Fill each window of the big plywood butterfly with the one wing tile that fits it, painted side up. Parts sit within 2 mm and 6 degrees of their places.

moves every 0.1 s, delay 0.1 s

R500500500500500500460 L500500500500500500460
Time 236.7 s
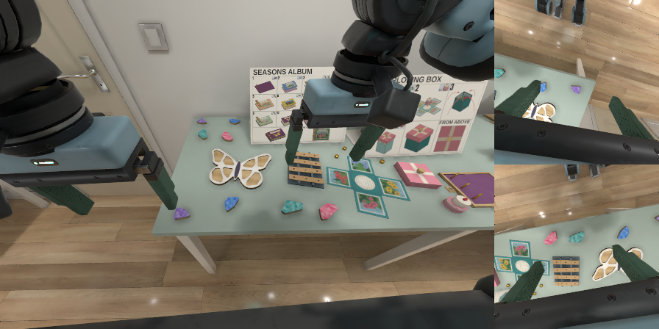C547 R535557302500600499400500493110e609516285 L459558279500600501400500493110e385521269 E496547

R503506501500503500460 L503505503500502500460
R507515502501508500460 L507513509499504500460
R514527503501515499470 L514524517499508500468
R520539504500521500500 L520535524500512500500
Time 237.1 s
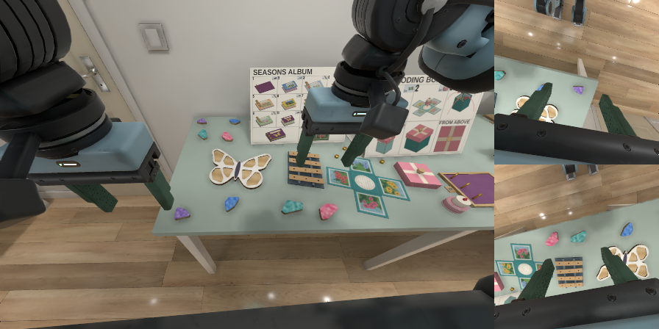C547 R537562302500600500400500502069e611517284 L461562282500600500400500497069e386523271 E496547

R524548506500526500500e522521491 L523542529500514500500
R526551506500528500500e523523489 L525544531500515500500
R526552505500528500500e521525489 L526545531501516499500
R526553505500528500500e520523488 L526546531501516499500
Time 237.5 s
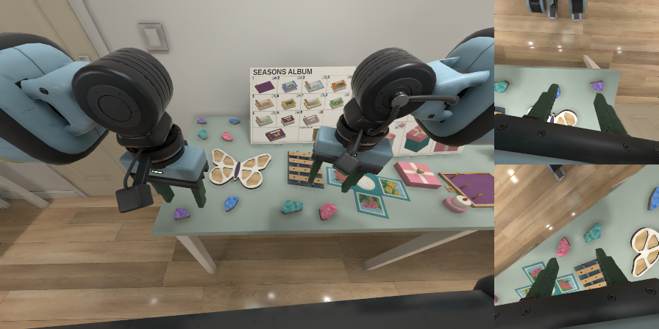C547 R548583305500600500409500540060e620526281 L471581295500600499402500519058e395533281 E496547

R525552505501528500500 L526546532501516500500
R524548506501526500500 L526545532501516500500
R520541504500521500500 L524543529500515499500e527521512
R513529503500514500500 L520537525501512499500
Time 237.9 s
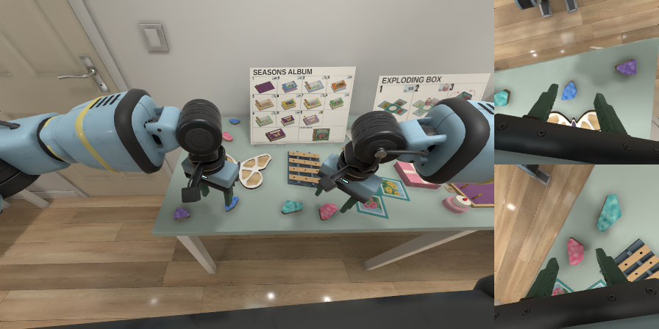C547 R558606307500600499433501574060e627537276 L482601309499600499410500543058e407545289 E496547

R506517501501507500500 L514527519501509499500
L509518512501506499500
L505510506
R500499500500500500500 L502503502501501500500
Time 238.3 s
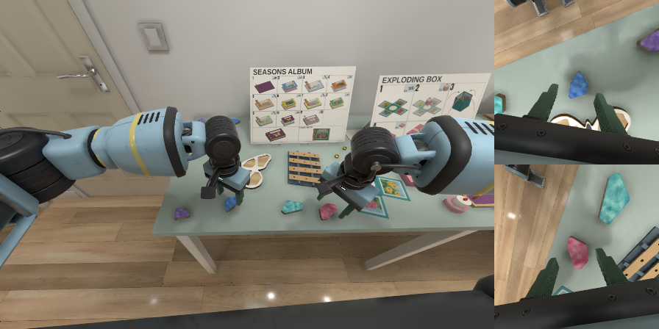C547 R561612307500600500440500580060e629541274 L487612316500600500415500553058e415551291 E496547

hold
hold
R500502500500500500492 L499502500500500500492
R500509501 L498509502500499500500
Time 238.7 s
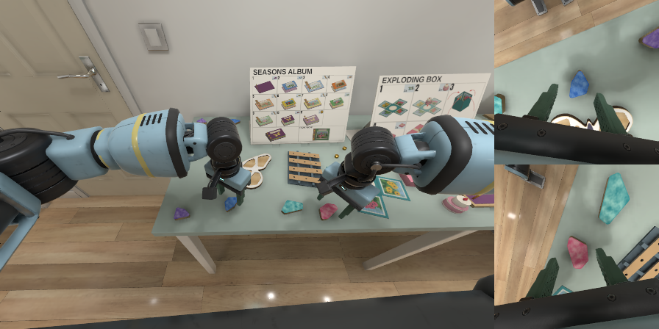C547 R561612308500600500440500580060e629541274 L488612316500600500416500554058e416551292 E496547

R500518502500499500500 L497517504
R500521502 L498520504500499499500
R500519501 L499518502
R500514500e497502503 L500514500
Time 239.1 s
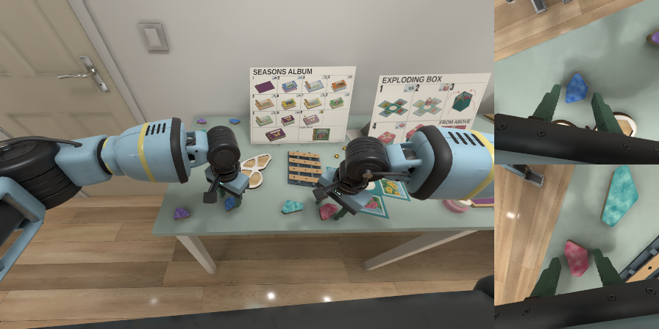C547 R561619308500600500440500580052e628544275 L487619317501600500415500553050e416555291 E496547

R500508500 L500509500
R500504500
L500502499
hold
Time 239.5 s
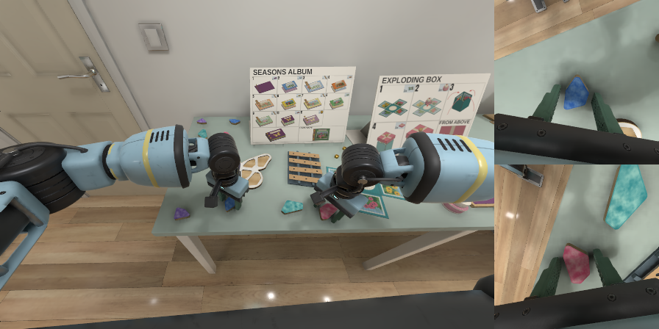C547 R561623308500600500439500580052e628545276 L487623317501600500415500553050e416557291 E496547

R500499500500500500473 L500500500500500500473
hold
hold
hold
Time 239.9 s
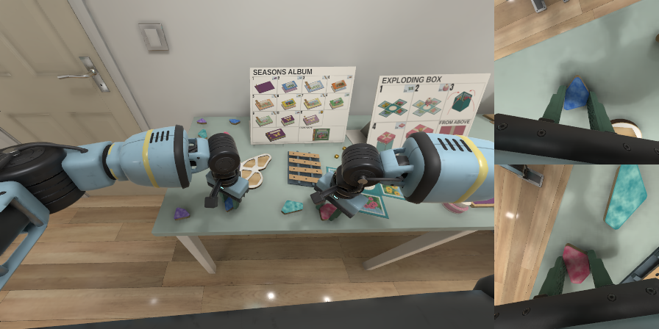C547 R561622308500600500439500580035e628545276 L487623317501600500415500553034e416557291 E496547

hold
hold
R500489500 L500491500499500501500
R497476501 L499481499
R483466504 L493470497e491482499
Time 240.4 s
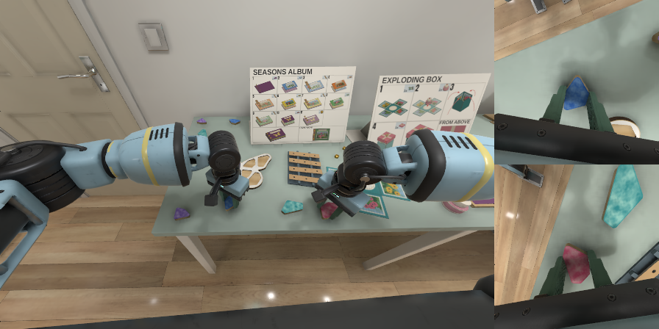C547 R561619308500600500440500580035e628544276 L487620317500600500415500553033e416557291 E496547

R467464506499500500500 L486464494e485478497
R453473509 L475469489e475482492
R447485511 L468480485e467488487
R455494509 L471489486
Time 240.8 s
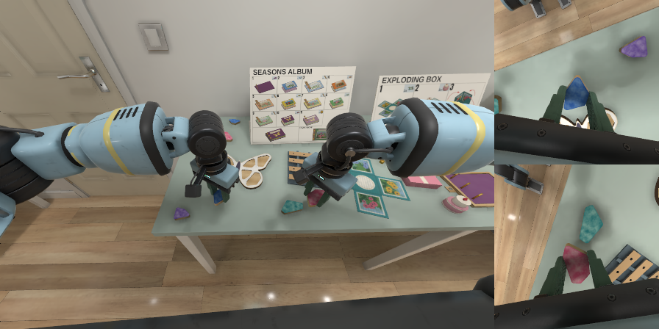C547 R545606311500600499439501580035e619538284 L479606313500600500415500552033e409549289 E496547

R469498506 L479496490
R485500503 L490499494
hold
L500500500
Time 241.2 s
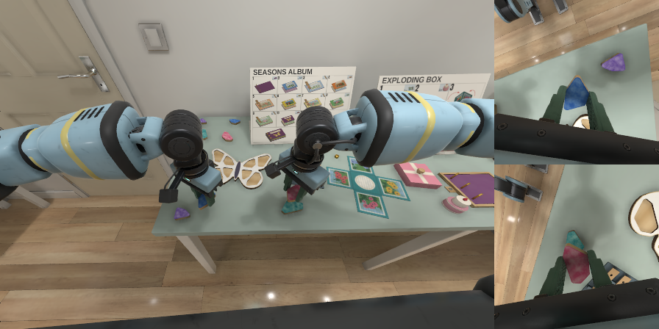C547 R533605314500600499439501580035e606537293 L471605309500600499415500553033e399547285 E496547

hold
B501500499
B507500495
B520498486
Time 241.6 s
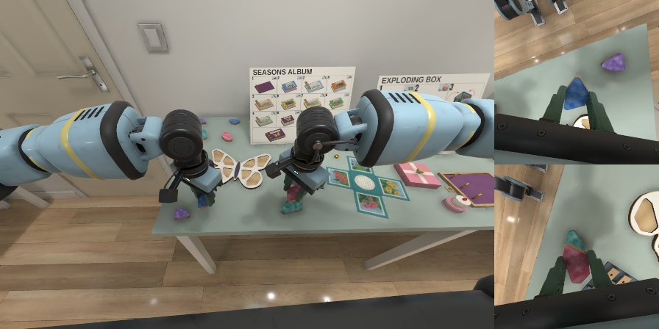C547 R534605314500600500439500580035e606537293 L471604309500600499415500553033e399547285 E496547

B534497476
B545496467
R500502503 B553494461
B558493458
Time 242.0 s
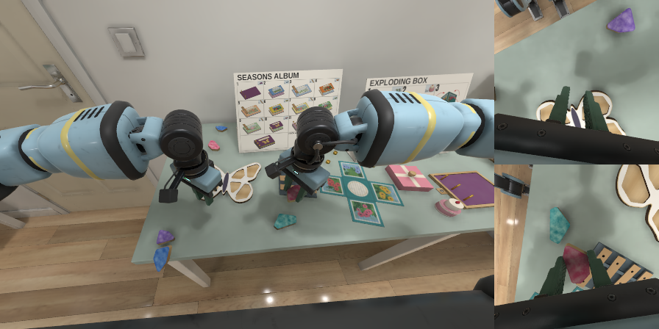C547 R534605314500600500440500580035e605537291 L471605309500600499415500553023e398547280 E496547

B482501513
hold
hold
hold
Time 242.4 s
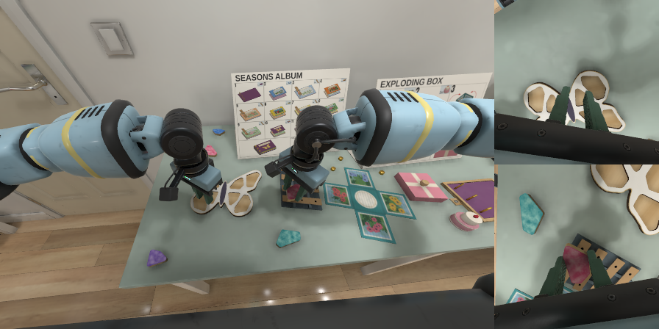C548 R534605313501600498440502580035e608537293 L472605309500600498415501552023e401546285 E496548

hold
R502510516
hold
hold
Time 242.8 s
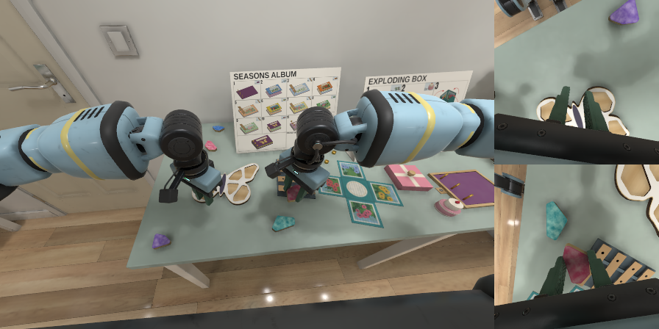C548 R534605313500600498440501580035e607537290 L471605309500600499415501552023e399547282 E496547

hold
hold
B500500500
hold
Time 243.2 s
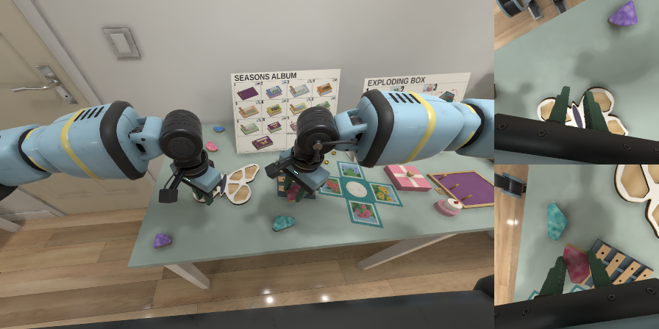C547 R534605313500600499439501580035e606537292 L471605309500600499415500552023e399547284 E496547

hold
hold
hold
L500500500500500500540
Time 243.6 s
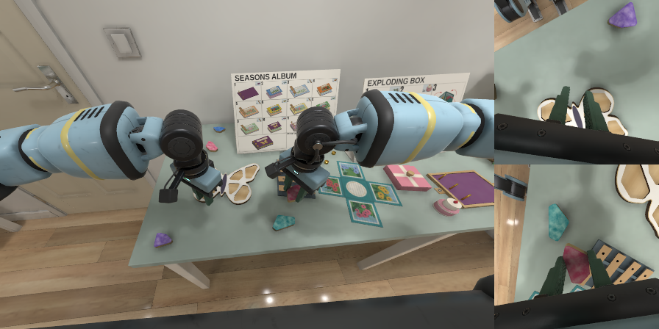C547 R534605314500600499439501580035e607537292 L471605309500600499415500553023e399547285 E496547

L500499499500500500540
L500500500500500500540
L500500501500500500536
hold
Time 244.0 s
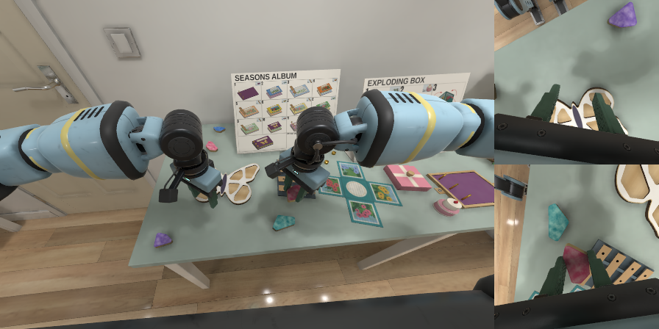C547 R534605314500600499439501580035e607537293 L471605309500600499415500552060e399547285 E496547

hold
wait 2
E500505
E500526
E500554
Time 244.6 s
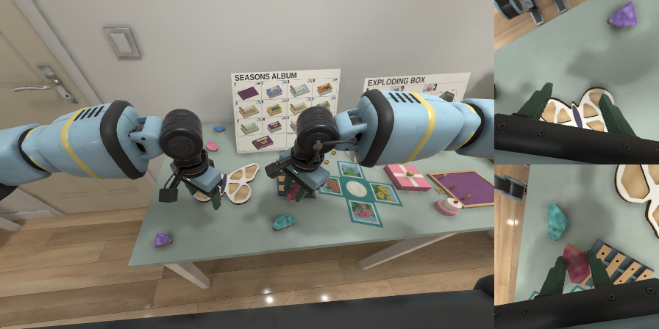C548 R534605314500600499439501580035e607537293 L471604309500600499415500553075e399547285 E496548

E500575
E500576
E500554
hold
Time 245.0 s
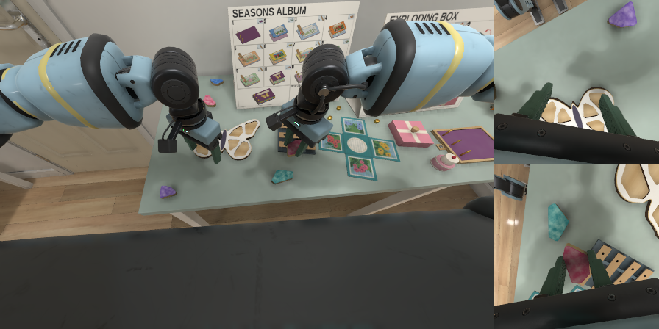C563 R534600317500600499439501580035e607532296 L471599312500600499415500552075e399542288 E496563

hold
hold
hold
hold
hold
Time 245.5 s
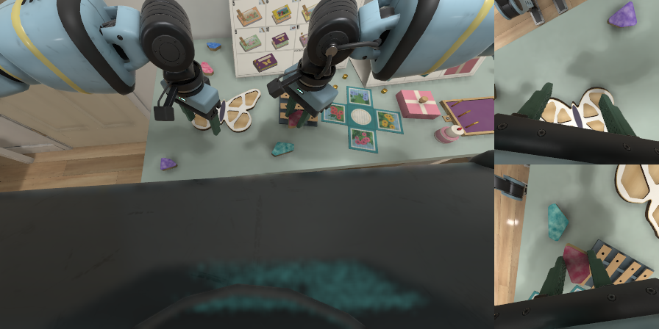C569 R533598318500600499439501580035e606530297 L471598314500600499415500552075e399540289 E496569

L490500494500504500500
L478500487501508500500
L465500479501512500500
L454500473500516500500
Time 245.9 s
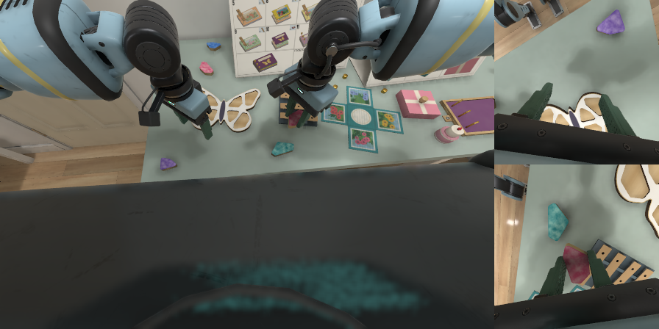C569 R533598318500600499439500580035e606530297 L465598310500600500420500559075e394540286 E496569

L448500469500519500500e453498458
L447500468500520500500e455497452
L446500467500520500500e456498444
L446501467499520500500e460499438
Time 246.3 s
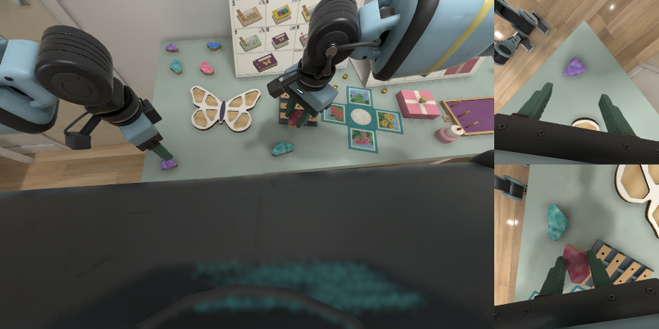C569 R534598318500600499439501580035e607530297 L442598296500600501440500580075e375540268 E496569

L445500467499520500500
L445500467499519501500
L448500468500519501500
L451500470500518500500
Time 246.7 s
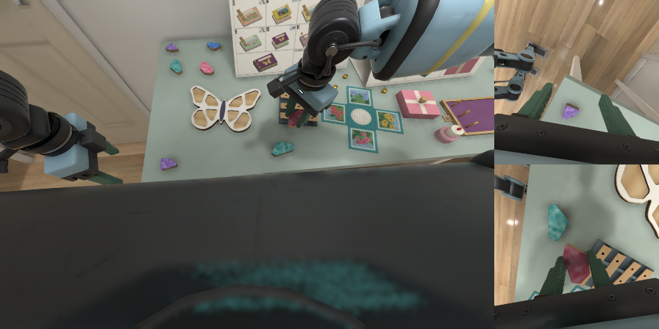C569 R534598318500600499439500580035e607530297 L418598281500600500466500594075e359540238 E496569

L462501477499514500500
L474501484499510501500
L487500493500505501500
L496500498
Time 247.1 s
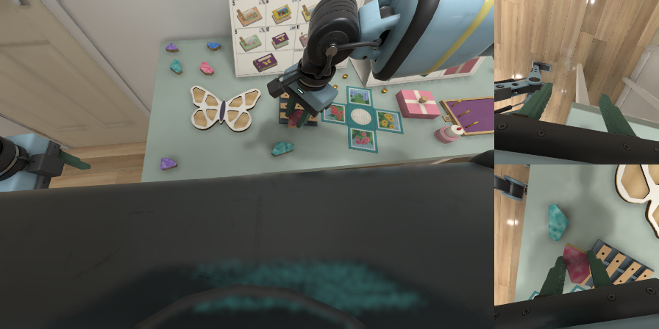C569 R534598318500600499439500580035e607530297 L404598271500600500485500599075e356540213 E496569

hold
hold
E500498
E500482
E500455
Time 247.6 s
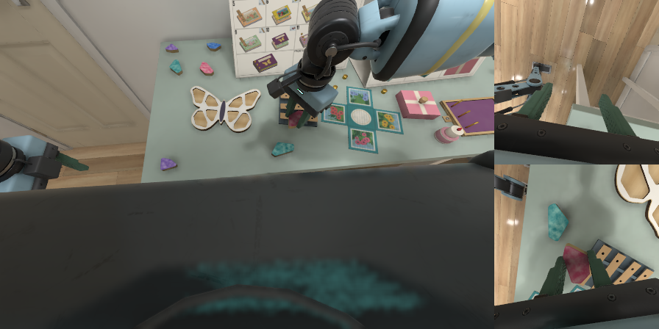C568 R534598318500600499439501580035e607531297 L403598271500600500485500599075e356540211 E496568

E500430
E500422
E500437
hold
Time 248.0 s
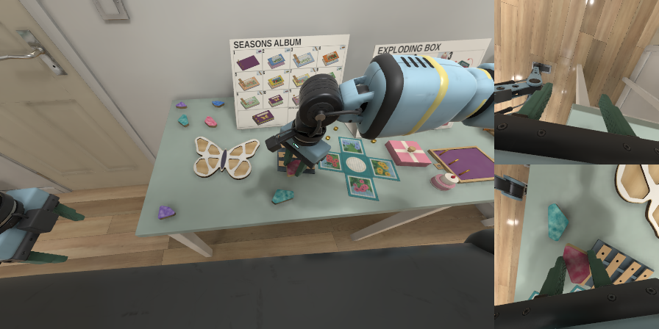C552 R534603314500600499439501580035e607535293 L403603268500600500485500599075e356545208 E496552

hold
hold
hold
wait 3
B501499504
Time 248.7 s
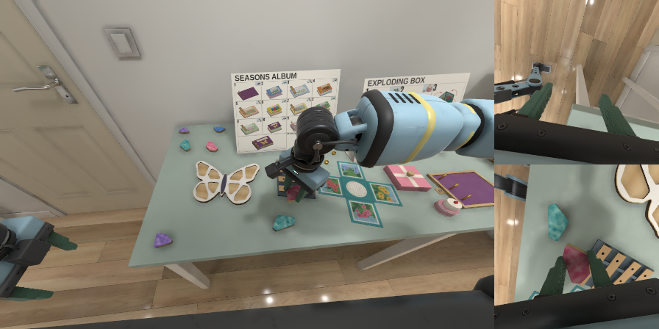C547 R534605314500600499439501580035e607537293 L403605267500600500485500599075e356547207 E496547

B506497515
B512495530
B518492545
B523490557
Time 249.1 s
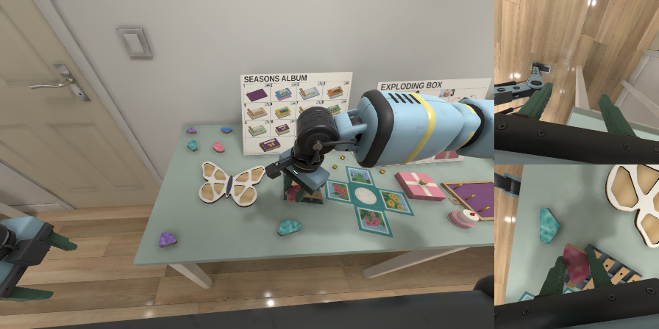C547 R534605314500600500439500580035e608537290 L403605267500600500485500599075e356547209 E496547

R500500501 B527489564
B528488569
B528488569
B526489564
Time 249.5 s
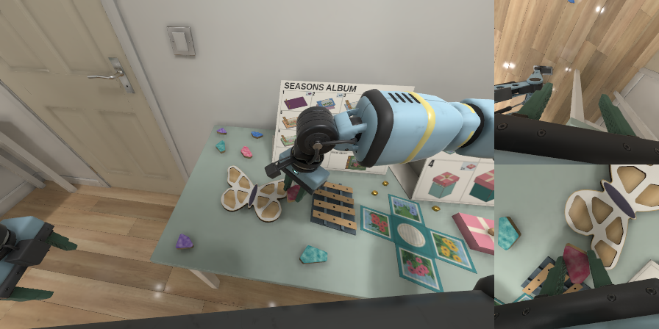C547 R533605314500600499439501580035e608537288 L403605267500600500485500599075e356546209 E496547

B523490557
B518492545
B513494532
B506497516
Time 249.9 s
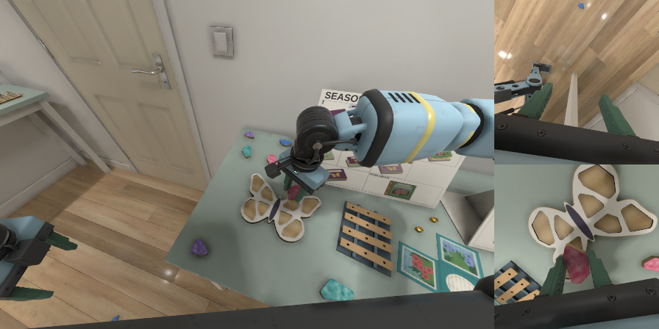C547 R533605313500600499439501580035e607537290 L403605267500600500485500599075e356546207 E496547

hold
hold
hold
hold
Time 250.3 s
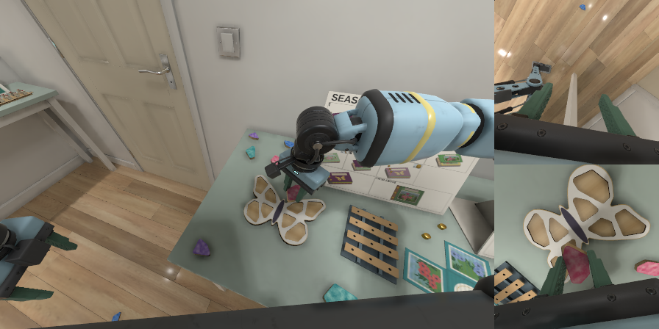C547 R534605314500600499439500580035e607537293 L404605267500600500485500599075e356547207 E496547

R499500500500499500500
R493500498500493500500
R484500496501486500500
R472500494501476500500
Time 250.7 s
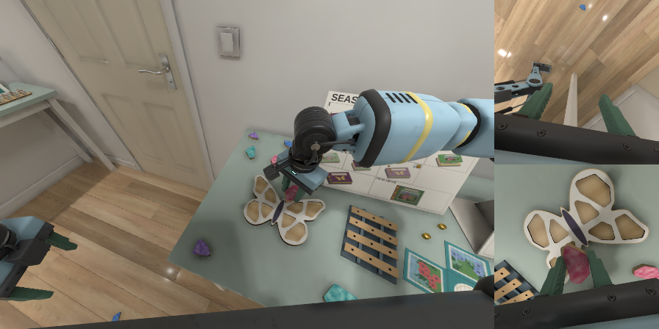C547 R531605313500600500434500575035e605537293 L403605267500600500485500599075e356547207 E496547

R463500492500468500500
R458502491500463500500
R458506490500462500500e460503514
R464516491500467500500e464508511
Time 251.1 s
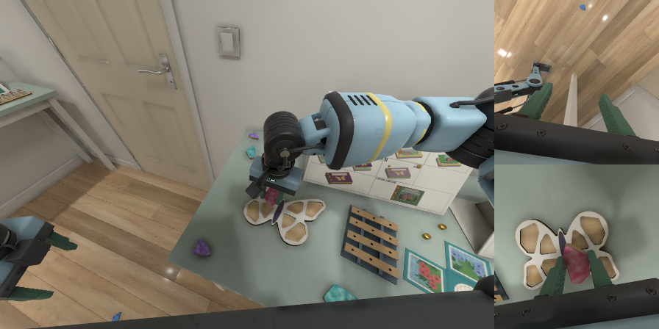C547 R515605309500600500406500534035e593538299 L404605267500600500485500599075e356546207 E496547

R473524494500476500500e474513507
R485525497500487501500e484514504
R496523499
R500513499500499500500
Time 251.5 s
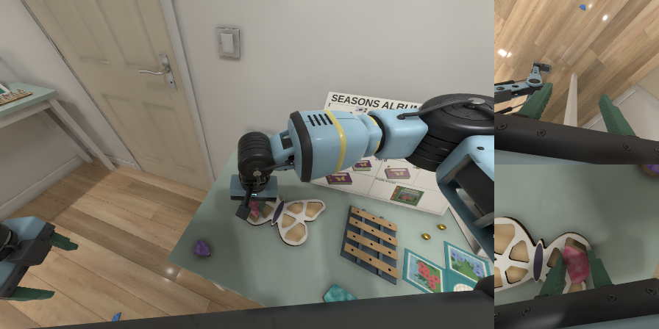C547 R505616307500600500400500504035e581543302 L404605267500600500485500599075e356546207 E496547

hold
hold
hold
R501504501503501502500
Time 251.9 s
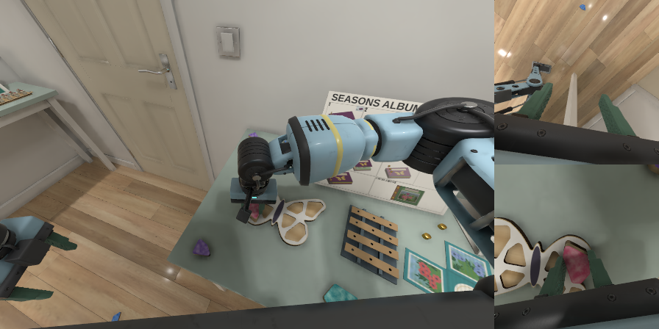C547 R505617307500600500400500503035e580545303 L404605267500600500485500599075e356547207 E496547

R500507501506501503500
R500506500
R500504500
R501503498
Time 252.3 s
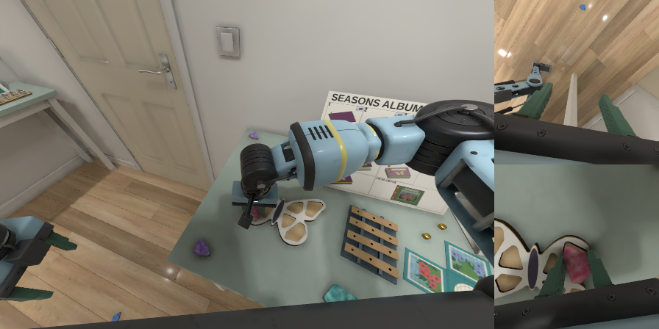C547 R505619307497600506400497504035e581545302 L403605267500600500485500599075e356547207 E496547

R501502497
R501503498497500499500
R500504500494500498500
R500503501496500498500
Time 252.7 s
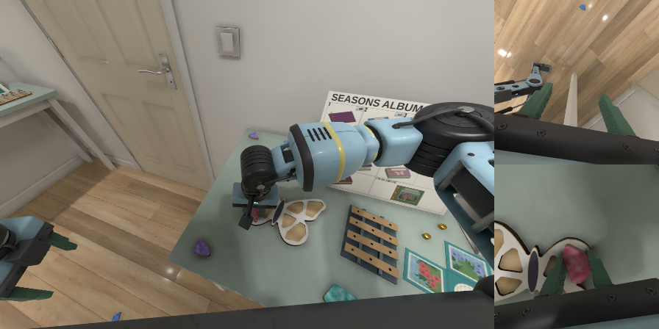C547 R506621306499600502400498504035e581546302 L403605267500600500485500599075e356547207 E496547

hold
hold
R500501500500500500510
R500501500500500500506
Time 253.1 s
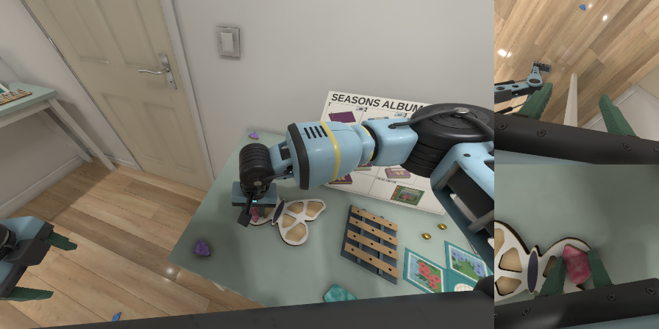C547 R506621307500600500400500504037e580547303 L403605267500600500485500599075e356547207 E496547

hold
hold
R500494500 L501500502500505500500
R500483501 L502500506500513500500
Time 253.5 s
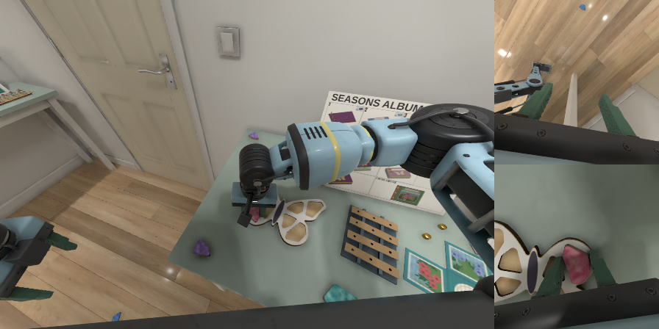C547 R506621306500600500400500504041e580547303 L404605267500600500486500599075e356547207 E496547

R508472500500500500521 L504499511500524500500
R521464498 L507499517500536500500
R536467497e538477488 L509500520500543500500
R551477496 L509500521500546500500
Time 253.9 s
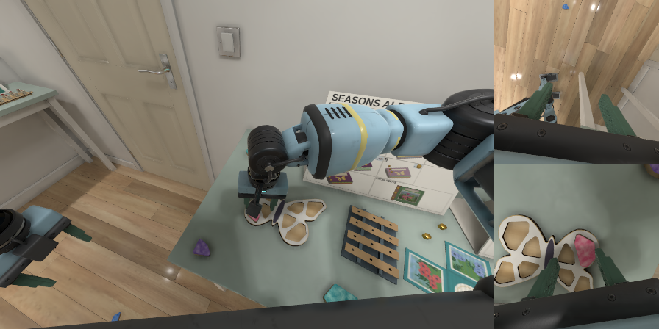C547 R512608306500600500400500504062e586541301 L406604273500600500529500596075e356547213 E496547

R559488495 L509500521500547500500
R561496494 L508500521500546500500
R562500494499500499500 L507500518500540500500
R562500494e551501460 L505500513500530500500
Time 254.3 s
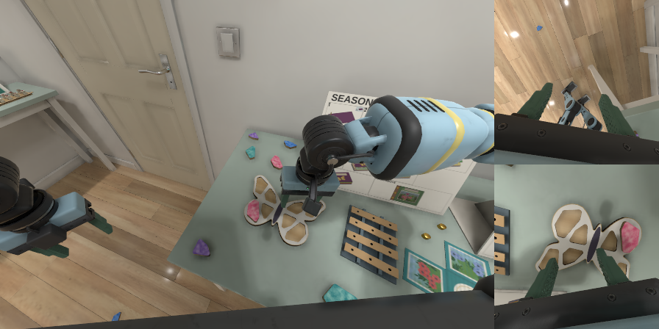C547 R538604304499600500400499504062e610537291 L409605282500600500584500555075e357548225 E496547

R561500495 L503500508500518500500
R558500495
R550501495 L500500501500501500500
R537500496
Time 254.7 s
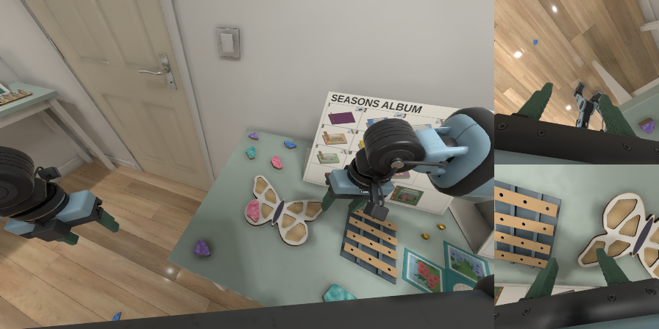C547 R564604302499600500400499504062e631540271 L410605285499600500594501534075e358548230 E496547

R522500498
hold
R501500500
R500500500
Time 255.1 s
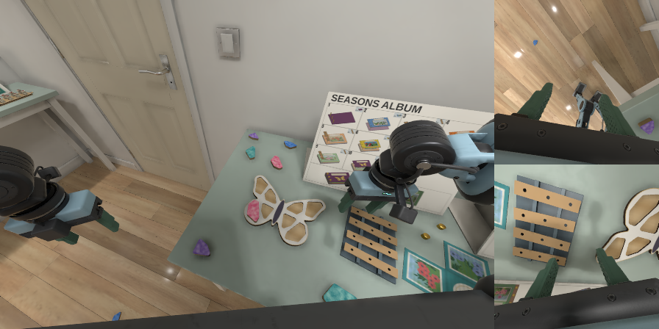C547 R572604301500600500400500504062e638542262 L410605285499600500594501534075e358548230 E496547

hold
B499501499
B498503499
B497505498
B496508497
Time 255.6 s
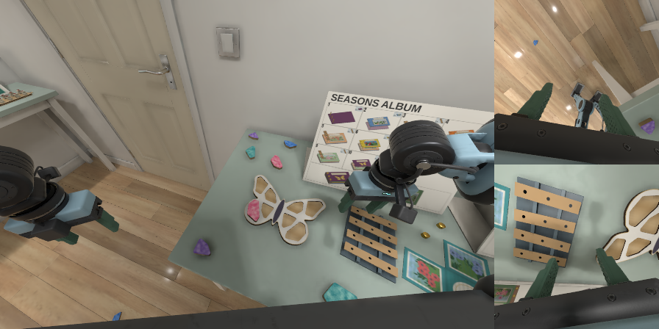C547 R572604301500600500400500504062e638542262 L410605285499600500594501534075e358548230 E496547

B494511495
B492514494
B491517493
B490519492
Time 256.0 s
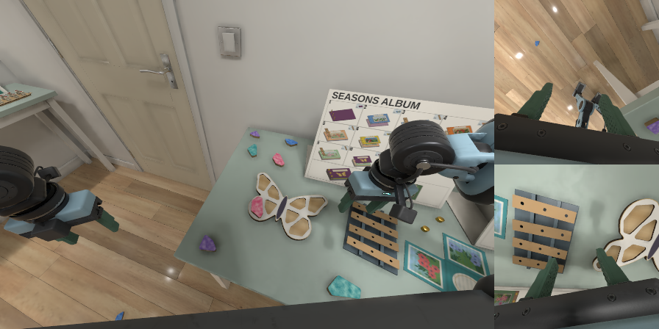C547 R572604301500600500400500504062e638542263 L410605285499600500594501534075e359548230 E496547

B489521491
B487523490
B486526489
B485528488
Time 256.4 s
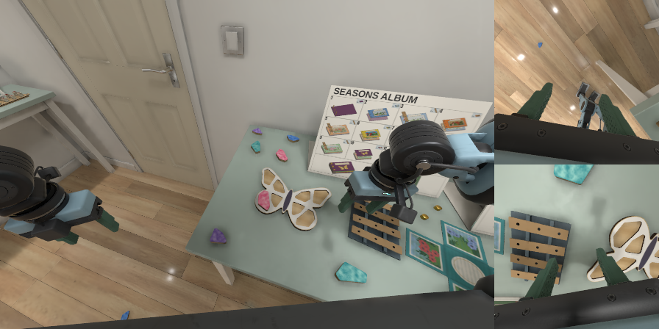C547 R572604301500600500400500504062e639542263 L410605285499600500594501534075e359548230 E496547

B484530488
B483532487
B482533486
B481534485
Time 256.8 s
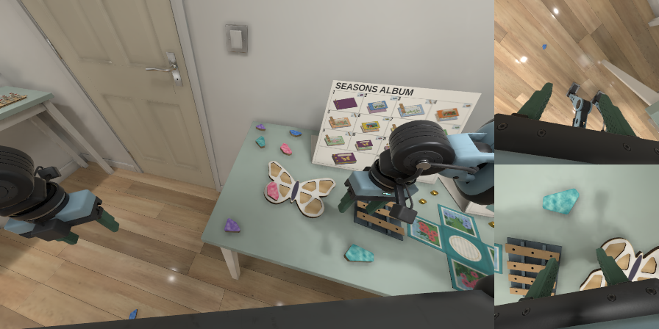C547 R572604301500600500400500504062e639542264 L410605285499600500594501534075e360548230 E496547

B480536485
B480537485
B480538484
B480539484
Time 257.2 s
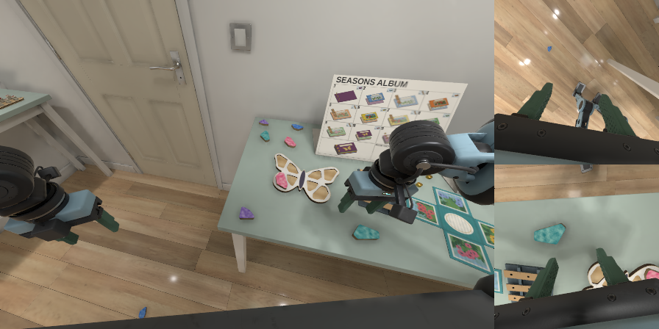C547 R572604301500600500400500504062e640542264 L410605285499600500594501534075e360548231 E496547

B479539484
B479539484
B479539483
B479539483
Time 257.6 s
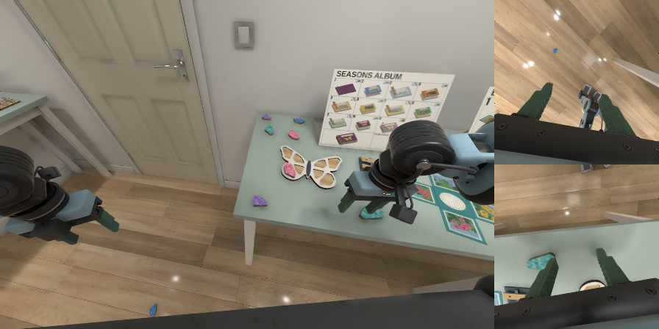C547 R572604301500600500400500504062e639542264 L410605285499600500594501534075e360548230 E496547

B479539484
B479539484
B480538484
B480537484
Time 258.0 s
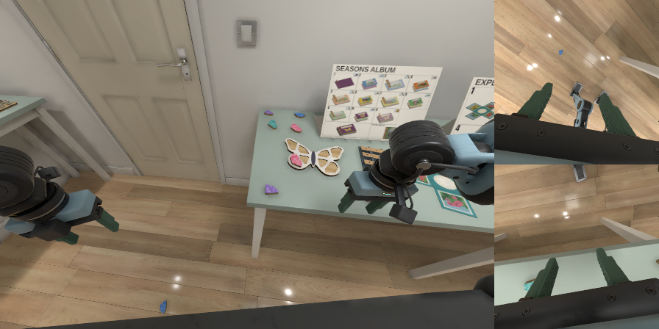C547 R572604301500600500400500504062e640542264 L410605285499600500594501534075e360548231 E496547

B481535485
B482534486
B482533487
B483531487
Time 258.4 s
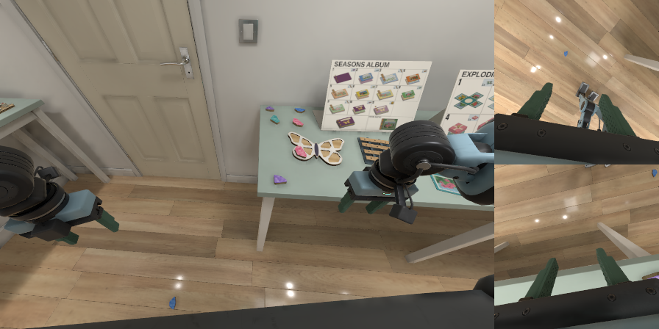C547 R572604301500600500400500504062e639542264 L410605285499600500594501534075e360548230 E496547

B484529487
B485527488
B487525490
B488523491
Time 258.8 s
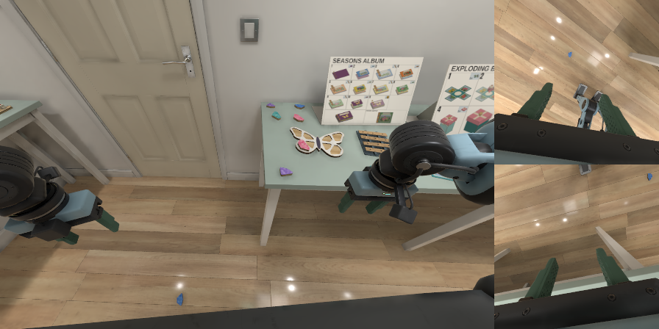C547 R572604301500600500400500504062e639542263 L410605285499600500594501534075e359548230 E496547

B489521491
B490518492
B491516494
B493513495
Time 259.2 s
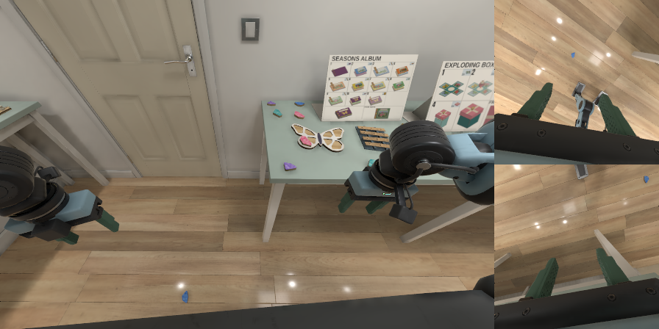C547 R572604301500600500400500504062e639542263 L410605285500600500594501534075e359548230 E496547

B494510495
B496507496
B498505498
hold
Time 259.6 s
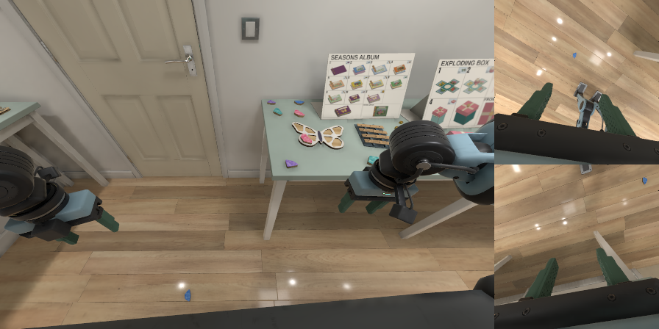C547 R572604301500600500400500504062e638542262 L410605285500600500594501534075e359548230 E496547

hold
hold
hold
hold
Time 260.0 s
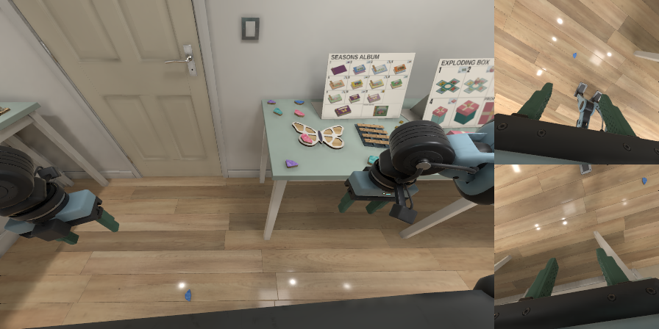C547 R572604301500600500400500504062e638542262 L410605285499600500594501534075e358548230 E496547

hold
R500501500 L500501500
R500504500e500507500 L500504500e500505500
R500507500e501515500 L500507500e500511500
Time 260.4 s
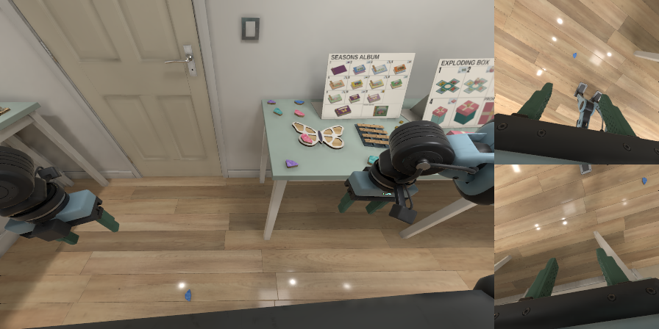C547 R572604301500600500400500504062e638542262 L410605285499600500594501534075e358548230 E496547

R500511499e501520501 L500511500e500516500
R500514500e501523501 L500514500e500519501
R500518500e501526501 L500517499e499522501
R500520500e501528501 L500519500500500500500e499524501
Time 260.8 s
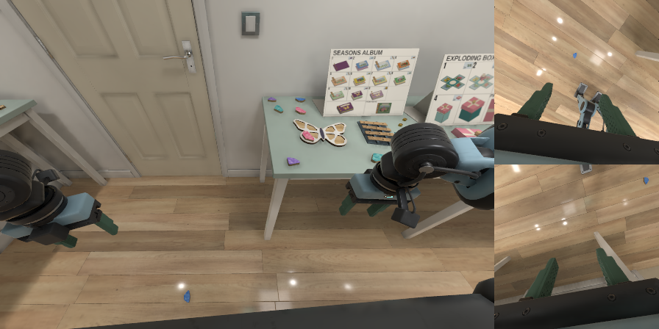C547 R572604299500600500400500504062e638544260 L410605283499600500594501534075e358549228 E496547

R500523500499500500500e501530502 L500523500e500526501
R500525500e500531502 L500527500e500526501
R500528500e500531501 L500529500e500526500
R500524500e501526501 L501524500e500522500
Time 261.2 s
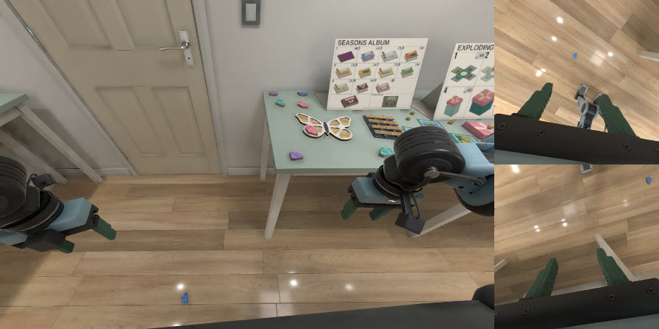C547 R572605296500600499400500504062e639547258 L410606281499600499594501534075e358550226 E496547

R500520500e501521501 L501519500e500519501
R500518500e501521501 L500517500e499519501
R500520500e501524501 L500521500e499521500
R500521500e501524501 L500521500e499522501
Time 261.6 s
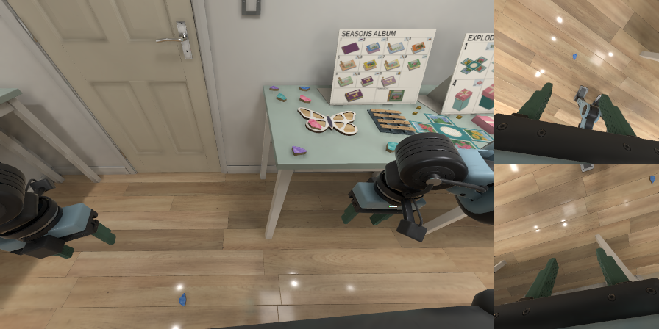C547 R572605294500600499400500504062e639549256 L411606278499600500594501534075e358551224 E496547

R500521501e501524501 L500521500499500499500e499522501
R500521501e501525502 L500522500e499522501
R500522500e501526502 L499522500e499522501
R500523500e501526502 L499522500e499522501
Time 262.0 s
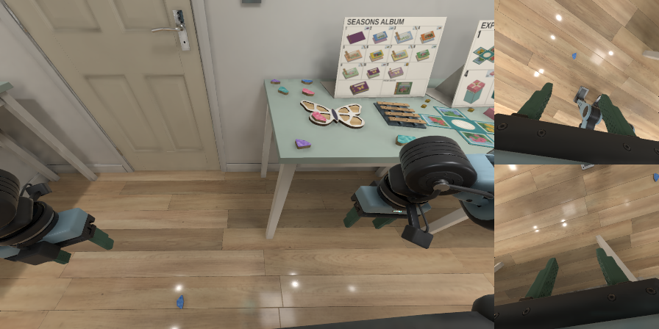C547 R573605292500600499400500504062e640550254 L411606276500600498594501534075e358551221 E496547

R500523500e501526502 L500523500e499523501
R500523500e501527502 L501523501e499523502
R500524500e501527502 L500524500e499523502
R500523500e501527503 L500523500e499523501
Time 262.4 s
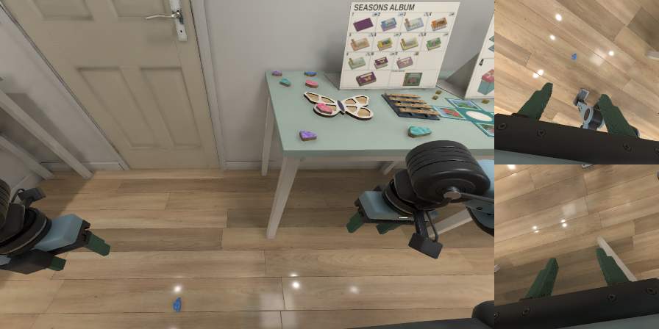C547 R573605288500600499400500504062e641551251 L411606272500600499594501534075e358550218 E496547

R500520500e501526503 L500521500e499522501
R500523500e501527503 L500523500e499523501
R500522500e501526503 L499521501e499522501
R500522501e501526503 L500522500e499522501
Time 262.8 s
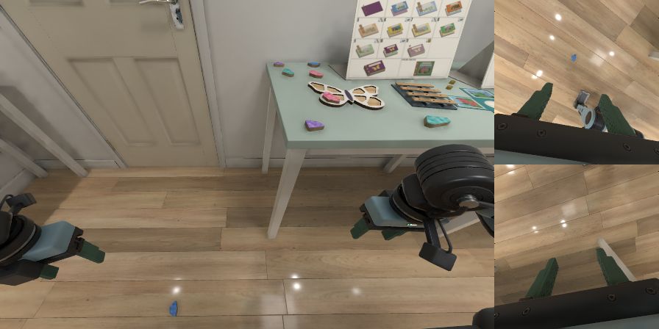C547 R573603284500600499400500504062e641551249 L411604268500600499594501534075e357548215 E496547

R500520500e501525503 L500521500e499520501
R499521500e501525503 L500521500e499520501
R500520500e501523503 L500519500e499518501
R500520500e501523503 L500520500e499518501
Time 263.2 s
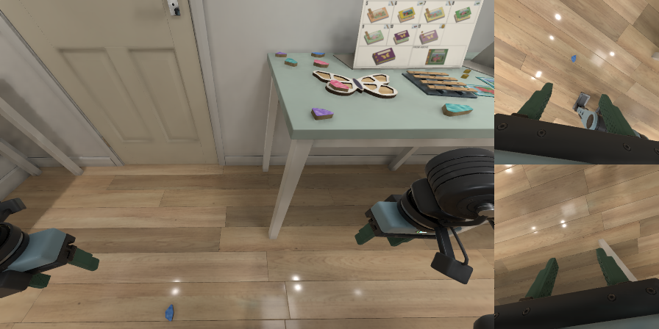C547 R573602280500600499400500504062e642552246 L412603264500600499594501534075e357547212 E496547

R500519500e501526503 L500520501e499519502
R499520501e499532503 L500523501499499500500e499521503
R500518501e499531503 L500521502e500520504
R500520501e499529503 L500523502498500500500e500520505
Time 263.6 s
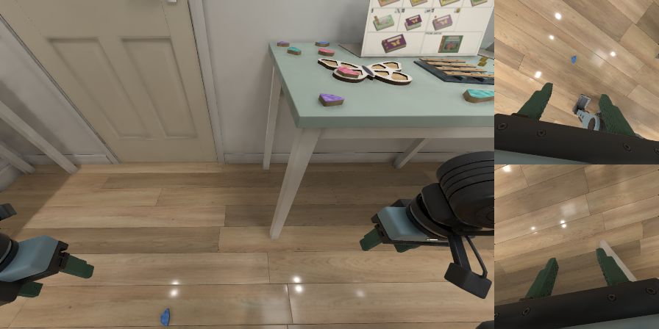C547 R574600277500600499400500504062e642553244 L412602261500600498594501534075e357545209 E496547

R500521502499500500500e499525504 L500523502e500520506
R500520503498500500500e499521505 L500521502499500500500e500519505
R500518502e500518505 L500518502499500500500e500517504
R500515502e500517505 L500515502499500500500e499516504
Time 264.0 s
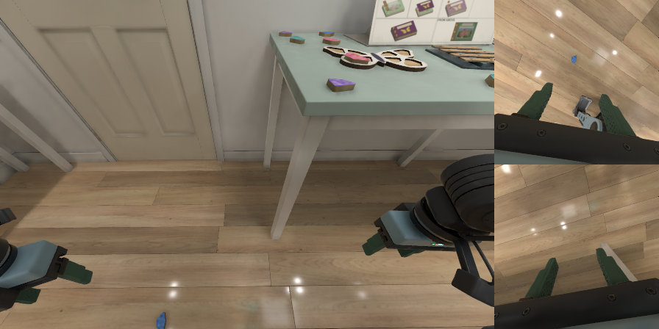C547 R574600275500600497400500504062e642555242 L412602259500600496594502534075e357545208 E496547

R500511501e500515504 L500511502e500514503
R500507501 L499507501e500508501
R500504500499500500500 L499504500
R500502500
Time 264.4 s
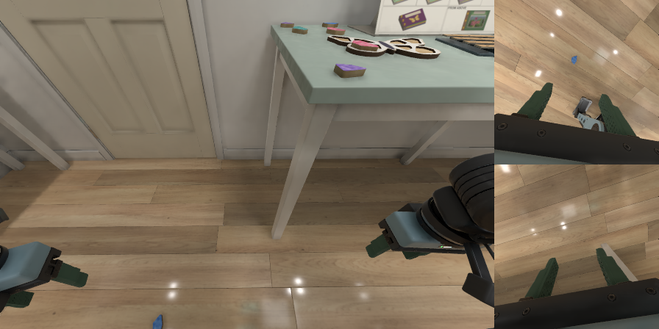C547 R574598273500600497400500504062e642555242 L412600258500600495594502534075e357544207 E496547

hold
hold
L500511499500500500484
L500524498501500500500
L501538495502500500500
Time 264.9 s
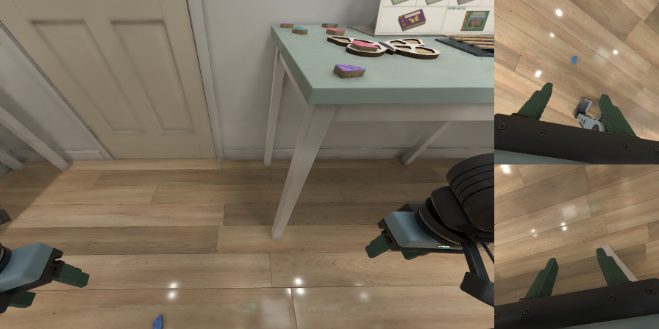C547 R574598273500600496400500504062e642556242 L412602258500600495594502534071e357544207 E496547

L501549492503500500500
L501556491
L501559491502500499500
L501560491
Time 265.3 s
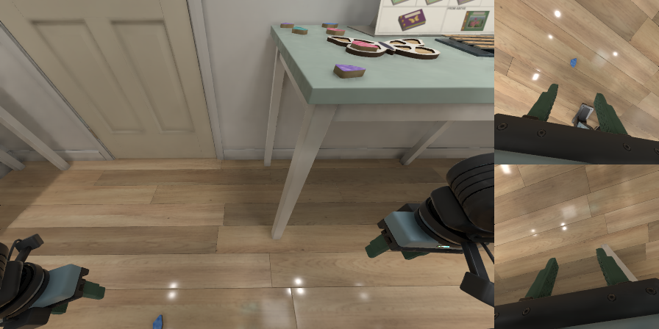C547 R574598274500600496400500504062e642556242 L412623255500600498594501534059e357548207 E496547

L501560491
L501560491
L500559490501499501500
L501560490e509531504
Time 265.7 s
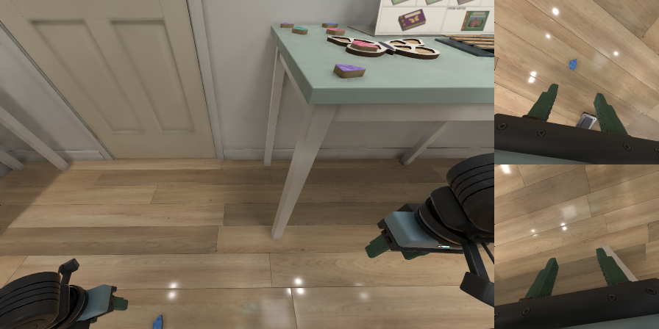C547 R574598273500600496400500504062e642556242 L412649251501600499594500534059e359561208 E496547

L501559491
L501558492
L501559489
L501559490
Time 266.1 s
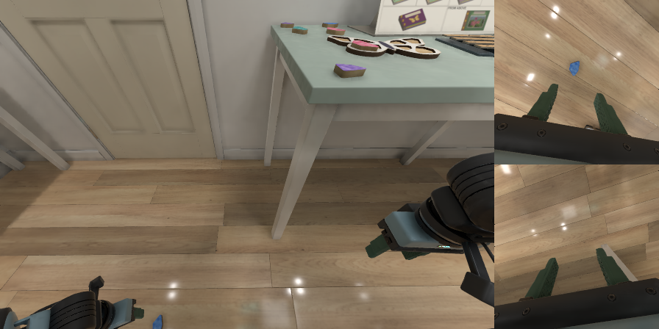C547 R574598273500600496400500504062e642556242 L413676247500600499594500534059e365575209 E496547

L501559491
L500557492
L501553493
L501540496
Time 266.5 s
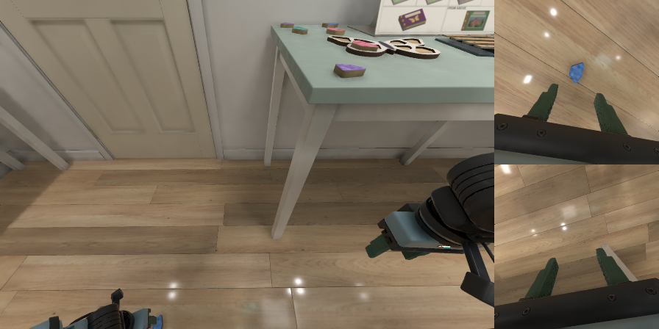C547 R574598273500600496400500504062e642556242 L413702243500600499594500534059e374591209 E496547

L500527500
L500513501
L500504500
hold
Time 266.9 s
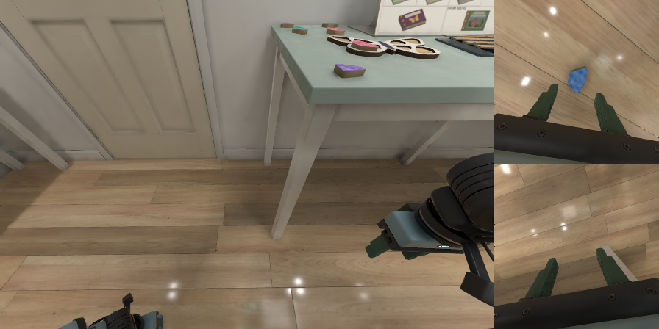C547 R574598273500600496400500504062e642556242 L413715242500600500594500534059e381599210 E496547

hold
L499511502500500500492
L499523503500500499500
L500527502
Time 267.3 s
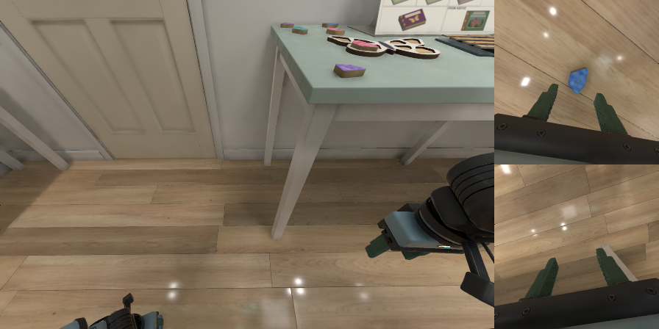C547 R574598273500600496400500504062e642556242 L412717242500600500594500534058e382600211 E496547

L500524500
L500517500
L500511500
L500506500
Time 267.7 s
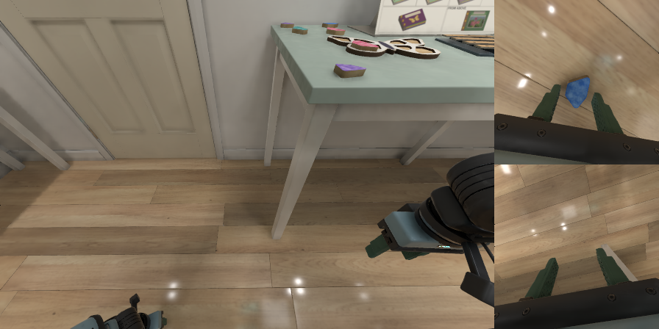C547 R574598273500600496400500504062e642556242 L412728243501600500594499534051e390606213 E496547

hold
hold
L500499500500500500473
hold
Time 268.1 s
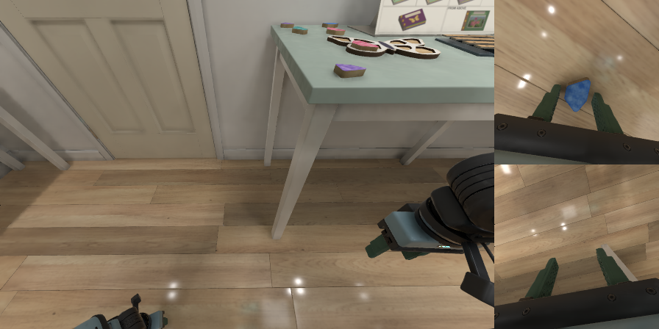C547 R574598273500600496400500504062e642556242 L412729243501600500594499534050e391607214 E496547

hold
hold
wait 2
R500499500
R500497500e500499499 L500497499e500497500
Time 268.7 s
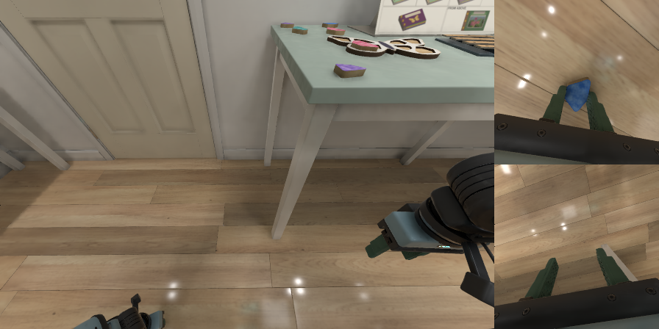C547 R574598273500600496400500504062e642556242 L412729243501600500594499534033e391607214 E496547

R500493500e499497499 L500493500e500493500
R500490500e499495499 L499490501e500490499
R500486500e498492499 L500486500e500487499
R500482499e498489498 L500482500e500483498
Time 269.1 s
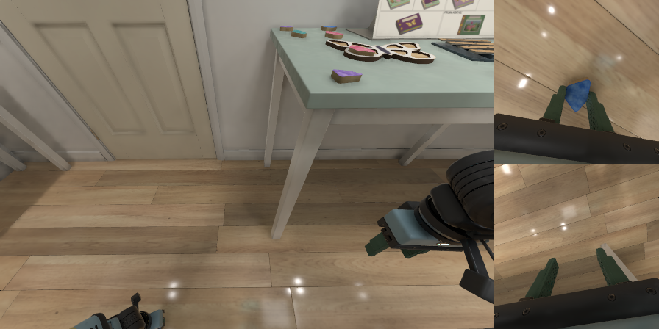C547 R574598274500600496400500504062e642558243 L412729244501600500594499534033e391607214 E496547

R500478499501500500500e498486498 L500478501e500480498
R500476500e497484499 L500476501e499478497
R500474500e497483499 L500474501e498476497
R500475500e497482499 L500476501501500500500e500477498
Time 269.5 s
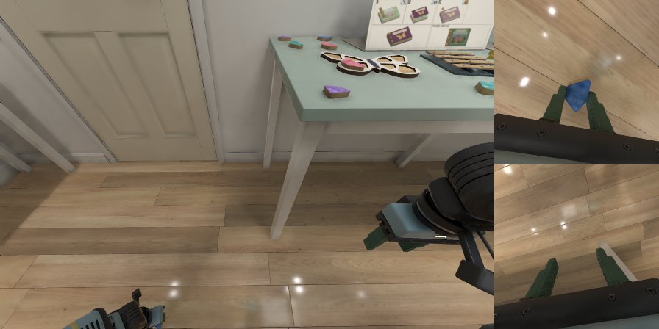C547 R574596277500600497400500504062e641561245 L412727247500600500594500534033e390608216 E496547

R500479500e498482498 L501479501e503479499
R500481500e498482497 L501480501e504480499
R500480500e498482497 L501480500e504480498
R500481500e498482497 L500481500e505480498
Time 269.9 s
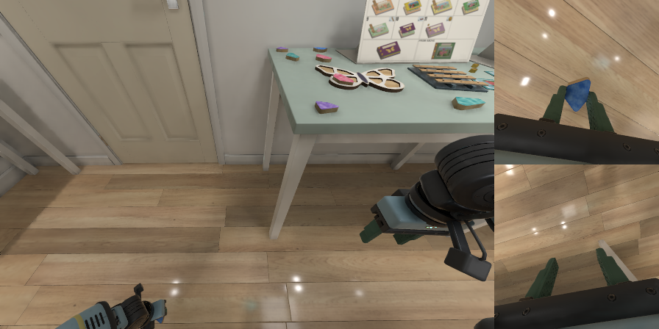C547 R573597281500600497400500504062e639563248 L412728251500600501594499534033e390608219 E496547

R500480500e498481497 L499480500e505480499
R500479500e498480497 L500479500e504478499
R500480501e498480497 L500480500e505479499
R500479501e498480497 L501479500e505479498
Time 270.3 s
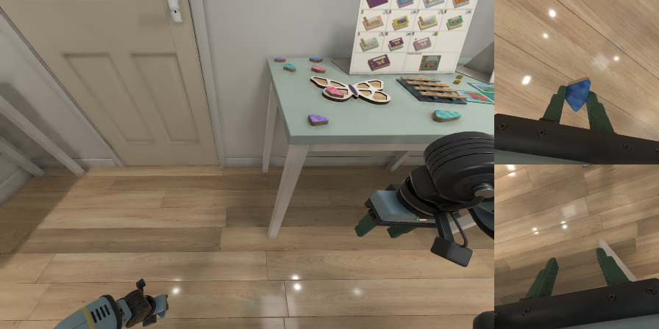C547 R573599285500600497400500504062e638566250 L411730255500600501594499534033e392610222 E496547

R500480500e498480496 L500480500e505479498
R500480500e498480497 L500479500e504479499
R500480500e498481497 L500480500e504479499
R500481500e498481497 L500481500e505481499
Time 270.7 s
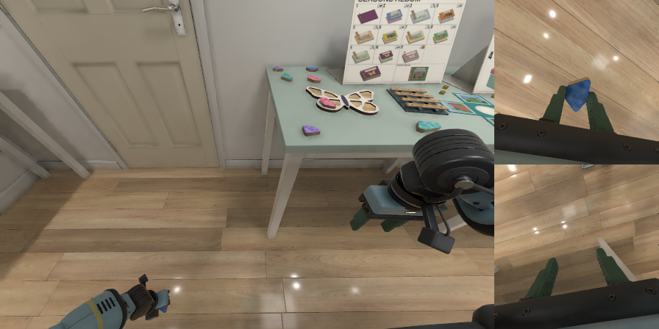C547 R573600289500600497400500504062e637568253 L411731259500600501594499534033e393611225 E496547

R500480500e498480497 L500480500e504480498
R500480500e498480497 L500480500e504480498
R500479500e498480498 L500479500e503480498
R500480500e498481498 L500480500e503480499
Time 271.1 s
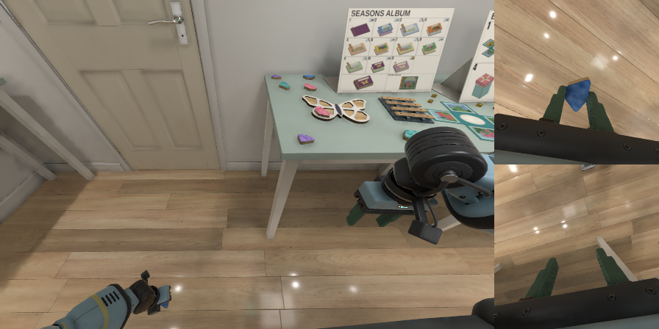C547 R573602292500600497400500504062e636569255 L411733262500600501594499534033e395613228 E496547

R500480500e499481498 L500480500e503480499
R500479500e499480498 L501479500e502480498
R500480500e499481499 L500479500e501480498
R500480500e499481499 L500480500e501481498
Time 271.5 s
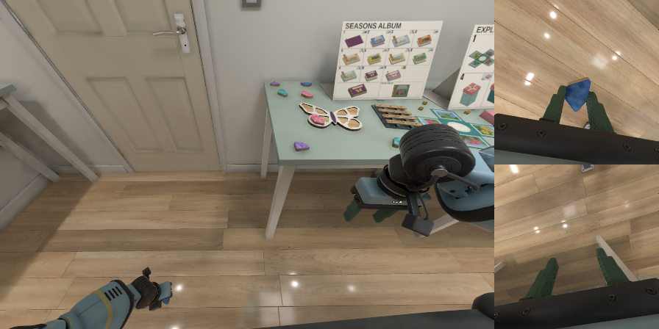C547 R572602295500600497400500504062e635570257 L411733265500600501594499534033e396613230 E496547

R500482500e499482499 L500482499e503482498
R500480500e499481499 L500481499e502481498
R500479501e499481500 L500479500e500481498
R500479501e499481500 L500479500e500481498
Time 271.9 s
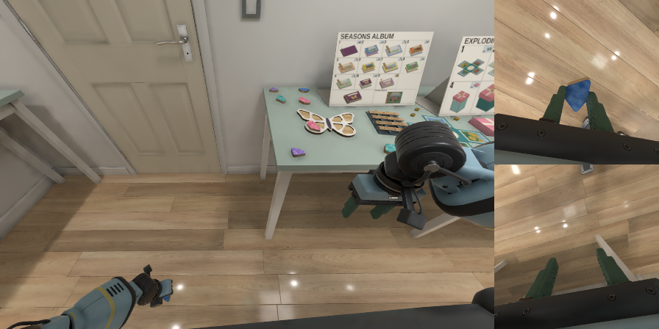C547 R572603297500600497400500504062e634571259 L411734268500600501594499534033e396614232 E496547

R500481500e499482499 L499481499e502481498
R500481500e499481499 L500480499e502481498
R500479500e499480499 L500479500e501480498
R500480500e499480499 L500480500e502481498
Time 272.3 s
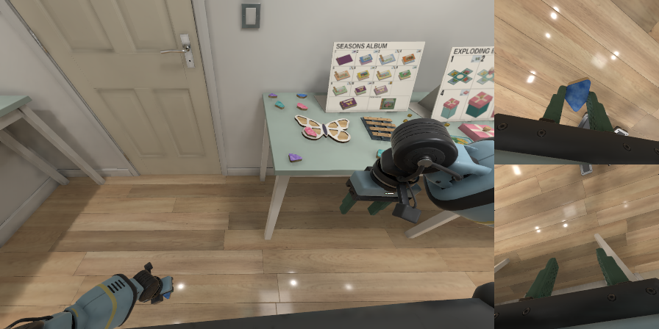C547 R572603300500600497400500504062e634572261 L410734270500600501594499534033e396615233 E496547

R500483500e499481498 L500483499499500500500e505483498
R500487500e499483498 L501487499e508486499
R500490499e499488498 L501491499e506489499
R500494499e499495499 L500494498e502494498
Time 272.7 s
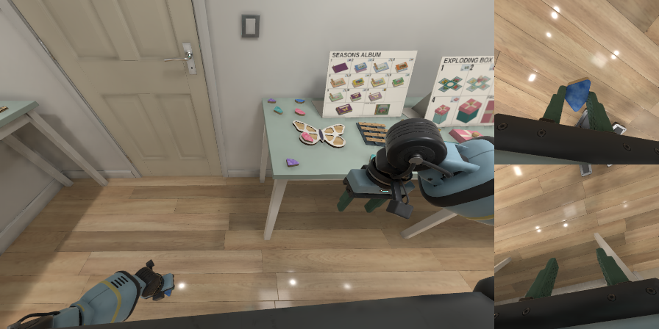C547 R572605303500600497400500504062e633572262 L410736272500600500594500534033e398616235 E496547

R500498500499500500500e499499501 L500497498
L500499500
hold
hold
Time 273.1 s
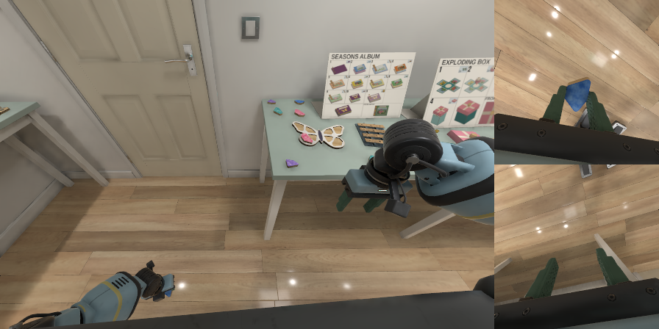C547 R572605303500600496400500504062e633572263 L410736272500600500594500534033e399615234 E496547

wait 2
L500499502
L502498504500499500500
L504496507500497500500
L506494512500495500500
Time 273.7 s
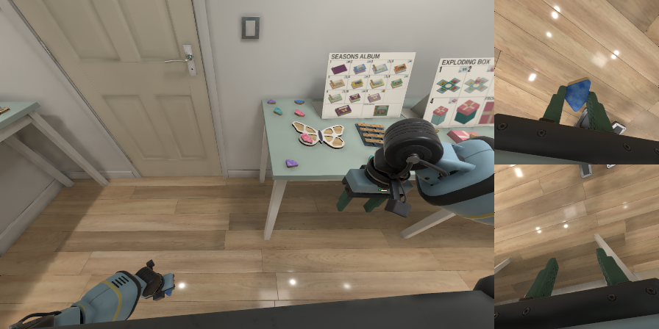C547 R572605303500600496400500504062e633572263 L410736272500600500594500534033e399615235 E496547

L507492515500493500500
L510490518500492500500e501495513
L512488522500491500500e502494516
L513485526500489500500e502494516
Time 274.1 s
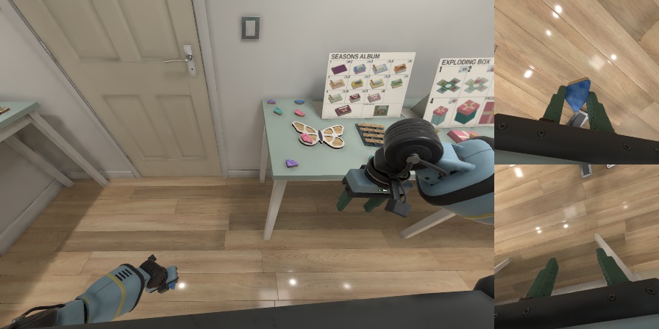C547 R572605303500600496400500504062e633572263 L414733279500600500590500544033e399614238 E496547

L515482528500487500500e502493517
L517478531500486500500e502492519
L519475533500484500500e503491521
L520472534499483500500e503489523
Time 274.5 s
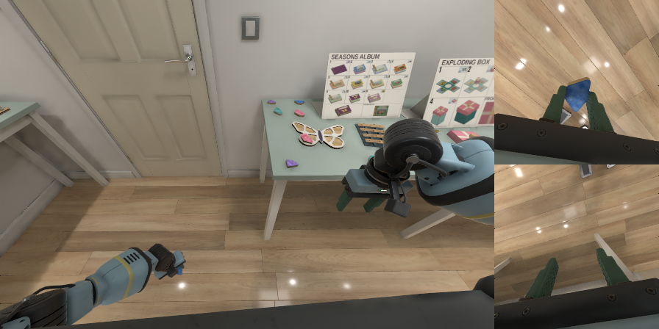C547 R572605303500600496400500504062e633572263 L420725291500600501580499560033e400611246 E496547

L522469536499482500500e504487525
L523466536500481500500e504485526
L524462535500480500500e504482526
L524458534500479500500e505480526
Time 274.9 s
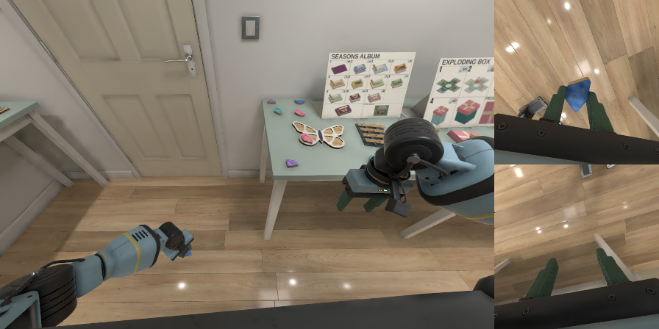C547 R572605303500600496400500504062e633572263 L430711307500600501560499580033e402606256 E496547

L525456532500479500500e505478526
L525453530500479500500e505476527
L525450527499478500500e504473526
L524448524499477500500e504472525
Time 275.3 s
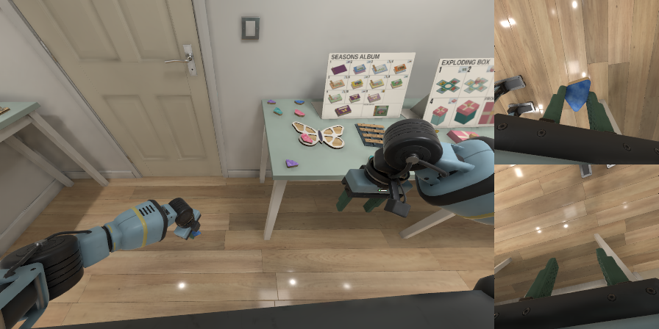C547 R572605303500600496400500504062e633572263 L441692321500600502531498595033e403596268 E496547

L523447520499477500500e504470523
L522447516499477500500e503469520
L521446512500477500500e502468519
L518448507499478501500e501468516
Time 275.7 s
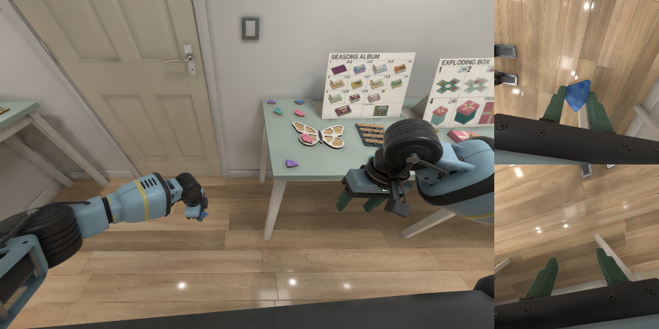C547 R572605303500600496400500504062e633572263 L451669331500600501496499600033e405583278 E496547

L515449505499479500500e500467513
L513452501499479500500e499468511
L512453498500479500500e498468509
L510456495500480500500e497470506
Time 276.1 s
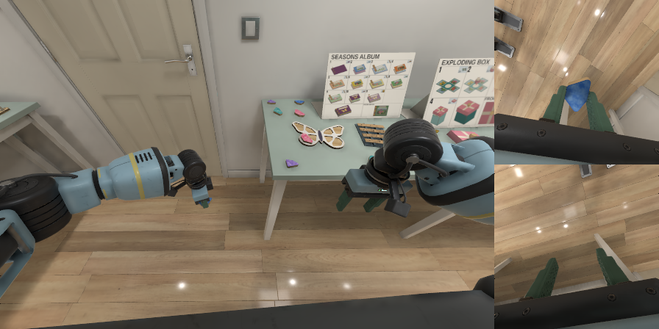C547 R572605303500600496400500504062e633572263 L459646333499600501463499593033e404568284 E496547

L507458494499481500500e497471504
L505463492499481500500e496473502
L504466491499482500500e496475501
L503468490499484500500e496477500
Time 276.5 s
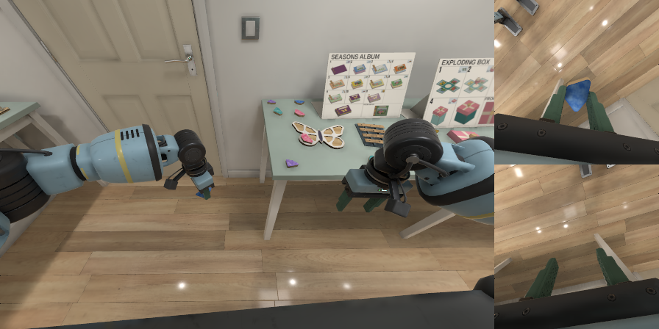C547 R572605303500600496400500504062e633572263 L462628330499600501437499578033e403555286 E496547

L501472490499485500500e494479498
L500475490500487500500e494480497
L499479491500488500500e493483496
L499481492500489500500e495486497
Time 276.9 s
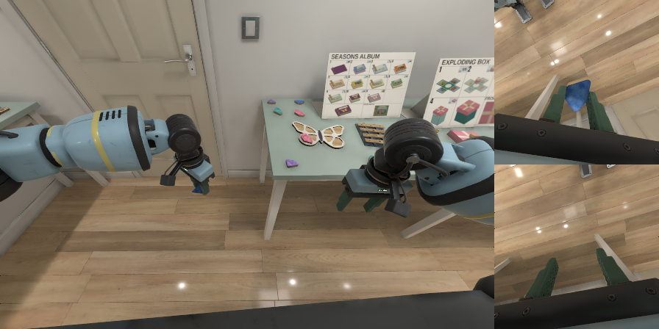C547 R572605303500600496400500504062e633572263 L463615325500600500421500561033e400546285 E496547

L499485493499491500500e496488497
L499488494499493500500
L499492496500495500500
L500495497500497500500
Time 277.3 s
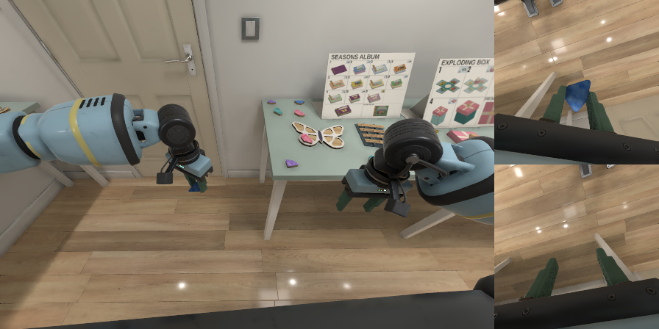C547 R572605303500600496400500504062e633572263 L463608322500600500413500549033e398540284 E496547

L500497498
hold
hold
L501498492
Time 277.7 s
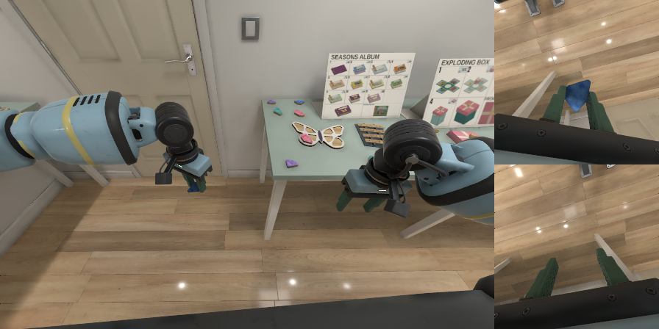C547 R572605303500600496400500504062e633572263 L462607321500600500411500546033e398540284 E496547

L503496482
L505497470500499500500
L506499461500499500500e493495495
L505500465e495494496
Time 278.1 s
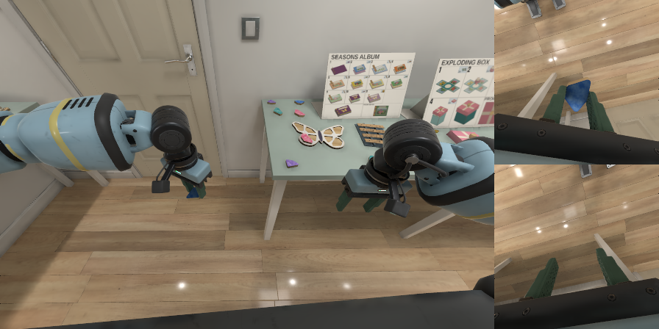C547 R572605303500600496400500504062e633572263 L464606314500600500411500546033e396539282 E496547

L504500475
L502500487
hold
hold
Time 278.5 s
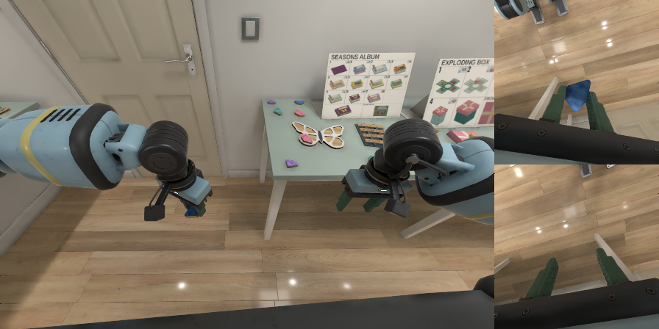C547 R572605303500600496400500504062e633572263 L466606302500600500411500546033e394537281 E496547

hold
B501499500
B504497499
B507493497
B511490496
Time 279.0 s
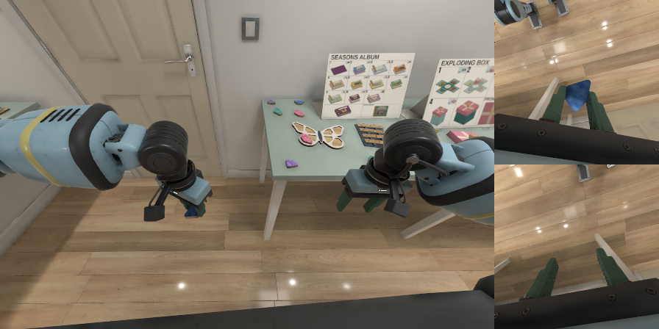C547 R572605303500600497400500504062e633572263 L466605302500600500411500546033e394538281 E496547

B515487495
B519484494
B523480492
B526477491
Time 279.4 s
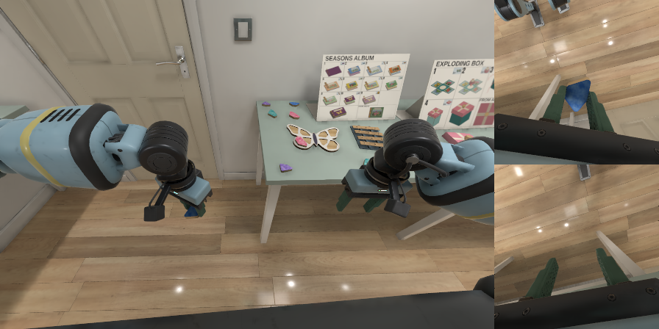C547 R572605303500600497400500504062e633572263 L466606302500600500411500546033e394538281 E496547

B529474490
B532472489
B534470488
B536468487
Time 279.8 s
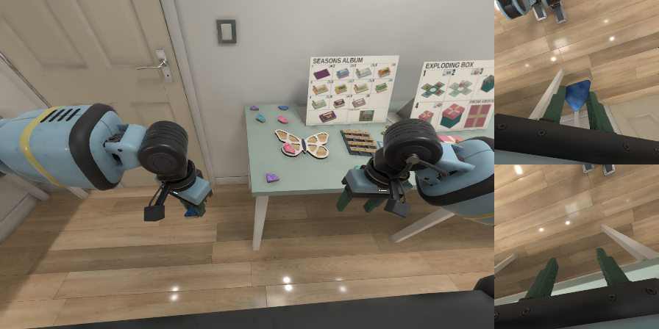C547 R572605303500600497400500504062e633572263 L466605302500600500411500546033e394538281 E496547

B538466487
B540465486
B542463486
B543462485
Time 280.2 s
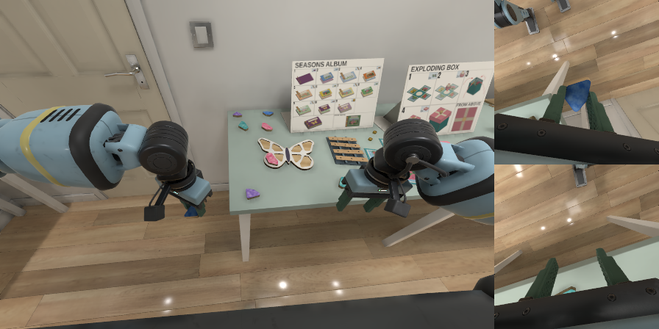C547 R572605303500600497400500504062e633572263 L466605302500600500411500546033e394538281 E496547

B543462485
B543461485
L500500499 B544461485
B544461485
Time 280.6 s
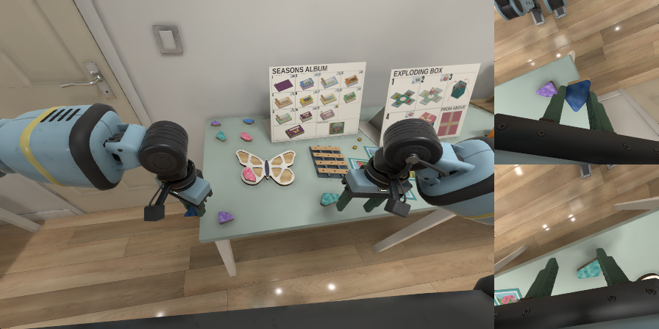C547 R572605303500600496400500504062e633572263 L466606302500600500411500546033e394538281 E496547

B543462485
B542463485
B541464486
B539465487
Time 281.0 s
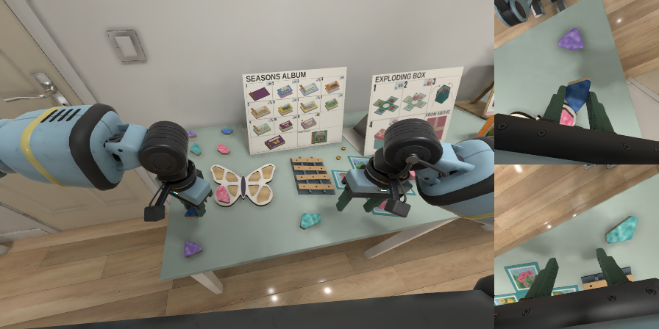C547 R572605303500600496400500504062e633572263 L466606302500600500411500546033e394538281 E496547

B537467487
B534469488
B532472489
B530474489
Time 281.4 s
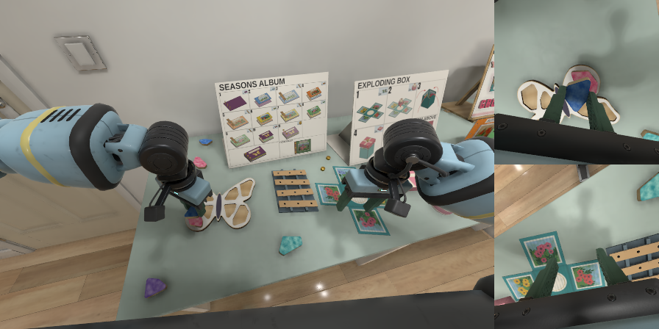C547 R572605303500600496400500504062e633572262 L466606302500600500411500546033e394538281 E496547

B527477490
B523479492
B520482494
B516486495
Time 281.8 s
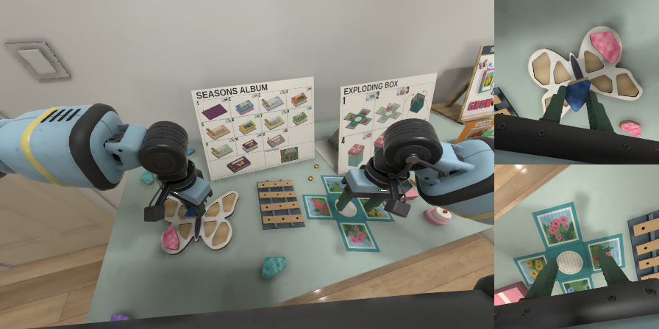C547 R572605303500600496400500504062e633572262 L466606302500600500411500546033e394537281 E496547

B513489495
B509492497
B505496498
hold
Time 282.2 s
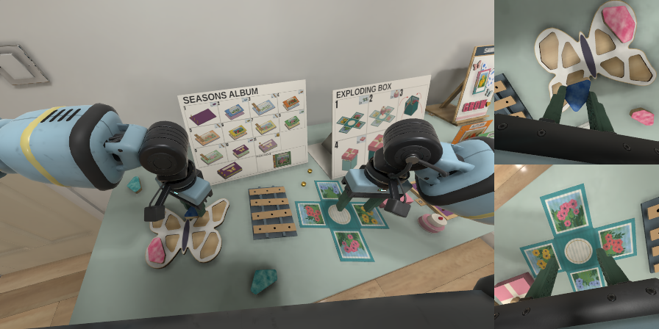C547 R572605303500600496400500504062e633572262 L466606302500600500411500546033e394538281 E496547

hold
hold
hold
hold
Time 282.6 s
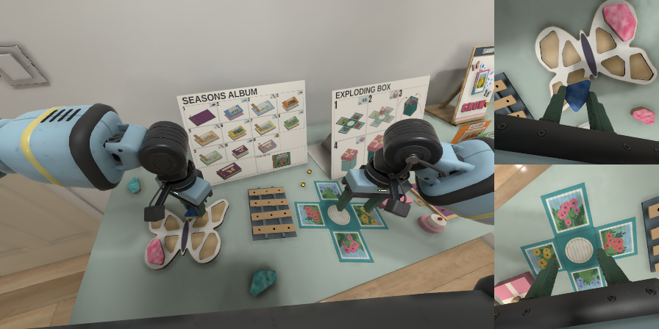C547 R572605303500600496400500504062e633572263 L466606302500600500411500546033e394538281 E496547

L502511500500499500500
L504523500
L503528500500499500500
L501525501
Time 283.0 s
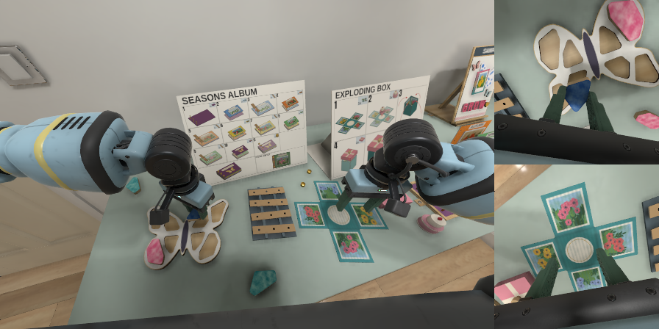C547 R572605303500600496400500504062e633572263 L467611302500600500411500545033e395541282 E496547

L500515500
hold
L500500500
L500500500
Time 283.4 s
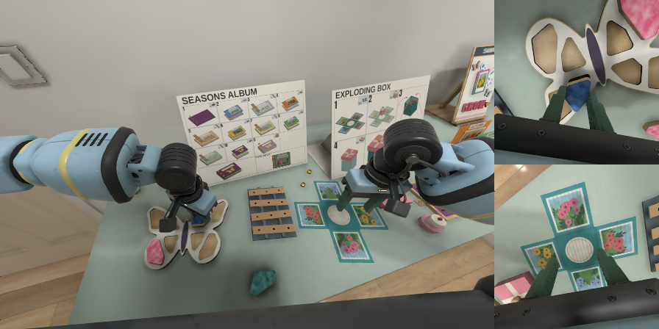C547 R572605303500600496400500504062e633572263 L467618302500600500410500544033e396545283 E496547

L500501500
L500503500503500497500
L500506501506500494500
L499507501505500496500
L499505500
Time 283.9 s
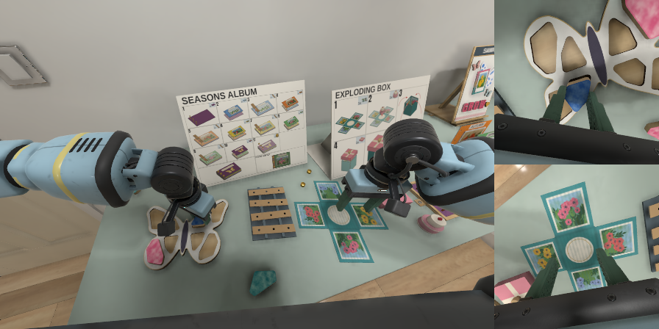C547 R572605303500600496400500504062e633572263 L467619302504600505410502544033e393546281 E496547

L499503499
L498502498499500501500
L498502499497500504500
L500503500495500506500e514496509
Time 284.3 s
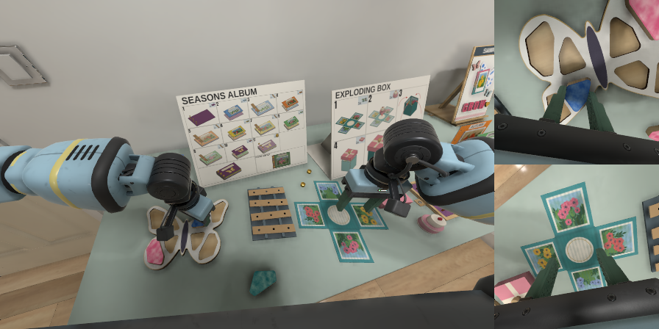C547 R572605303500600496400500504062e633572263 L466621302505600506410502545033e392547280 E496547

L501503500
hold
L500501500500500500500
hold
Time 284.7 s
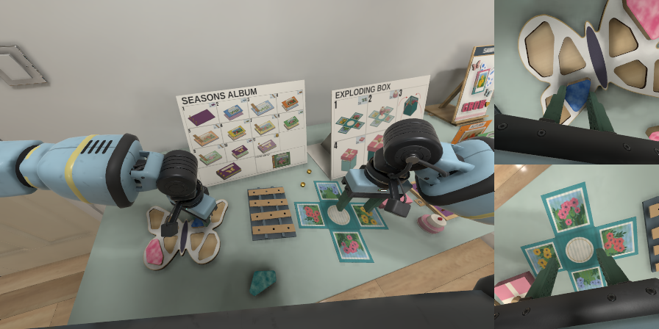C547 R572605303500600496400500504062e633572263 L466621302499600501410499544033e396546283 E496547

L500501500500500500510
L500501500500500500506
hold
hold
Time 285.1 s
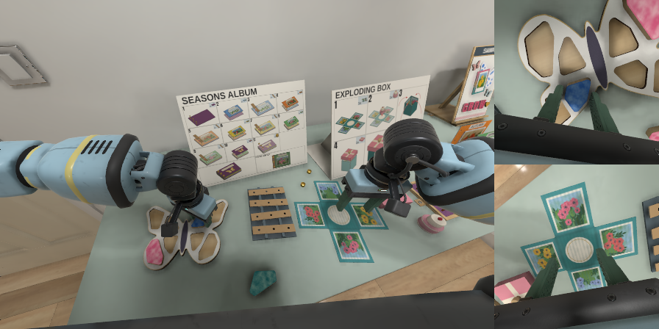C547 R572605303500600496400500504062e633572263 L466621302499600501410499544039e396546283 E496547

L500498500
L500488500499499500500
L497477503499497500521
L486473513499487500500
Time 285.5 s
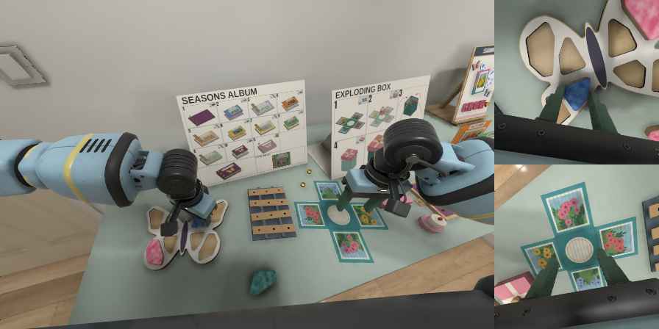C547 R572605303500600496400500504062e633572263 L466619302499600501410499544039e396545283 E496547

L474475525499475500500
L462485535500465500500e483491487
L456495541500459500500e483497487
L454499544500457500500e486501489
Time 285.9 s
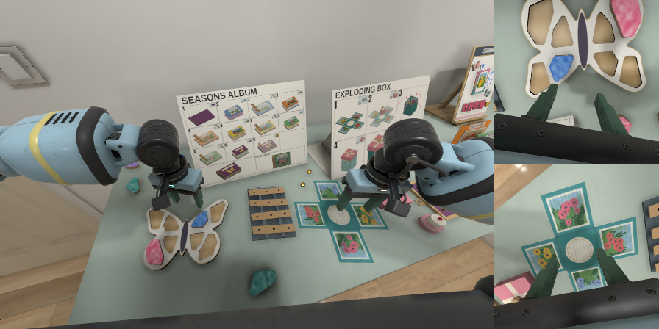C547 R572605303500600496400500504062e633572263 L456609312500600500401500510060e389540278 E496547

L454500544500456500500e493500494
L457500541500459501500
L463502535500464501500
L475507524501476501500
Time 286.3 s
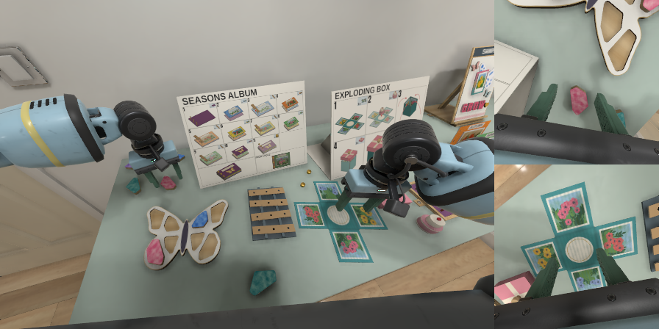C547 R572606303500600496400500504062e633572263 L435610331500600499415500448060e386541275 E496547

L487510513501488501500
L495508505501495500500
hold
hold
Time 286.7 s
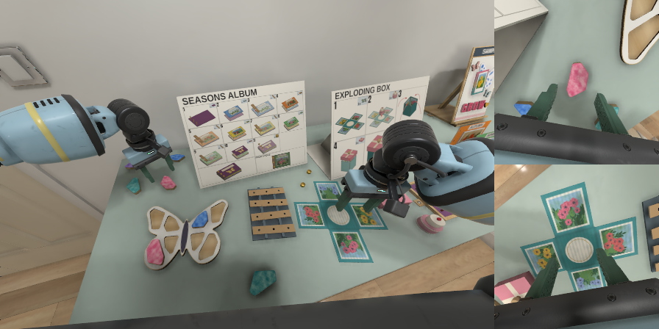C547 R572606303500600496400500504062e633572263 L428613338500600500431500428060e386543276 E496547

hold
L499509500500501500492
L498518500
L499521499
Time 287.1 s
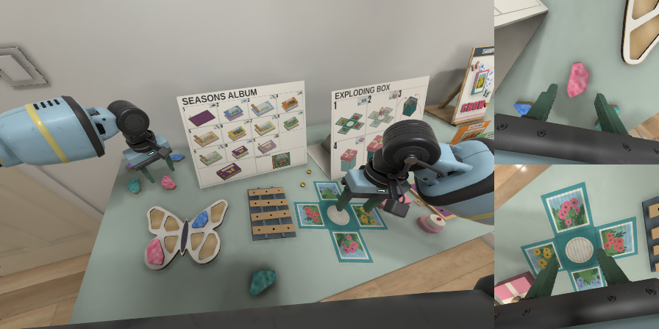C547 R572606303500600496400500504062e633572263 L427614338500600500430500428056e386544276 E496547

L500518500500501500500
L500514500
L500509500
L500504500
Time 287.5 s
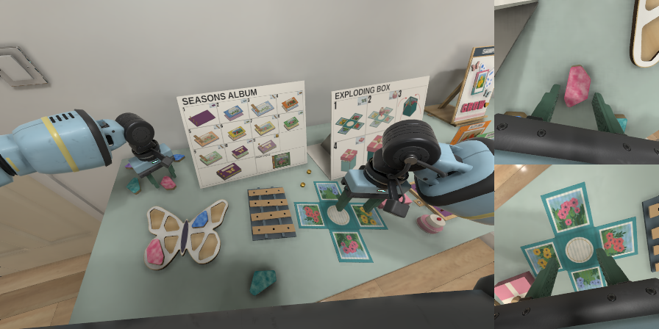C547 R572606303500600496400500504062e633572263 L427622338500600500429500429052e387548276 E496547

L500501500
L500500500500500500473
hold
hold
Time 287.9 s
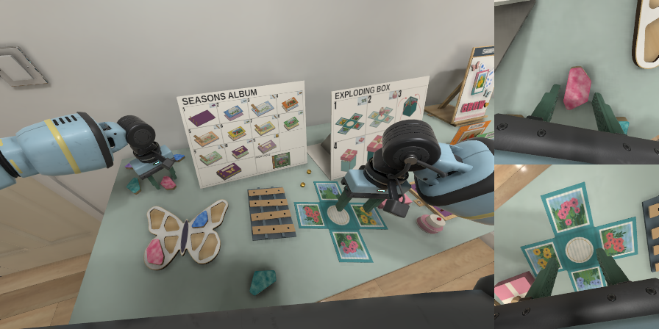C547 R572606303500600496400500504062e633572263 L427623338500600500429500429048e387549276 E496547

hold
hold
hold
L500488500e499491500
L502475498500504500500
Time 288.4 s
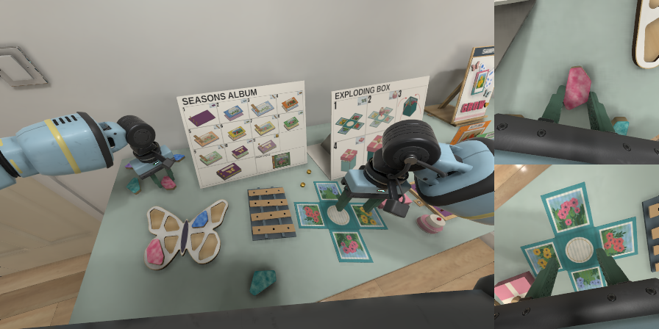C547 R572606303500600496400500504062e633572263 L427623338500600500429500429035e387549276 E496547

L506466492500516500500
L511464486500530500500
L515475481500540500500e495487495
L517488479500545500500e497493497
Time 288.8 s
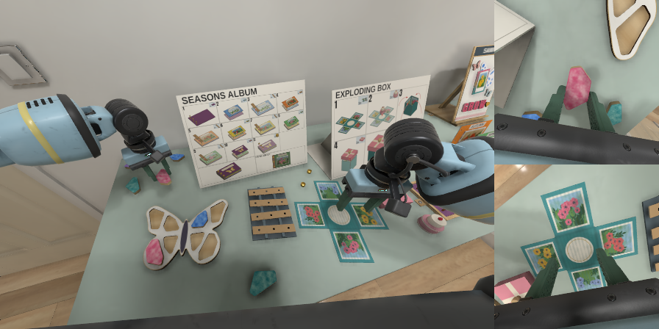C547 R572605303500600496400500504062e633572263 L430609334500600500414500448035e385542274 E496547

L518496479500548500500e498498498
L518498479500548500500e499499499
L518501478499547500500e499500499
L518501478499548500500
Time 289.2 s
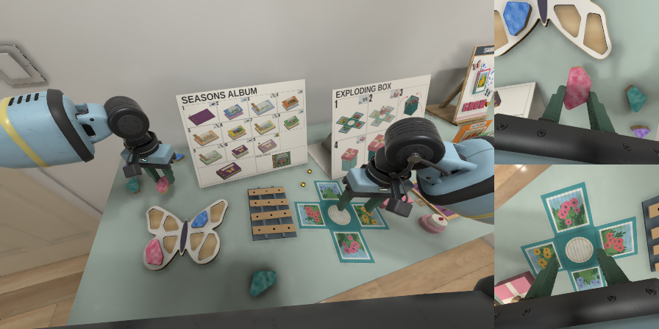C547 R572604303500600496400500504062e633572263 L438605325500600501402500517035e383539273 E496547

L518500479500548500500e500499500
L517501478500548500500e501499501
L518499478500548500500e501498501
L518500478499547500500e505499504
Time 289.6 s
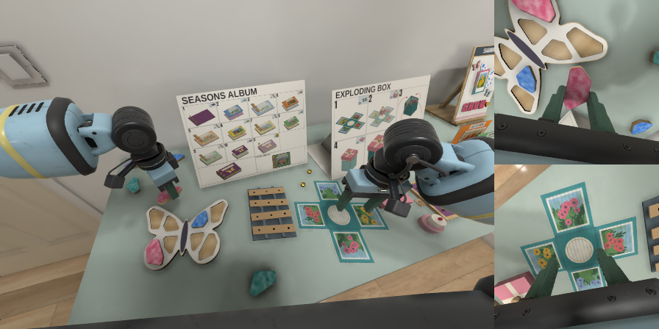C547 R572605303500600496400500504062e633572263 L446606315499600501439499579035e384539273 E496547

L518501479499547500500e504501504
L518501478499548499500e505499504
L518500478500548499500
L518499478500548500500
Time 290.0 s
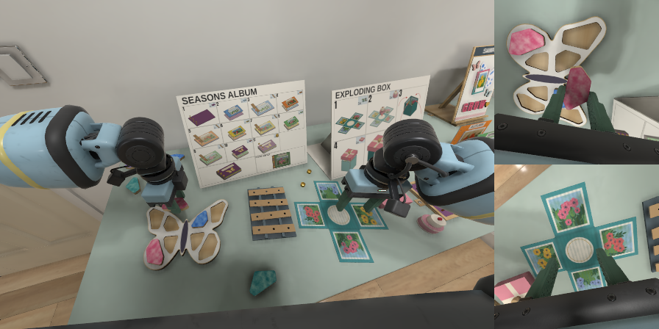C547 R572606303500600496400500504062e633572263 L454607306500600500507500600035e386540275 E496547

L518500478500548500500
L518500479500548500500e510499508
L517501479499547500500e513498509
L518500478499547500500e512499509
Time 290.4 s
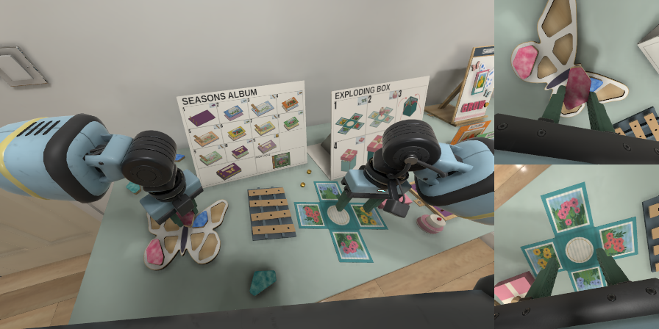C547 R572606303500600496400500504062e633572263 L462607296500600501573500568035e389540278 E496547

L518499478500548499500e512498508
L517502479500547499500e515501509
L516511481500543500500e515505510
L514520483500537500500e516511510
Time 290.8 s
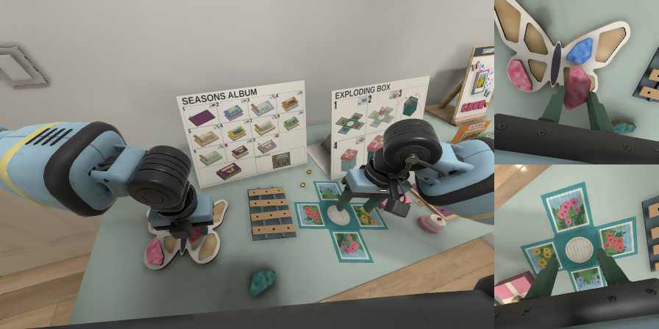C547 R572605303500600496400500504062e633572263 L470607287500600500600500502035e395539282 E496547

L509524490500523500500
L503526495499509500500
L501515500
hold
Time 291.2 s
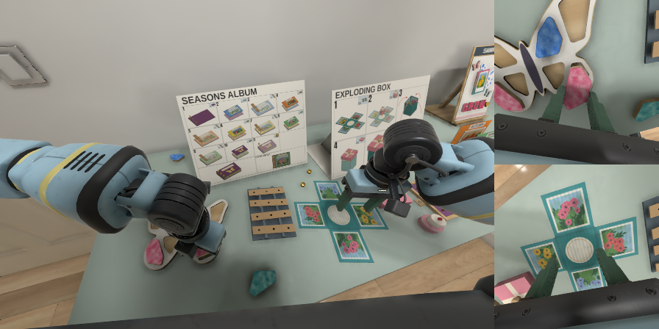C547 R572605303500600496400500504062e633572263 L474617282499600500594500466035e400545285 E496547

L500500500
hold
L500500500501500499500
L500503501504501496500
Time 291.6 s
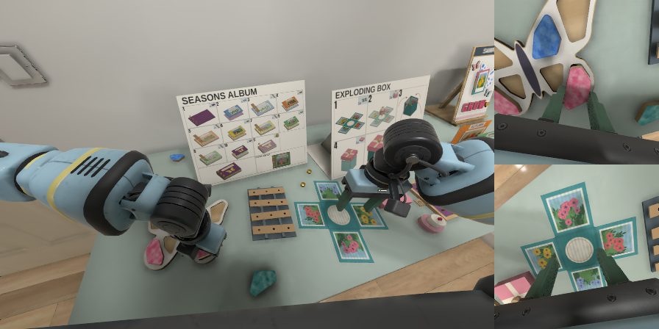C547 R572605303500600496400500504062e633572263 L474618282500600500594500466035e400546285 E496547

L501507501506501494500
L501507501
L500505500
L499503499
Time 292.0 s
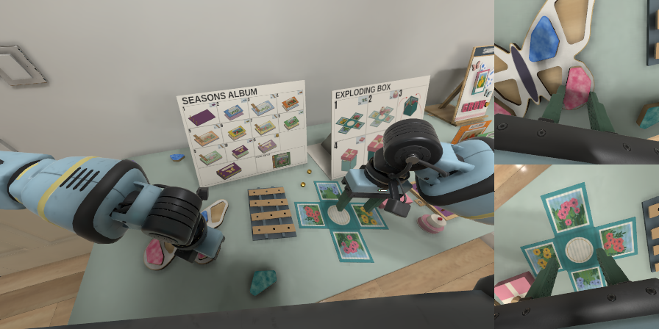C547 R572605303500600496400500504062e633572263 L475620282506600506594497465035e398548284 E496547

L498501498
L498502499498500502500
L500504500496500504500
L501503500496500504500
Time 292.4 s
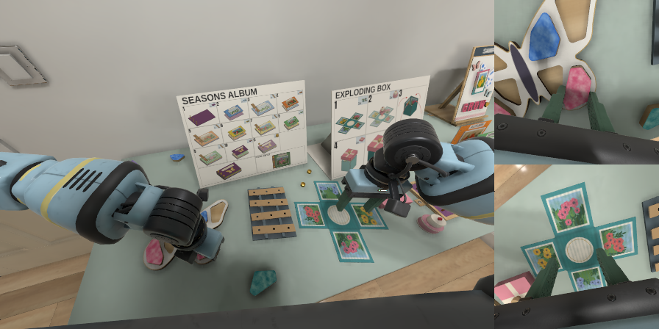C547 R572605303500600496400500504062e633572263 L474622282503600504594498465035e398548284 E496547

hold
hold
L500502500500500499510
L500502500500500500506
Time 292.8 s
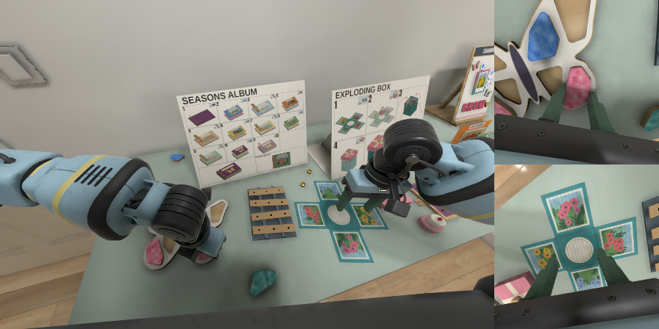C547 R572605303500600496400500504062e633572263 L474622282501600502594500465036e400548285 E496547

L500499500
L499489500499500500500
L497477502498499500523
L487471509499495501500
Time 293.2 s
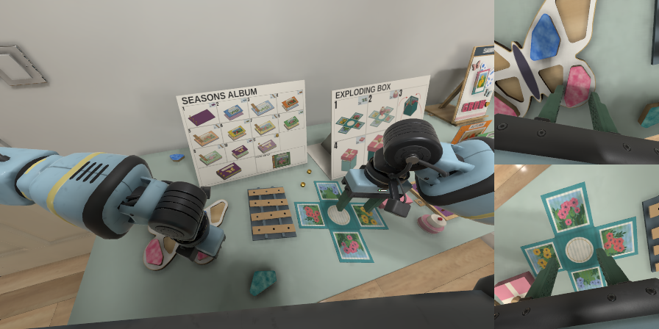C547 R572605303500600496400500504062e633572263 L474619282501600501594499465041e400547285 E496547

L474471518500491501500e473479483
L462480527500487500500e465485475
L455491534499483500500e463496472
L451498536499482500500e468499472
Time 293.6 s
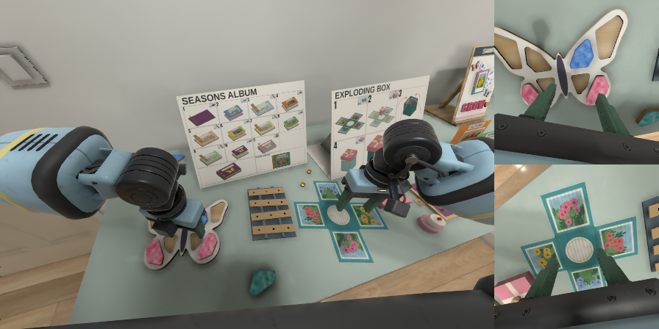C547 R572606303500600497400500504062e633572263 L461608291501600500598499481064e389540278 E496547

L451500536500482500500
L450500537501482500500
L451502535500482501500
L451500536500481501500
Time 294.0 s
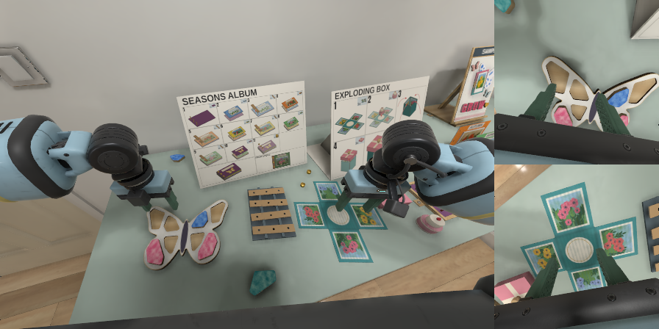C547 R572606303500600496400500504062e633572263 L438609307501600500600499509064e377541266 E496547

L451500537500481500500
L451500536500482500500e495501494
L452501535500482501500e499500499
L455501534501483501500e502501503
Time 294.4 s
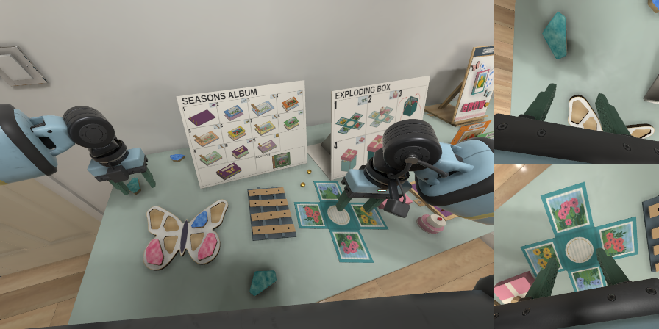C547 R572605303500600496400500504062e633572263 L416608322501600499593499537064e373542261 E496547

L461502530501486500500e504502506
L475509520500491500500e504504505
L489515510500495501500e504505505
L497511504501498501500
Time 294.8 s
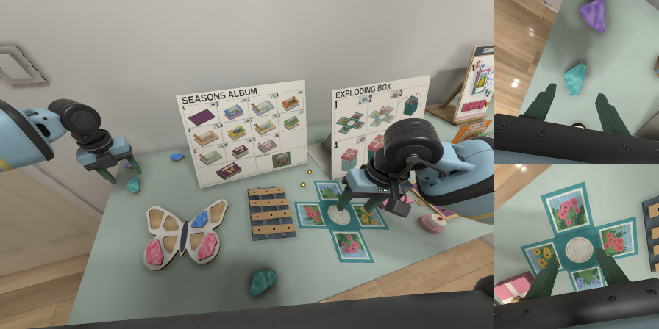C547 R572605303500600496400500504062e633572263 L402611333501600499585499553064e374543263 E496547

hold
L500500500
hold
L500501500500500500492
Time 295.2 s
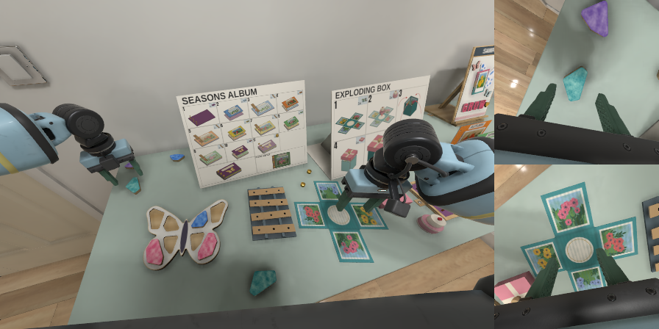C547 R572605303500600496400500504062e633572263 L401613333501600500584499554064e374544264 E496547

L496508500500501500500
L493516500500501501500
L494519500
L498518500
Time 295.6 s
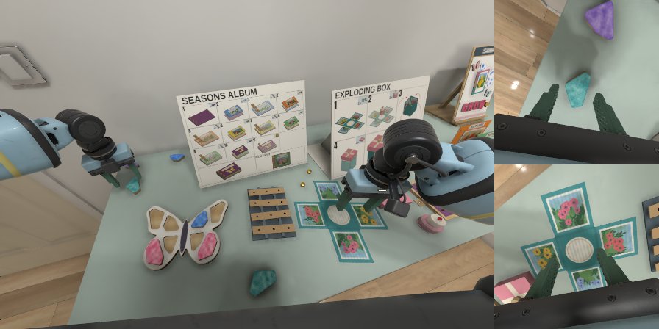C547 R572605303500600496400500504062e633572263 L399618333500600500585500553056e374545263 E496547

L500514500
L500509500
hold
L500501500
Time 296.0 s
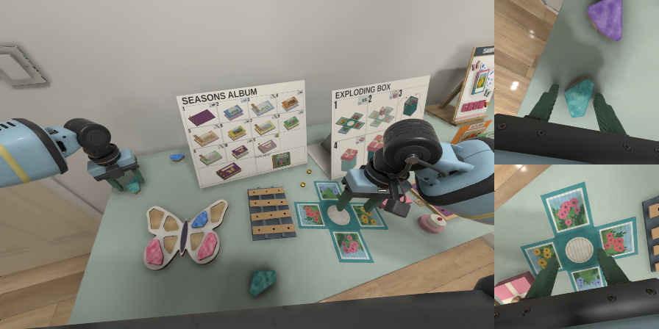C547 R572605303500600496400500504062e633572263 L399623333500600500585500553056e375548264 E496547

L500500500500500500473
hold
hold
hold
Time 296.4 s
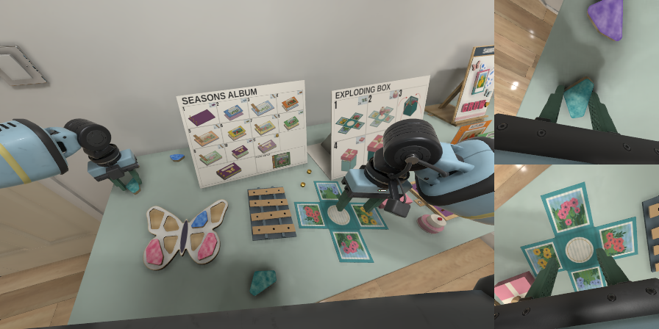C547 R572605303500600496400500504062e633572263 L399623333500600500585500553039e375548264 E496547

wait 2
L501490500
L503479499500501499500
L514469496500504499500
L527466492500508500500e501483501
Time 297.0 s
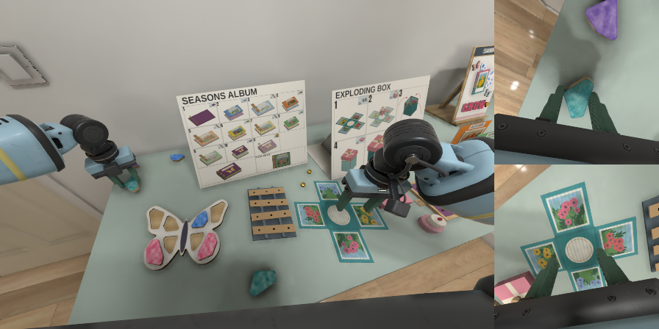C547 R572605303500600496400500504062e633572263 L399618333500600500585500553039e374547263 E496547

L540473488500512500500e504484504
L551484484499515500500e508491509
L556493483499517500500e513495515
L556498483500517500500e515496516
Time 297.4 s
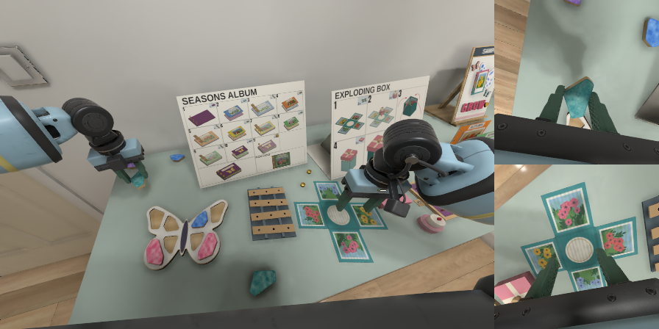C547 R572605303500600496400500504062e633572263 L416607329500600500593500538039e376541265 E496547

L556499483500517500500
L557500482500517499500
L556502482500516499500
L557500483500516500500e528497523
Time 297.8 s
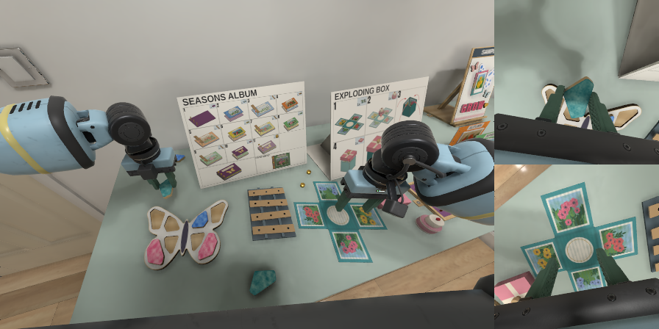C547 R572606303500600496400500504062e633572263 L441608321500600500599500512039e384541273 E496547

L557501483500517500500e534497525
L555503483500517500500e535500523
L546511486500514499500e533504519
L536521489500510499500
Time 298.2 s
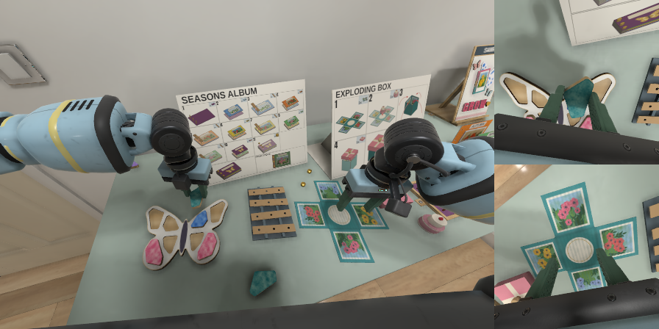C547 R572605303500600496400500504062e633572263 L466607314500600500599500486039e398539284 E496547

L520525493500506499500
L507523498
L501514500
hold
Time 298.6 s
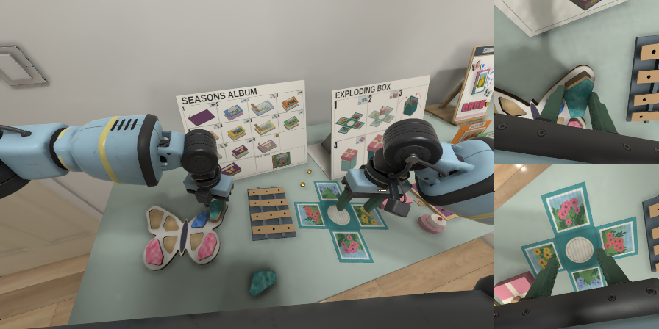C547 R572605303500600496400500504062e633572263 L477617311500600500597500476039e406545288 E496547

hold
hold
L498503500497500503500
L497507500494500505500
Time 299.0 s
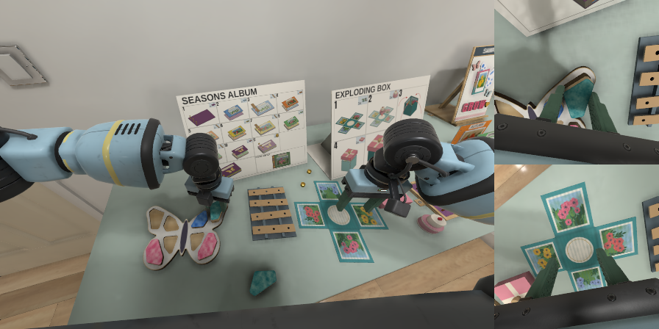C547 R572605303500600496400500504062e633572263 L477618311500600500597500476039e406545288 E496547

L499507500
L500505500499500501500
L500503501
L501501502
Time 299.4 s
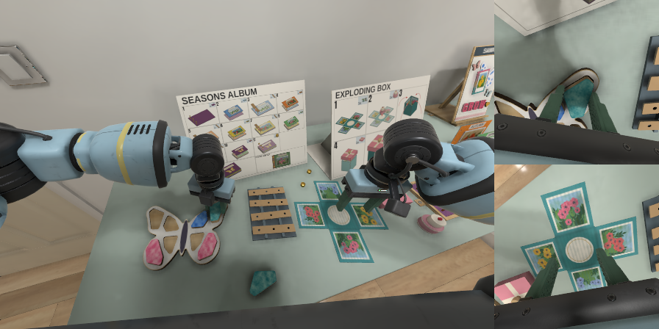C547 R572605303500600496400500504062e633572263 L476621311496600495597503476039e409547289 E496547

L501502502503500498500
L501504500505500496500
hold
hold
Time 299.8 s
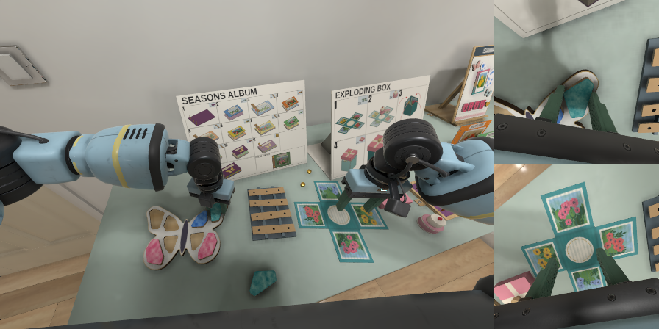C547 R572605303500600496400500504062e633572263 L476622311500600500597500476039e407547289 E496547

hold
L500501500500500500510
L500501500500500500506
hold
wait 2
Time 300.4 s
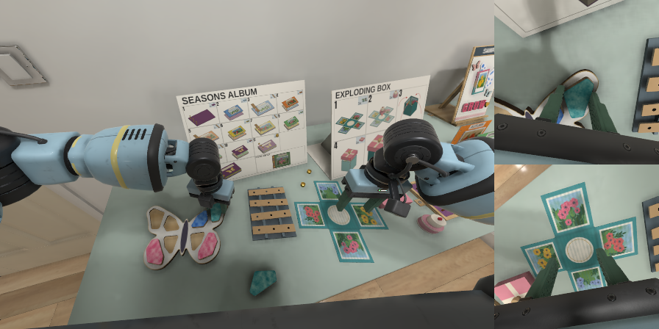C547 R572605303500600496400500504062e633572263 L476622311500600500597500476039e407547288 E496547

hold
L499499500
L499489500
L496478500500498500514
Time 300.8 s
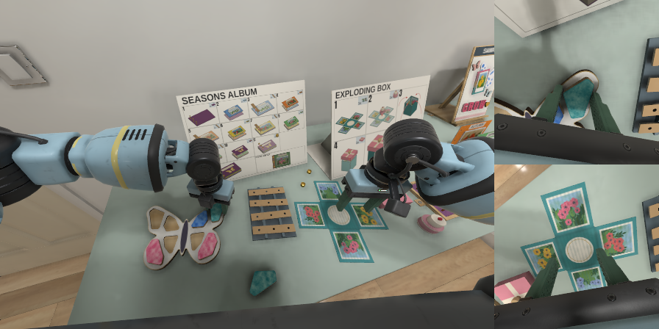C547 R572605303500600496400500504062e633572263 L476622311500600500597500476045e407548288 E496547

L482472498500492500500e482482491
L466472497500485500500e468482483
L452480499500477500500e460487476
L444489501500472500500e458493471
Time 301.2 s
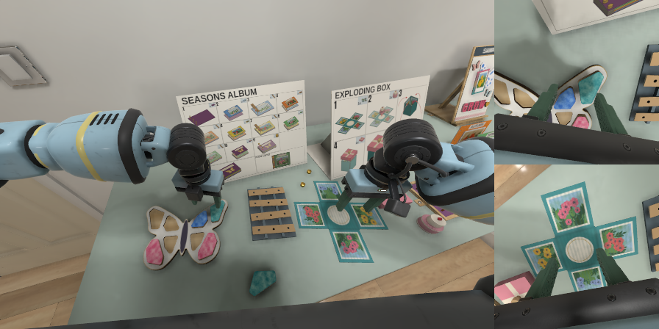C547 R572605303500600496400500504062e633572263 L468611311500600500599500489059e399541284 E496547

L442495508500468501500
L443498516500464501500
L449500526500461500500
L455500536500459500500e492500492
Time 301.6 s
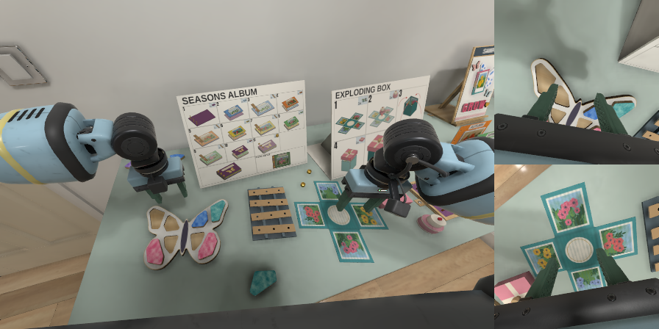C547 R572605303500600496400500504062e633572263 L443608314500600500593500537059e382540271 E496547

L466500546500459501500e506499506
L477500554500460501500e517501516
L488501555500465500500e527504525
L496501557500468500500e536503529
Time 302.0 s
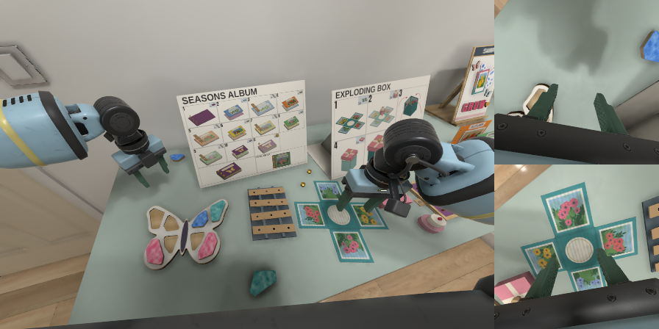C547 R572605303500600496400500504062e633572263 L427608333500600500554500584059e383541273 E496547

L503502552500474501500
L507502546501479501500
L507507535501484500500
L505513522501491500500
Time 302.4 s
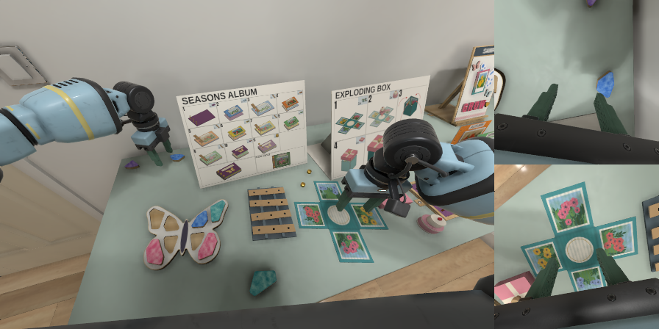C547 R572605303500600496400500504062e633572263 L426608356500600499514501599059e400543285 E496547

L503513511501496501500
hold
hold
L501500500
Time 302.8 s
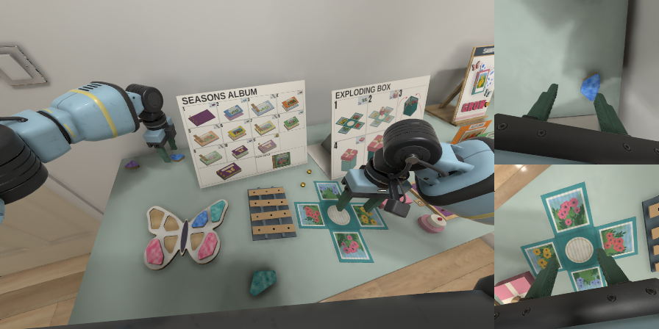C547 R572605303500600496400500504062e633572263 L427612362499600500505500600059e408547289 E496547

hold
L501503506500500499492
L502507516
L502514518
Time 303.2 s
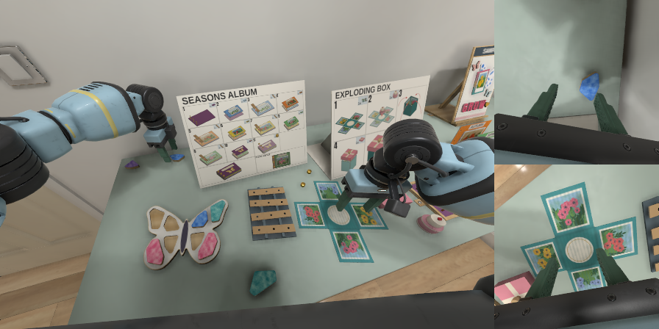C547 R572605303500600496400500504062e633572263 L427613363500600500505500600058e409547289 E496547

L502521511
L500522504
L499516502
L500508501
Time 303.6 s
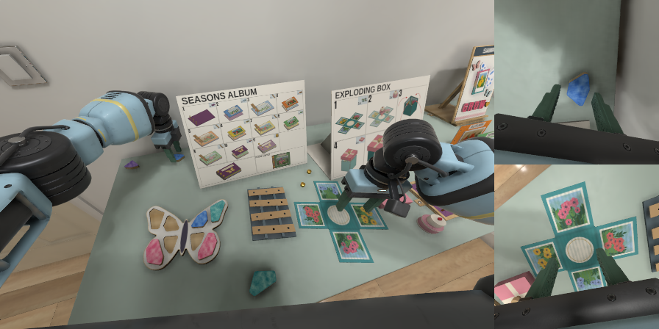C547 R572605303500600496400500504062e633572263 L428620368500600500505500600051e420554292 E496547

L501503500
hold
hold
L500500500500500500473
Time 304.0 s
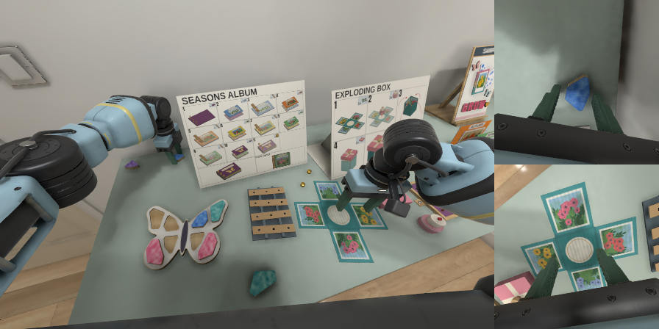C547 R572605303500600496400500504062e633572263 L428622368500600500505500600051e421555293 E496547

hold
hold
hold
hold
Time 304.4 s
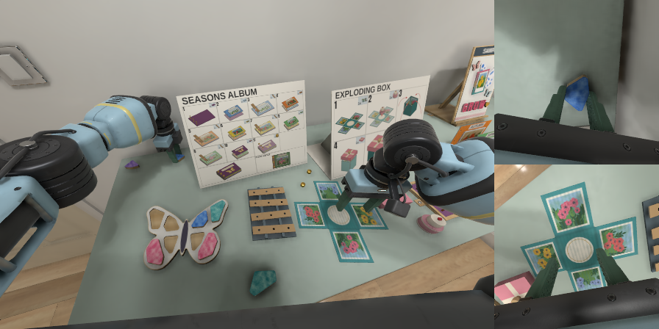C547 R572605303500600496400500504062e633572263 L428622368500600500505500600033e421555293 E496547

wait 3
L499489500
L498477498500501500500
L496472490500504500500e473478495
L493473482499506500500
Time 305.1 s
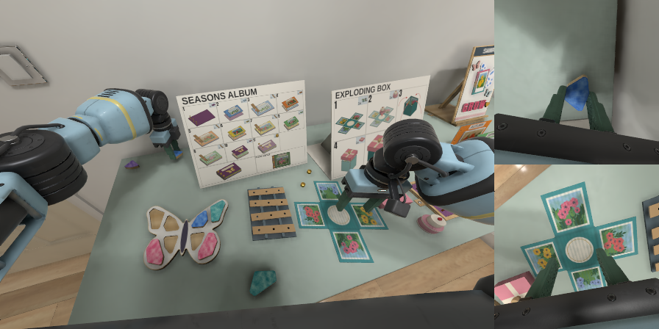C547 R572605303500600496400500504062e633572263 L427616367500600500506500600033e418552292 E496547

L490475476499507500500
L490481469500509500500
L491488462500512500500
L492491457499514499500e458490473
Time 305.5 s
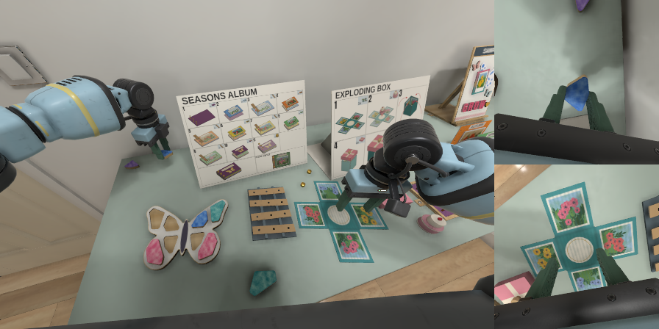C547 R572605303500600496400500504062e633572263 L424607355499600500519500598033e401543285 E496547

L496495450499516499500e460490470
L501498443499519500500e462492467
L509500439499521500500
L517500439499522500500
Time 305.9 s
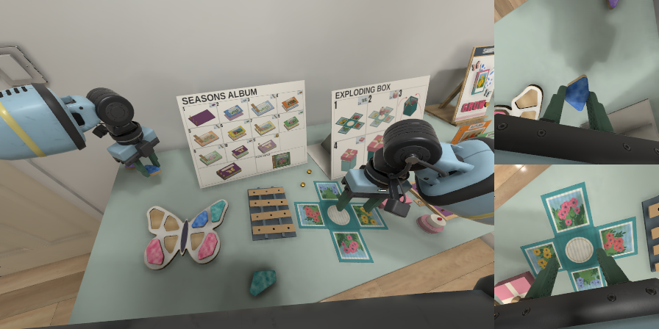C547 R572606303500600496400500504062e633572263 L424605332500600500544500590033e382540272 E496547

L525501442499522500500
L531502447499520500500e492499491
L533510455499518500500e502500502
L532519463499515500500e506505508
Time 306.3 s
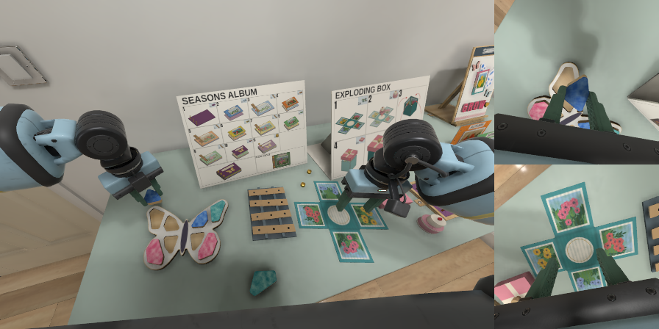C547 R572605303500600496400500504062e633572263 L436606308499600500570500572033e375539264 E496547

L521525478499509499500e506510508
L509526491e505512506
L502517498
L500506500501500500500
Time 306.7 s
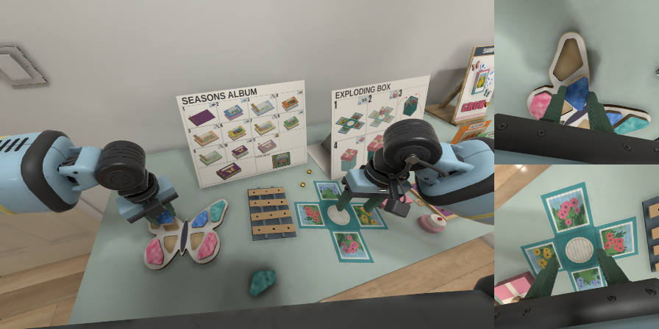C547 R572605303500600496400500504062e633572263 L443616300500600499577501564033e377543267 E496547

hold
hold
L504504498
L506508495500499499500
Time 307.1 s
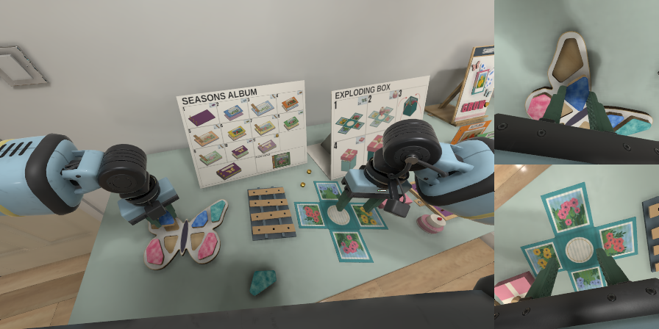C547 R572606303500600496400500504062e633572263 L443617300500600500577500564033e377544267 E496547

L505506496
hold
hold
hold
L499502500502500504500
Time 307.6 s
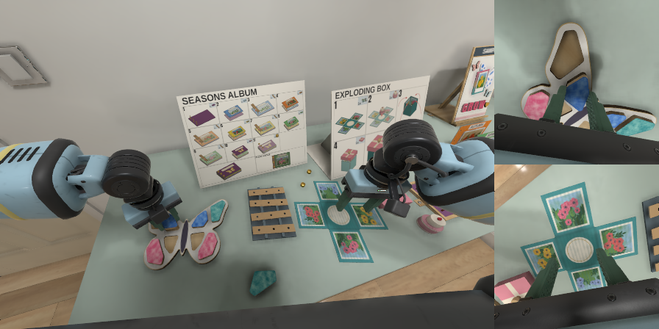C547 R572606303500600496400500504062e633572263 L445619299501600500577500564033e378545268 E496547

L498504500504500508500
L498505500503500506500
L500504500
L501503499
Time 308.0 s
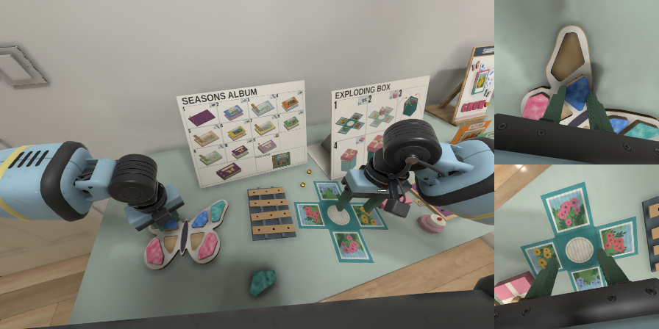C547 R572606303500600496400500504062e633572263 L444620299493600504577503564033e380545270 E496547

L502502499499500499500
L502502499498500496500
L501503500497500493500
L500503501498500494500
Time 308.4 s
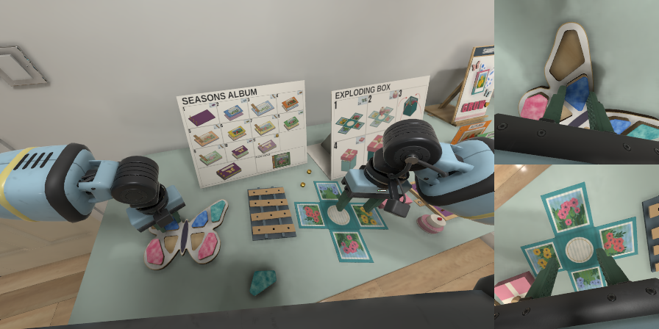C547 R572606303500600496400500504062e633572263 L445621298496600502577502564033e379546270 E496547

hold
hold
hold
L499502500500500500510
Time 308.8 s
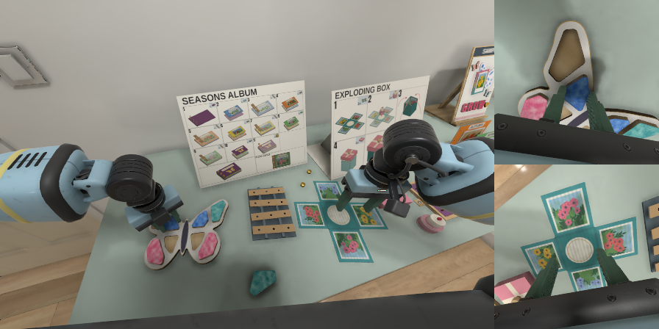C547 R572606303500600496400500504062e633572263 L445622299501600500577499564033e378547268 E496547

L499502500500500500506
L500501500
hold
L500498500
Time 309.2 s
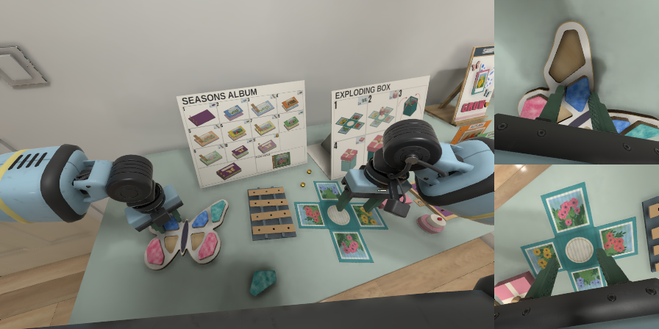C547 R572606303500600496400500504062e633572263 L445622298501600500577499564039e378547268 E496547

L500488500500499501500
L497477503500497501529
L488470512500487501500e494483493
L478470524500475500500e492484490
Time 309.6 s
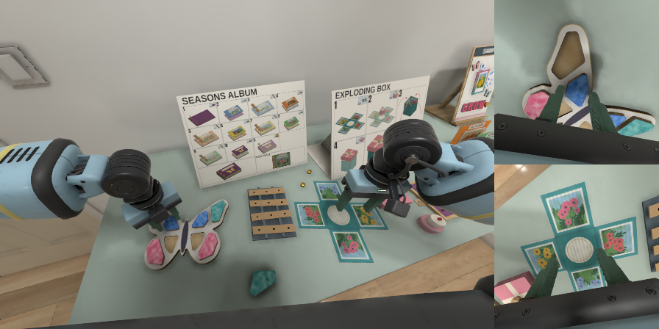C547 R572606303500600496400500504062e633572263 L444617299500600500575500566042e377544267 E496547

L469480534500464500500e493491491
L462491541500457500500e495499494
L459497543500454500500e498500497
L459499543500454500500e501500501
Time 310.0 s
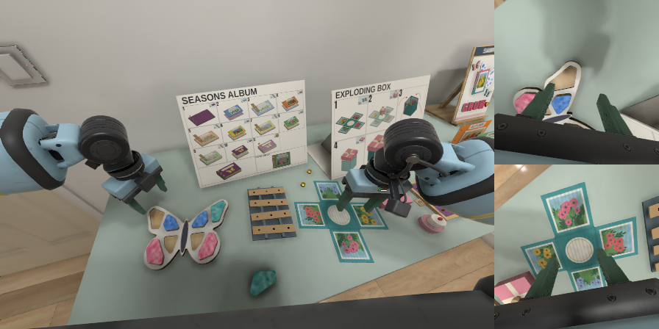C547 R572605303500600496400500504062e633572263 L431607312500600500533500594068e375539263 E496547

L459500544500454501500e505500506
L460503543500454501500e508503510
L461500544501454501500
L461500543500455500500
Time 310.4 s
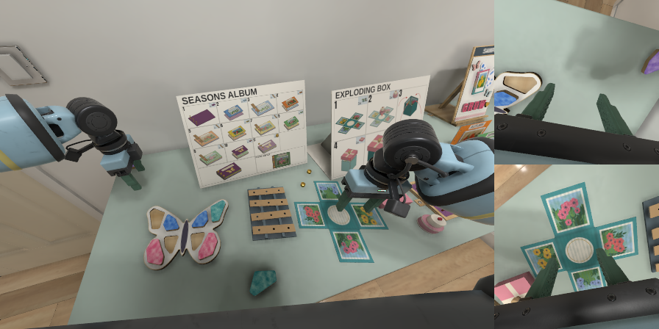C547 R572605303500600496400500504062e633572263 L413607332500600499463500593068e377540266 E496547

L463501541500457500500
L467504536501462501500
L478511524501475501500
L489515513501487501500
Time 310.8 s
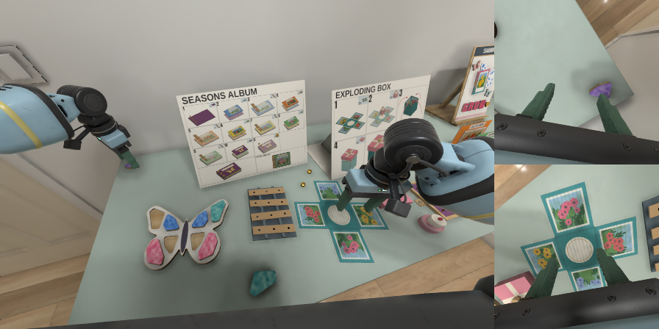C547 R572605303500600496400500504062e633572263 L396608349500600499414501551068e384543274 E496547

L497511505e506502506
L500504501
hold
L500501500500500500500
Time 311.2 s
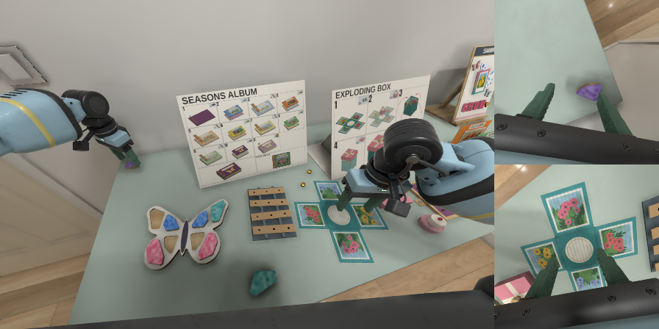C547 R572605303500600496400500504062e633572263 L393612352500600500409500541068e388545277 E496547

L500500500
L500500501500500500485
L495501507
L492505513500500499500
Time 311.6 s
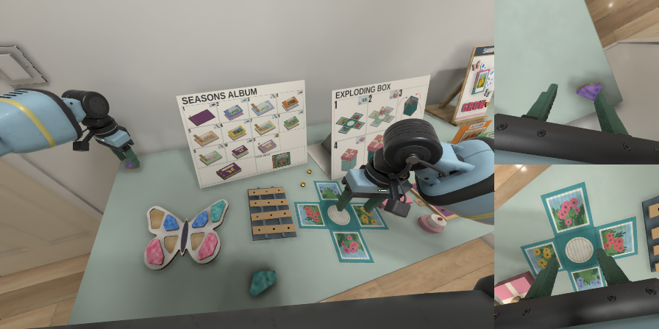C547 R572605303500600496400500504062e633572263 L392612353500600500409500541054e388545277 E496547

L491513513
L492520511
L496520507
L499516503
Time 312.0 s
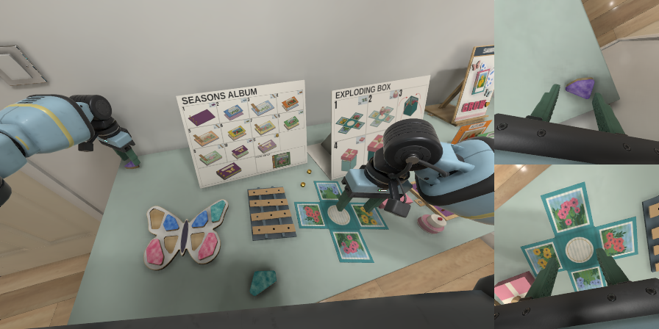C547 R572605303500600496400500504062e633572263 L389618358501600500409501541053e395550282 E496547

L500511501
L500508500
hold
hold
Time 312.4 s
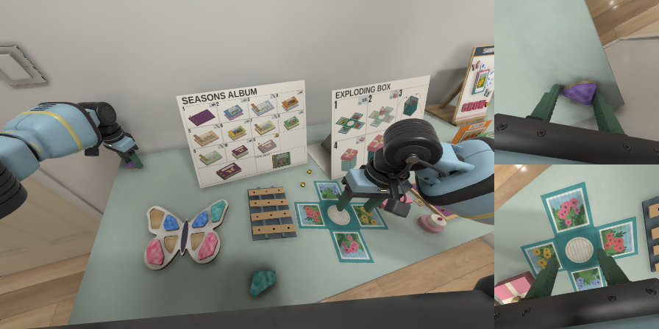C547 R572605303500600496400500504062e633572263 L389623358500600500409500541053e397554283 E496547

L500500500500500500480
hold
hold
hold
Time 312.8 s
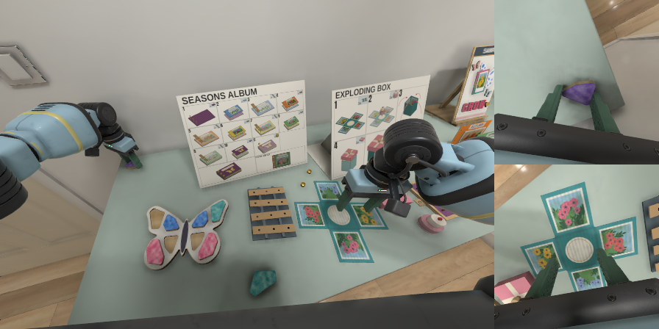C547 R572605303500600496400500504062e633572263 L389623358500600500409500541044e397554283 E496547

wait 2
L500488499
L501476497499501501500
L507471489500503501500
L514474480500506500500e471477480
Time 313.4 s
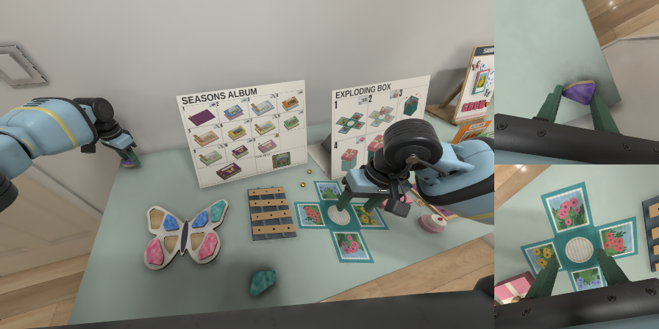C547 R572605303500600496400500504062e633572263 L389618358500600500409500541044e396551282 E496547

L517476474500507500500
L524482469499510500500
L530489464499512499500
L536493461499514499500
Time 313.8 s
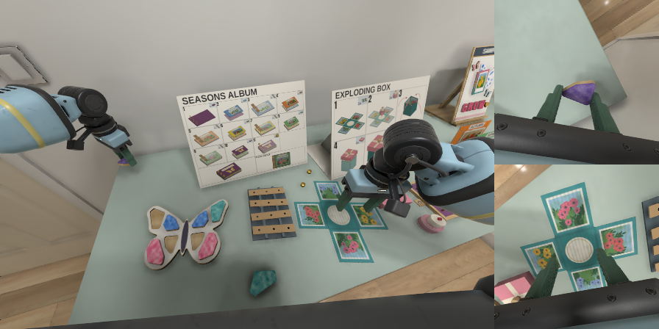C547 R572605303500600496400500504062e633572263 L397608347499600500414499552044e383542273 E496547

L543497458499517500500e486492484
L549499459499518500500e492493490
L553500462499519499500e499495498
L557500468499520499500
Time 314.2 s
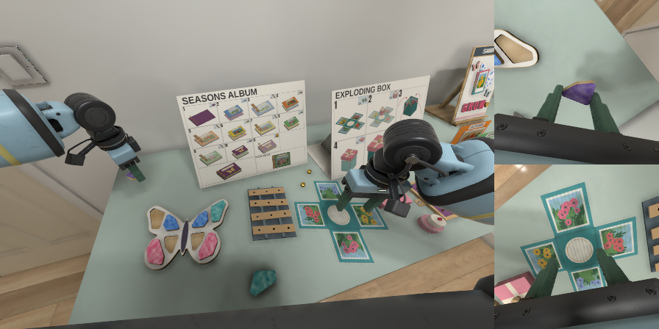C547 R572605303500600496400500504062e633572263 L416606330499600500429499571044e377539266 E496547

L560501473499520500500
L562502479499520500500
L564500485500520499500e531498528
L564500492500519499500e538496530
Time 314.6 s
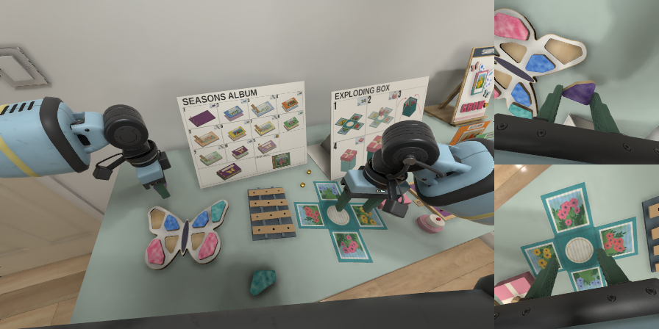C547 R572606303500600496400500504062e633572263 L442607318499600500454500589044e383539273 E496547

L565500498500519499500e547498532
L566500504500519499500e552499530
L565501509500518499500
L563499514500517499500
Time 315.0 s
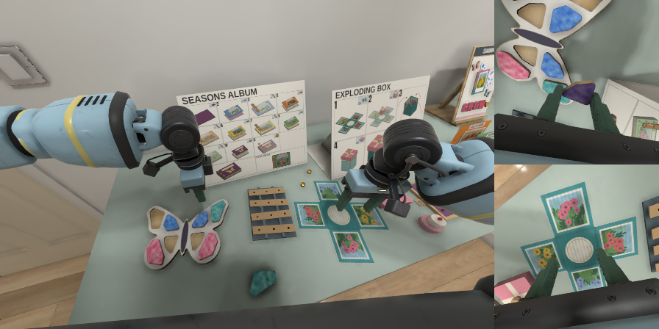C547 R572605303500600496400500504062e633572263 L471606317500600499482501598044e403538286 E496547

L559501516500516500500
L550501516500513500500e551504511
L536502514501509499500e537503506
L521502510501505499500e520503502
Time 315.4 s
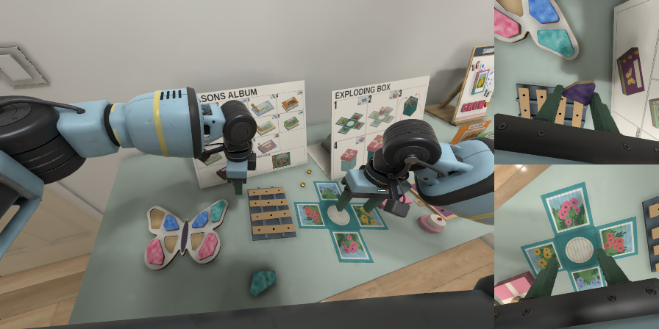C547 R572606303500600496400500504062e633572263 L496607324499600499506501600044e428540294 E496547

hold
L501500501
hold
L500500500500501500500
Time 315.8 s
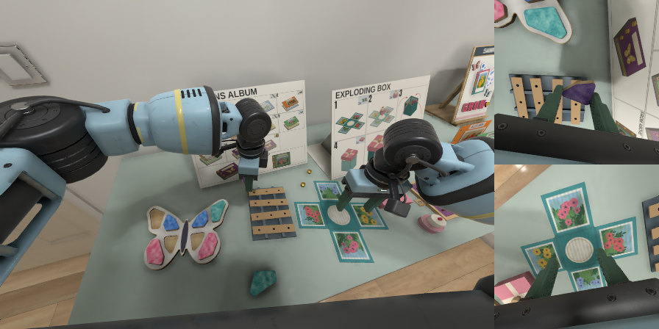C547 R572605303500600496400500504062e633572263 L502607326500600500510500599044e434541295 E496547

hold
hold
B498502502
B493507506
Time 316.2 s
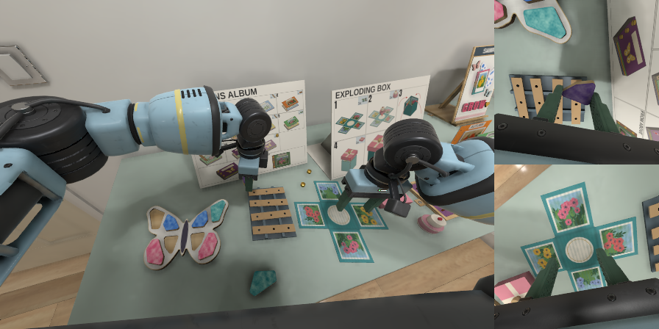C547 R572605303500600496400500504062e633572263 L502607326500600500511500599044e434541295 E496547

B486513512
B479520519
B472526525
B468529528
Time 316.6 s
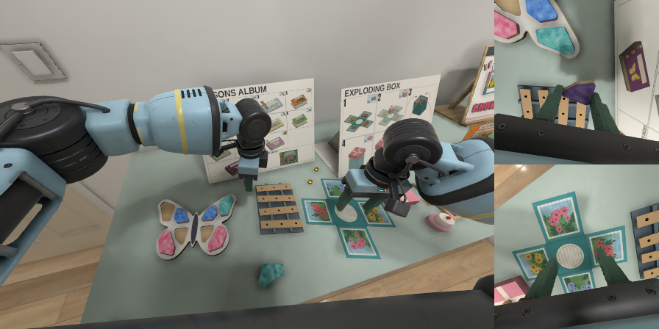C547 R572605303500600496400500504062e632572262 L501607326500600499511501599044e433541294 E496547

B466531529
B466532530
B467530530
B470527527
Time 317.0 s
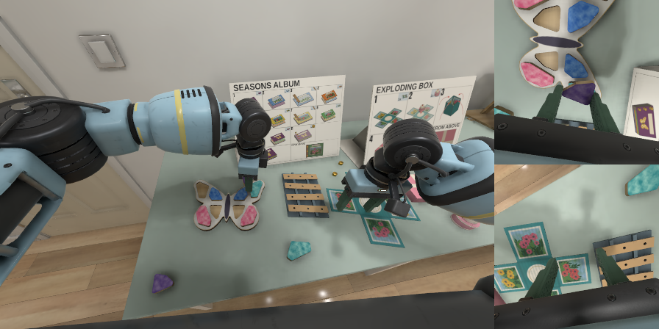C547 R572605303500600496400500504062e633572263 L502607326500600500511500599044e433541295 E496547

B474524523
B480519518
B487512512
B494506506
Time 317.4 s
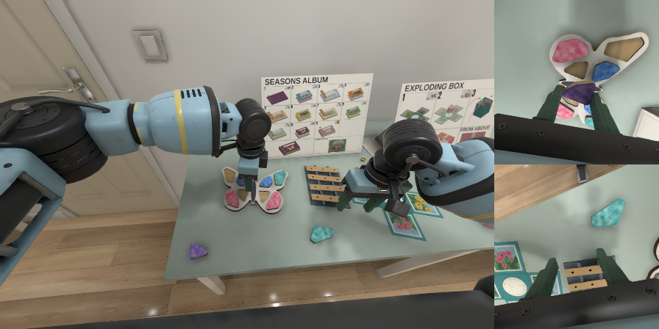C547 R572605303500600497400500504062e633572263 L502607327500600500511500599044e434541295 E496547

hold
hold
hold
hold
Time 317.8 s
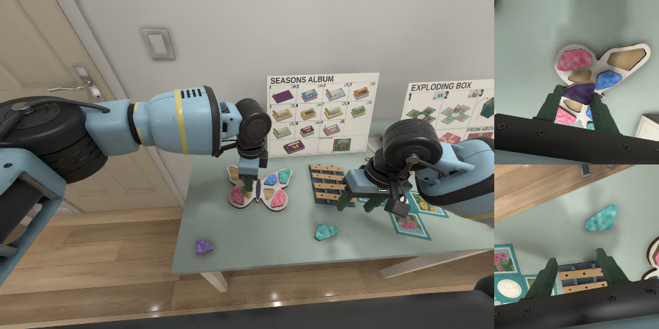C547 R572605303500600496400500504062e633572262 L502607326500600499511501599044e433541295 E496547

L499511500
L499522501
L500527500
L500524500501500500500
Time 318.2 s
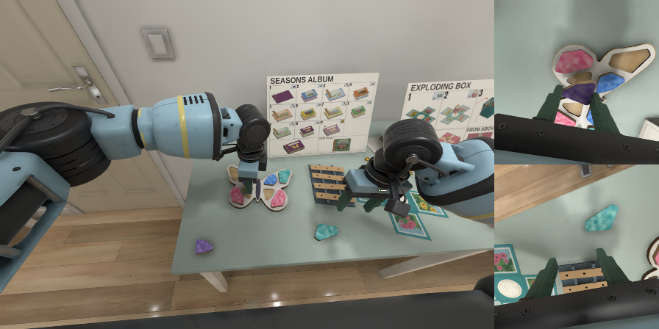C547 R572605303500600496400500504062e633572263 L501612327500600499511501599044e434544295 E496547

L500514500
L500504500
hold
hold
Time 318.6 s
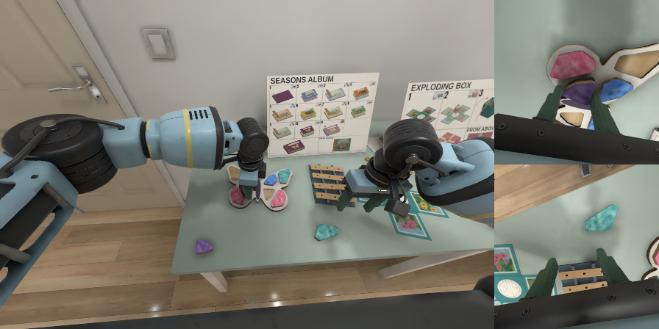C547 R572605303500600496400500504062e633572263 L502618326500600500511500599044e434548295 E496547

L499504502505500500500
L499508503509500501500
L500507502507500501500
L501505500
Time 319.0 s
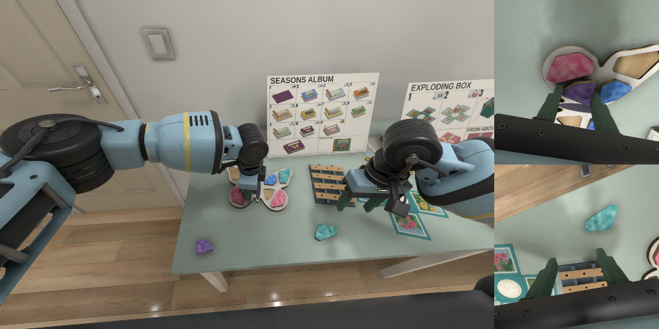C547 R572605303500600496400500504062e633572263 L501620327499600508511492599044e433547295 E496547

L500503499
L500502497498499500500e501498500
L500503498494499499500
L500504500492500498500
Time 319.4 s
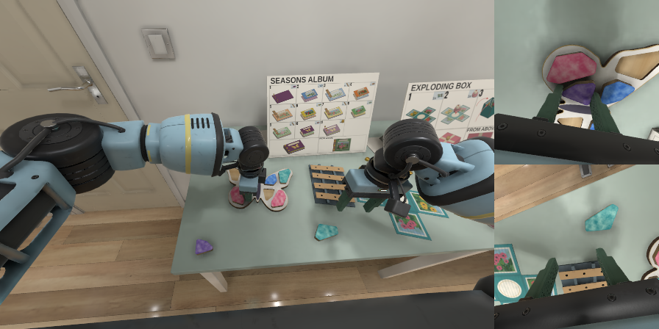C547 R572605303500600496400500504062e633572263 L501621327499600507511493599044e434547295 E496547

L500504500494501499500
hold
hold
hold
L500502500499500500510
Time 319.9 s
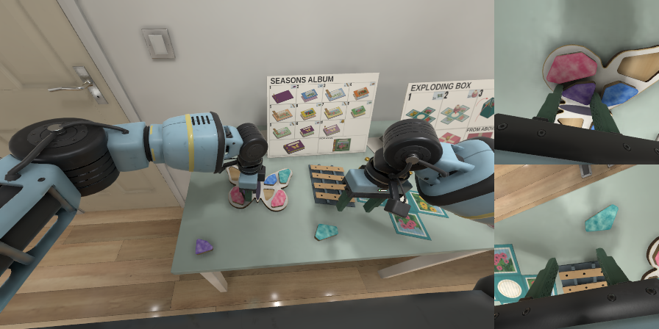C547 R572605303500600496400500504062e633572263 L501622327500600501511499599044e434549295 E496547

L500502500499500500504
hold
hold
R498500499501505500503e501497500 L499496499
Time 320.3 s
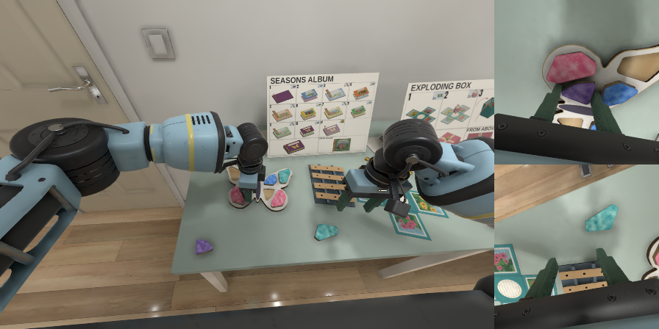C547 R572605303500600496400500504062e633572263 L501622327500600500510500599048e435549295 E496547

R494500498503513500500e503490501 L499483499499499500500
R488500495503524499500e500492505 L495472493500491500521
R482499490502536500500e494501508 L487470481500478500500
R479499488501543500500 L480478471499467500500
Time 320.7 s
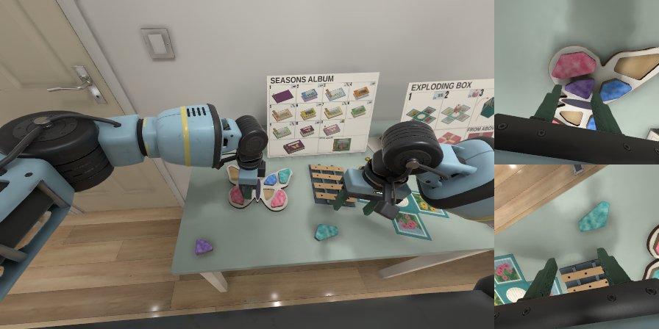C547 R569605302500600499403500524065e633569264 L500615325500600500504500600048e432545295 E496547

R478500489500545500500 L477489465499459501500e469487494
R479502490500543500500e489506512 L476497462499456501500e470489494
R482504490500539500500e494494511 L475499462500456501500e470491492
R484508491501533500500e499488509 L475500462500456501500e472493492
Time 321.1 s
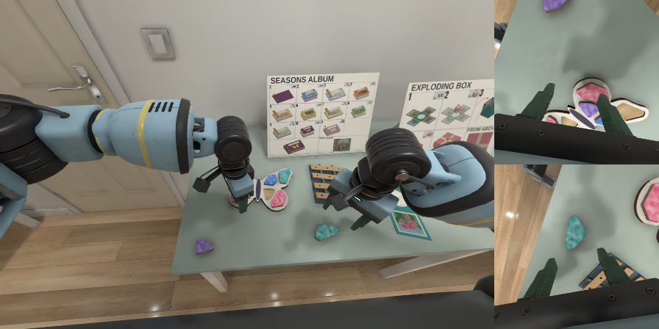C547 R560606297500600500438501579065e628573269 L491609310500600500449500586069e419539292 E496547

R489516494500523501500e499491505 L474501461499455501500e472494489
R495519497500511501500e501500499 L474500462499455500500e473495489
R499513499500504500500 L475500462499456501500e476496489
L478501465499460501500
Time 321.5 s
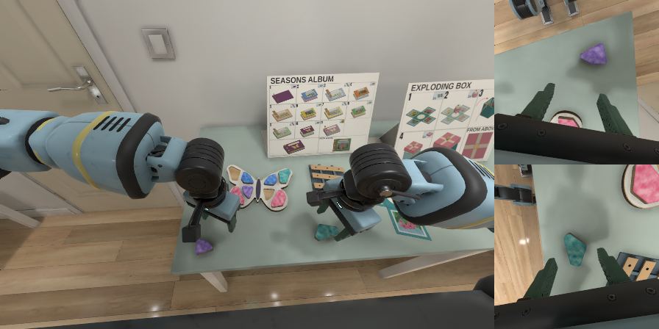C547 R555612294500600500469500595065e628570271 L480609293501600500406500534069e406536287 E496547

R500500500 L485506476500471500500
L492510487500484500500
L496509494499493500500
hold
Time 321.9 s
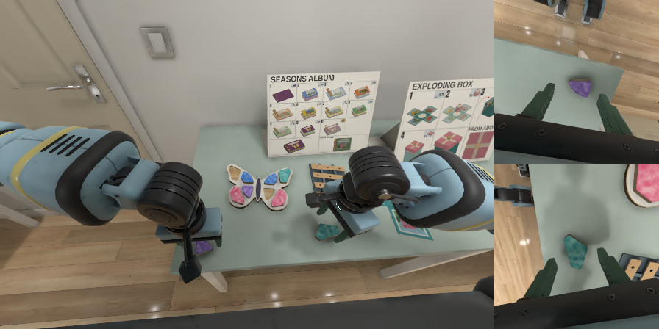C547 R555612293500600500470500595065e628570271 L474610282501600500400501490069e400536284 E496547

hold
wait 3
R500500501 L501500501
hold
hold
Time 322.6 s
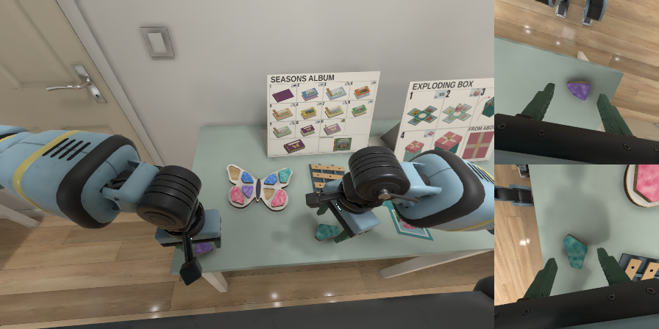C547 R555612294500600500470500595065e627570271 L473611282501600499401501489069e400536284 E496547

hold
R500509500500501500491 L498509501501500501492
R501517499 L496518502
R501519499500501501500 L497521502
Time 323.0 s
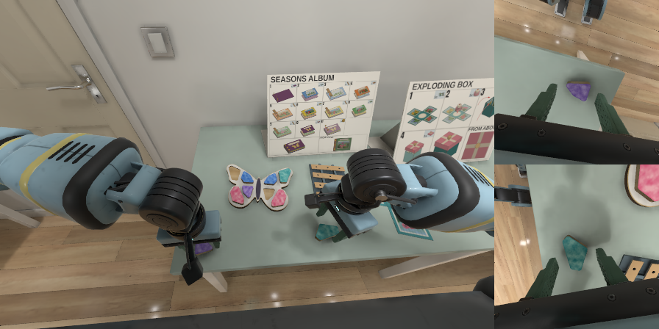C547 R555614294500600500471500596056e627571271 L473614282500600500401500489061e400537284 E496547

R500517500 L499519501
R500513500 L500514500
R500508500 L500509500
R500504500 L500505500
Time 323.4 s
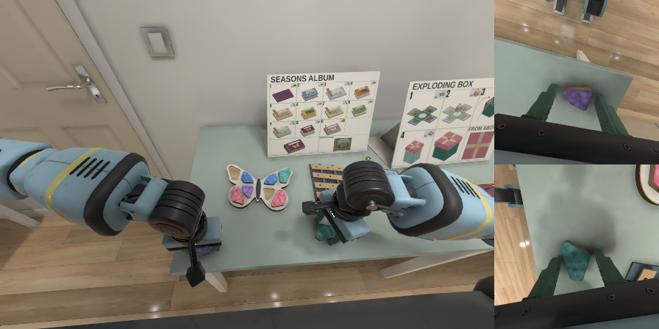C547 R555621293499600500472500596056e628574268 L472621282500600500401500489061e400542285 E496547

hold
hold
R500500500500500500473 L500500500500500500473
hold
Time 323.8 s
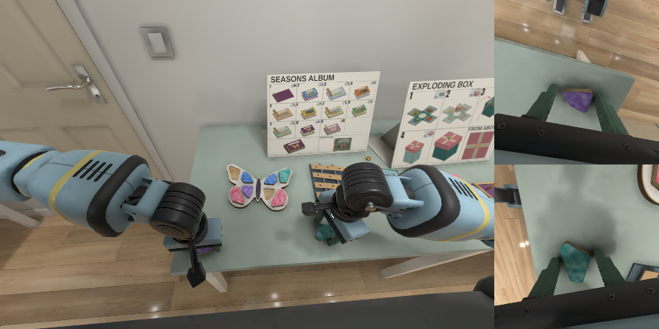C547 R555621293499600500472500596055e628574268 L472622282500600500401500489061e400543285 E496547

hold
hold
hold
hold
L500490500500501500500
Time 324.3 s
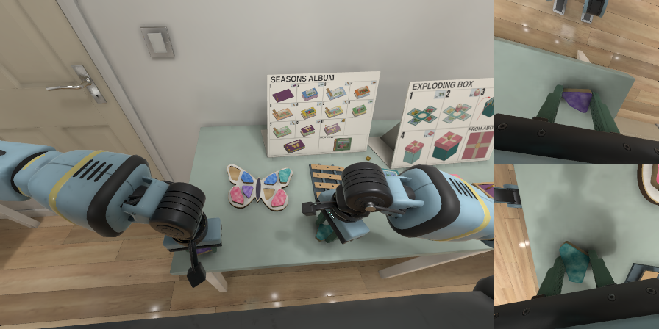C547 R555621293499600500472500596039e628574268 L472622282500600500401500489044e400543285 E496547

L502479502500503500500
L510470509500511499500e506478501
L518466517499521500500
L528473526499531500500
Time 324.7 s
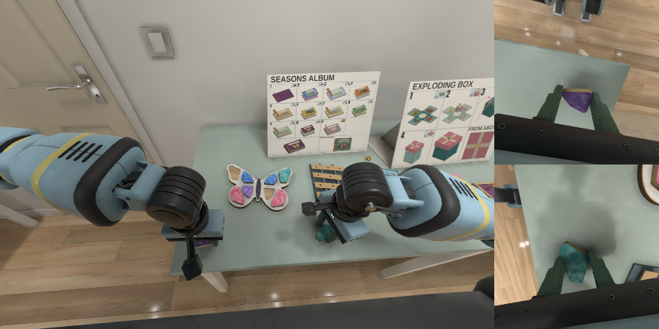C547 R555621293499600500472500596039e628574268 L475612285500600500400500501044e401538285 E496547

L536484533500539500500
L538494536500543500500
L539498536500544499500e539505513
Re500499500 L539500536501544499500e539505511
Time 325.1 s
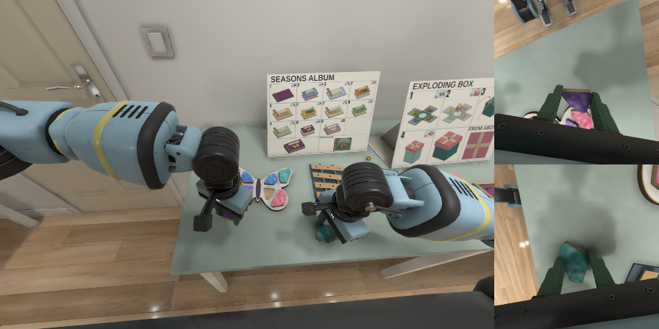C547 R555621293499600500472500596039e628574268 L490605300500600499418500557044e414535290 E496547

L539500536501544499500e542508509
L538501537501543499500e541508506
L537505535500543499500e542512504
L532512531501537499500e539516502
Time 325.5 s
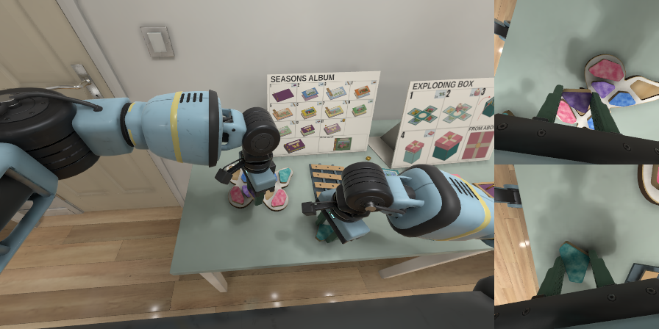C547 R555621294499600500472500596039e628574268 L507606316500600499471501596044e433538294 E496547

L525522524501528499500e532519500
L514525514501517499500
L505523505
L500514501501501500500
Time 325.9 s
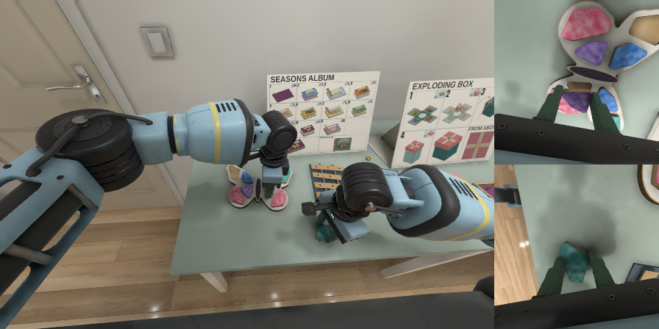C547 R555621293499600500472500596039e628574268 L516614325500600499506501600044e447545295 E496547

hold
hold
hold
L500505503506500499500
L500510505511500497500
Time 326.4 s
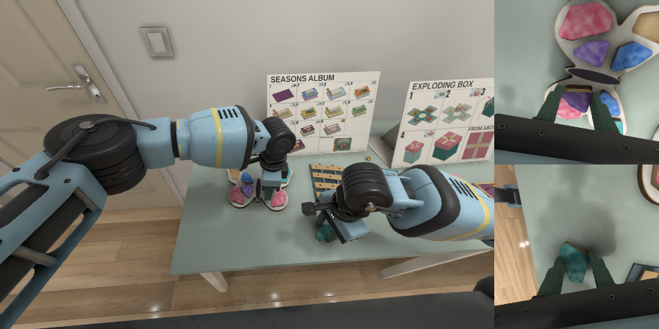C547 R555621293499600500472500596039e628574268 L516616325500600500507500600044e447547295 E496547

L499508503
L499505500502500499500
L500503498
L499502497499500501500
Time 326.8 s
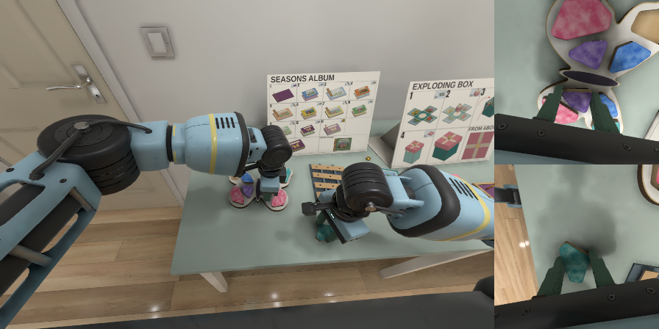C547 R555621293499600500472500596039e628574268 L516620326503599510507490599044e445548295 E496547

L499503498495500502500
L500504499492500503500
L500504500494500502500
hold
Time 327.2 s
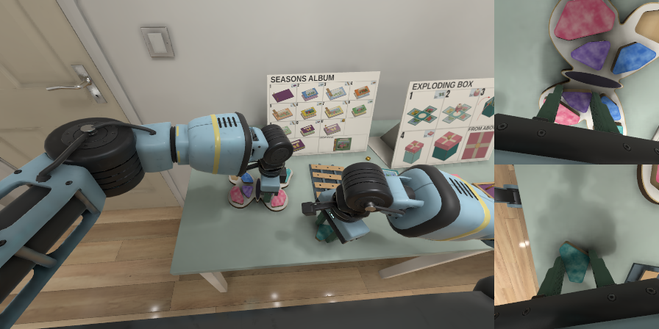C547 R555621294499600500472500596039e628574268 L516620325500600504507496600044e447549295 E496547

hold
L500502500500500500510
L500502500500500500504
L500502500
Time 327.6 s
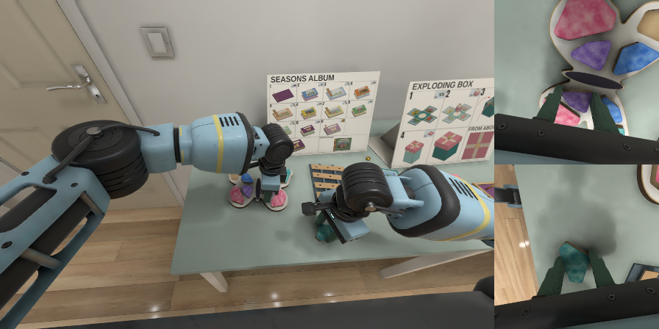C547 R555621293499600500472500596039e628574268 L516621325500600502507498600049e447550295 E496547

hold
L500500501
L500492501500500500500
R500498501 L498481500499500500500e498488501
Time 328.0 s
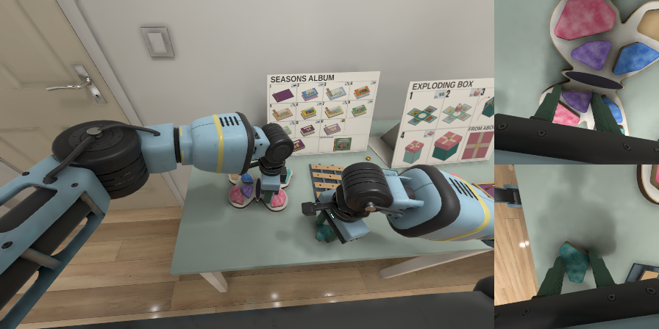C547 R555621293499600500472500596039e628574268 L516620325500600501507499600048e448550295 E496547

R500488501501501499500 L488470496e484479501
R498478504501502499500 L476466492e471476501
R492470518500509499500 L462473487e457480499
R485467534500517500500e480487529 L451484483e447486495
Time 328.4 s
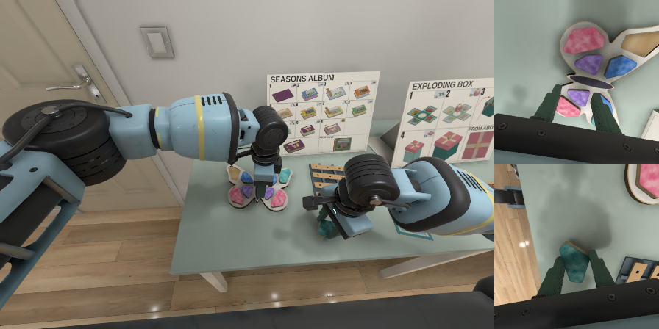C547 R555615295500600501475499597039e627572270 L508608323500600501507499600048e441542295 E496547

R477476545500524500500e473481535 L446492483e444491492
R471487551500529500500e466482536 L444498482e444495488
R466494552501532500500e459491534 L446500482e448497484
R462498550501533500500e455496531 L450501483e453498482
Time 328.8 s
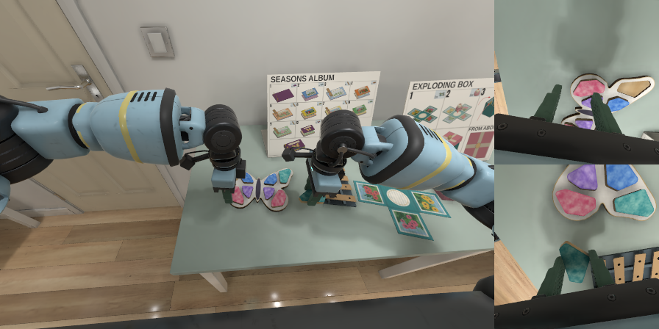C547 R544606315501600500513500599039e616566284 L485605314500600501506499600048e417538291 E496547

R457501546501533500500e452490529 L461501487
R453501542502534500500e448489526 L475500491500500501500
R448501537502534501500 L488500496
R446501532502533501500 L496501499
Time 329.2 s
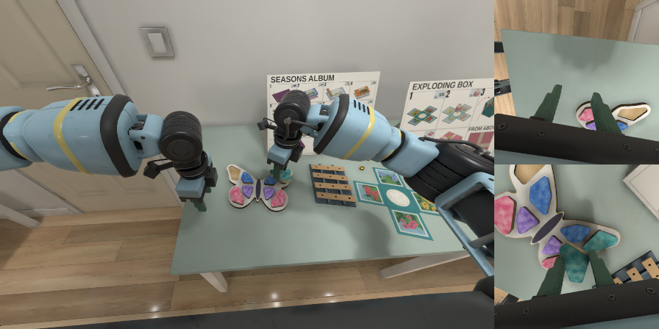C547 R524605335501600499561500579039e594562297 L471605309500600501507499600048e400537284 E496547

R443501527502532500500
R442504522501531500500
R447513516501527501500
R456522511502522501500
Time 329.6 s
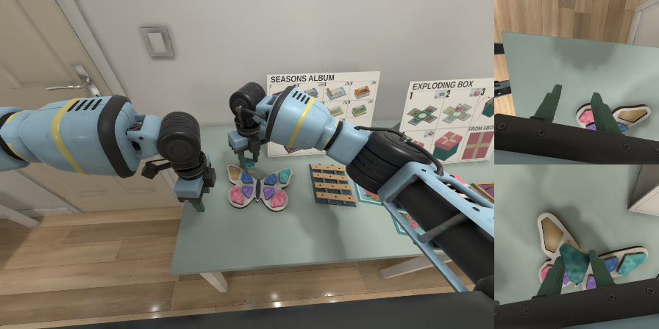C547 R499606346501600499591500542039e565560303 L470605309500600500507500600048e400537284 E496547

R474527506501513500500
R491526502
R499517500
hold
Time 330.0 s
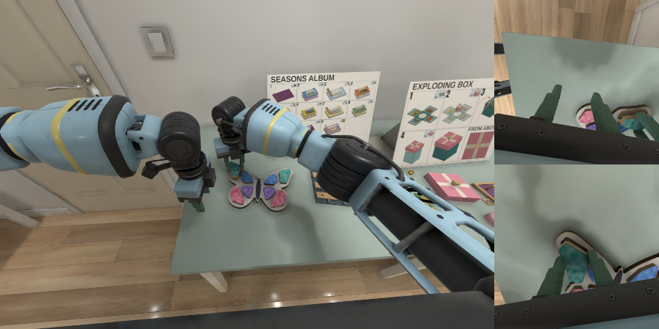C547 R490617348501600500596499527039e550563301 L470605309500600500507500600048e400537284 E496547

hold
hold
R500503500497501499500
R500505499494502498500
R499504499
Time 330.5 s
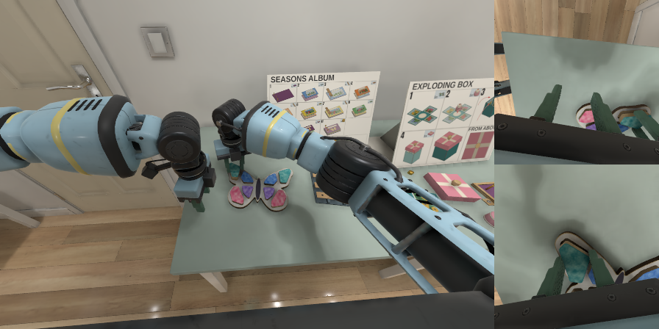C547 R490618348501600498596499527039e549563300 L470605309500600500507500600048e399537284 E496547

R499503500
R499503502
R499502503501500501500
R499503502503500502500
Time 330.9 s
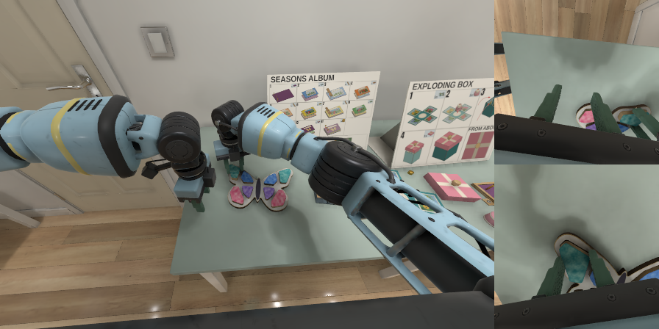C547 R489619348502600495597499526039e545563300 L470605309500600500507500600048e399537284 E496547

R500504500504500504500
R500503499503500503500
hold
hold
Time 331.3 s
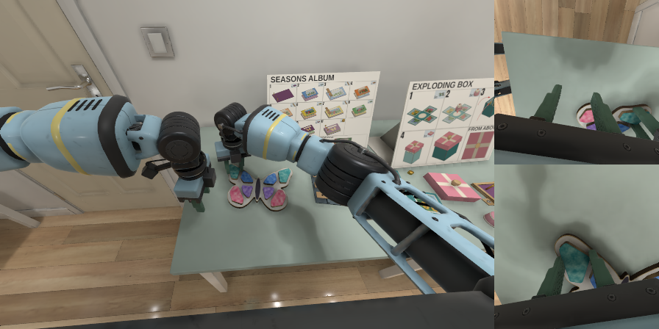C547 R489620349498600500597502526039e550565300 L470605309500600500507500600048e399537284 E496547

R500502500500500500510
R500502500500500500506
hold
hold
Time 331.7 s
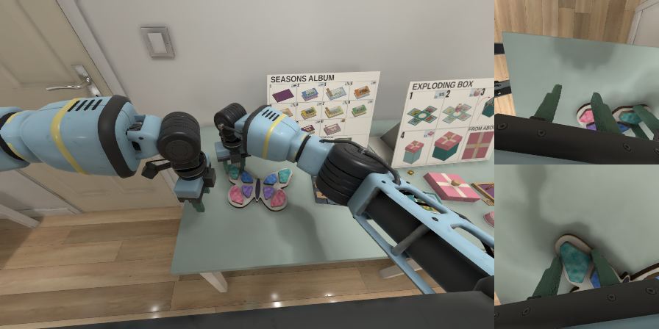C547 R489620349499600500597501525045e550565300 L470605309500600500507500600048e399537284 E496547

R500499499
R500489499500500499500
R501474500500500498535
R507457497
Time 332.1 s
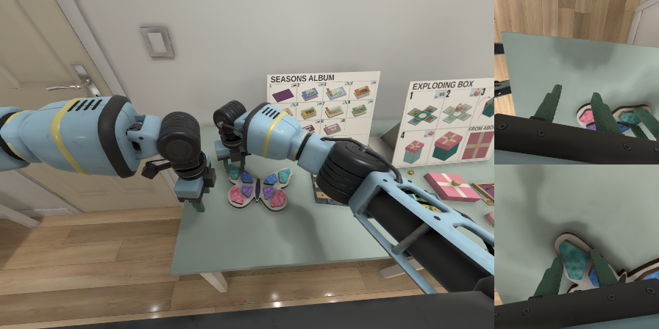C547 R490617348500600500597500525045e550564300 L470605309500600500507500600048e399537284 E496547

R516448493
R531452487
R542464482e553484504
R540480484e548485501
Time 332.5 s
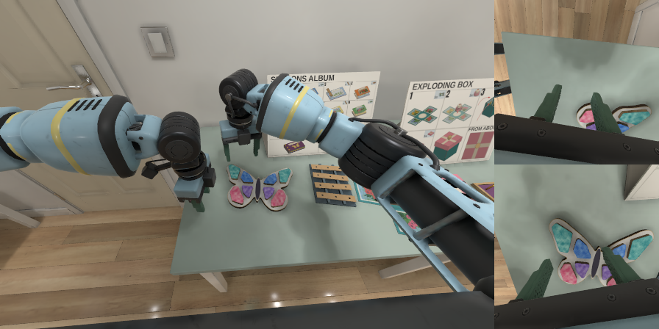C547 R499597344500600500597500526080e560556303 L470605309500600500507500600048e400537284 E496547

R530492487e537487498
R516498493e521492498
R505500498
hold
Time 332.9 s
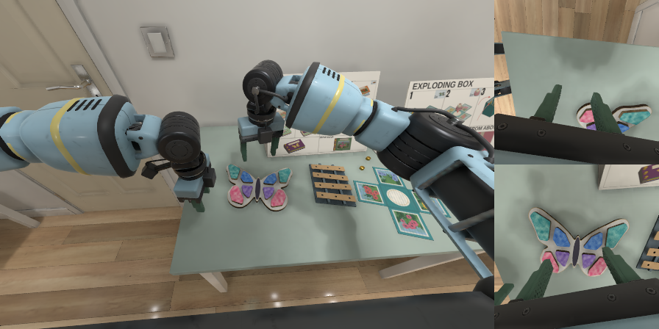C547 R510593340500600500597500526080e576550303 L470605309500600500507500600048e399537284 E496547

hold
hold
hold
hold
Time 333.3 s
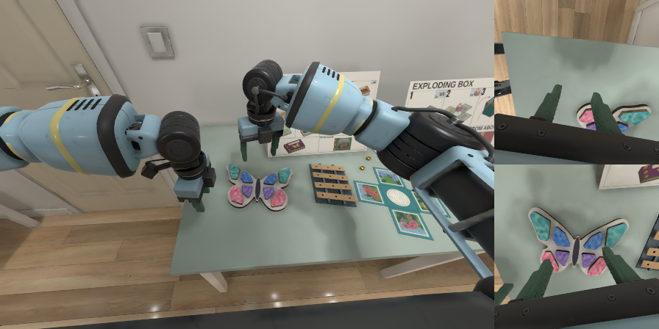C547 R510593340500600500597500526080e576550303 L470605309500600500507500600048e399537284 E496547

hold
hold
hold
hold
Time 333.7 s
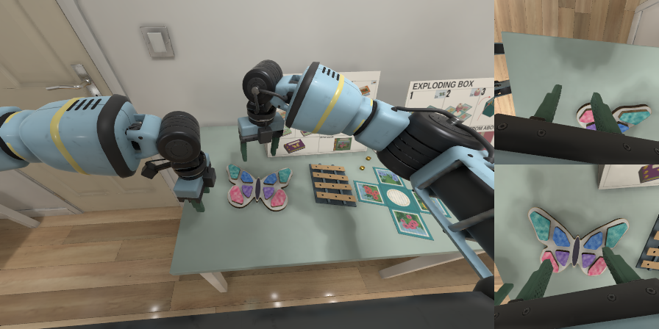C547 R510593340501600500597500526080e576550303 L470605309500600500507500600048e399537284 E496547

hold
hold
hold
hold
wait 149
done
